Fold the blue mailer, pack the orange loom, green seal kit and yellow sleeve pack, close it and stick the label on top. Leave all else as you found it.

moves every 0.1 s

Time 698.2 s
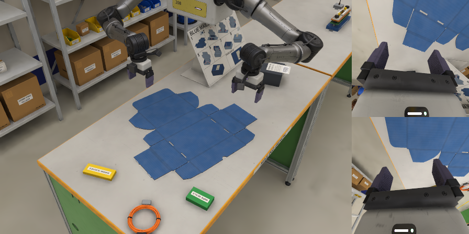C540 R463703542500600500578500437094e423664613 L573699510500600500422500563094e639669555

hold
R499500500
R496502503499500501500
R490505507499501503500e491499507
R484508512498502504500e485497512
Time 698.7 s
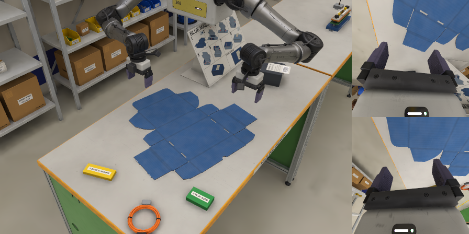C540 R461704543498600499578501437094e421664614 L573699510500600500422500563094e639669555

R479510517498502505500e480496517
R475513523498502506500e475494523
R471516530497502506500e472494528
R469519537497502506500e469493535
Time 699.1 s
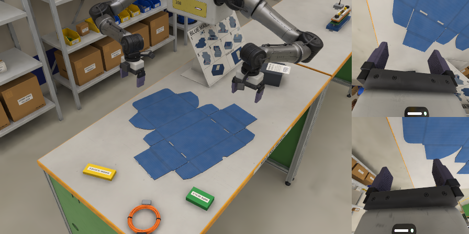C540 R450709553489599495575505434094e411662624 L573699510500600500422500563094e639669555

R469520544499502505500e469491538
R471520551499502504500e470489542
R474520558500503502500e471488547
R479520564501503500500e474487549
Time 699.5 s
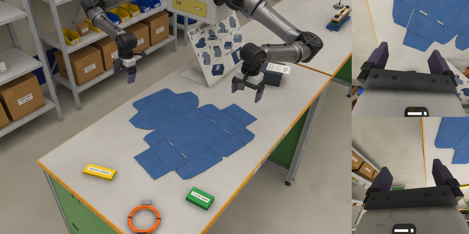C540 R437718575483598493572508432094e397657643 L573699510500600500422500563094e639668555

R485518566501503499500e478488550
R491514568502504497500e482488551
R498510566502505495500e486488549
R503507563502505494500e490489547
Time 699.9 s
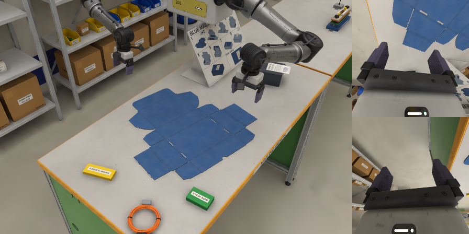C540 R433725605487599496569506427094e388652665 L573699510500600500422500563094e639669555

R507505557502505494500e493490543
R510502549502505494500e496491537
R511499540502504494500e498493531
R511498531501503494500e500494524
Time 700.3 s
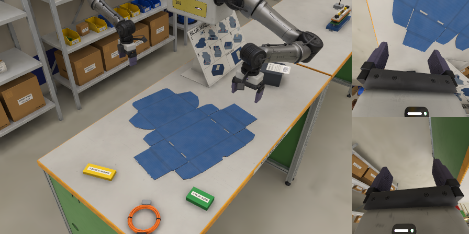C540 R437726627496600499564502423094e386648682 L573699510500600500422500563094e639669555

R508499521501503496500e500496516
R505499512501502498500
hold
hold
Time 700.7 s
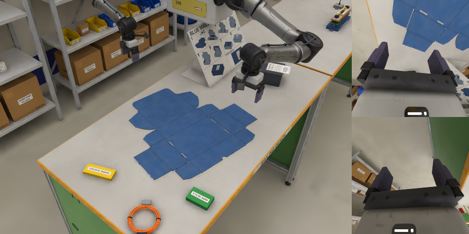C540 R439725634500600500561500421094e386647687 L573699510500600500422500563094e639669555

hold
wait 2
L499501500
L497502501501500501500
L494504502501499502500
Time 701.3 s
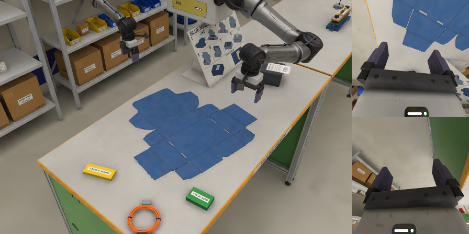C540 R439725633500600500561500421094e386647687 L572699511499600500422499563094e639669555

L490507504501498502500
L487510505502498503500
L483512507503499504500
L479513508503498505500
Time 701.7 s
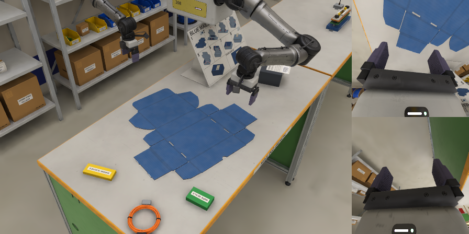C540 R439725633500600500561500421094e386647687 L566703513495600503421494561094e637672554

L475514510504498505500
L470515512505498505500
L465515513505498506500
L461515516505499507500e479519495
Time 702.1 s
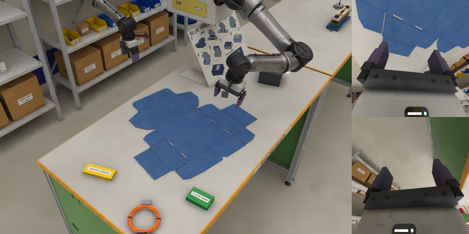C540 R439725633500600500561500421094e386647687 L553710518487599510420484557094e629680553

L457514519506499507500e478516493
L454512521506499507500e474516491
L450510523506500507500e471517490
L447507527506501507500e467515488
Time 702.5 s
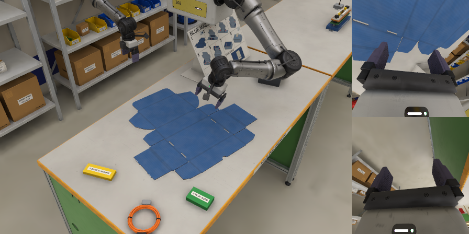C540 R439725633500600500561500421094e386647687 L533715527477596518422470555094e618688549

L445505530506502506500e464512486
L444502533506503505500e461510485
L445500535506504505500e459507485
L447498538505505504500e457503484
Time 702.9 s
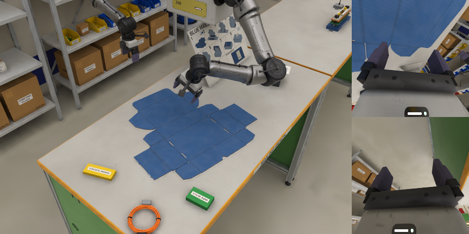C540 R439725633500600500561500421094e386647687 L508717541470591528427460555094e601692542

L449496541504505503500e456500484
L453494543503505502500e454496484
L458494543502506501500e455491484
L463495543501507500500e454487484
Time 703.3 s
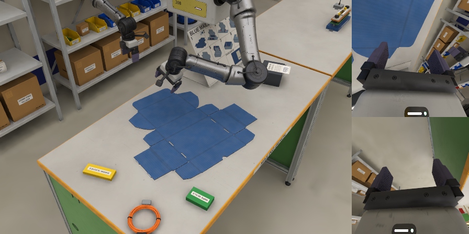C540 R439725633500600500561500421094e386647687 L487715559471589534433455559094e580690535

L469496541500507499500e455484485
L475498539499506498500e456480486
L481500536497506497500e458477488
R500500500 L487503532496506496500e459474490
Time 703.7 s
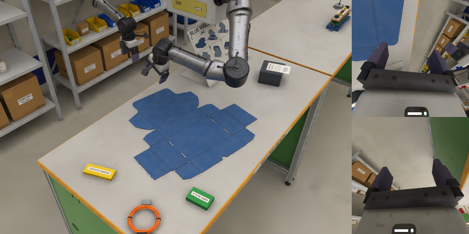C540 R439725633500600500561500421094e386647687 L476714576477591534438459567094e561682529

L491505527495505495500e462472491
L495507522494504495500e464471493
L498508516493503495500e467470494
L501509510492503495500e470470496
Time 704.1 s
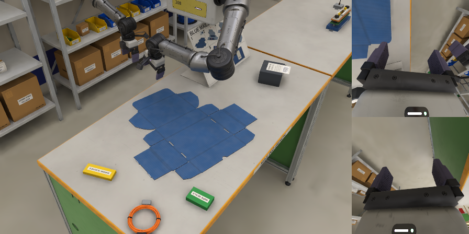C540 R439725633500600500561500421094e386647687 L473717586486595527439470574094e545669525

L503509506492503495500e473470497
L505510502492502495500e476471499
L506509497492501496500e480473500
L506508494492500496500e482473500
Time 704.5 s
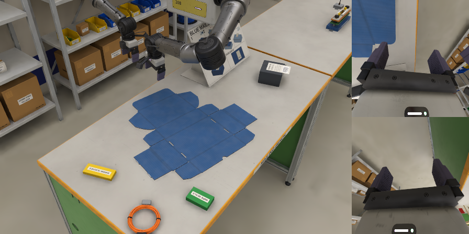C540 R439725633500600500561500421094e386647687 L475721587494599515440484578094e534657524

L505508493493500496500e484477501
L505506492493500497500e486479502
L505505492494499498500e489482502
L504504492495499498500e492485501
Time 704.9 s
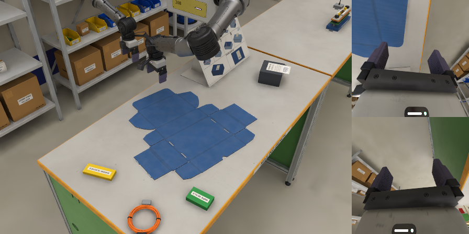C540 R439725633500600500561500421094e386647687 L477724584498600504439495579094e528647525

L503502493496500499500e495490501
L502501495497500499500e495493502
Le497496501
hold
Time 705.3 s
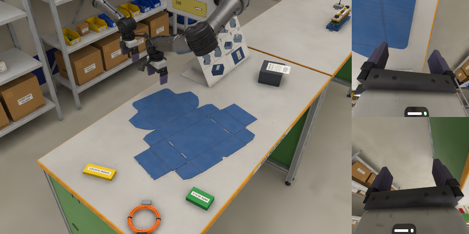C540 R439725633500600500561500421094e386647687 L478725582500600500438500579094e526644525

hold
L500500500
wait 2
B501500504
B503500510
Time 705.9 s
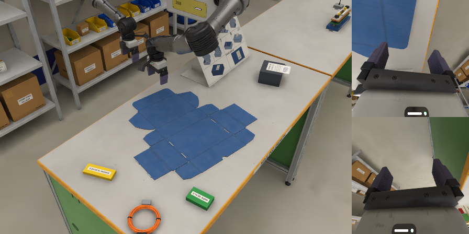C540 R439725633500600500562500422094e386647686 L479725581500600500438500578094e527644525

B506500517
B508500523
B510500530
B513499536
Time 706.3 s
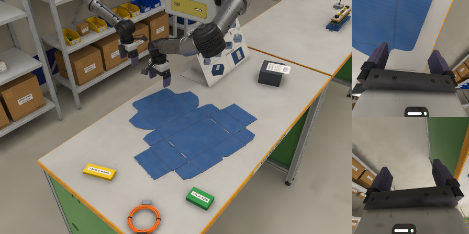C540 R438725622500600500568500427094e382647674 L482725574500600500432500573094e533644523

B516498542
B518498548
B520498553
B522496558
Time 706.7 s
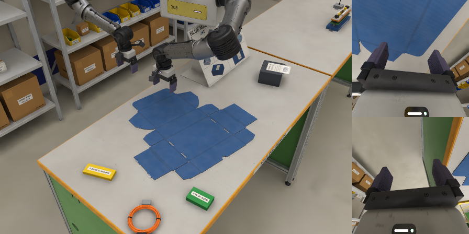C540 R438725602500600500578500438094e375647646 L489725562500600500422500562094e547644519

B525494563
B527493567
B529491571
B530488574
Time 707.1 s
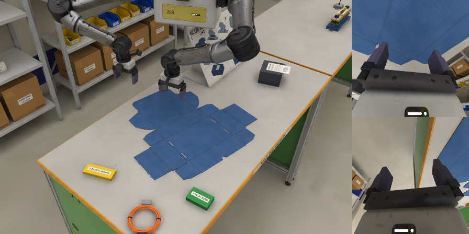C540 R441725576500600500590500456094e370647607 L498725546500600500410500544094e564644516

B531486577
B532484579
B531481581
B531478582
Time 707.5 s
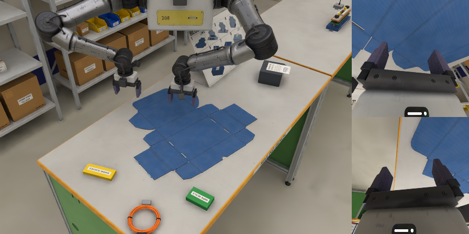C540 R447725547500600500598500479094e371647560 L510725533500600500402500521094e581644519

B530476583
B529474583
B527473583
B525472583
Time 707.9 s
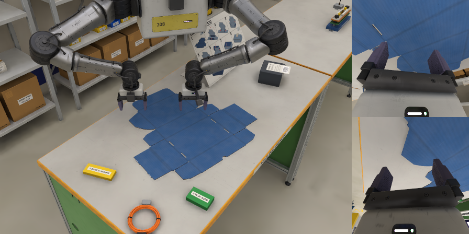C540 R456725521500600500600500505094e380647515 L521725523500600500400500495094e594644528

B522471581
B519470579
B517471577
B514472574
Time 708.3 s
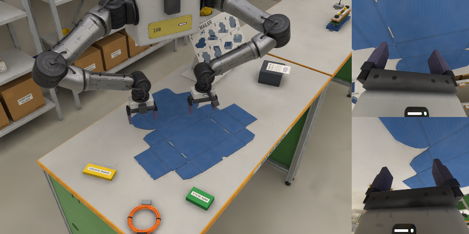C540 R468725502500600500596500528094e397647477 L531725520500600500404500471094e601644543

B511473570
B509475566
B507476562
B505478558
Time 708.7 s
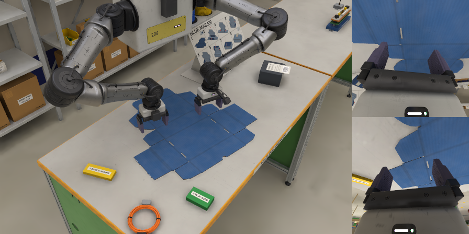C540 R480725492500600500588500547094e416647452 L537725522500600500412500453094e601644558

B504481553
B503484547
B501486541
B500488536
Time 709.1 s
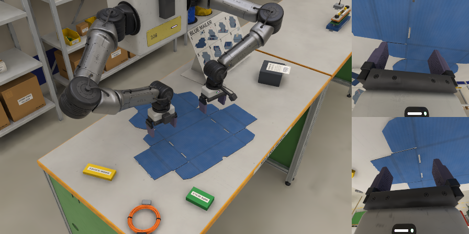C540 R489725488500600500581500559094e432647438 L541725526500600500419500441094e599644571

B501490530
B501492523
B500494516
B499497510
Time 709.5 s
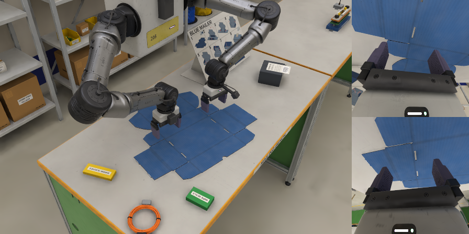C540 R492725487500600500577500564094e440647433 L543725528500600500423500436094e598644577

hold
hold
hold
hold
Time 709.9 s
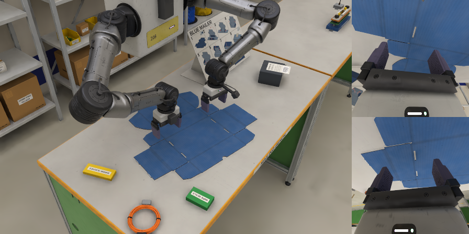C540 R493725487500600500577500564094e441647432 L543725528500600500423500436094e597644578

hold
hold
R500501500500500500460 L500501500500500500460
R499504500500500500460 L501504500500500500460
R498508500500501500460 L501508500500501500460
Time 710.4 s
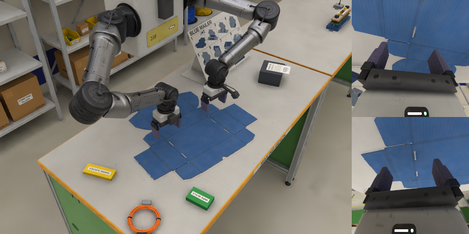C540 R493726487500600500577500564092e441648433 L543726528500600500423500436094e597645578

R497511499500501500460 L502511500
R497513499500501500460 L502513501500501500500
R497513499500501500460 L502514501500501500460
R497513500500501500460 L502513500500501500460
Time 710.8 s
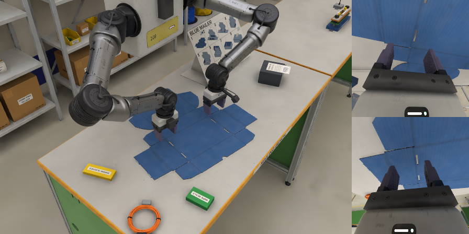C540 R491732487500600500578500563056e440651433 L544732528500600500422500437066e597648578

R497513500500501500460 L502513500500501500460
R497513500500501500460 L502513500500501500460
R497512499500501500462 L502512501500501500460
R497511499 L502511500500501500460
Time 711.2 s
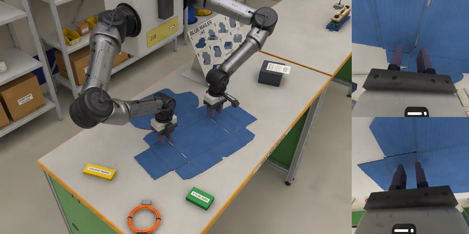C540 R490737486500600500579500562020e440654434 L545737528500600500421500438031e596652579

R498510500 L502510500
R499509500 L501509500
R499510500500501500500 L500510500e498504498
R499512500 L500512500e497505497
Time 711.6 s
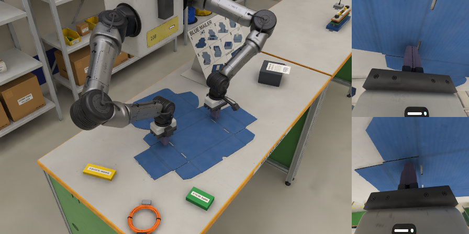C540 R489742486500600500579500561000e440656434 L545742528500600500421500439000e595654578

R500511500 L500511500
R500509500e504502500 L500509500
R500507500 L500507500
hold
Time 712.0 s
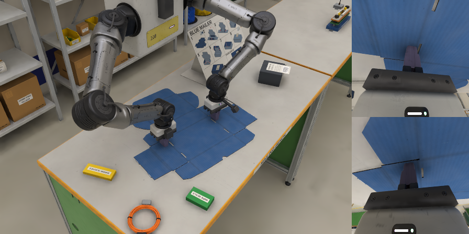C540 R489744486500600500579500561000e441657435 L545744528500600500421500439000e595656578

hold
R500506500 L500506500
R501505500 L501505500
R507505499500499500500 L505505502
R514505499500497500500 L510505504500498500500
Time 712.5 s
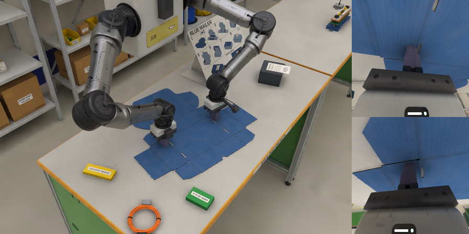C540 R489744486499600500579501561000e442657434 L545744528500600500421500439000e595655578

R522505499500496499500 L517505506500497500500
R528505500501496499500 L521505509500496499500
R530505500500495499500 L523505511501495499500
R530505500500495500500 L523505511501495500500
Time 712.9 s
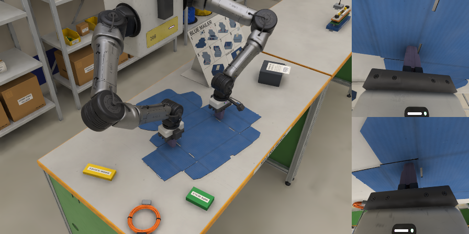C540 R498744485500600500575500566000e450657435 L551744530499600500425499434000e598655584

R532505501500495500500e528500502 L525505512500495499500
R533505501500495499500e529500504 L526505512501495499500
R529505500500495500500e526500504 L522505511501495500500
R529505499500495500500 L521505510500495500500
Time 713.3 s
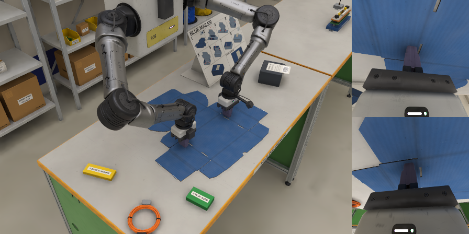C540 R511744485500600500570501571000e461656436 L560744534499600499429499429000e601653590

R532505500500495499500 L524505512501494499500e505498514
R532505501501495499500 L524505512501494499500e504498512
R524505501500496501500 L518505510500495500500e504498512
R523505500500496500500 L517505509500496500500
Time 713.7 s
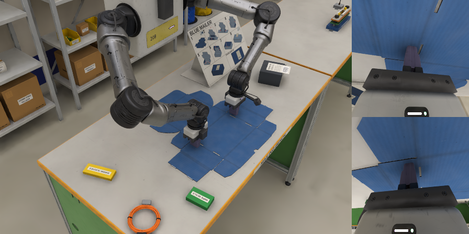C540 R522744485499600500565501576000e470656438 L568744537499600499435499424000e603651596

R525505501500496499500 L519505510501497499500
R522505502500497500500 L517505509501497499500
hold
R503505502 L504505504
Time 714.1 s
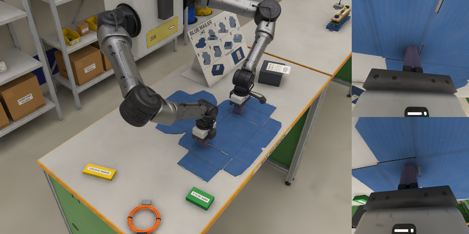C540 R530744485500600500562501579000e476656440 L574744539500600500438500422000e604650599

L501505503
hold
hold
R488497499 L496495489
R476490497 L491487474
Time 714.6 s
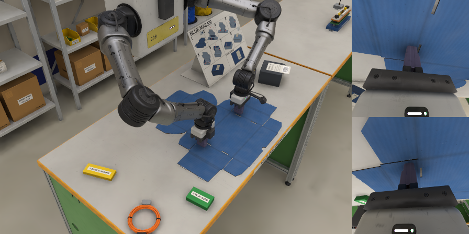C540 R527743485500600500562500579000e474656440 L573742536500600500438500421000e603650598

R465491492e470488488 L486489459500501500500
R460498489500501500500 L487498456
R460502491 L491507473500501500500
R464504494500501500500 L496511492
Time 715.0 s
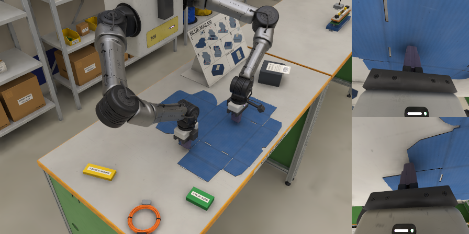C540 R510741480500600500563500578000e460653435 L568742521500600500437500422000e599652584

R480506498 L501512501e498505498
R494508499 L501511501e498504498
R500507499 L501508500
R500505500
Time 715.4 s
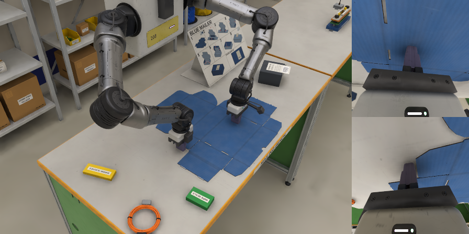C540 R507744480500600500563500578000e455654435 L568744522500600500437500422000e598653584

R503503504
R506501507
R505501506
R503501503
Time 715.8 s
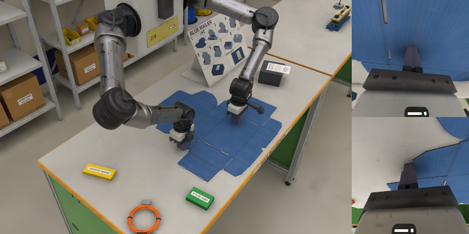C540 R508744481499600499563501578000e457655435 L568744522500600500437500422000e598653584

R503497503
R503493504
R504487504
R504483504e502490498
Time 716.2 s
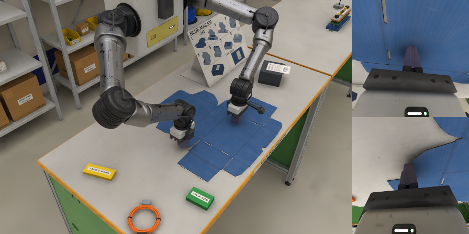C540 R508741482499600499563501578000e457654435 L569744522500600500437500423000e598653584

R506480507e503488497
R508478509e506490499
R511479513e511491500
R513482515
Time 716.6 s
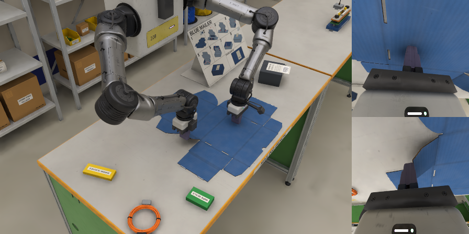C540 R511731486499600499563501578000e459649434 L569744522500600500437500423000e598653584

R515485517
R516488518
R516492519
R517496520
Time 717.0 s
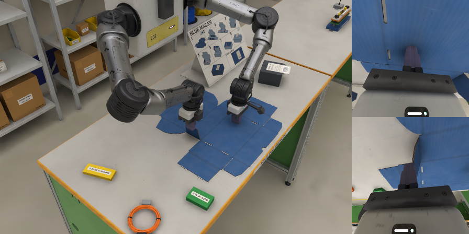C540 R518726493499600500563501577000e467648436 L569744522500600500437500423000e598653583

R517500520
R516504519
R515508518e525507510
R514511517e524508511
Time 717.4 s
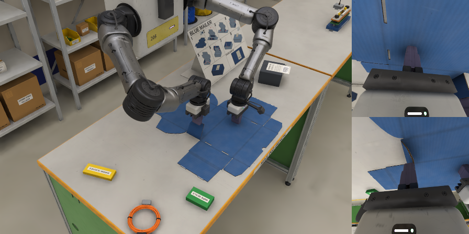C540 R525727502500600500563500578000e478651440 L569744522500600500437500423000e598653583

R513514516e522511512
R512517514
R510520512
R508522509
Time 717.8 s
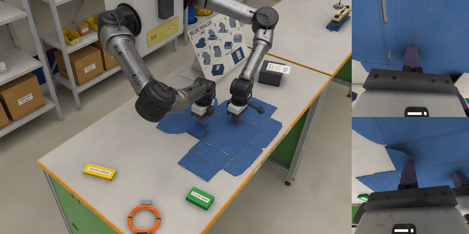C540 R530734508500600500563500578000e487656445 L569744522500600500437500423000e598653583

R505523507
R504522505
R502514503
hold
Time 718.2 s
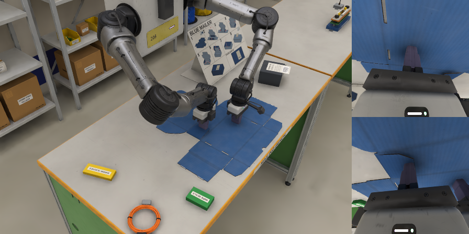C540 R531741510500600500563500578000e489662449 L569744522500600500437500423000e598653584

hold
hold
R499481497
R501460493500499500500e497472489
R509454484499491500500e499461488
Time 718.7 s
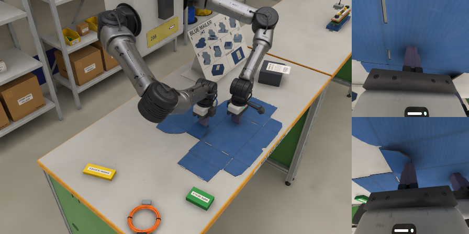C540 R532733509500600500563500578000e488656446 L569744522500600500437500423000e598653583

R517463477498482500500
R527482472496474500500
R534500469495467500500
R537508468495464499500
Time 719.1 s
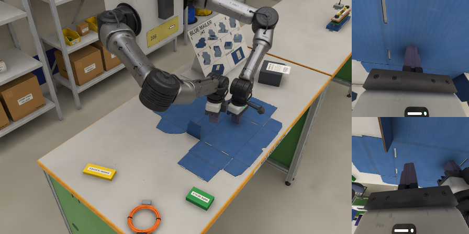C540 R543724497501600495530505595000e491645445 L569744522500600500437500423000e598653583

R537510468494463499500e514491507
R537510468494463499500
R538509469494464499500
R537510468494464499500
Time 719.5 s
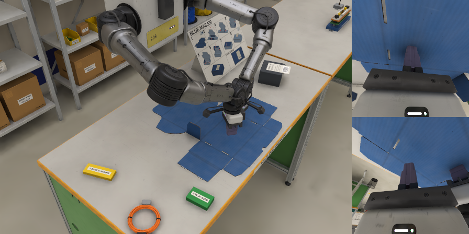C540 R560728483507599489475513596000e497643449 L569744522500600500437500423000e598653584

R537511469494464500500
R537512469495464500500e514506512
R537514470495467499500e515510514
R535522474496478499500e517520519
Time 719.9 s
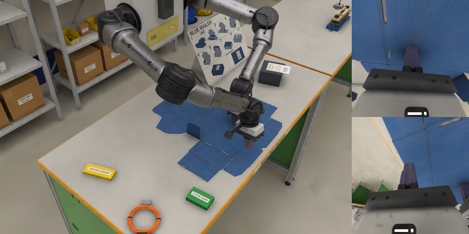C540 R577733470514598487431519569000e503646454 L569744522500600500437500423000e598653583

R530528481498490499500e519528523
R517525490
R505518497500499500500
R499511500
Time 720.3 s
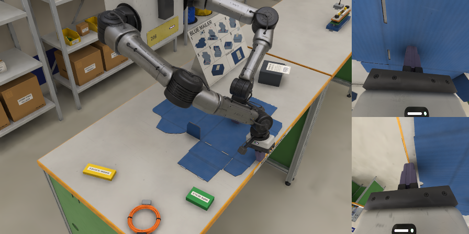C540 R586743464516598487424520562000e509656462 L569744522500600500437500423000e598653583

R498506501
R495503503
R491502506
R492502505
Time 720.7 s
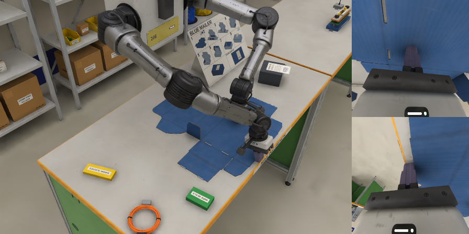C540 R585744465516598487424521562000e508656461 L569744522500600500437500423000e598653584

R495501503
R497498503
R497493503
R496488504
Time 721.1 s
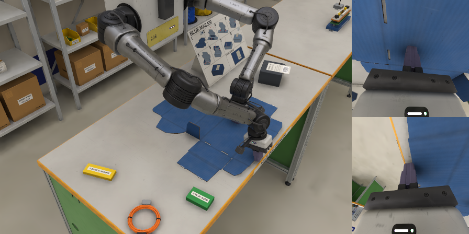C540 R584742466516598486425521562000e507655460 L569744522500600500436500423000e598653583

R495485505
R493482507503500503500
R491480510505500505500e498484494
R489480512506500506500
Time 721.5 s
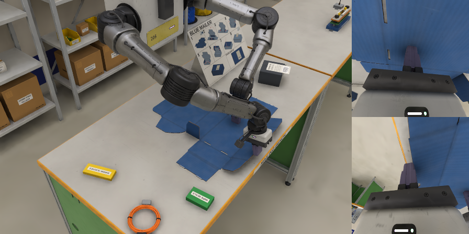C540 R582735467513598489424517563000e506649457 L569744522500600500436500423000e598653583

R487482513506500507500
R484486515506499507500
R483489517506499507500
R481493518505500506500
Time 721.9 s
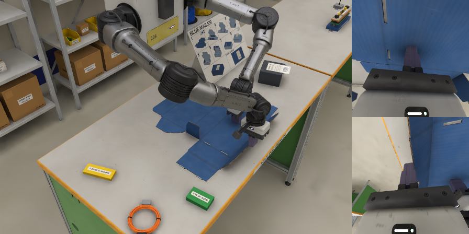C540 R576727472504600496423506563000e504645454 L569744522500600500436500423000e598653583

R481496518504500504500
R480499519503500503500
R479503519e495496495
R480507519
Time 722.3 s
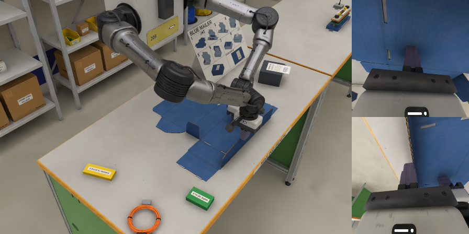C540 R569725478501600499423501564000e501642451 L569744522500600500436500423000e598653584

R480510518
R481514517
R483516515
R484517513
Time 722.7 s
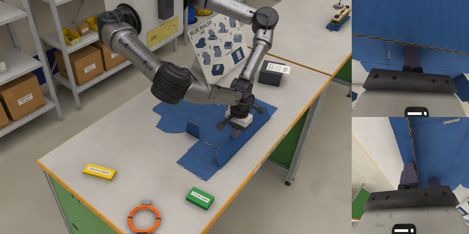C540 R562729484500600499423501564000e499643450 L569744522500600500436500423000e598653584

R485519512
R488521509
R489523509e502512504
R490522508e501510503
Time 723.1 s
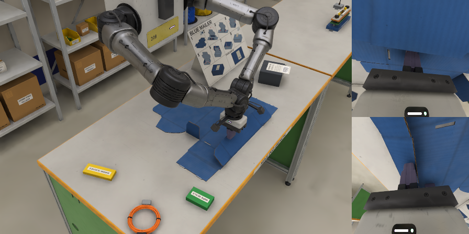C540 R558734487501600499423501564000e498646450 L569744522500600500436500423000e598653584

Re502509503
hold
hold
hold
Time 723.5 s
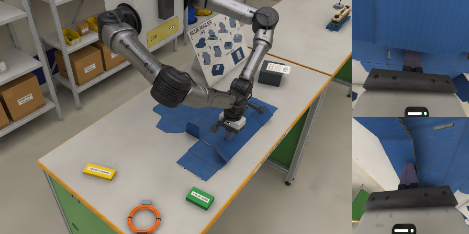C540 R557736488501600499423501564000e499646450 L569744522500600500436500423000e598653583

R494512504
R493515504
R492517504
hold
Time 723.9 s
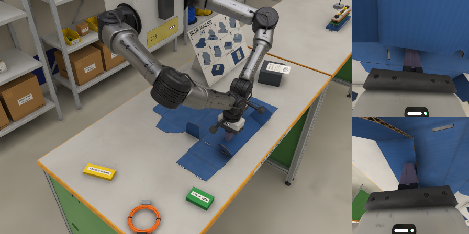C540 R556738489501600499423501564000e499648451 L569744522500600500436500423000e598653583

hold
hold
R498497499501500501500
R502486495501501501500
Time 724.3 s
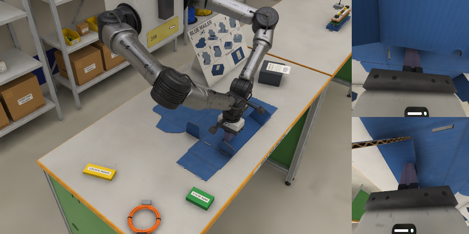C540 R557737488500600500423500564000e498648450 L569744522500600500436500423000e598653583

R507481491
R511480488
R515482486
R518486484
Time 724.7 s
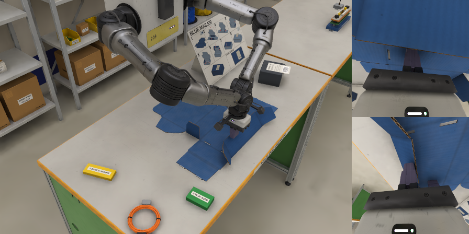C540 R562729484500600500424500565000e498643450 L569744522500600500436500423000e598653583

R520491482e508494505
R521496479
R515503472
R506510465
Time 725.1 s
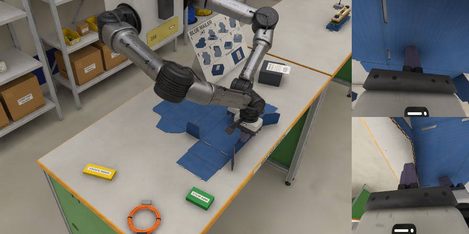C540 R570727474500600501424499565000e501643452 L569744522500600500436500423000e598653583

R499517462
R494524465
R490527469
R488525474499501500500
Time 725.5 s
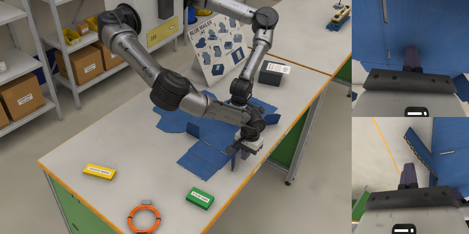C540 R568736459500600501424499565000e497651450 L569744522500600500436500423000e598653584

R482514481500501504500e494505497
R476503488501500509500
R475498493504500512500
R475499499508500513500
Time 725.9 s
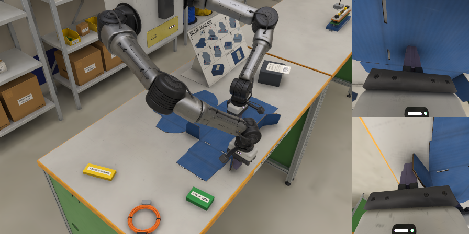C540 R559739452488599503425489565000e494652449 L569744522500600500436500423000e598653583

R476498505513500512500
R478497508516501509500
R482497508516502503500
R485498508514502496500
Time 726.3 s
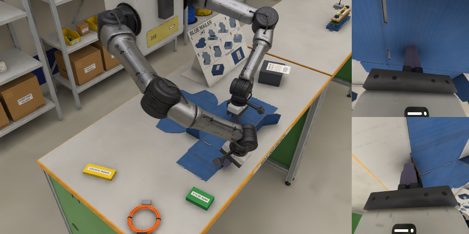C540 R550738455476594525428466561000e490655447 L569744522500600500436500423000e598653583

R487499510510502490500
R487499513507503486500e466497483
R488498517504503484500
R490497520499503483500
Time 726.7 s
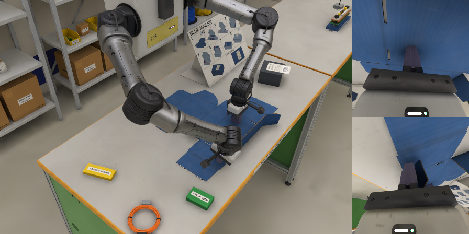C540 R545737461496593536424474560000e476654440 L569744522500600500436500423000e598653584

R496497524490503486500
R501498527483502490500
R507498526481501497500
R511499524482501503500
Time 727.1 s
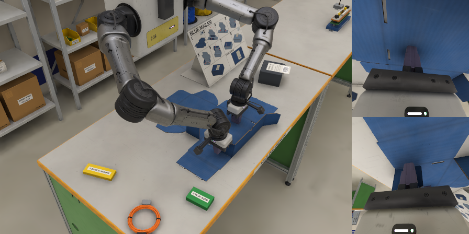C540 R545736472511598515424498565000e475649438 L569744522500600500436500423000e598653583

R517499521486500508500
R521500518491500510500
R524502512
R526503506499500502500e526502516
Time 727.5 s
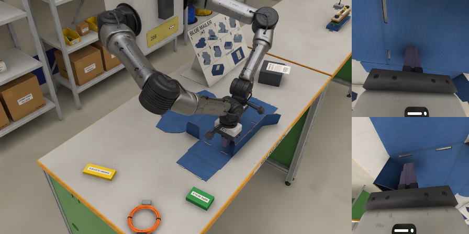C540 R554736479501600500424501565000e491649446 L569744522500600500436500423000e598653583

R525503500
R523502497
R512502497
R503497499
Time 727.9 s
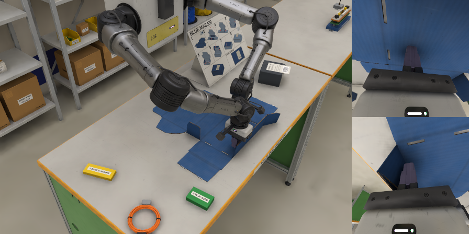C540 R563737479500600500424500565000e498650451 L569744521500600500437500423000e598653583

R499478500
R497460502500498500500 L499506503
R491462508500488500500 L501495510
R487473515500476500500e495479494 L502485520
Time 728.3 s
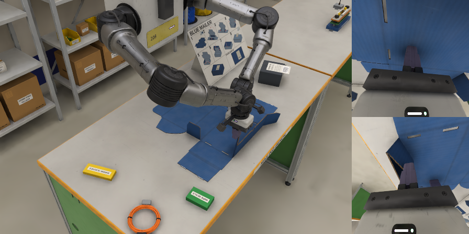C540 R561724480500600500419500559000e495643448 L569743523500600500437500423000e599652585

R485490519500468500500e499487498 L506485532
R486502518500465500500 L509493541500501500500
R486510517500464501500 L508499546
R487514515500464501500 L508499546500501500500e510492539
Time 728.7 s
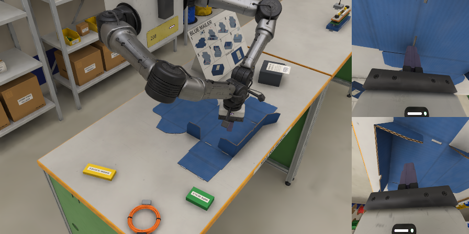C540 R555723488500600500401500511000e495640447 L572739540500600500436500423000e604648600

R490517512500464500500 L509499545500501500500e508491539
R492520509500464500500 L508500543e505500545
R493523508500464500500 L506506538e501510543
R495525506500464500500 L505511530e499510532
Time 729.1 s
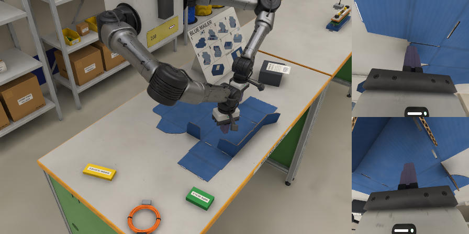C540 R551732493500600500410500457000e497643449 L575739558500600500435500424000e606648619

R496524504500466500500 L504508516500501500500
R497522503500471500500
R499518502500483500500
R499515500500494500500
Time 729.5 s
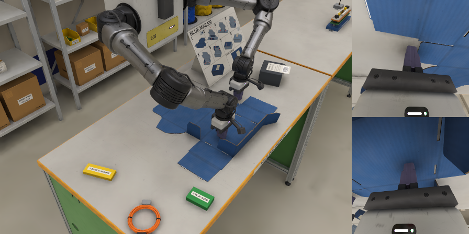C540 R550741494500600500434500425000e499648451 L576741562500600500435500424000e606649623

R500512500e503504503
R500510500e503504503
R500508500
hold
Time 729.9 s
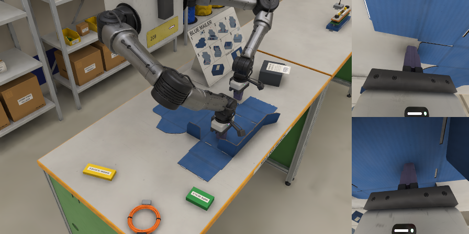C540 R549744494500600500435500424000e499649452 L576741562500600500435500424000e606649623

hold
L498505501500499500500
L497509502500498500500
L498508502
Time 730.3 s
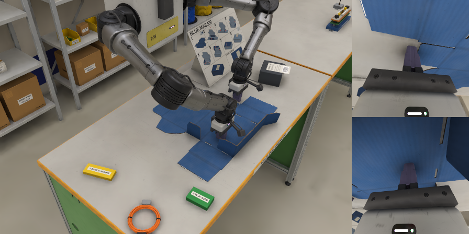C540 R550744494500600500435500424000e499649452 L575744562500600500436500423000e606650622

L499504501
L497502497
L494501493
L494501493
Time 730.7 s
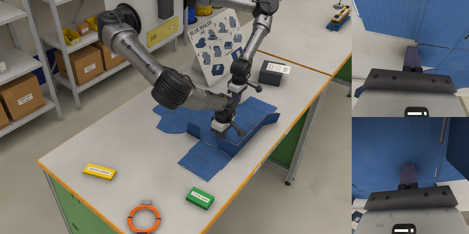C540 R550744494500600500435500424000e499649452 L574744561500600500436500423000e606652621

hold
L498497498
L498492498
L497487497
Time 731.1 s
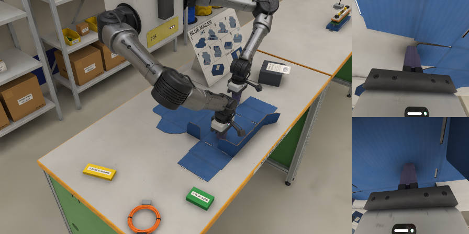C540 R550744494500600500435500424000e499649452 L574742561500600500436500423000e606651620

L496484496
L494480494
L492478491e502487493
L489479488
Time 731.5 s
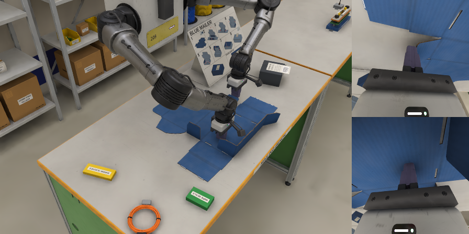C540 R550744494500600500435500424000e499649452 L572733558500600500436501423000e607646620

L488482486
L486485484
L485488482
L484492482500500500500
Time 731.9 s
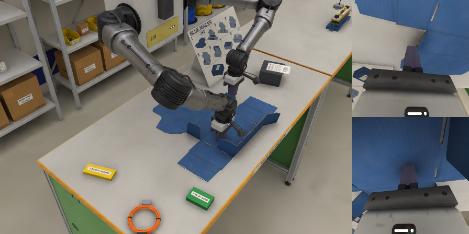C540 R550744494500600500435500424000e499649452 L567727552500600500436500423000e607644613

L483496481
L483500481
L484504481e495506474
L484508482e494507474
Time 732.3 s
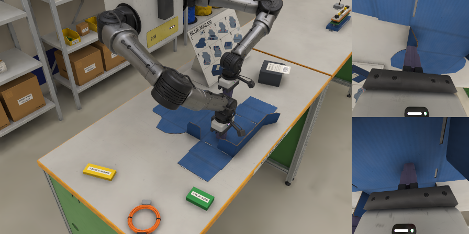C540 R550744494500600500435500424000e499649452 L559726543500600500437500423000e605645602

L485511483e493509475
L487514485
L488517487
L490519489
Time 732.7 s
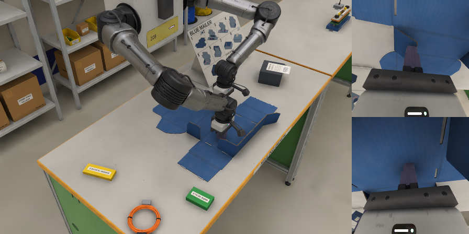C540 R550744494500600500435500424000e499649452 L553732535500600500436500423000e602650592

L492522491
L494524494
L495523496
L498514498
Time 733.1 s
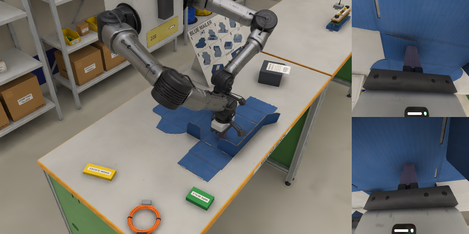C540 R550744494500600500435500424000e499649452 L550741533500600500436500423000e599658588

hold
L500502500
hold
L500499501
L500481502e504487501
L500461504499500499500e508473503
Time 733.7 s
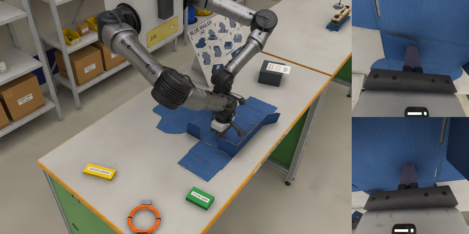C540 R550744494500600500435500424000e499649452 L550738533500600500436500423000e599656588

L505455508494500493500e510469509
L509461513488500485540
L513473517483500478540
L516484518479500474540
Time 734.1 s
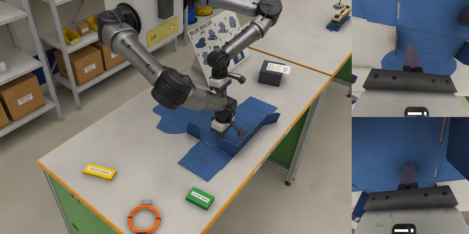C540 R550744494500600500435500424000e499649452 L554721537520597484436501423000e603646593

L516491518477501473540
L515498517478501475540
L511516512484500482540e496537517
L507534505491500489536e491550521
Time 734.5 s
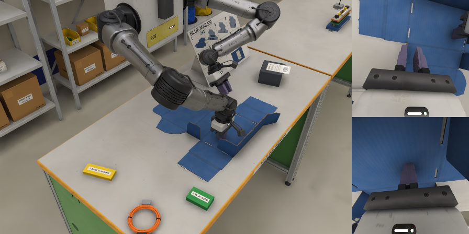C540 R550744494500600500435500424000e499649452 L560722544551575457436499423023e603655600

L505540501e489545520
L504536501499500498468e490535518
L502521500e493521511
L500507501
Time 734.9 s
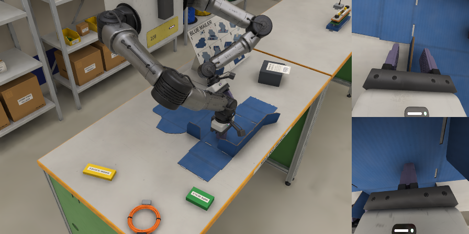C540 R550744494500600500435500424000e499649452 L561736544555571455436500423050e599671607

hold
hold
hold
hold
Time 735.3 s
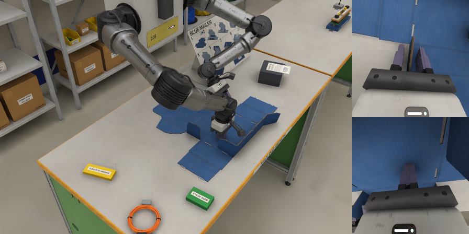C540 R550744494500600500435500424000e499649452 L561736544554571455436500423025e599671607

hold
hold
hold
hold
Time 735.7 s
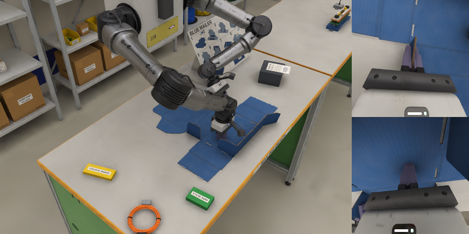C540 R550744494500600500435500424000e499649452 L561736544554571455436500423002e598671607

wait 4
L500501502
hold
R500508500
hold
L501500502501500501500
L502499500506500506500
L504497499511500512500
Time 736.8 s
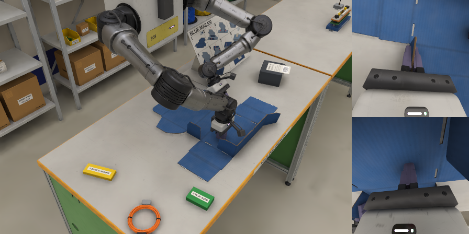C540 R550744494500600500435500424000e499649452 L562736544552574457436500423002e599670608

L506497497516500518500e511473500
L508496496519500522500e511467496
L509497495521500524500
L509498495521500524500
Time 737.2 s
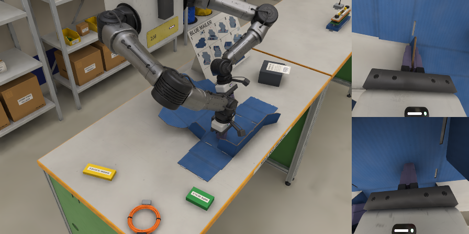C540 R550744494500600500435500424000e499649452 L565734541524595480436500423002e603657607

L509499495521499524500
L509500495521499524500
L508502494521499524500
R499505499 L507503494520499522500
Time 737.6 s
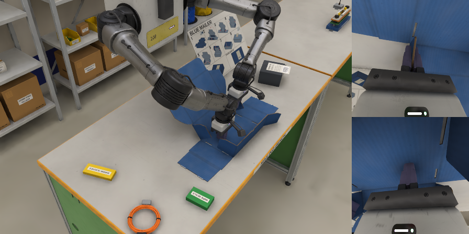C540 R550744494500600500435500424000e500649452 L569734539492599506436500423002e604653601

R499488496 L506505495518499520500
R499467493 L505506495517500517500
R499452490 L503506496513500511500
R496451487e486464487 L500506498507499504500
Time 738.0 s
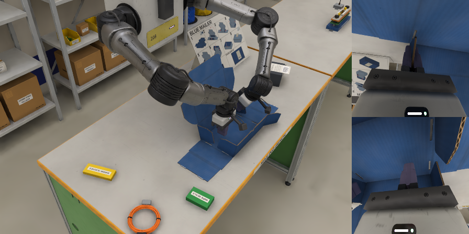C540 R550731492500600500435500424000e496641448 L572735536462587532435500424002e600658593

R488460479 L499505500503499500500e497502492
R479472469 Le498500494
R471487461
R467498459
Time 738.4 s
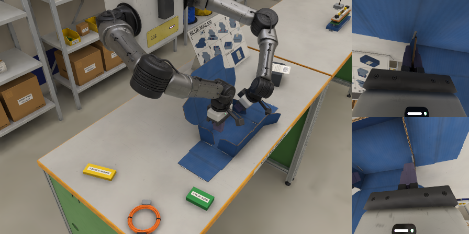C540 R542718479501600500435500424000e483630440 L572735536461585534435501424002e600658592

R466504459
R467506459500500500540
R466510460500500501540
R466514460500500501540e455514491 Le499502499
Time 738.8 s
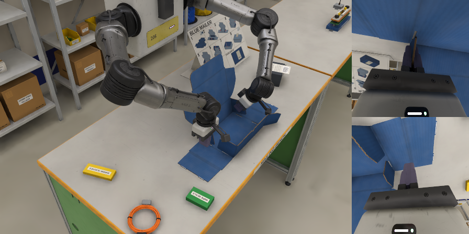C540 R527721461500600500435500424000e463631433 L572735536461586534435501424002e600658592

R467516461500499500540e456519494
R467518461499499500540
R467519461499500500540
R469521464500500500540
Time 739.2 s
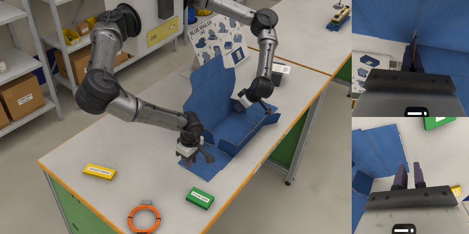C540 R515727446500600500436500423018e446637431 L572735536461586534435501424002e600658592

R478530476500500500540
R488536487500500500540e498522502
R496525496500500500540e500518502
R498508499499500500540
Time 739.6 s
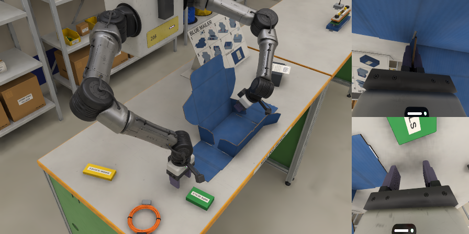C540 R507741436500600501436500423059e442645432 L572735536461586534436501423002e600658592

R500500499499500500535
hold
hold
R503505500500499500500
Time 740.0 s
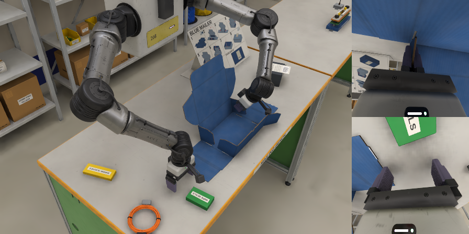C540 R507741436500600500436500423094e442645432 L572735536461586534436501424002e600658592

R506510499
R504510499
R501506500
R503502504
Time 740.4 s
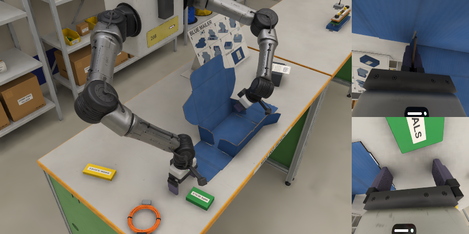C540 R509744436500600500437500423093e445647432 L572735536461586534436501424002e600658592

R506501508500500500500
R505501507
R503500504
R503493504
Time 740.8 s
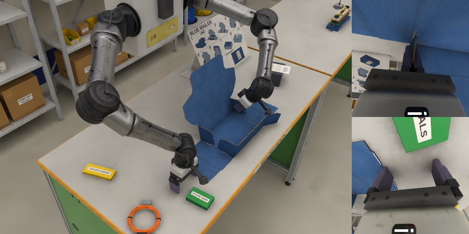C540 R510744437500600500436499423092e446647432 L572735535461585534435501424002e600658592

R503485505
R503479506
R505477508
R508475512
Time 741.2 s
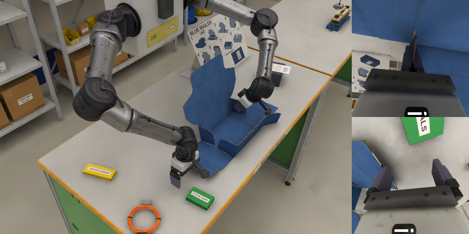C540 R511736438500600499436499423092e444643432 L572735536461585534435501424002e600658592

R511475515
R514478519e509489499
R516481522e513489499
R518487523
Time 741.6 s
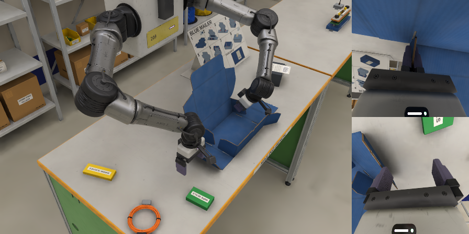C540 R516726445500600500436500423093e447639432 L572735536461585534435501424002e600659592

R517493522 L499504501501499498500
R512503516
R506511509
R502513504
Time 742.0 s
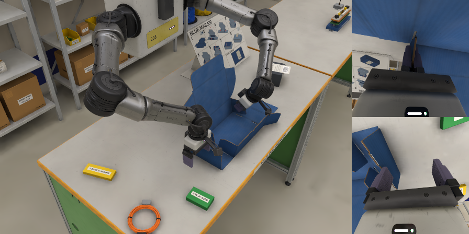C540 R522726452500600500437501423093e453640432 L572735536461585534435501424002e600659592

R502505504
R505492507
R509483512
R512480516
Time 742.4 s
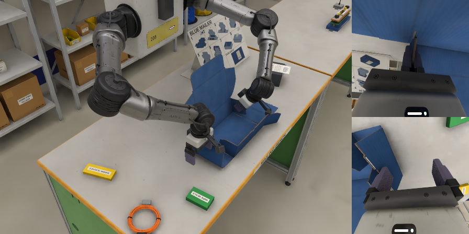C540 R524724455500600500437500423093e456639432 L572735536461585534435501424002e600659592

R514482518 L499505501501499499500
R516485520 L502506500505498503500
R518489522 L505508499509498508500
R519493523e525496505 L506508498511498509500e488512482
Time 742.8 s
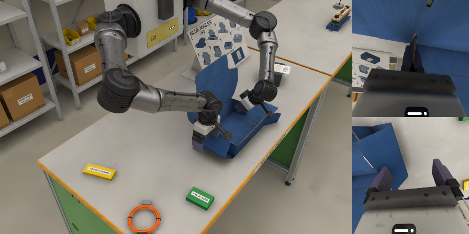C540 R531717464500600500437500423093e463637433 L573736535453579539436500423002e598662589

R520497524e527498507 L505508498510499508500e488510481
R520502524e528501508 L502507500506500503500
R519506523e525506508
R517511521e524509509 L500504501501500497500
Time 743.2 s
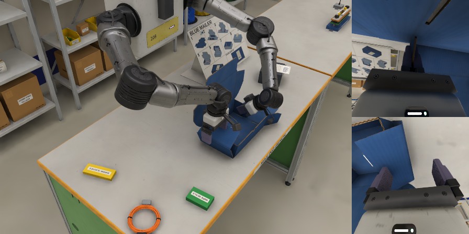C540 R540717474500600500437500423093e475637437 L574737534445570546437500423002e595664584

R514515518
R509517512
R504518507
R500519501
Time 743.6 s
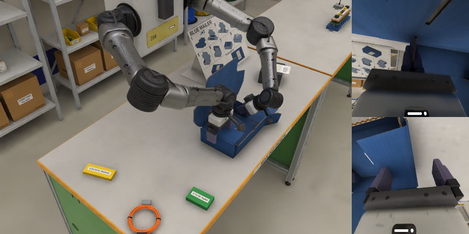C540 R545724480500600500436500423094e482642440 L574737534445569546437500423002e595664584

R498518498
R495517495
R494517494
R496516496496500504500
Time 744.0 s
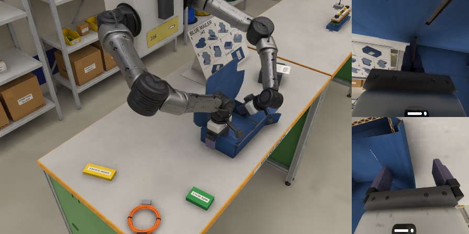C540 R543732478501600500437501423094e482647441 L574737534445569546437500423002e595664584

R499514500492500507500
R502512503491500507500
R501511502491500507500
R500507500
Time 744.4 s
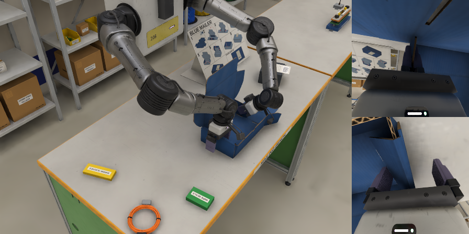C540 R544737479491599488437485424094e490649445 L574737534445569546437500423002e595664584

hold
hold
hold
R498503500
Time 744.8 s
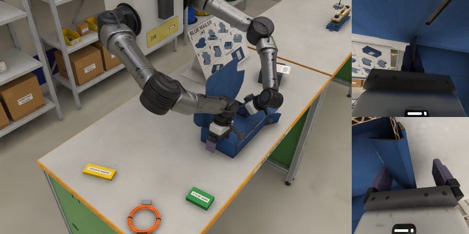C540 R544738479490599487437483424094e491649446 L574737534445570546437500423002e595664584

R497505500499501501460
R498504500500501501460
R499501500500500500460
R499500499500500500460
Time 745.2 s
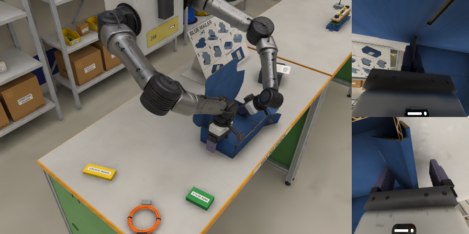C540 R543739479489599487437483424077e491650446 L574737534445570545437500422002e595664584

R499500499500500500460
R499499498500500500460
R499499497499500500460
R498500497499500500460
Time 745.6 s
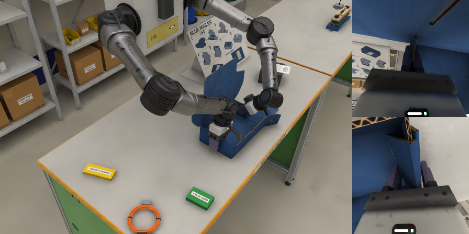C540 R544739480490599487437483424041e491650446 L574737534444570545437500422002e595664584

R498500497499500501460
R498500497500500501490
R499500499500499501490
R499501501499499501490
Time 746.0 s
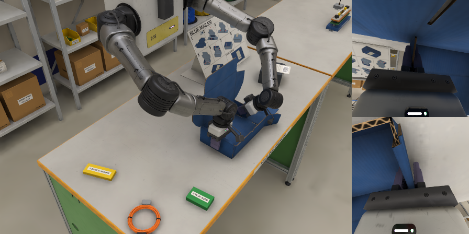C540 R543739478491599489436485425017e489650445 L574737534445570545437500423002e595664584

R500501502498499502491
R498502500498499502471
hold
hold
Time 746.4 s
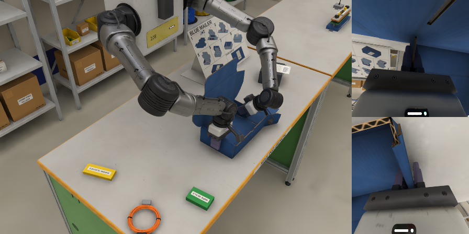C540 R543739478491599489436486424015e490650445 L574737534445570545437500423002e595664584

R500502503498500502500
R499502503
Re508497504
hold
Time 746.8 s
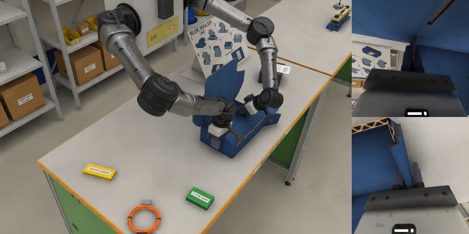C540 R543739479492599490436487424014e489650445 L574737534445570546437500423002e595664584

hold
R499502502
R499502502496499504507 L500504503501500497507
R498505501
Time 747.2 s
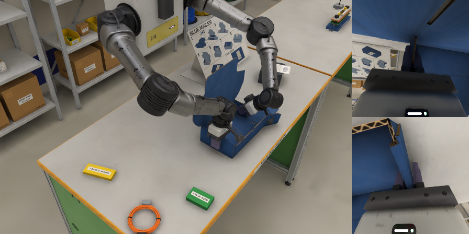C540 R543739478492599490436487424014e489650445 L574737534445570545437500423002e595664584

R497507500 L500504503501500497526
R497507500
R497507500498500503507
hold
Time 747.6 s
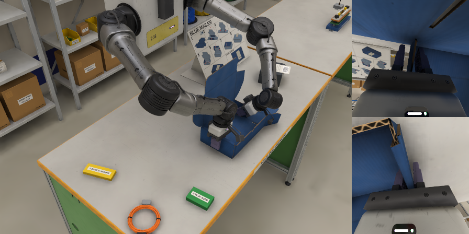C540 R543739478491599488436485424016e490650445 L574738535446571546437502423028e595665584

hold
hold
hold
hold
hold
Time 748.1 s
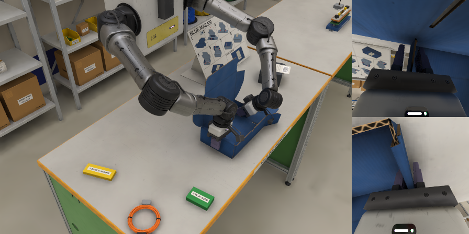C540 R543739478491599488436485424016e490650445 L574738535447571546437502423028e595664584

hold
L501498499
L510485491
L521471483499501500500
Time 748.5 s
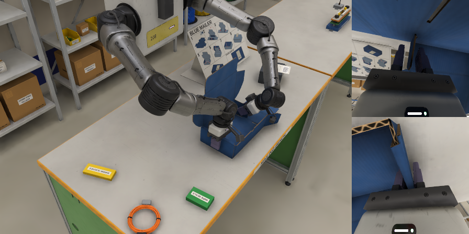C540 R543739478491599488436485424016e490650445 L577733532447571546437502423028e595663583

L526469482493510500500
L525476486486521501497
L521485490481527501500
L518491493480528500500e506485504
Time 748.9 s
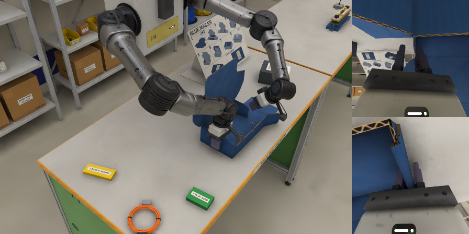C540 R543739478491599488436485424016e490650445 L588724526461581543416487448025e596656580

L516494495480529500497e507487508
L516495495479529501500e508489511
L516496494480529501497e508489513
L517495492480529500500
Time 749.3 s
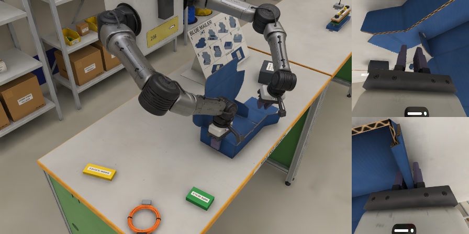C540 R543739478491599488436485424016e490650445 L595722523477593530403477495019e599650585

L518497490480530499497
L520498487481530498500
L524501479482530496497
L528505473484529494500
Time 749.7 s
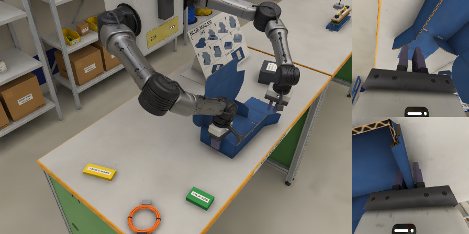C540 R543739478491599488436485424016e490650445 L606721515491599510411487544013e601649588

L526517472488524493497e492507483
L521530476491519493500
L510540488495511496497
L500542500
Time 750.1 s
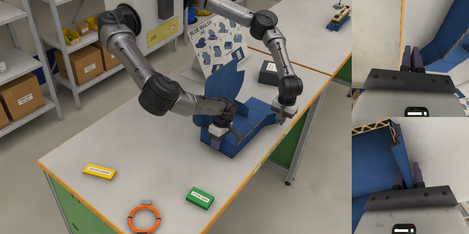C540 R543739478491599488436485424016e490650445 L613732507499600500424499564005e597656581

L497528503500500499497
L497510501
hold
hold
hold
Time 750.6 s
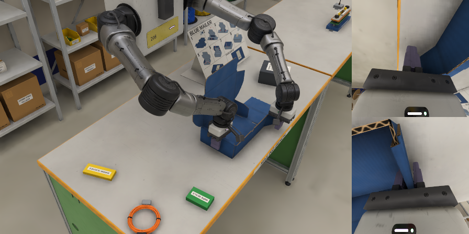C540 R543739478491599488436485424016e490650445 L612739508500600500424500565000e595660581

hold
L501500515507500504500
L502499528514500508500
L497498531515499513500
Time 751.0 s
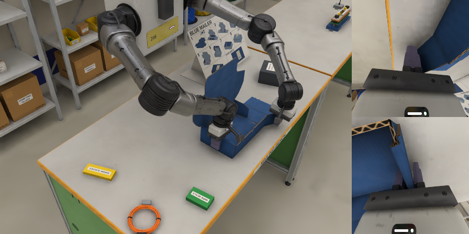C540 R543739478491599488436485424016e490650445 L613739515492599513424486563000e595660581

L490498528512499518500
L487498523504499519500
L486498518496498517500e508503523
L485499515489497512500
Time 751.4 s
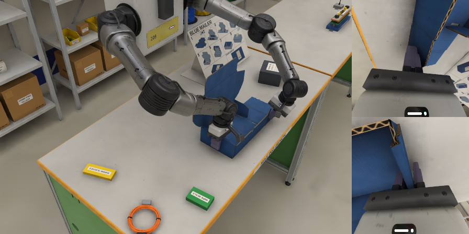C540 R543739478491599488436485424016e490650445 L607738524467593514429465562000e597662587

L484499512485497507500
L481499509483497501500
L478498506483497496500
L475498502488498489500
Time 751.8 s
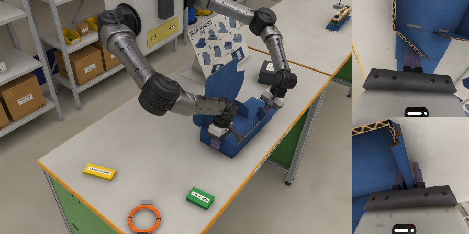C540 R543739478491599488436485424016e490650445 L599737528469594490426483565000e602663606

L474498496493498482500
L474499489499499480500
L477500486505499482500
L481500480510500488500e494492459
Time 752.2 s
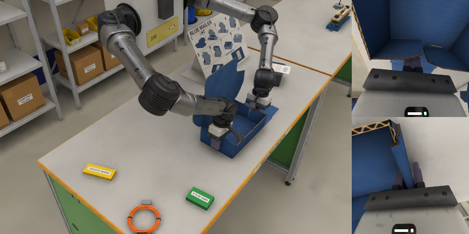C540 R543739478491599488436485424016e490650445 L589736523494599489423502564000e602660603

L485500477511500493500
L491501474507500497500
L496502474
L502502475
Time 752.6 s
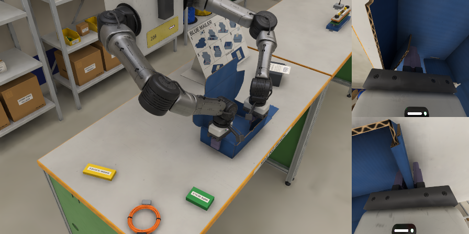C540 R543739478491599488436485424016e490650445 L586737511500600500423500564000e598659587

L505502479
L504502488
L501498496
R497506501498499502500 L500481501
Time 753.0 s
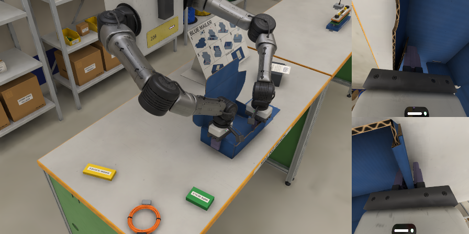C540 R543739478491599489436485425016e490650445 L587736506500600500423500564000e595660582

L498463503
L497455506e511473508
L495459511500500500540e511473511
L495476526500500500540
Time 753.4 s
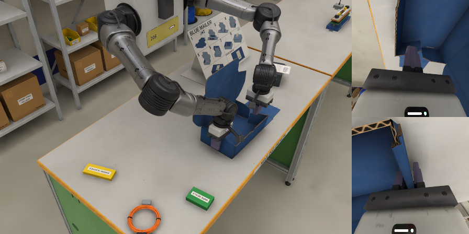C540 R543739478491599489436485425016e490650445 L585718510500600499423501564000e600650586

L495496541501501500540
R497506501 L495509544501501500540
L496513536500500501540
L497514521500500501540
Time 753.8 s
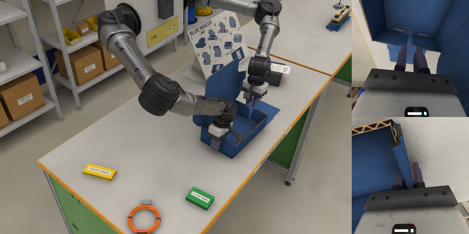C540 R543739478491599489435485425016e490650445 L584721526500600500424500565024e604649601

L499514507500500500540
L499512501500500500540
L499510500501500500525
L499509501
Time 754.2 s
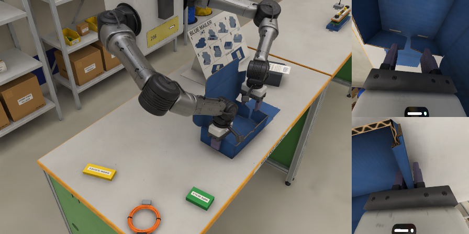C540 R543739478491599489435485425016e490650445 L584725527500600500424500565058e604652602

L500509501
L501510501
L501508501501500501500
hold
hold
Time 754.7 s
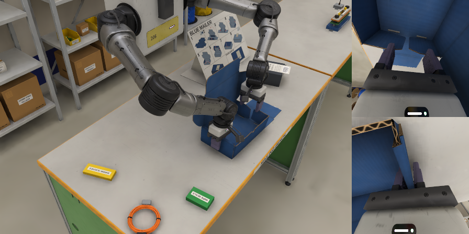C540 R543739478491599489435485425016e490650445 L583726527501600499424501565067e604652602

hold
hold
hold
R497508501498500502509
R497510502498503502500
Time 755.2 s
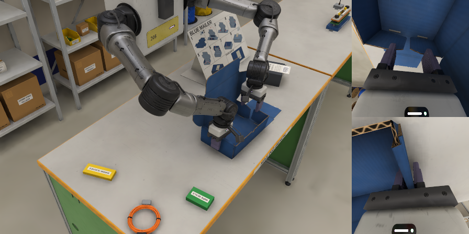C540 R543739478490599489434485426016e490650445 L584726527501600499424501565061e604652602

R496512502
R496513502
R497514502498501502509
R497514502
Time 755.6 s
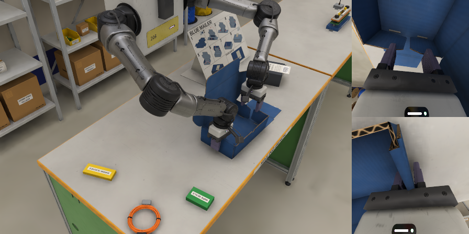C540 R543740478489599488434484427018e490651446 L584726527501600499424501565061e604652602

R497513502
R497513502
hold
hold
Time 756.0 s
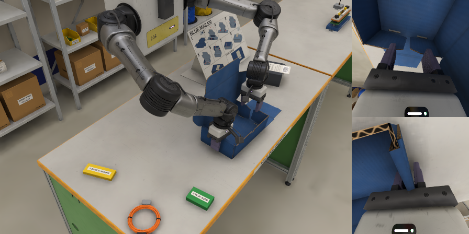C540 R543740478489599488433484427018e491651446 L584726527501600499424501565061e604652602

hold
R497509502499500501510 L508493502501505501505
R497506502500500500506 L518480503501511501533e505482506
R498505503503500498500 L524481508501520500500
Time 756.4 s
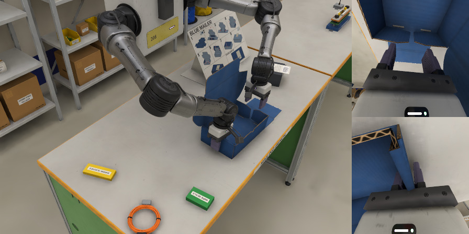C540 R543740478490599489433485427018e490651446 L589720527500600500432501574062e605649603

R498505503506500495500 L523492515500529500500
R498505503508500493500 L523500520500532501500
R498505503508500493500 L523502521500532500500
R498506502505500495495 L524503522500533500500
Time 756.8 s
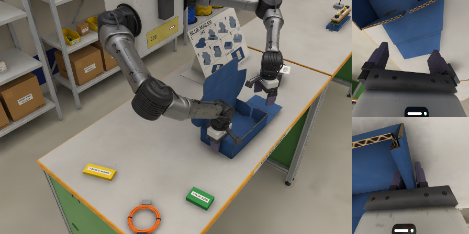C540 R544740479499600499432499426020e485652443 L600720536500600500475500597094e606646611

L525506525500533500500e502494522
R498506502500500500495 L526509530500533500500
L526512534501533500500
R497506502500500500495 L525516537501532500500
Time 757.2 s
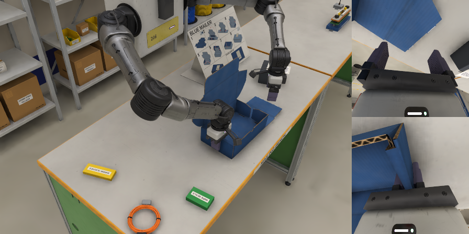C540 R544740479500600500432500426012e484652443 L611724549500600500524500597094e607644622

L525517538500531500500
R497506502500500500497 L526518539500531500500
L524521537500529500500e497502521
L516530525500520500500
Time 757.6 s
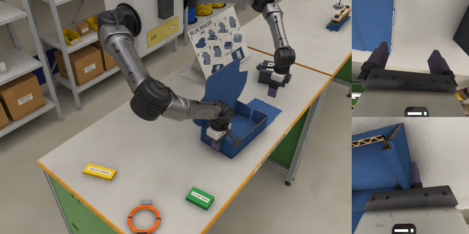C540 R544740479500600500432500426009e484652443 L622733565500600500563500578094e605646634

L508535512500511500500
R498506502500500500497 L502524504
L500508502
hold
hold
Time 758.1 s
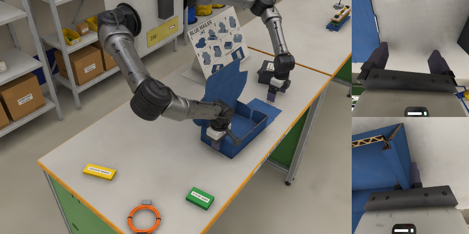C540 R544740479500600500432500426009e484652443 L623741567500600500568500574094e605650633

hold
hold
L499500500
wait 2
L499501501
hold
L499502501
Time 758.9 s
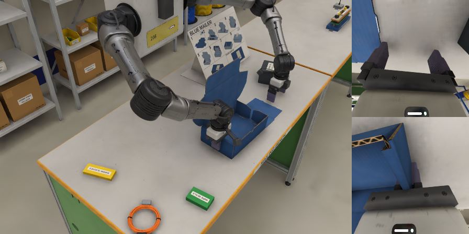C540 R544740479500600500432500426009e484652443 L623741566500600500568500574094e605650633

L499506501
L499510501
L499509501
L499506500
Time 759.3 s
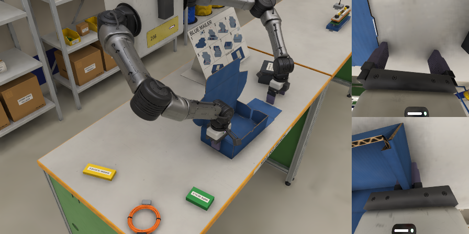C540 R544740479500600500432500426009e484652443 L623744566500600500568500574094e605652632

L496503497
L493501494
L493501494
L496500498
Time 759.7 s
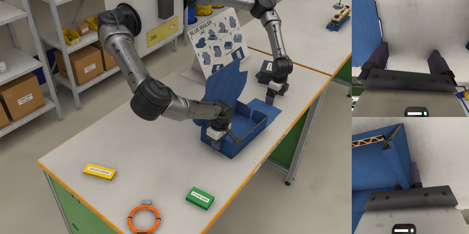C540 R544740479500600500432500426009e484652443 L622744565500600500567500574093e605653630

L497493499
L497485498
L496479497
L494477495e502486504
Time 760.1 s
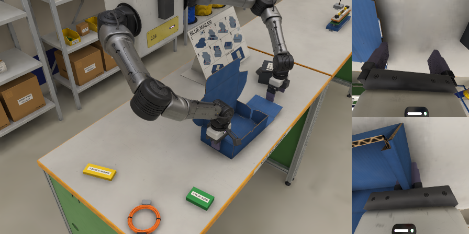C540 R544740479500600500432500426009e484652443 L621737564500600501568499574093e605650632

L490476491e503484499
L487476488e502488499
L483477483e502491494
L480481481
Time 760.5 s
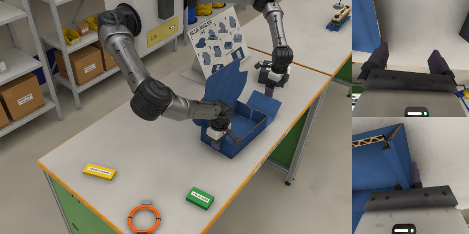C540 R544740479500600500432500427009e484652443 L617728560500600501568500574093e606644631

L479487479
L480494480
L485504486
L492511493
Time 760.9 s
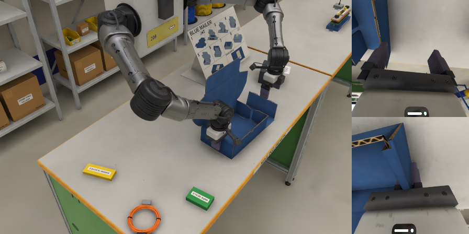C540 R544740479500600500432500427009e484652443 L609725551500600500568500574094e607644626

L495512497
L496504497
L493493495
L489484490
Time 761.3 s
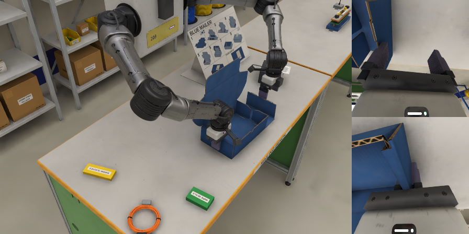C540 R544740479500600500432500427009e484652443 L607725549500600500568500574094e607645623

L486481486
L483482484e501491485
L481485482e501490484
L480489480
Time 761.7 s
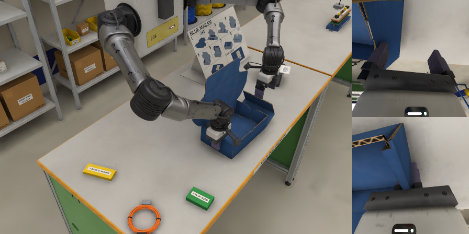C540 R544740479500600500432500427009e484652443 L600718541500600500568500574094e607641618

L479494479
L478497478
L479502479
L479506479
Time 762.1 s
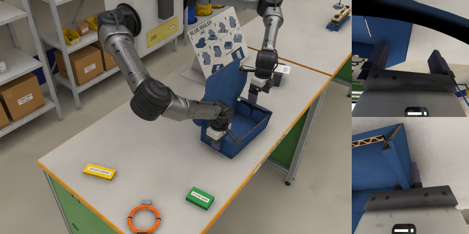C540 R544740479500600500432500427009e484652443 L592717532500600500568500574094e606642608

L481511481
L483515484
L489518490
L494519495500501500500
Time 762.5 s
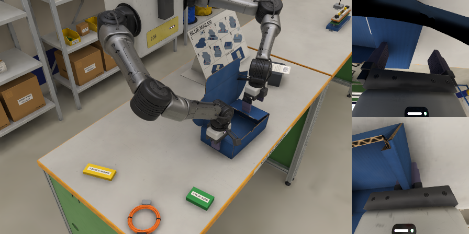C540 R544740479500600500432500427009e484652443 L585723525500600500568500574094e604646599

L498518500
L501518504e498507497
L504518506
L505517507501500499500
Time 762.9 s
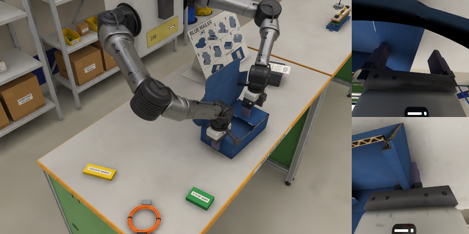C540 R544740479500600500432500427009e484652443 L586731525500600500568501573094e603650598

L503516505504500496500
L500514502507500493500
L498513499509500492500
L498512500509500492500
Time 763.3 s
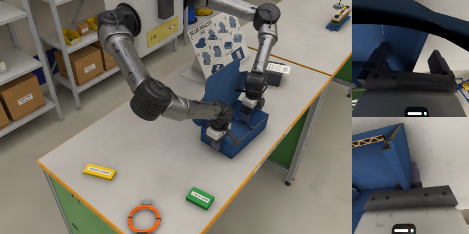C540 R544740479500600500432500427009e484652443 L586736525509599510567487573094e601652592

L498508500505500495500
hold
hold
hold
L500503501
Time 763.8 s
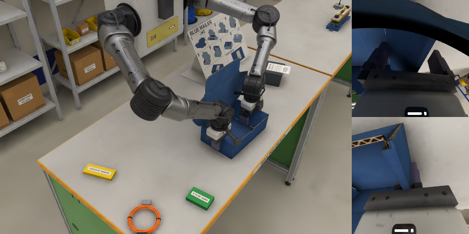C540 R544740479500600500432500427009e484652443 L585738525512599512567483572094e600653589

L500505501501501500460
L500504501501501500460
L500502501500500500460
hold
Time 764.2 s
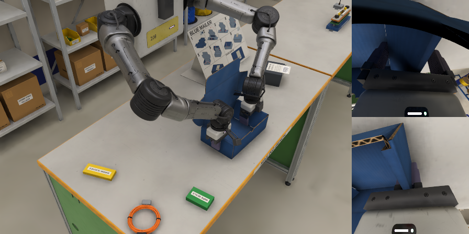C540 R544740479500600500432500427009e484652443 L586739525512599513567483572094e600654588

hold
L500499502500500500460
L501499502500500500460
L500500501500500500460
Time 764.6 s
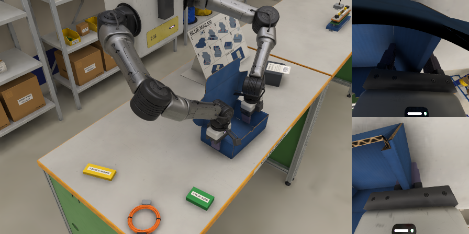C540 R544740479500600500432500427009e484652443 L586739525512599512567483572058e600654589

L500501501501500500460
L500500502501500500460
L502500503501500499460
hold
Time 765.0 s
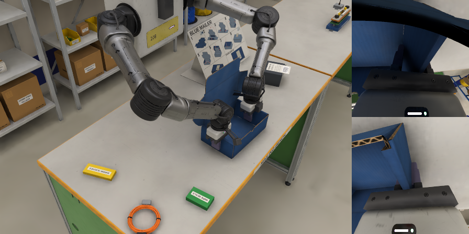C540 R544740480500600500432500427009e484652443 L585739524511599512567484572026e600654588

hold
L499502501501500499500
hold
hold
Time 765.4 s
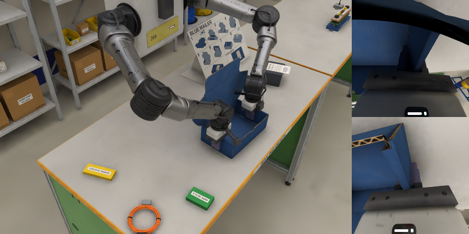C540 R544740479500600500432500427009e484652443 L586738525509599510568486572014e600654590

L500506502503500497497
L500509502
L500510502
L500512502504500496496
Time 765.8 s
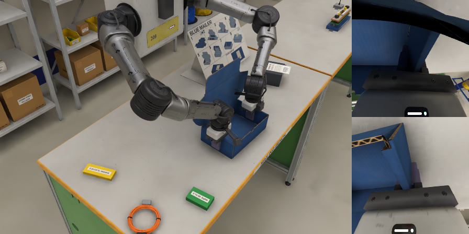C540 R544740479500600500432500427009e484652443 L586739525509599509568487572015e600655590

L499514502504500496500
L499515502504500497497
L499515502
L498515503503500497496
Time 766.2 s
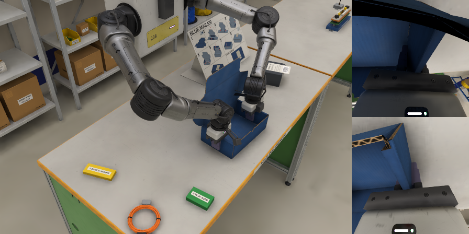C540 R544740479500600500432500427009e484652443 L586740525510599510568486572016e600655590

L498514503503500497509
hold
hold
hold
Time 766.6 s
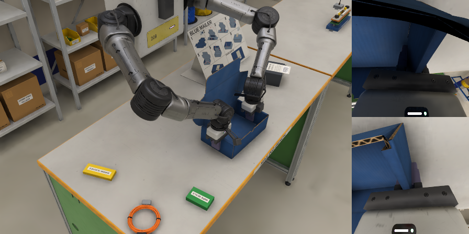C540 R544740479500600500432500427009e484652443 L586740525510599510568485572016e600655589

hold
L498512502502500498509
hold
L498512502
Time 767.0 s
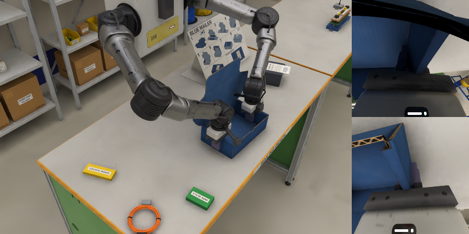C540 R544740479500600500432500427009e484652443 L586741525511599511568484572017e600655589

hold
hold
R498504501 L498506502501500499507
R497503501 L496500503501499499500
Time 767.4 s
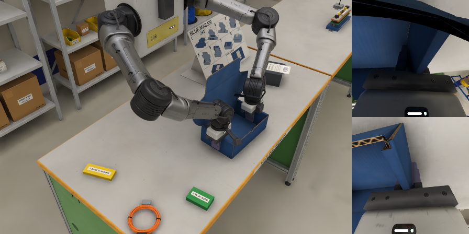C540 R544740479500600500432500427009e484652443 L586741525511599511568484572017e600656589

R491502505500498500500 L489499509
R485502510500497500500 L482500514501498499500e502496503
R484502511500497500500e496498498 L480501516501497499500
R485502510500497500500e496498498 L482500515501498499500
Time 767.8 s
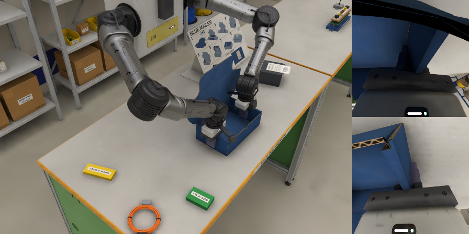C540 R539740483500600500435500424009e482652442 L580740530511599512565484574017e600655590

R490502507 L489501509501499499500
L496501504501500499507
L500501501
hold
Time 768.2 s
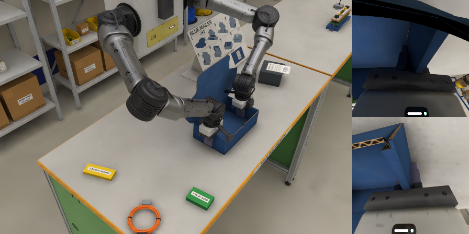C540 R537740484500600500436500423009e481652441 L577740532511599512564484575017e601655591

R499502500500500500535 L501501501501501500527
R499502501500501500500 L501501500499501501500
L500501500496500503500
R499500501500501500500 L499500500493500506500
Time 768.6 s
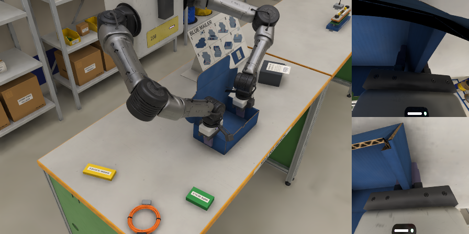C540 R537740484500600500435500424014e481652441 L577740531507599507565490576026e601655594

R499499501 L498499499491501508500
L499499499493500506500
R500497500 L500496499
R501479498 L501480498
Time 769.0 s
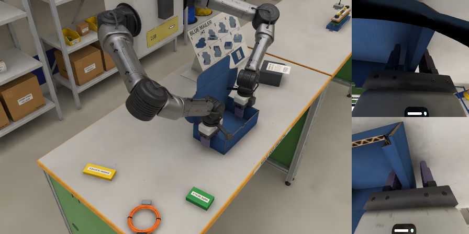C540 R536738484500600500435500424044e481651441 L576738531500600500565500576044e603656599

R502460495500501500500 L504462498500499500500
R500455488500507500500 L510455499500493500500
R494461481500515500506 L513459503501485500492
R484476472500524501500e469484488 L516472508501475500500
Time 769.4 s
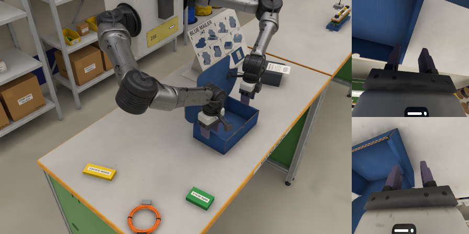C540 R535720478501600500423500436044e474641437 L581720532500600500552500585044e605646604

R477491464500531501500e464491489 L519486510500468500500
R472500460500533500500e458497490 L521493512500466500500e503495518
R469502459500531500500e454499492 L521494512500466500500e503495519
R466503459500524500500e453498494 L521494512500466500500e502496519
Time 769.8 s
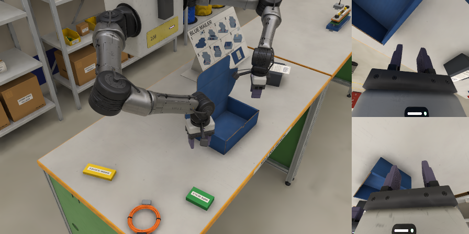C540 R522720460500600500402500478050e456639432 L590716537500600500502500600036e607643612

R464504461500516500500 L521495512500466500500
R462505462500510500500 L521495512500465500500
R461506463500507500500 L521495512500466500500
R460506464499505501500 L518495510500470500500
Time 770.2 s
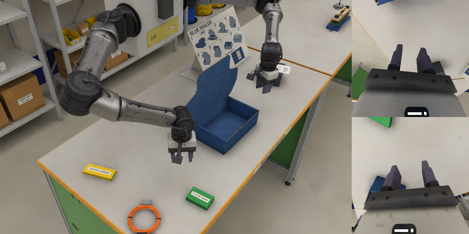C540 R505722443501600500400501493050e435639432 L599714542500600500452500588036e607643619

R460506464499505501500 L515496508501475500500
R461506464500505500500e463497507 L509498505501485500500
R461506464500505500500e466497508 L503500502500495500500
R461506464500505500500e471498508
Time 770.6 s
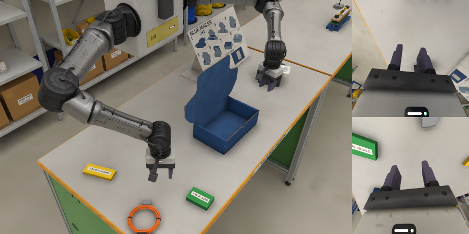C540 R488724427500600500400500501050e419638435 L602713544500600500437500577036e607643622

R462508466500505500500
R470516473499504500500
R479525482
R490518491500501500500
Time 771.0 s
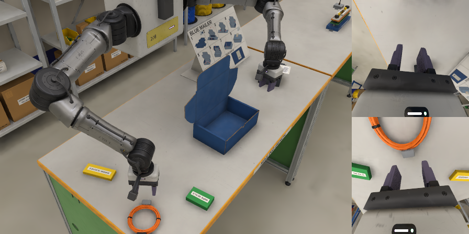C540 R476732417500600500400500506050e412639437 L602713544500600500437500578036e607643622

R498506497
L500500499
hold
hold
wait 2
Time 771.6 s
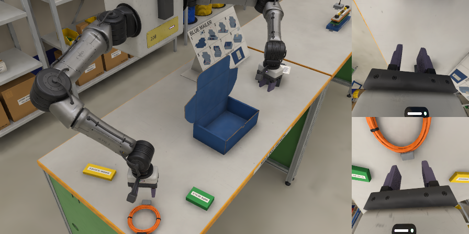C540 R476732416500600500400500506050e412639437 L602713544500600500437500578036e607643622

hold
L501500500
hold
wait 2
R502509499
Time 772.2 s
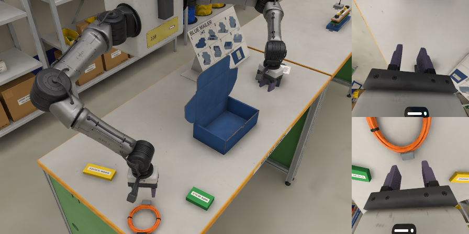C540 R476732416500600500400500506050e412639437 L603713544500600500437500578036e607643622

R505518499
R504521499 L500500500
R501520500
R500517500
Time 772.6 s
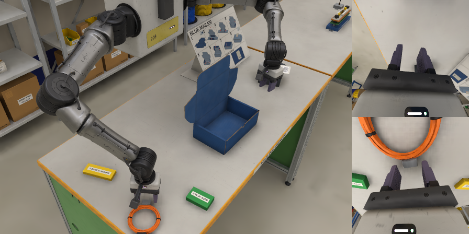C540 R477741416500600500400500506050e417643435 L603713544500600500437500578036e607643622

R500511500
R500505500
hold
hold
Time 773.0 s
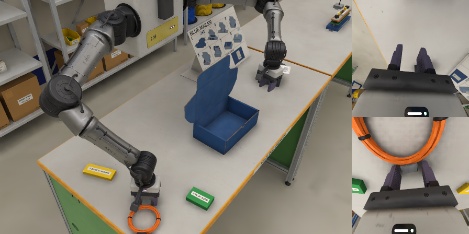C540 R477744416500600500400500506050e419644435 L603713544500600500437500578036e607643622

R500500500500500500493
hold
hold
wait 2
R500500500500500500493
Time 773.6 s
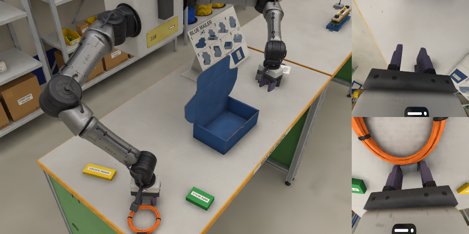C540 R477744416500600500400500506039e419644435 L603713544500600500437500578036e607643622

hold
R500500500500500500493
hold
R500500500500500500493
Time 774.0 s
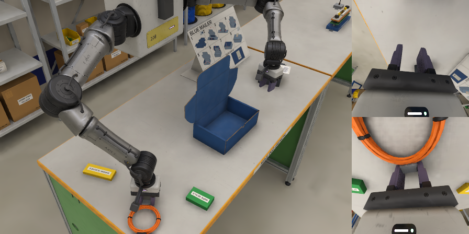C540 R477744416500600500400500506031e419644435 L603713544500600500437500578036e607643622

hold
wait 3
R501478501
R504458504500501500500
R514459514500505500500e492484501
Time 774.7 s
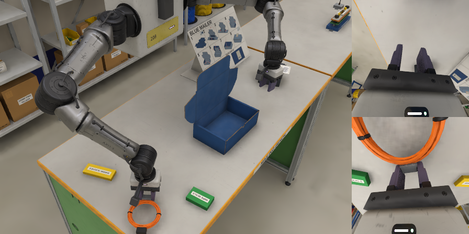C540 R478735417500600500400500507031e415641436 L603713544500600500437500578036e607643622

R526471527500508500500e507489497
R536482536500510500500e519496494
R538490539500512500500e525501493
R538492539500512500500
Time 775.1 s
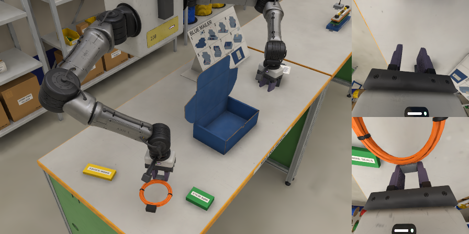C540 R492726431500600499402500522031e421638434 L603713544500600500437500578036e607643622

R537493539501512500500
R538493540501512500500
R538493539500512500500e540500495
R538493539500512500500
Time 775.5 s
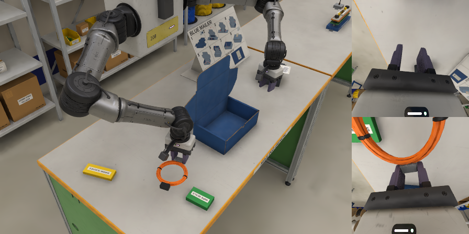C540 R508723449500600500408500539031e437639432 L602713544500600500437500578036e607643622

R538492539500512500500
R537493540500512500500
R537493539500512500500
R538494540500511500500e550503508
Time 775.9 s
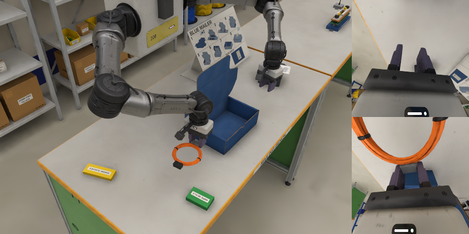C540 R525719466500600500417500556031e457642433 L602713544500600500437500578036e607643622

R537495540500509500500e551501511
R536495541500507500500
R535497542500505500500
R534500543500503500500
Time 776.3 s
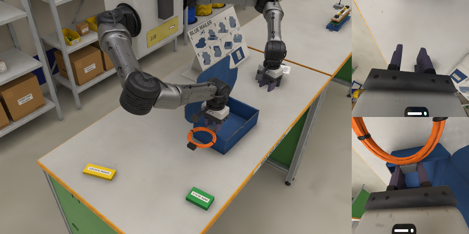C540 R541718485500600500424500565031e479643439 L602713544500600500437500578036e607643622

R534500543
R534500544e545505526
R533501544e543506529
R533503543e541507532
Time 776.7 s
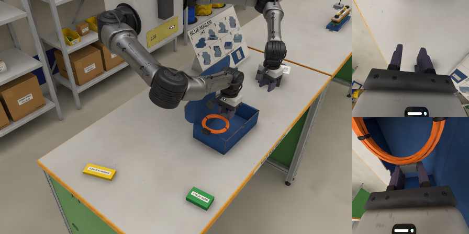C540 R555718504500600500424500566031e499647451 L603713544500600500437500578036e607643622

R531508541e537509533
R522525529e525518528
R512542516e513526521
R504549505
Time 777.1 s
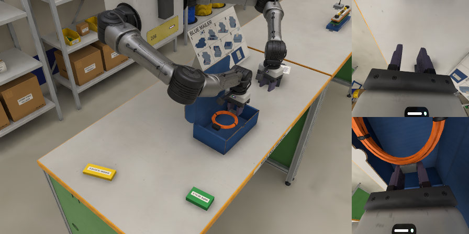C540 R566728518499600500424500565031e511654464 L603713544500600500437500578036e607643622

R500546500
R499531499
R500516499
R500506498
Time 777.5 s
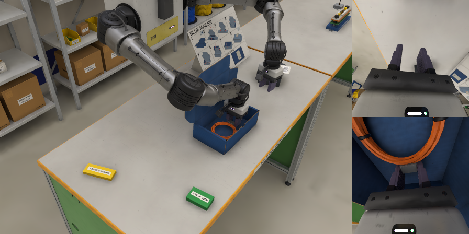C540 R566743518500600500424500565031e511663467 L602713544500600500437500578036e607643622

hold
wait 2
R500500500500500500518
hold
hold
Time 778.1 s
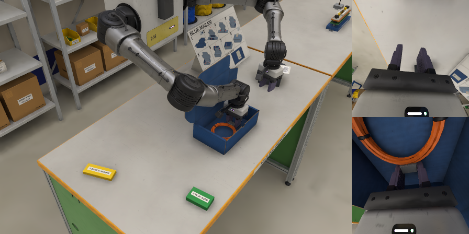C540 R566743518500600500424500565031e511663467 L602713544500600500437500578036e607643622

hold
hold
hold
hold
hold
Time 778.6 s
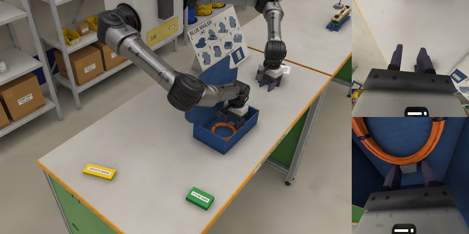C540 R566743518500600500424500565049e511663467 L603713544500600500437500578036e607643622

R500497500
R500479500
R500460499e501476490
R499452496e499468486
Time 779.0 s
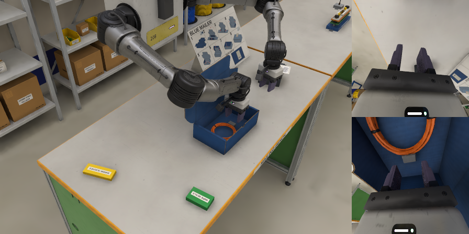C540 R565731517500600500424500565049e511658465 L603713544500600500437500578036e607643622

R494454491500500500525
R484468477
R476484464
R471494457
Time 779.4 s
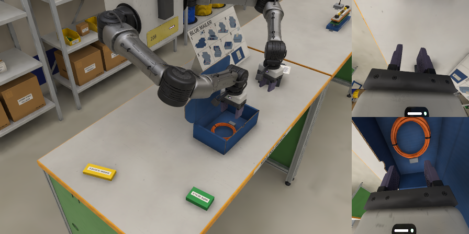C540 R558719506500600500424500566064e503648454 L603713544500600500437500578036e607643622

R470498456e462491471
R471500456e460491473
R471499456e459492476
R470499456e457492478
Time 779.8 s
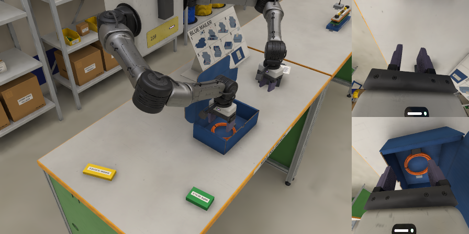C540 R545719486500600500424500565074e485645442 L603713544500600500437500578036e607643622

R471499456
R473500456500503500500
R474500455500507500500
R477502453500514500500
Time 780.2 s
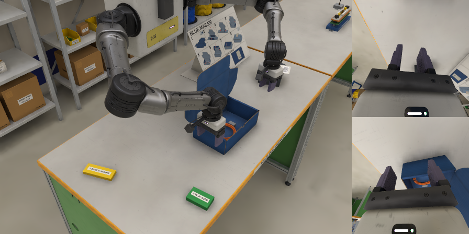C540 R533719466500600500430500571074e466642435 L603713544500600500437500578036e607643622

R480504452500522501500e467496493
R485505454500528501500
R490505456499532500500
R492507459499534500500
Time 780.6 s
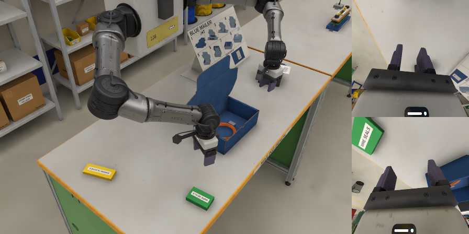C540 R527721446500600500467500594074e454642432 L603713544500600500437500578036e607643622

R494506461500535500500
R494506462500535500500e493503500
R494506462500535500500e494502500
R494506462500534500500e497502500
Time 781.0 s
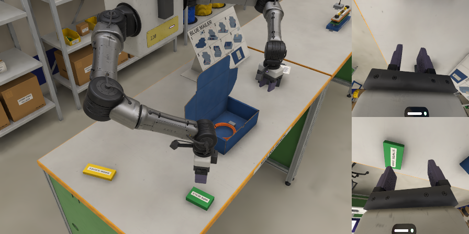C540 R525724429500600501520499598074e450644432 L603713544500600500437500578036e607643622

R494509463499533500500e500503500
R495518471499526500500e504508501
R497525480500518500500e505515503
R498518491500509500500e505510502
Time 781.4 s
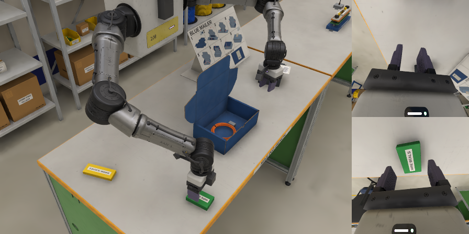C540 R523732417500600501553500585074e452648433 L603713544500600500437500578036e607643622

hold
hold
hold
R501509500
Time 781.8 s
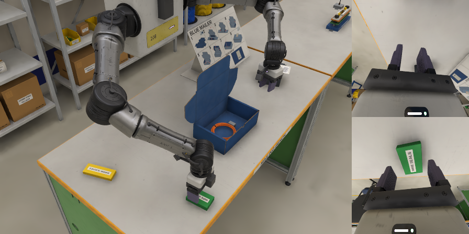C540 R523733417500600500554500584074e452648433 L602713544500600500437500578036e607643622

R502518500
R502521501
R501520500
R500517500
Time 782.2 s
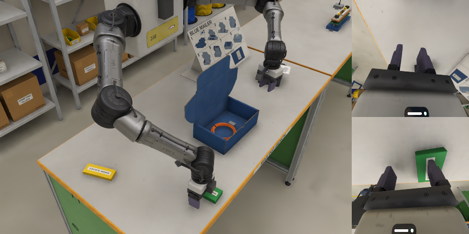C540 R524740417500600501553499585074e455653434 L603713544500600500437500578036e607643622

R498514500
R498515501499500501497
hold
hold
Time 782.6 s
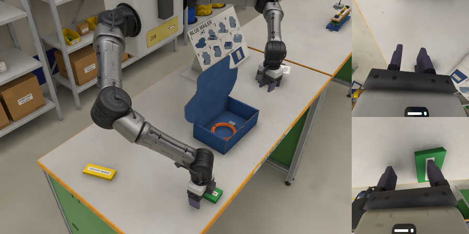C540 R524740417502600504553496585072e455654434 L602713544500600500437500578036e607643622

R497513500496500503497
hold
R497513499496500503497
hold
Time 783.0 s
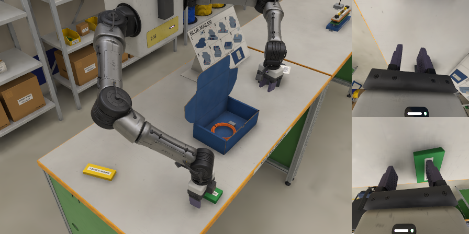C540 R524740418502600504553495585068e455654434 L603713544500600500437500578036e607643622

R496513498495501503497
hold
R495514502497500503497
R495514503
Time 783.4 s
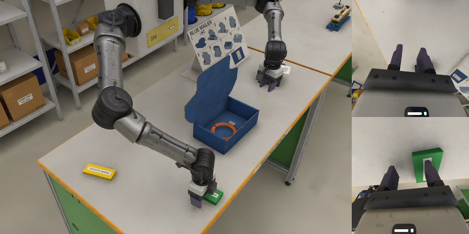C540 R525740417502600503554496584062e455654434 L603713544500600500437500578036e607643622

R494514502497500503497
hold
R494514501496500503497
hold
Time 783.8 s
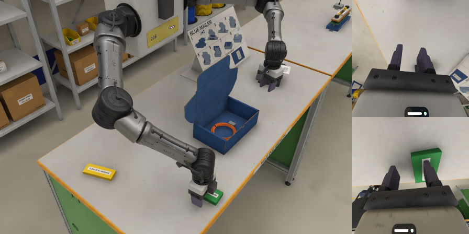C540 R525740417502600503554497584057e455654434 L603713544500600500437500578036e607643622

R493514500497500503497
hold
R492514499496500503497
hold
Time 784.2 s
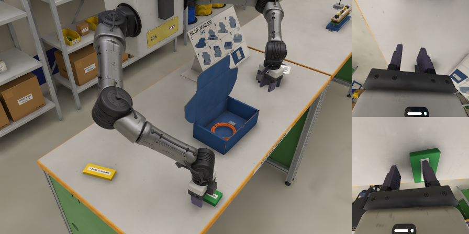C540 R525740416502600502554497584052e455654434 L603713543500600500437500578036e607643622

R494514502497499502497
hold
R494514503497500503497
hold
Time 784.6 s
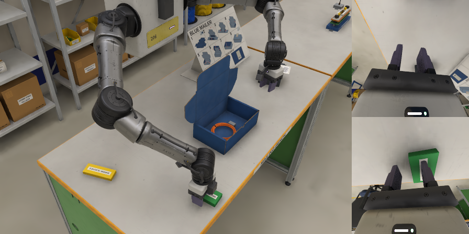C540 R525740417502600502554497584047e455654434 L603713544500600500437500578036e607643622

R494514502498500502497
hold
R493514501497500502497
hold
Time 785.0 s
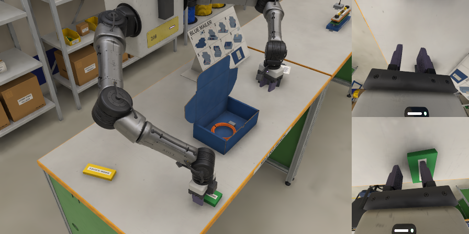C540 R525740417502600502554497584043e455654434 L603713544500600500437500578036e607643622

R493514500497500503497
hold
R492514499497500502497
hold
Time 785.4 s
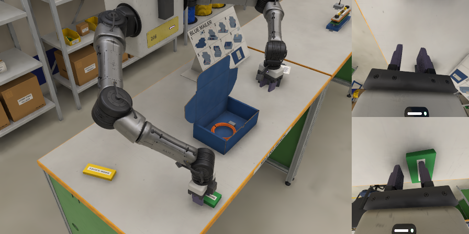C540 R524740416502600502554497584038e455654434 L603713543500600500437500578036e607643622

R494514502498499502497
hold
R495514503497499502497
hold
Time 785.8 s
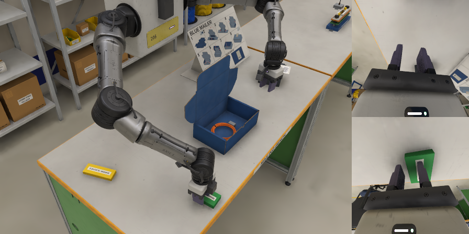C540 R525740417502600502554498584032e455654434 L603713544500600500437500578036e607643622

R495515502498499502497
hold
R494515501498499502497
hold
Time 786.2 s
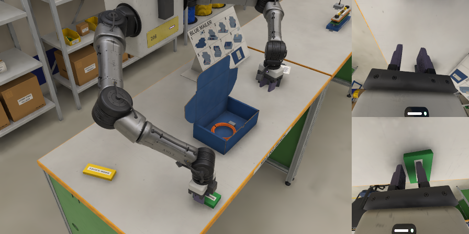C540 R525740417502600502554497584028e455654434 L603713544500600500437500578036e607643622

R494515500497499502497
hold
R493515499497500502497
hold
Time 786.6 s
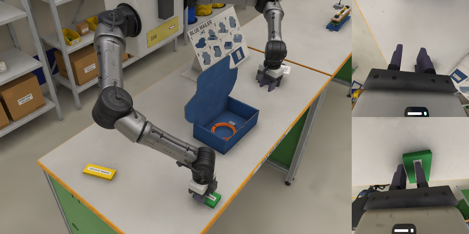C540 R525740418502600502554497584024e455654434 L603713544500600500437500578036e607643622

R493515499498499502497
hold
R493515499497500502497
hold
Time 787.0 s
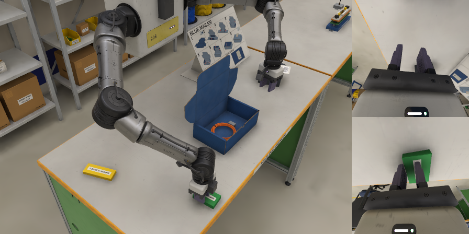C540 R525740417502600502554497584022e455654434 L603713544500600500437500578036e607643622

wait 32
R496506499498500502504
R499498499498500502540
R500492499498500502540
R502487499498500501540e501490498
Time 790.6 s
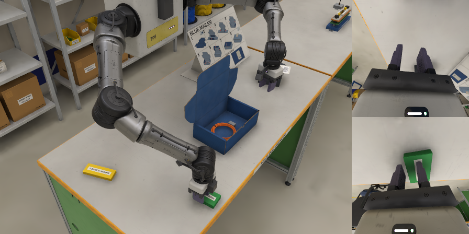C540 R525739417500600501554499584033e455653434 L602713544500600500437500578036e607643622

R503490500499500500540
R504495502500500500532
R504498503500501500500
R506498502
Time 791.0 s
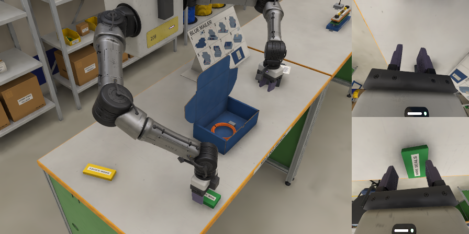C540 R526736418500600500554500584069e456651434 L602713544500600500437500578036e607643622

R506498502500501500500
R505498502
R505498502500501500500
R504498502
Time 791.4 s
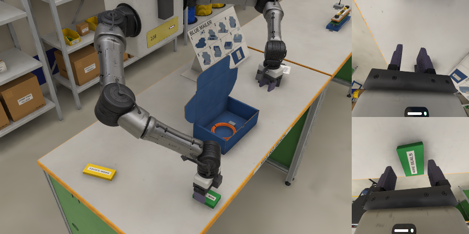C540 R529734419500600500556500583074e458651434 L602713544500600500437500578036e607643622

R502499501500501500500
hold
hold
R500506501
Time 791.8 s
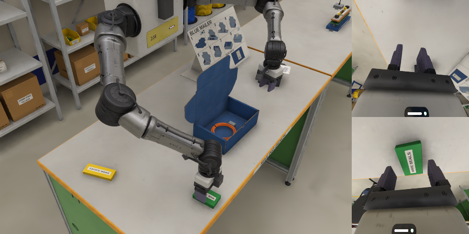C540 R529734419500600500556500583074e458650434 L602713544500600500437500578036e607643622

R500511501
R500516501
R500519501
R500517500
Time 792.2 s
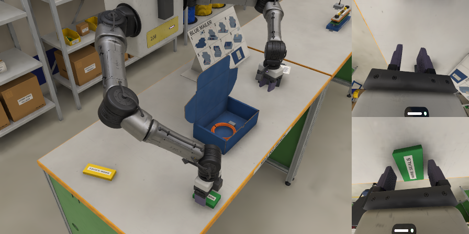C540 R529741419500600500556500583074e460654435 L602713544500600500437500578036e607643622

R500512500
R500506500
hold
hold
R500500500500500500497
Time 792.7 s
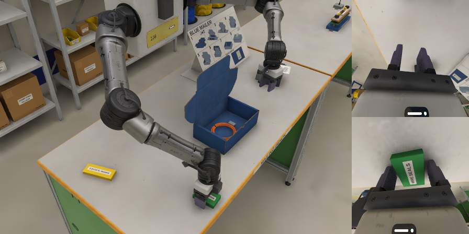C540 R529744419500600500556500583074e461656436 L603713544500600500437500578036e607643622

hold
hold
R500500500500500500497
hold
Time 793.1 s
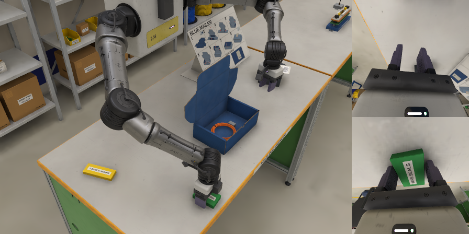C540 R529744419500600500556500583068e461656436 L603713544500600500437500578036e607643622

R500500500500500500497
hold
R500500500500500500497
hold
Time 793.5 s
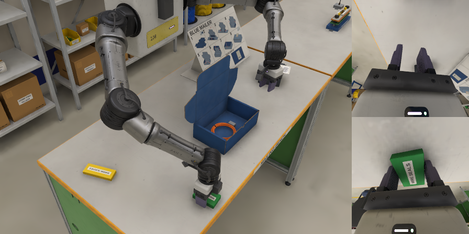C540 R529744419500600500556500583062e461656436 L603713544500600500437500578036e607643622

R500500500500500500497
hold
R500500500500500500497
hold
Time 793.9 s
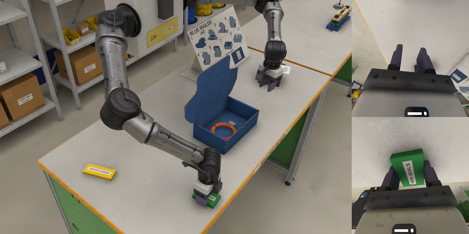C540 R529744419500600500556500583056e461656436 L603713544500600500437500578036e607643622

R500501500500500500497
hold
R500501500500500500497
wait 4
R500478501500499500500e493485496
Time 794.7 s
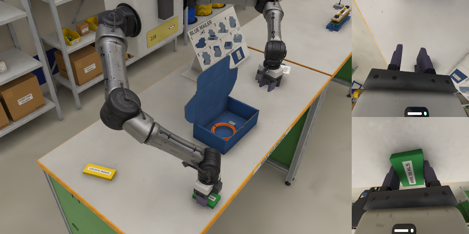C540 R529744419500600500556500583054e461656436 L603713544500600500437500578036e607643622

R500458504500496500500e489474492
R500457514499484500500
R500468529500472500500
R501479538500466500500
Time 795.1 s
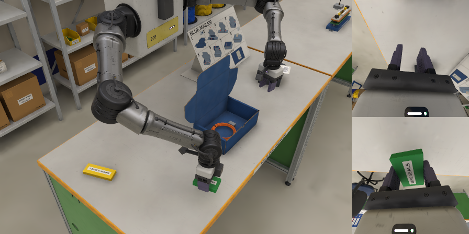C540 R529727426500600500536500593054e456646433 L602713544500600500437500578036e607643622

R501487538500464500500
R501490537500463501500e501491499
R501491538501463501500e504491500 Le501495499
R502490539501464500500e505493500
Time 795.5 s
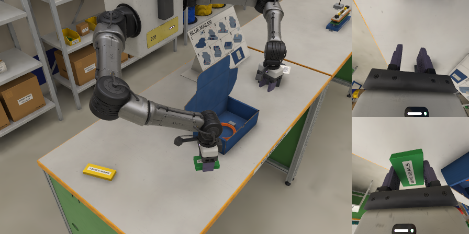C540 R529722443500600500480500598054e456643433 L602713544500600500437500578036e607642622

R503491540500464500500
R506492544500466500500
R510492549500469500500
R517494551500477500500
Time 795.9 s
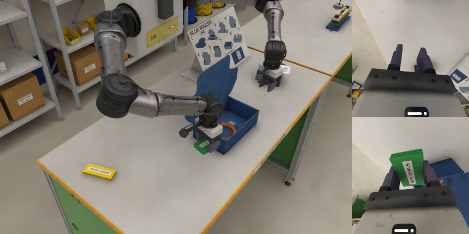C540 R532718463500600499434501575054e462642434 L602713544500600500437500578036e607642622

R522497551501486500500e540500510
R525500550501494500500
R527501548500498500500
R528501548
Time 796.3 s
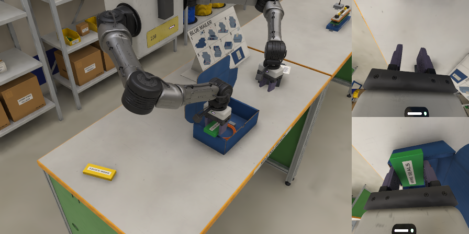C540 R542718485500600500424500565054e480643440 L603713544500600500437500578036e607642622

R528503547
R524516539e538513524
R518530530
R509540516
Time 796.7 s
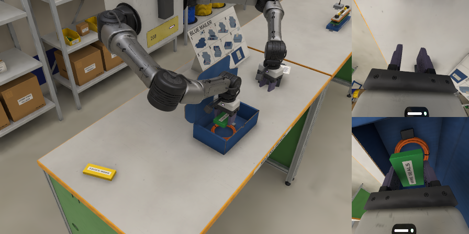C540 R553725502500600500424500565054e497650450 L603713544500600500437500578036e607642622

R502543505
R499532499
R499517499
R500506499
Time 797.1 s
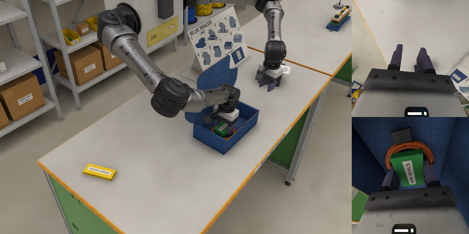C540 R553739504500600500424500566054e498659454 L602713544500600500437500578036e607642622

hold
hold
R500500500500500500519
hold
hold
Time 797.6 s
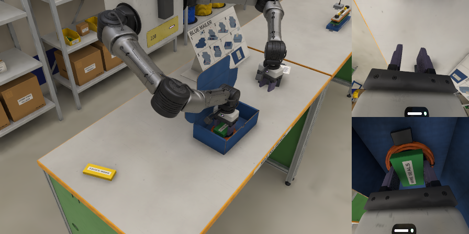C540 R553739504500600500424500566059e498659454 L603713544500600500437500578036e607642622

hold
hold
hold
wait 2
R500488500
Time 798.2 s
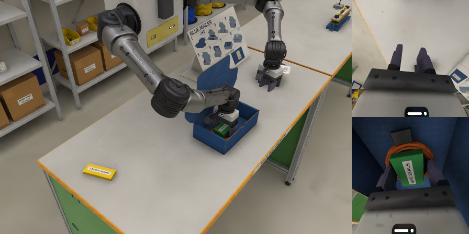C540 R553739504500600500424500565073e498659454 L603713544500600500437500578036e607642622

R500467500e500479493
R496456493e494471487
R487459483e483471481
R477471473500500501491
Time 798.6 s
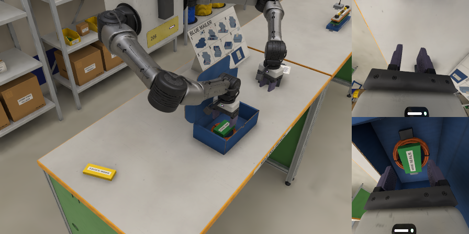C540 R551723500500600500424501566073e495648448 L603713544500600500437500578036e607642622

R469486464
R465497459
R464500458
R465499458e451492482
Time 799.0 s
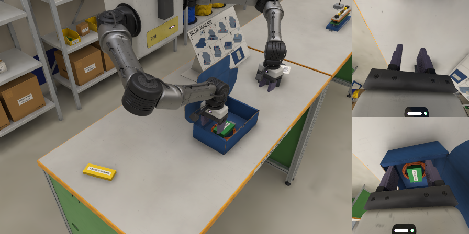C540 R536719483500600500424500565064e475644438 L602713544500600500437500578036e607642622

R465499458e451489485
R464499459500501500500
R462500460500502500500
R459500465500505500500
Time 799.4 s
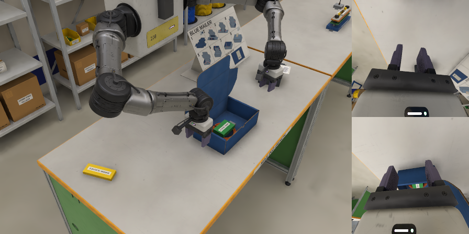C540 R521719465500600500425500567064e453640432 L603713544500600500437500578036e607642622

R454501471500509500500
R450503479500513500500
R448504487500518501500e445498506
R447505493500520501500e447495509
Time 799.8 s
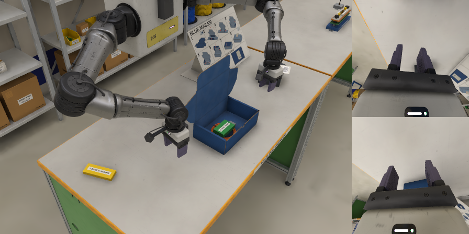C540 R499720455500600500440500580064e428640433 L602713544500600500437500578036e607642622

R446505495500521500500
R445505495500521500500
R445505495500521501500
R446505495500522501500
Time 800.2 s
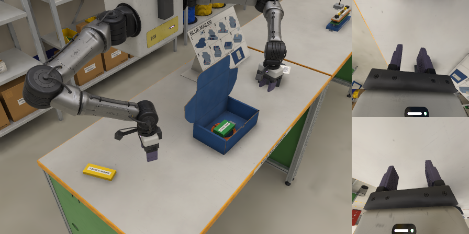C540 R478722453500600500465500594064e403638441 L602713544500600500437500578036e607642622

R447505495500522500500
R446505495500521500500
R446505495500521500500
R445505495500521500500
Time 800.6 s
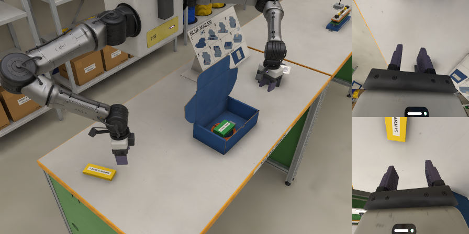C540 R451724450500600500501500600064e381635455 L603713544500600500437500578036e607642622

R445504495500521500500e461492540
R452511496500519501500e472496532 Le500500500
R465522497500514501500
R480522498500508500500
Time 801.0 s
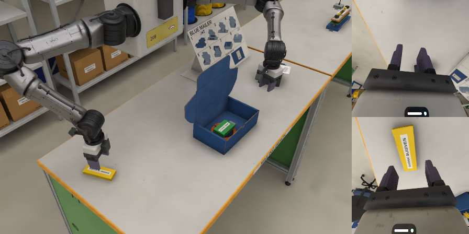C540 R430730448500600500529500596064e370633467 L602713544500600500437500578036e607642622

R492511499
hold
hold
hold
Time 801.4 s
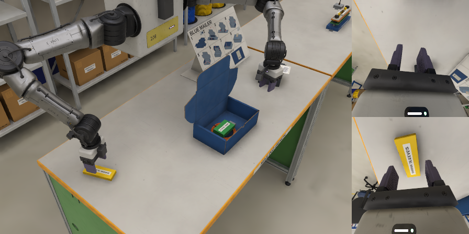C540 R428732448500600500531500595064e370633467 L603713544500600500437500578036e607642622

hold
R502509499
R503517497500499500500e514501482
R502521498e518500478
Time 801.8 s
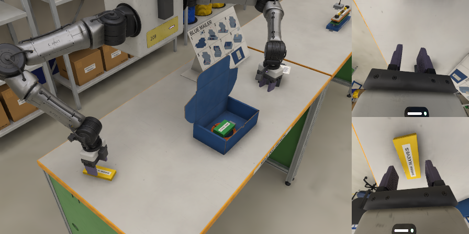C540 R429736447500600500530500595064e373633463 L602713544500600500437500578036e607642622

R500520499e517501480
R500516500e513501485
R500511501e510502490
R500506500
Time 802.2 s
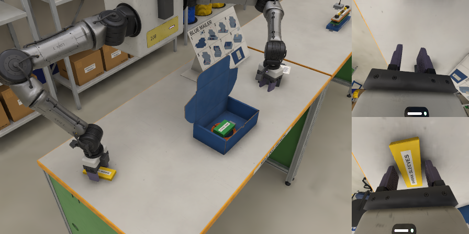C540 R429743447500600500530500595064e379633457 L603713544500600500437500578036e607642622

hold
hold
R500500500500500500497
hold
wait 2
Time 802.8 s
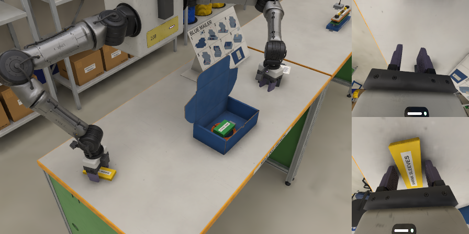C540 R429744447500600500530500595061e379633456 L603713544500600500437500578036e607642622

hold
R500500500500500500497
hold
R500500500500500500497
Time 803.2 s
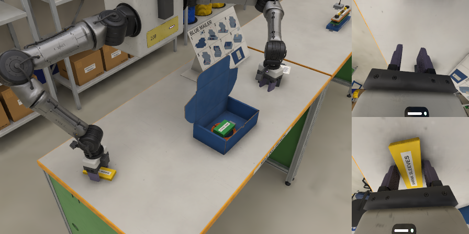C540 R429744447500600500530500595055e379633456 L602713544500600500437500578036e607642622

hold
R500500500500500500497
hold
R500500500500500500497
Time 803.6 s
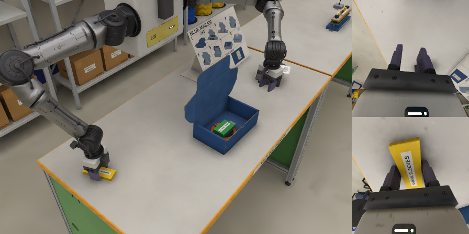C540 R429744447500600500530500595052e379633456 L603713544500600500437500578036e607642622

hold
R500500500500500500497
hold
R500500500500500500497
hold
R500500500500500500497
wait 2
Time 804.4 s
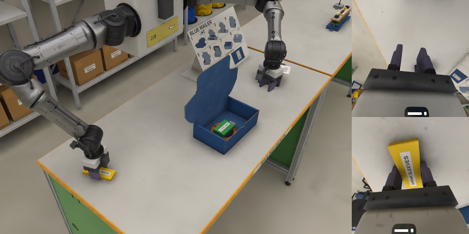C540 R429744447500600500530500595044e379633456 L603713544500600500437500578036e607642622

R501478501
R505457501500498500500
R520459502500492500500
R539471503500485500500
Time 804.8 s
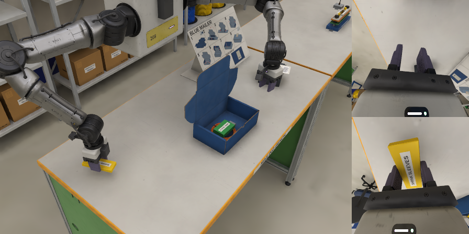C540 R433731448500600500525500597044e374629462 L602713544500600500437500578036e607642622

R552482504500480500500
R555490505500479500500
R555493506500478500500
R556493506500478500500
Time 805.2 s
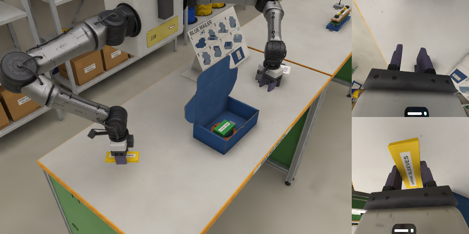C540 R456725450500600500494500600044e387635450 L602713544500600500437500578036e607642622

R556493505500479500500
R555493505500479500500
R554493505500479499500e550510477
R554493505500478499500
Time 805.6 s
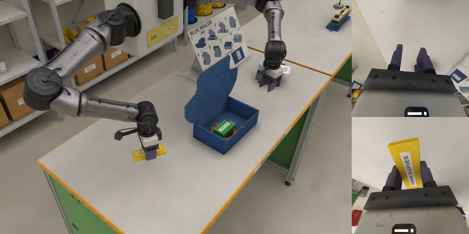C540 R480722453500600500462500593044e408641439 L602713544500600500437500578036e607642622

R555493505500478500500
R555493507500479500500
R554493510500481500500
R552495515500483500500e556501493
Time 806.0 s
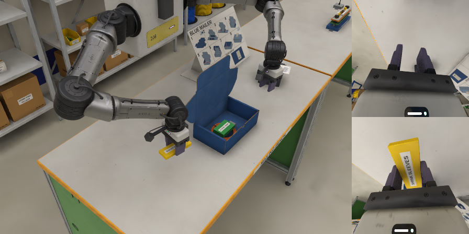C540 R505719456500600500435500576044e432644433 L603713544500600500437500578036e607642622

R549496523500487499500
R546497530500492499500
R540500537500496500500
R537501541
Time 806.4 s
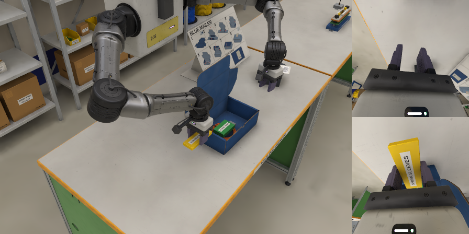C540 R525718469500600500425500566044e456646433 L603713544500600500437500578036e607642622

R536501543
R536501543e550507514
R536501542e551506518
R535501541e548507521
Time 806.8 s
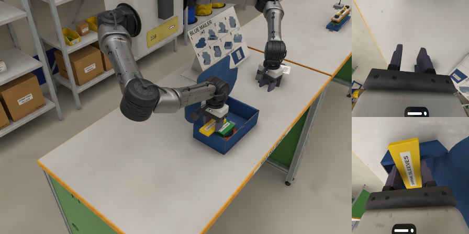C540 R541718488500600500425500566044e478650440 L603713544500600500437500578036e607642622

R534507541e546511525
R531515537e540514526
R519529524
R507539509
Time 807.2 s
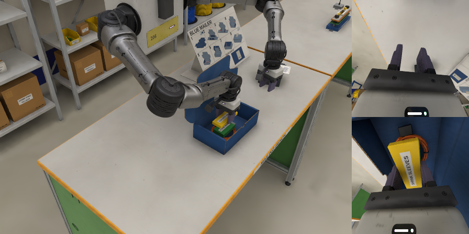C540 R553725503500600500425500566044e495656450 L603713544500600500437500578036e607642622

R500532500
R499517499
hold
R500501500
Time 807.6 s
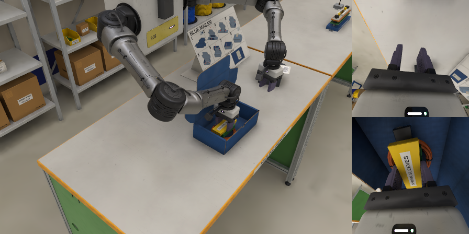C540 R553734504500600500425500566044e495662452 L603713544500600500437500578036e607642622

hold
hold
R500500499500500500519
hold
hold
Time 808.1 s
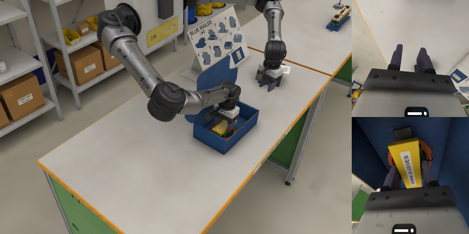C540 R553734503500600500425500566054e495662452 L602713544500600500437500578036e607642622

hold
hold
hold
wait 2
R500489500
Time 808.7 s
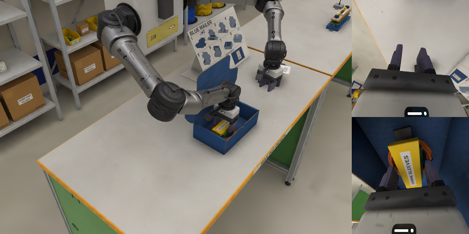C540 R553734503500600500425500566063e495662452 L603713544500600500437500578036e607642622

R499468499
R494456492500500500473
R485458480e482470480
R477465470e470473476
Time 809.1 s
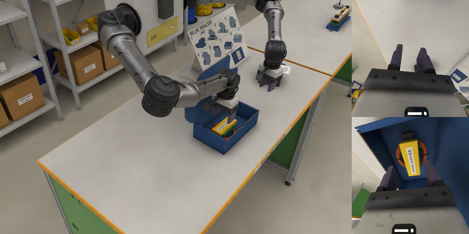C540 R549716498500600500425500566063e491652446 L603713544500600500437500578036e607642622

R472472464e461480476
R470477462e457482478 L496491502
R469478461e454481480 L489475507
R468478462 L483465510500499500500
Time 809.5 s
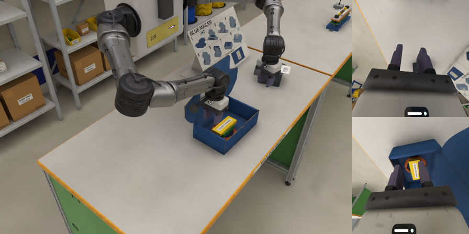C540 R537707483500600500425500566036e472643436 L600708545500600500437500578036e607639624

R468477463 L478463513500498500500
R466475473 L471468515500496500500
R462473489499500500500 L466475517499494499500
R461474509499500499500 L462479518499493499500
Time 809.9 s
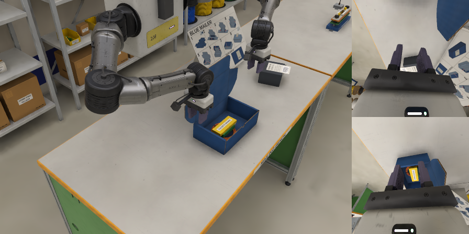C540 R520694472501600499425501566036e452637432 L586693553501600498431502573036e607633630

R464478527499500499500 L461482520500492499500
R475486536e498493499 L463490513500493500500
R490498538499500500500e518499500 L467502500499495500500
R499505528e523504501 L476507494500497500500
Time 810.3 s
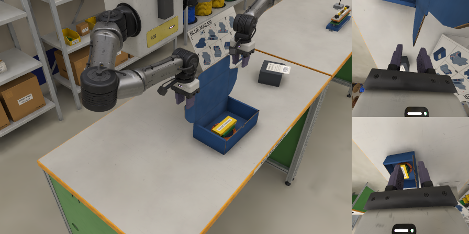C540 R511690486502600498424503565036e449634431 L571690556503600498425503566036e607632630

R501504514500500500500e512502500 L489504496
hold
hold
hold
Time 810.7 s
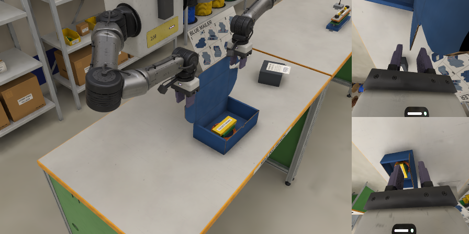C540 R511691488502600498425503566036e452635432 L569691555502600498425503566036e607633627

hold
R502512501 L499512499
R503523502 L498524497500499500500
R503528503500501500500 L497528497e500513492
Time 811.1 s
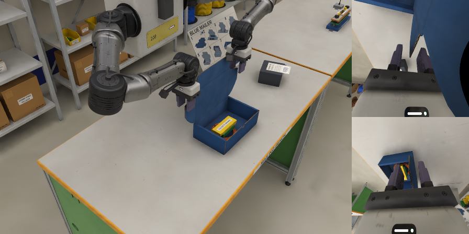C540 R512697489502600498425503566036e454638432 L569697554502600499424503565036e607636626

R503525503 L498525497500499500500
R501515502 L499515498
hold
R500500500
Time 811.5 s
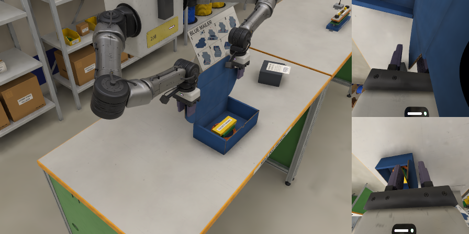C540 R512703490502600498425503566036e455642433 L568703554502600499424503565036e607640624

R501500500500500500464 L500499500499500500464
hold
R500500500 L500500500500500500500
hold
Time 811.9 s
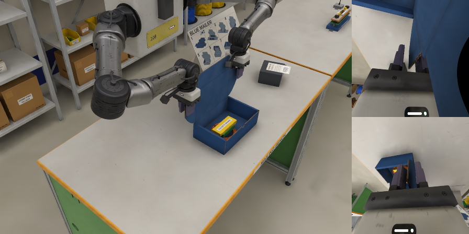C540 R512703490502600498425503566019e456642433 L568703554502600498424503565023e607640624

hold
hold
hold
hold
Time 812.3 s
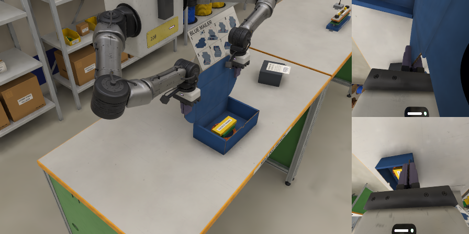C540 R512703489502600498425503566002e456642433 L568703554502600498424503565002e607640624

hold
hold
R504500497500490500500 L504500496500510500500
R508499494500479500500 L507500492501521500500
R512499493499471500500 L509500489501529499500
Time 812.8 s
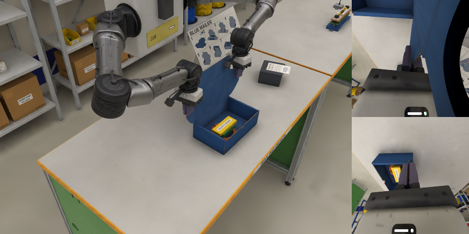C540 R515703488502600498413502549002e456641433 L570703551502600498439502579002e607639623

R515499494499466500500e511490501 L508500486500534499500
R518499495499463500500 L507499484501538499500
R519499497499461500500 L505499482501539499500
R518500500499461501500 L502500482501539499500e500492481
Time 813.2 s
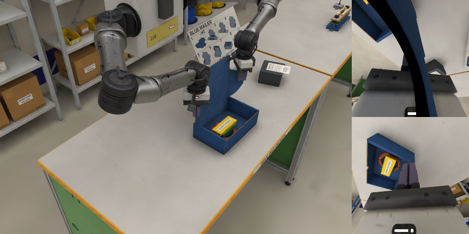C540 R522703486502600498400502494002e461638433 L573702544502600498492502600002e607637617

R518500503499461500500 L499500482501539499500
R518499505499462500500 L497499482501538499500
R517500506499463501500 L495500483501537499500
R516502506502466503500 L496502483503534503500
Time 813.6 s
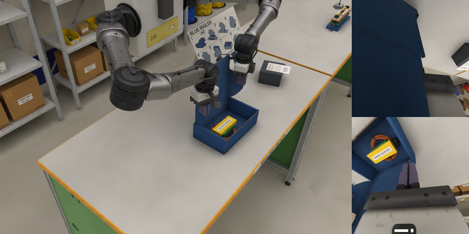C540 R530703489501600499419500441002e470637435 L571703537501600499547500588002e607635608

R516504504506471506500 L498504484505529506500
R514505501508478507500 L500505486506522508500
R511507499509485508500 L503507489507515510500
R509510496511493511500e512507505 L507510491510507513500
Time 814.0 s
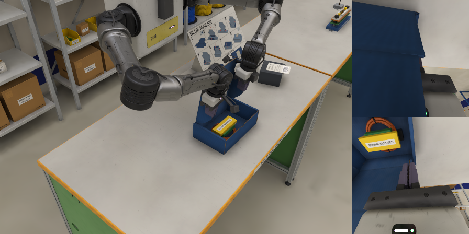C540 R536705489488599511439501421002e477638437 L572705531488599511570501571002e606637600

R509513492514498515500e513512506 L509513491513502515500
R510516490515499516500e516516508 L510515491515501517500
R509517491515499517500 L509517492515501517500
R507516493514500515500 L508516495514500515500e490517477
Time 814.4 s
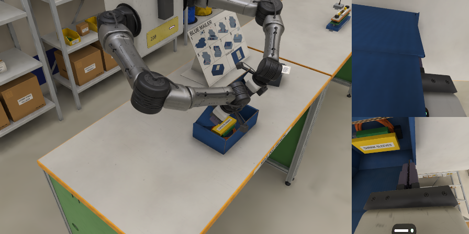C540 R540712485463588532439503421002e484645441 L576712527463588532570504571002e602645591

R505515495512500513500 L506515496512500513500
R503511497508500508500 L504510498508501509500
R501507498504500504500 L502506499504501505500
hold
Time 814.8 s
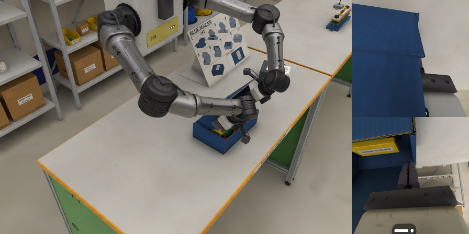C540 R541716484454579541438504421002e489651445 L578716526454579540569504572002e599651584

R500501499501499500500
hold
hold
R500500500500500499524
hold
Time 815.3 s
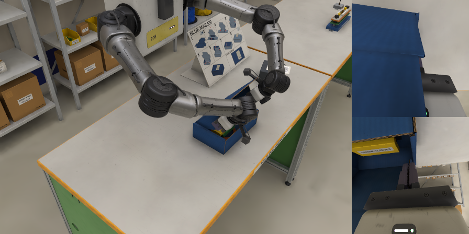C540 R541716484453579541438504421002e489651445 L578716526453579541569504572002e599651584

hold
hold
R500500500
hold
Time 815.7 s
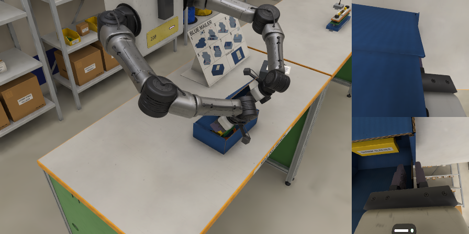C540 R541716484454579541439505421026e489651445 L578716526454579540570504572002e599651584

hold
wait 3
R502498498
R512484489
R521470480498502500500
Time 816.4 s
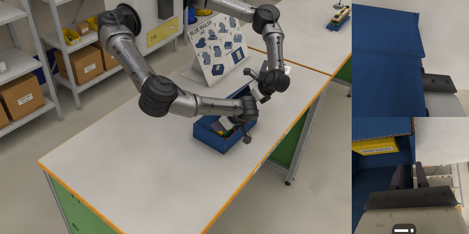C540 R542715483454579541439505421026e490650445 L578716526454579540570504572002e599650584

R513468476490512499500e497475494
R499474476483522497500e477469484
R489478476479528496500e467470481
R487480479478530495500e466473483 Le499501499
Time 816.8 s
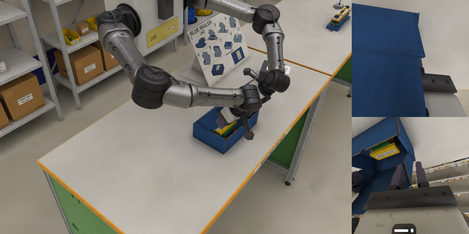C540 R545701471468589533419492443026e482638440 L578716526454579540570504572002e599650584

R490480483480530494500e469474487 Le499502499
R492480487481530494540e474475491
R497478494483531492540
R503475501485532490540
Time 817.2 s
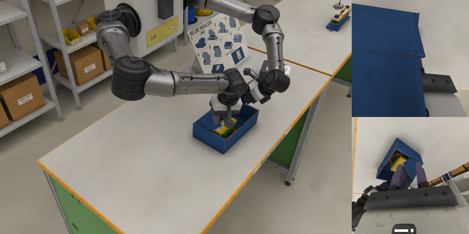C540 R542692466490598515401492488027e470627435 L578716526454579540570504572002e599651584

R509473507487532488540
R514472512488532486540
R516472516489532485540
R518473520490531485540e515478508
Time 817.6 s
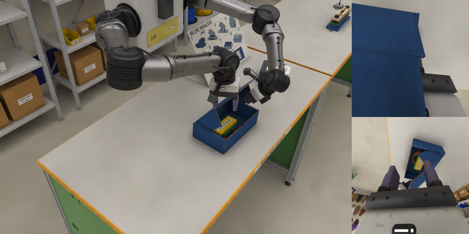C540 R547679471514599495408514536063e469619436 L578716526454579540570504572002e599651584

R525477527491528486500e529479513
R532483534493524488500e544484520
R535494539496514493500e550492524
R536503539498506498500e550500526
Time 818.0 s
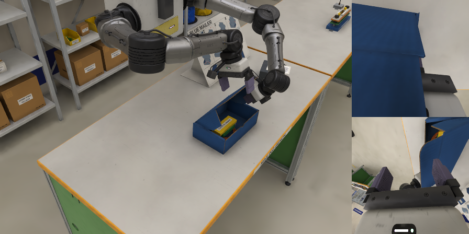C540 R560672485526594478428534561094e486612444 L578716526454579540570504572002e599651584

R532510530e541506523
R526513518e528508517
R519516504e516510509
R514516494
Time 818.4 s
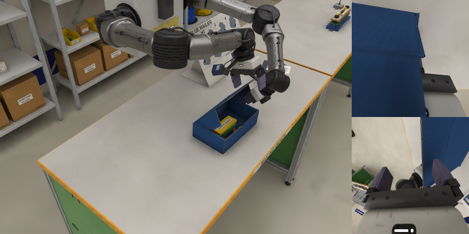C540 R571678494525594477429534562094e500615452 L578716526454579541570504571002e599651584

R507510493
R502504497
hold
hold
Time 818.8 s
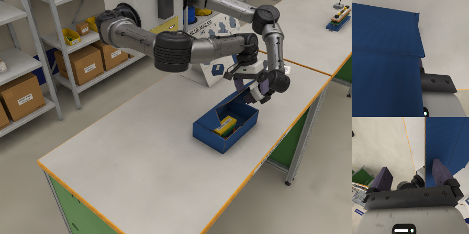C540 R573680492525594478429534562094e500617452 L578716526454579541570504572002e599651584

L500499500500500500524
hold
hold
L500500500
hold
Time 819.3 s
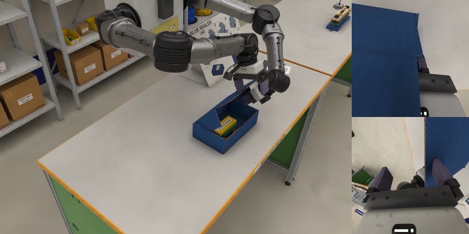C540 R573680492525594477429534562094e500617452 L578716526454579541570504572021e599651584

hold
hold
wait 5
L502497498
L511484490
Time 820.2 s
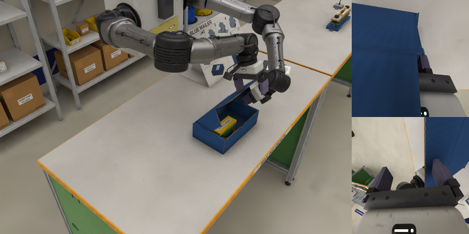C540 R573680492525594477429534562094e500617452 L579715525454579541570504572026e599651584

L521472483499498499500e499482489
L525475491497487493500
L524485506496475487500
L520494517496470485500
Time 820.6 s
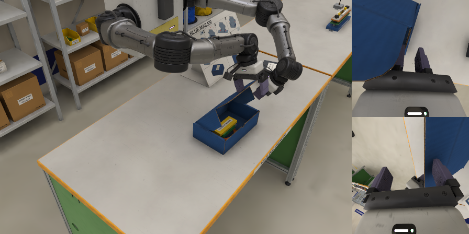C540 R573680492525594477429534562094e500617452 L589706524457586526550499587026e602643588

L516497519495468485500e515486547
R502502498 L512501519495467487500e512487547
R505505496 L509504519496466490540e508492544
R508510494 L502509517498465495540e505497539
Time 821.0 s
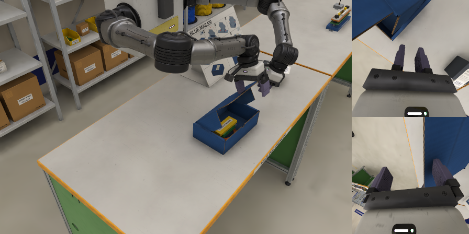C540 R575681491525594477429534562094e501618452 L594706532466594500501500600026e607639608

R510513491 L497511515498464499540
R511517489 L491516514498465503540
R512517489 L487517512497465505540
R512520490 L484520510497465507540
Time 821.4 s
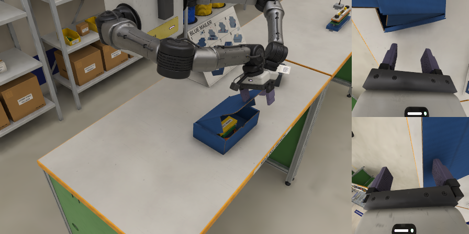C540 R579688487525594477429534562094e502623453 L590713537468593481455502589056e607641623

R511520491 L482521506497466507537e498509521
R510521491 L478524494498476505500
R509520492 L476523482499487503500
R505513494e503506502 L483519485500494502500
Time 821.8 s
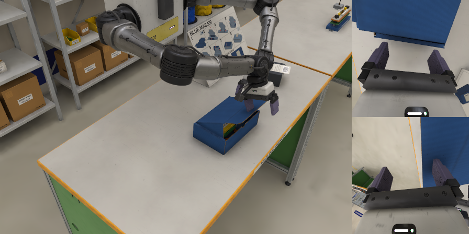C540 R584698483525594478429534562094e505629454 L580723534470589466425500566093e606647624

Re501498501 L494514495
L501511500
L501509501
L500509501
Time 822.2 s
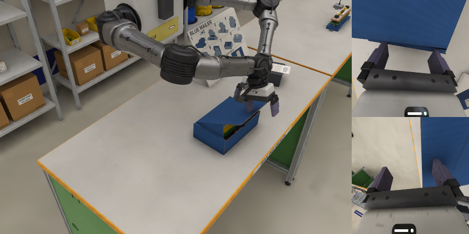C540 R584698483525594477429534562094e505628454 L579726534469589466425499566094e606649622

L501510501500500499500
hold
L501510501
hold
hold
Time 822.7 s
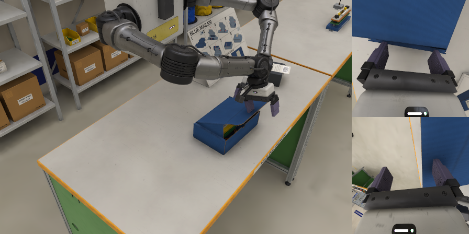C540 R584698483525594477429534562094e505628454 L579726534468588465425499566094e606650622

R506514491500501500500
R512528483500502500500
R511536485500502499500
R507537491
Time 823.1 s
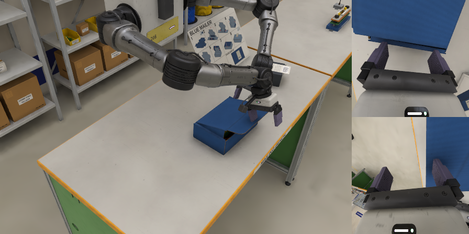C540 R588708478525594477431534564094e507636456 L579726534468588465425499566094e606650622

R505535494
R504530495
R503523497e506512507
R502518498
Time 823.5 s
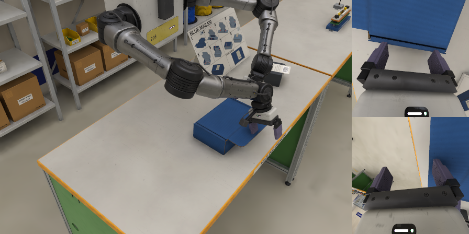C540 R590721476525594477431534564094e509644459 L579726534468588465425499566094e606650622

R501517498
R501519497
R503520496
R503519496
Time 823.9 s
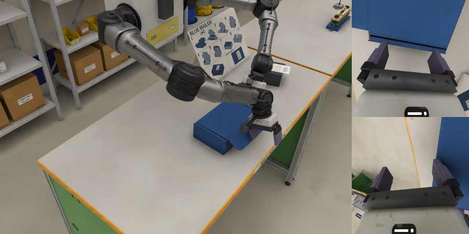C540 R591728475525594477431533564094e510649461 L579726534468588465425499566094e606650622

R502513497
R500505500500500500500
R498499502501500502500
R496496503503500503500
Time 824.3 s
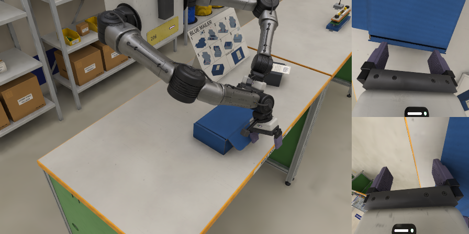C540 R592731474524594477430533564093e511651462 L579726534468588465425499566094e606650622

R495493505505500505500
R494491507506500506500
R491491510508500508500
R487493514511500511500
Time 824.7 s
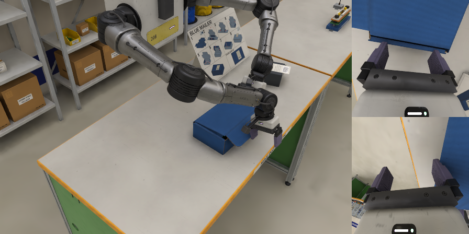C540 R590727475516598485428522566092e510650462 L579726533468588465425499566094e606650622

R484495518512500512500
R482495519510500511500e499497499
R484492517507500507500e498493496
R487491514504500503500
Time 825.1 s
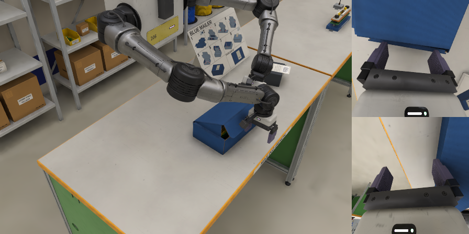C540 R584724481502600498427503568093e510648461 L579726533468588465425499566094e606650622

R487494514502500502500
R487496514
R488498513
R489500512501500500500
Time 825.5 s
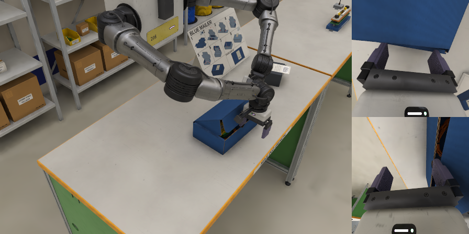C540 R579722485500600499426501568093e508647458 L579726533468588465425499566094e606650622

R491501510
R493503508
R496507505
R498513503
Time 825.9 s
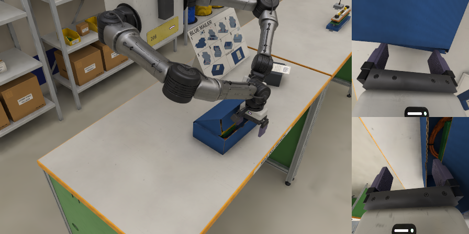C540 R576724488500600500426500568093e507648457 L579726533468588465425499566094e606650622

R499516502501500501500
R499516501502500502500
R500516500503500503500
R500515500503500504500
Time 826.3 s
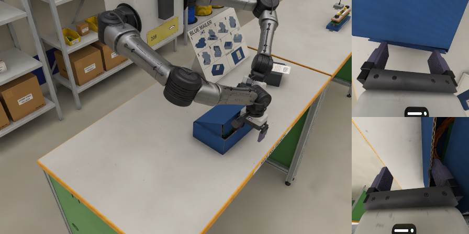C540 R577730488497600503427496568093e508652460 L579726533468588465425499566094e606650622

R500509500
R499503501
hold
R498501501501500500500
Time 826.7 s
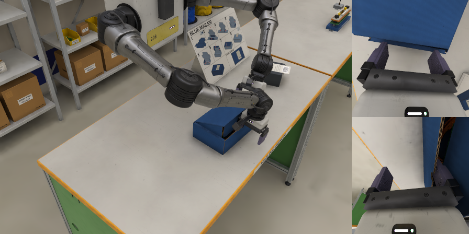C540 R577732487495600504427494568093e508654461 L579726533468588465425499566094e606650622

hold
hold
L503497505
L505482508503499497500
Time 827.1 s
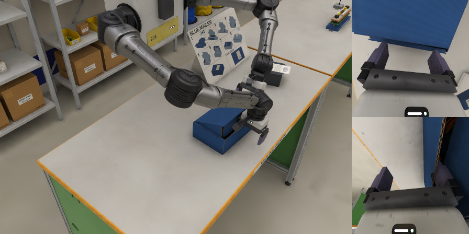C540 R577733487495600505427493568094e508655461 L580726534468588466425499566093e606650623

L500466511508501493500
L493459513515503490500e504462489
L486458511518504489500e503459478
Re500501500 L480462503517504490500e501463469
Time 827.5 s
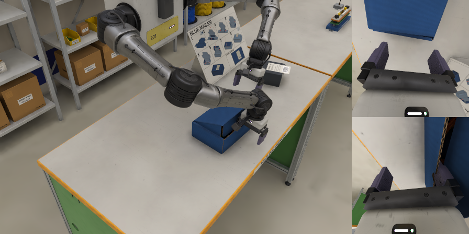C540 R577733488495600505427493568094e508654461 L577710539479596483427496568093e608635620

Re501497500 L472477486511503494500e497479459
L468493471e495496453
L474508466e494507456
L485515471e493510464
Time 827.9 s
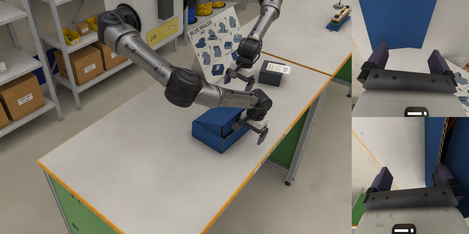C540 R577733488495600505427493568094e509654461 L565705529484598494428493569093e606631601

L495515482500500500500e495509479
L502513492
L504510497
R501499500 L503509498
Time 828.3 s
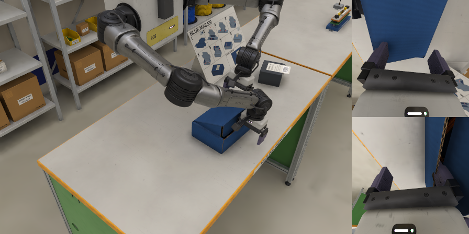C540 R577733488495600505427493568094e509653461 L565711524484598494428493569093e605635596

R500495499502500503500 L502507498
R501491498504501505500 L501505499
R502489498507501507500 L501504499
R502488498509500508500 L501505500
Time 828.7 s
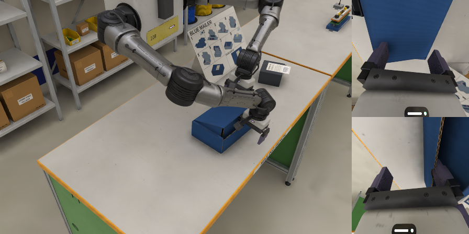C540 R577730487489599510428485568094e510654462 L565713523484599493428493569093e604636595

R503487497507500507500 L501506500
R505485494504500505500 L501507500
R509478486 L500509499
R511471476499500500500 L501511499
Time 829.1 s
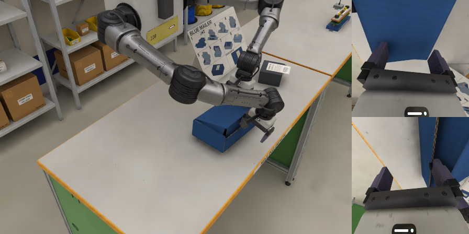C540 R580723484482597517429475566094e512652464 L566715523484599493428493569093e604638594

R496471470496500496500 L501512498
R477475469493500493500e469474464 L501512499
R467476468492500492500e458472460 L500513499
R467477469493500492500e457475465 L500513499
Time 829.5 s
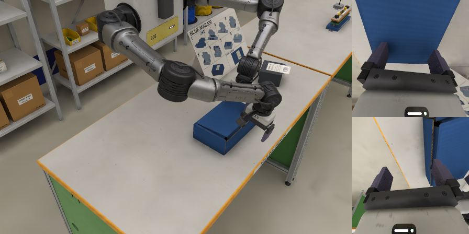C540 R573710470491599508428488568094e500641451 L567720522484599493428493569093e604641594

R470479472493500493500 L499511500
R474482477494500494500 L499509500
R484489487497500497500 L500508501
L500507501
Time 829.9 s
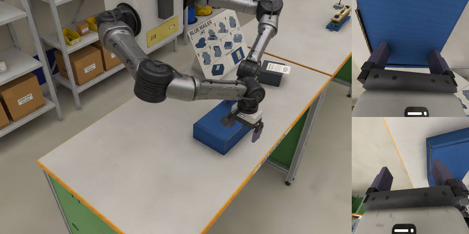C540 R562703460500600500427500569094e486635442 L567724522484599493428494569093e603643593

R501500501500500500500
L499506501
hold
L499505501
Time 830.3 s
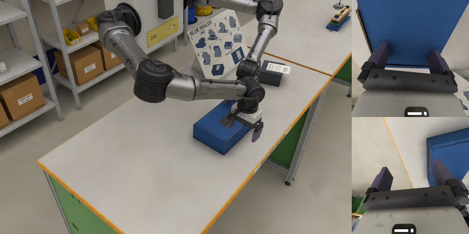C540 R563703460500600500427500569094e486635442 L567724522486599492428495569093e603643593

hold
R499500500
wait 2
L501483503
L506464507502500501460e505475510
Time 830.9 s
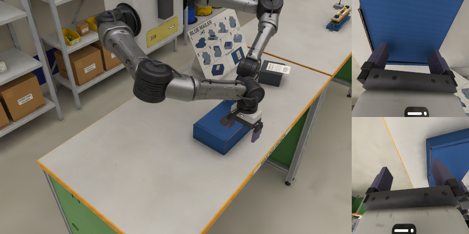C540 R562703460500600500427500569094e486635442 L567719523485599493428494569093e604642594

L522464517502500498460
L537478528502500496460
L543487534502500496500
L544490535502500495460e505486539
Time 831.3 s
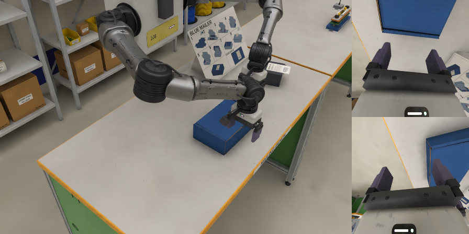C540 R562703460500600500427500569094e486635442 L583710535491599496428496569078e607633607

L545491534503500494460
L544492533503499494460
L540493531502499495500
L534493527502500496500
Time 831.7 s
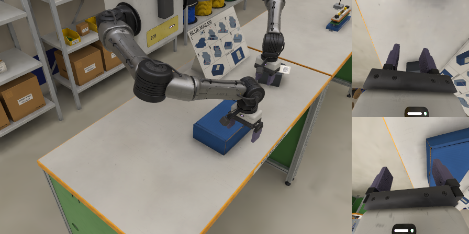C540 R562703460500600500427500569094e486634442 L601706549498600499427499569042e607628623

L520496515
hold
L500500500
L500500500
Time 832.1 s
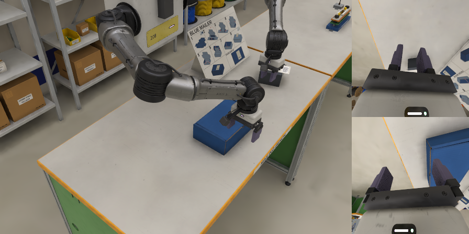C540 R562703460500600500427500569094e486634442 L604705552499600500427499569034e607628627

B501501499
B501509492
B500523480
B501538467
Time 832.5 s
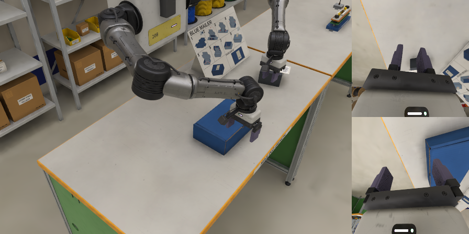C540 R561703461500600500430500572094e485634445 L607705551499600500430499572034e611628627

B501549458
B499554453
B497552455
B496544461
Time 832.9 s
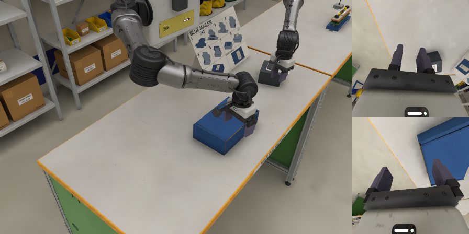C540 R559703469500600500440500580094e481634462 L616705552500600501441499580034e630628625

B496531473
B498515486
hold
hold
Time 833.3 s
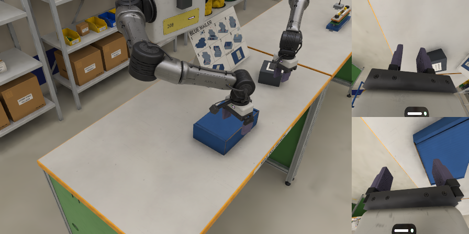C540 R558703471500600500444500583094e479634469 L618705551500600500444500583034e637628624

hold
hold
hold
hold
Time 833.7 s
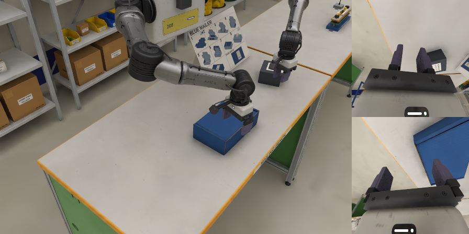C540 R557703470500600500444500583094e479634469 L618705551500600500444500583034e637628624

hold
hold
L501502497498500500500
L501504493495499501500
L502506490493499502500
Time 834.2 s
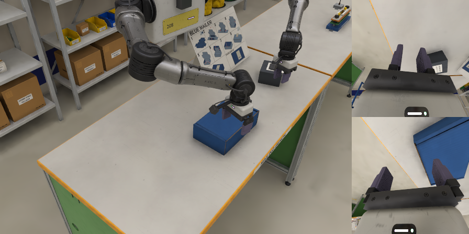C540 R557703471500600500444500583094e479634469 L618706550499600498444501583034e637629625

L504507487491499502500e501512505
Re499501500 L506509483488498502500e501517507
L507510481485497502500e501518510
L510510479482497502500e500520510
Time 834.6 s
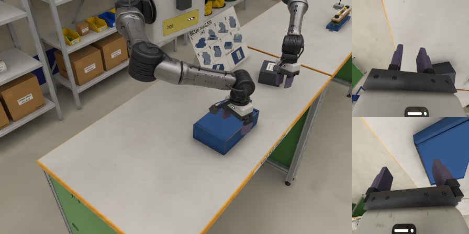C540 R557703471500600500444500583094e479635469 L621710543496598479441515579034e637635627

L513510479480497501500e499524512
L517509479479497501500e499524516
L520509482478496501500e498526517
L524506485477495499500e497525520
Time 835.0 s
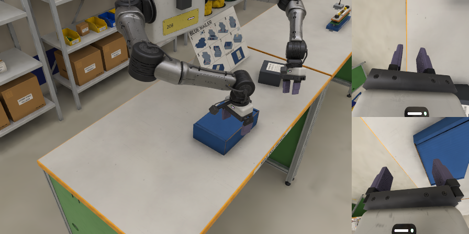C540 R557703471500600500444500583094e479634469 L627714534496589454437534570034e637646633

L528504489475496498500e495526522
L532504495475496496500e494526523
L535503502475496494500e493524525
L535501510476497493500e491525528
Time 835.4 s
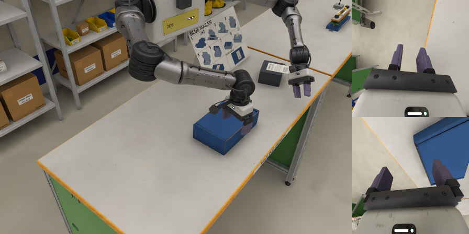C540 R557703471500600500444500583094e479634469 L641716531505563422436562546034e634656643

L536499518477497492500
L535499526478498490500
L531499532480500488500
L527498539482502487500e488513531
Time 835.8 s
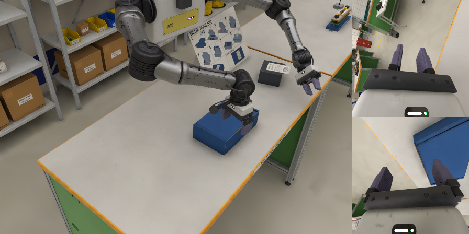C540 R557703471500600500444500583094e479634469 L654715540513537408444579524034e630664656

L523498544483503486500e487511531
L517498547485505486500e488508528
L511497549487507486500e488504528
L506498551490508486500e489501527
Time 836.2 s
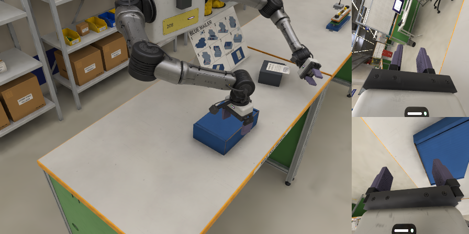C540 R557703471500600500444500583094e479634469 L664714562510509401466594505034e624668669

L502498552492509487500e490499525
L498498551493511488500e490496523
L494499549495512489500e491496520
L492499546496512491500e492495518
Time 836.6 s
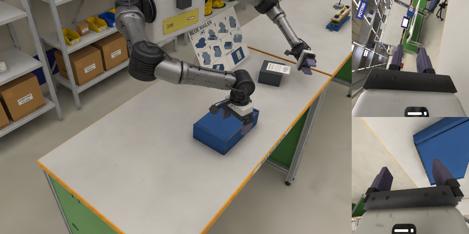C540 R558703471500600500444500583094e479634469 L663713585495498400485599499034e620666679

L490499544498512492500e494494516
L490498541499512493500e495493514
L490498537499512494500e496493511
L490498533499511496500e496494509
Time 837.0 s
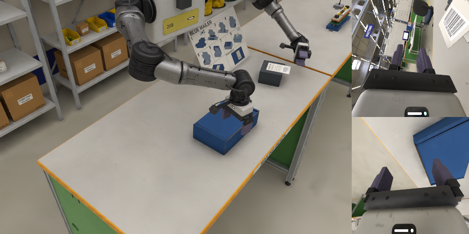C540 R557703471500600500444500583094e479634469 L658713604477498403496600499034e617663686

L491498529500509497500e497495508
L493499523501508498500e497495506
L494499518501507498500e499497504
L496498513500505499500
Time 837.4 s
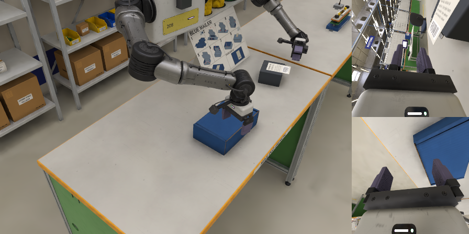C540 R557703471500600500444500583094e479634469 L655712615465500406500600500034e616660689

L497499508500503499500
L499500503
hold
hold
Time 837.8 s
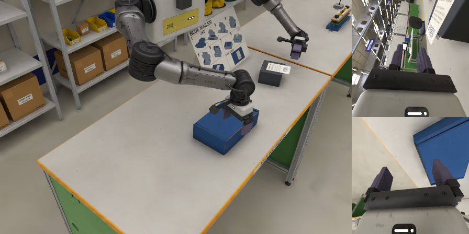C540 R557703471500600500444500583094e479634469 L654712617462500407500600500034e616660689

L500500500
hold
L499516499
L498538497500500501500
L492538483
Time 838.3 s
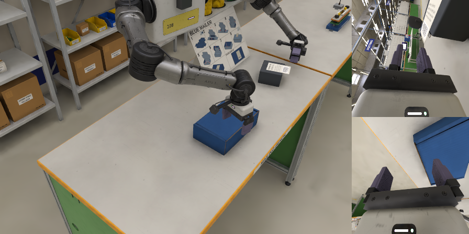C540 R558703471500600500444500583094e479634469 L654720617462500407500600500034e615667686

L486522466
L488507467
L492501479
L495500490
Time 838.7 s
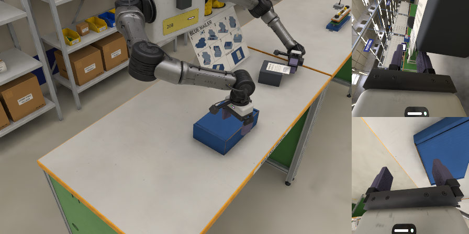C540 R557703471500600500444500583094e479634469 L649726604462500407499600500034e614674682

L497500494
hold
L500500499
L500500500500500500466
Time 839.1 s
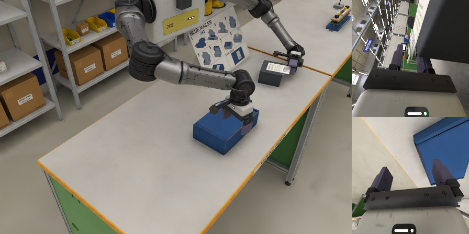C540 R557703471500600500444500583094e479634469 L648726602462500407500600500034e614674682

hold
hold
hold
hold
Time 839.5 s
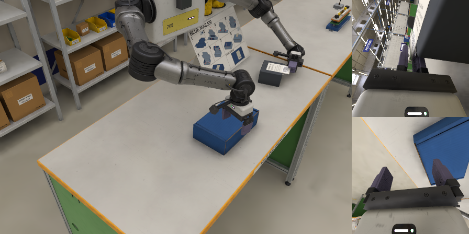C540 R557703471500600500444500583094e479634469 L648726602462500407499600500009e614674682

hold
hold
hold
hold
hold
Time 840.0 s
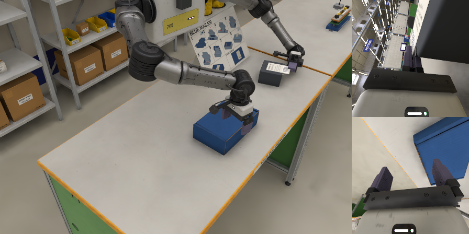C540 R557703471500600500444500583094e479634469 L648726602462500407500600500000e614674682

L505491498
L509480497
L512471496
R500500503500499500460 L508469494
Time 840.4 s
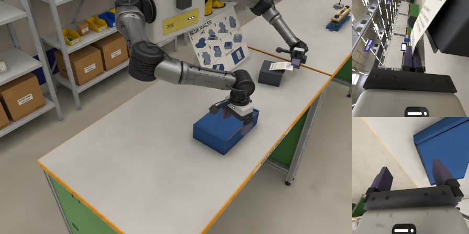C540 R558703471500600500444500583094e479634469 L651718601462500407500600500000e616670683

R492504520500495500460 L498469486502501499500
R485507537500491500460 L488471476504502498500
R481508547500489500500 L476483467505503497500
R480508550500489500460e495501499 L467495461506504496500
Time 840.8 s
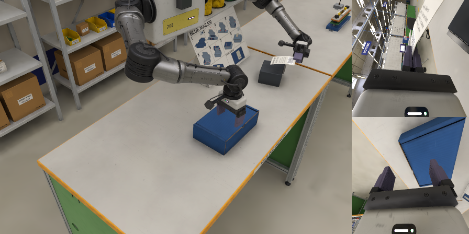C540 R552705485500600500434501575077e476635468 L647707591460506409503600505000e618662685

R481508547500489500463e499501500 L464500458507504496500
R485506540501490500500e500502500 L465500459507504495500
R491504523501494501500 L466500460507505495500
R497501508 L464500459507505496500
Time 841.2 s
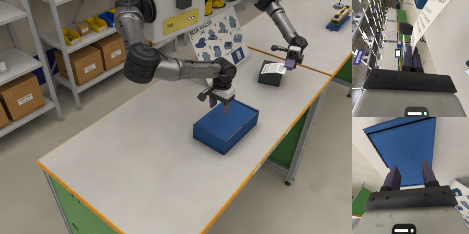C540 R545708501500600500425500566046e475636468 L631707573454518413510598515000e620664680

L465499459507504496500
L465500460507504496500
L465500460507504496500
L465499459507504496500
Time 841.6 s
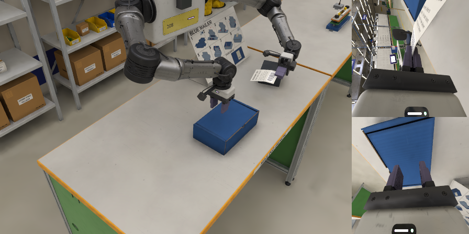C540 R545708501500600500425500566040e476636468 L615707555451530418517595525000e624668669

R500500499 L465499460507504495500
L466500460507504495500
L466500460507504496500e513493452
L465499460507504496500e512489449
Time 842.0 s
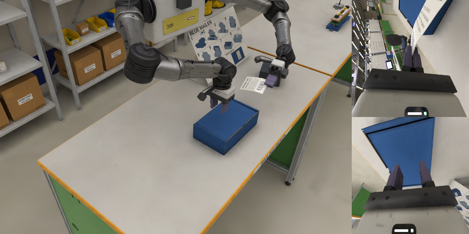C540 R545708501500600500425500566040e476636468 L600707537448542425525591533000e630667650

L465499460507504496500e509488446
L466500461507504496500e505487444
L466501461507504496500
L466502460506504496500
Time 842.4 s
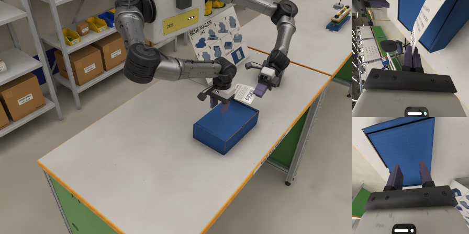C540 R545708501500600500425500566040e476636468 L585707519446552434533585540000e632662626

L466508461505503497500
L466514462503502498500
L469518466
L474518471
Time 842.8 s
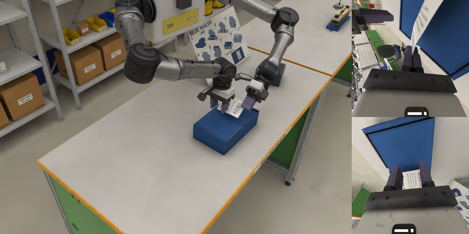C540 R545708501499600500425500566040e476636468 L570712502446557438538582543000e626663603

L485512483
L495504495
hold
hold
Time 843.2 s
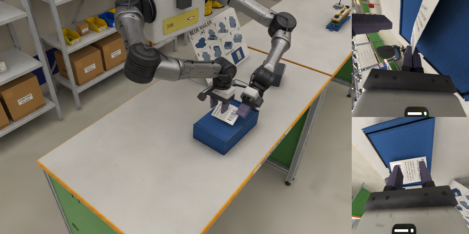C540 R546708501500600500425500566040e476636468 L566715498446557438537582543000e623665598

R500511500 L502503499
R499521499 L504506499
R499525500 L503507500
R500524500 L501506500
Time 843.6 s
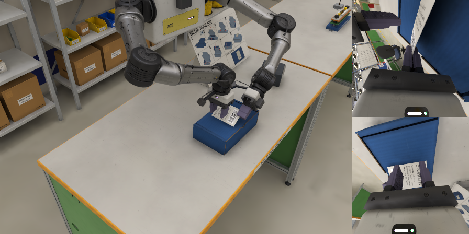C540 R545715501500600500425500566040e476640468 L567717498446557438537582543000e622667599

R500521500 L500504500
R500516500
R500511500
R500508500
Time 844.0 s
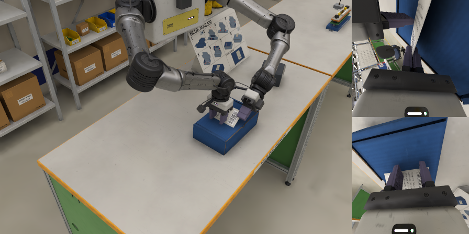C540 R545723501500600500425500566040e477645469 L567718498446557438537582543000e622668599

R500506500
R499505500 L500499500500500500524
hold
hold
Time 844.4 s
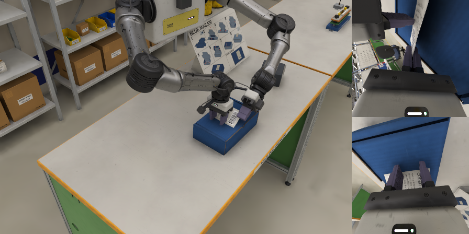C540 R546723501500600500425500566040e477645469 L568718498446558438538582543000e622667598

hold
R500502500
hold
R500500500
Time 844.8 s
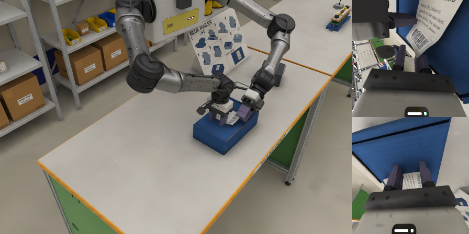C540 R545725501500600500425500566040e477646469 L568718498446557438538582543024e622667598

hold
hold
hold
L500501500
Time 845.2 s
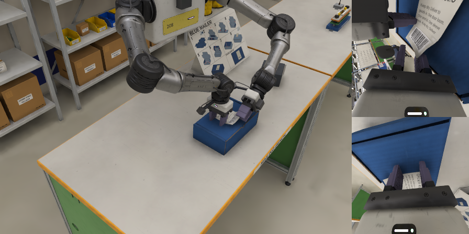C540 R545725501500600500425500566040e477646469 L568718498446557438538582543024e622667599

L500503500
L500504501
L504503505
L509502510
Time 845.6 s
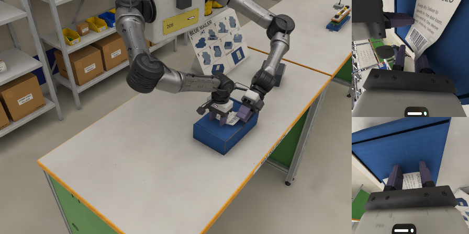C540 R545724501500600500425500566040e477646469 L568719498446557438538582543024e622668600

R500501500 L513500514
R500502500 L514496516
R500504500 L514483516
R500505500 L515471517
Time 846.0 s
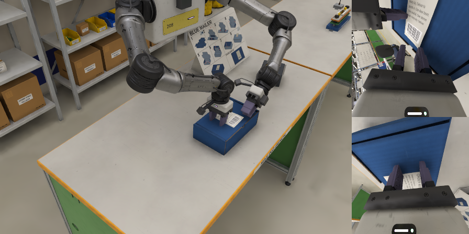C540 R545725501500600500425500566040e477646469 L574716505446557438538582543024e626666607

R500502500 L518467520
R501498501 L521470525
R507494505e508494501 L524475529e513483533
R515492509 L525479531
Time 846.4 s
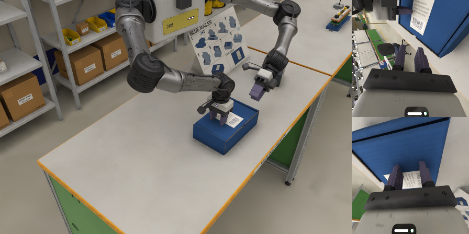C540 R546723502499600500425499566040e479645470 L583703516446557438538582543024e633658620

R522495513 L524482529
R523499515 L520486525
R516505511 L512492515
R508509504
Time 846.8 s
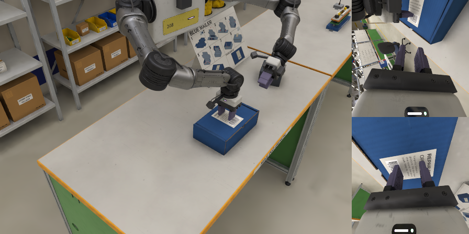C540 R555723507500600500425500566040e488646473 L592697527446557438538582543024e635654633

R502509500
R500507499
R500507500 L500500500
R499509500
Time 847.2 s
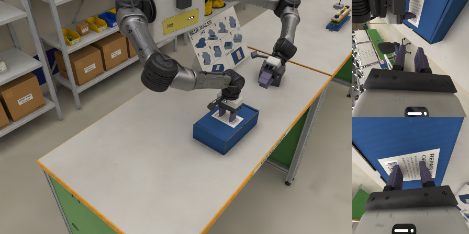C540 R556725507499600501425499566041e489647473 L592697526446557438538582543024e635654633

hold
hold
hold
R498488497
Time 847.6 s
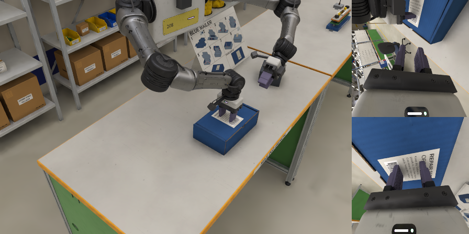C540 R556725507499600501425498566041e489648473 L592697526446557438538582543024e635654633

R494469493e490477493
R485464480
R475472467
R469478462
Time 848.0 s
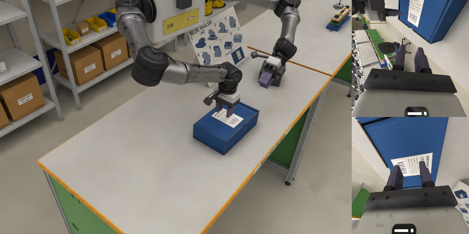C540 R550712499500600500425500566040e479638469 L592697526446557438538582543024e635654633

R469480462
R470481461
R470481462e460486496
R471483464e463487498
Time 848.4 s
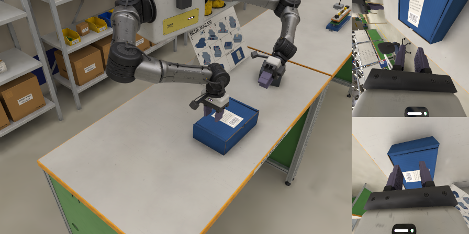C540 R536703482500600500425500566040e460633466 L592697526446557438538582543024e635654633

R476486470500500500500e470491500 Le500500500
R487492483
R496498495
hold
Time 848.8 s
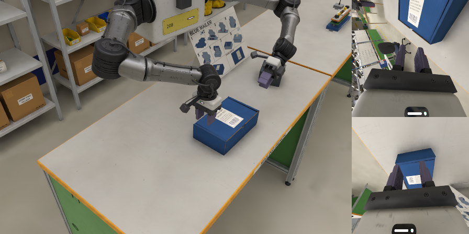C540 R529699474500600500425500566040e451630466 L591697526446557438537582543024e635654633

hold
hold
hold
hold
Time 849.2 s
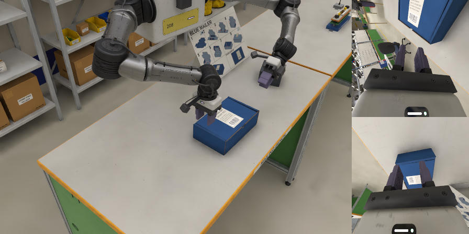C540 R530700474500600500425500566040e452630466 L591697526446557438538582543024e635654633

hold
hold
hold
hold
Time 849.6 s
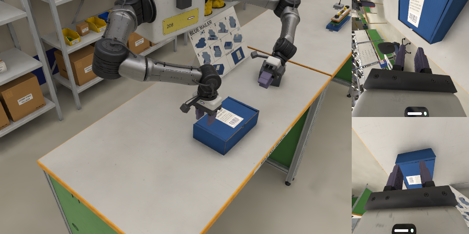C540 R530700474500600500425500566040e452630466 L592697526446557438538582543024e635654633

hold
hold
hold
hold
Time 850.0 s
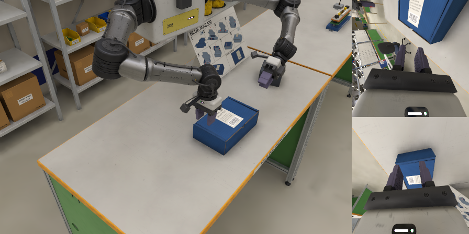C540 R530700474500600500425500566040e452630466 L592697526446557438538582543024e635654633

done
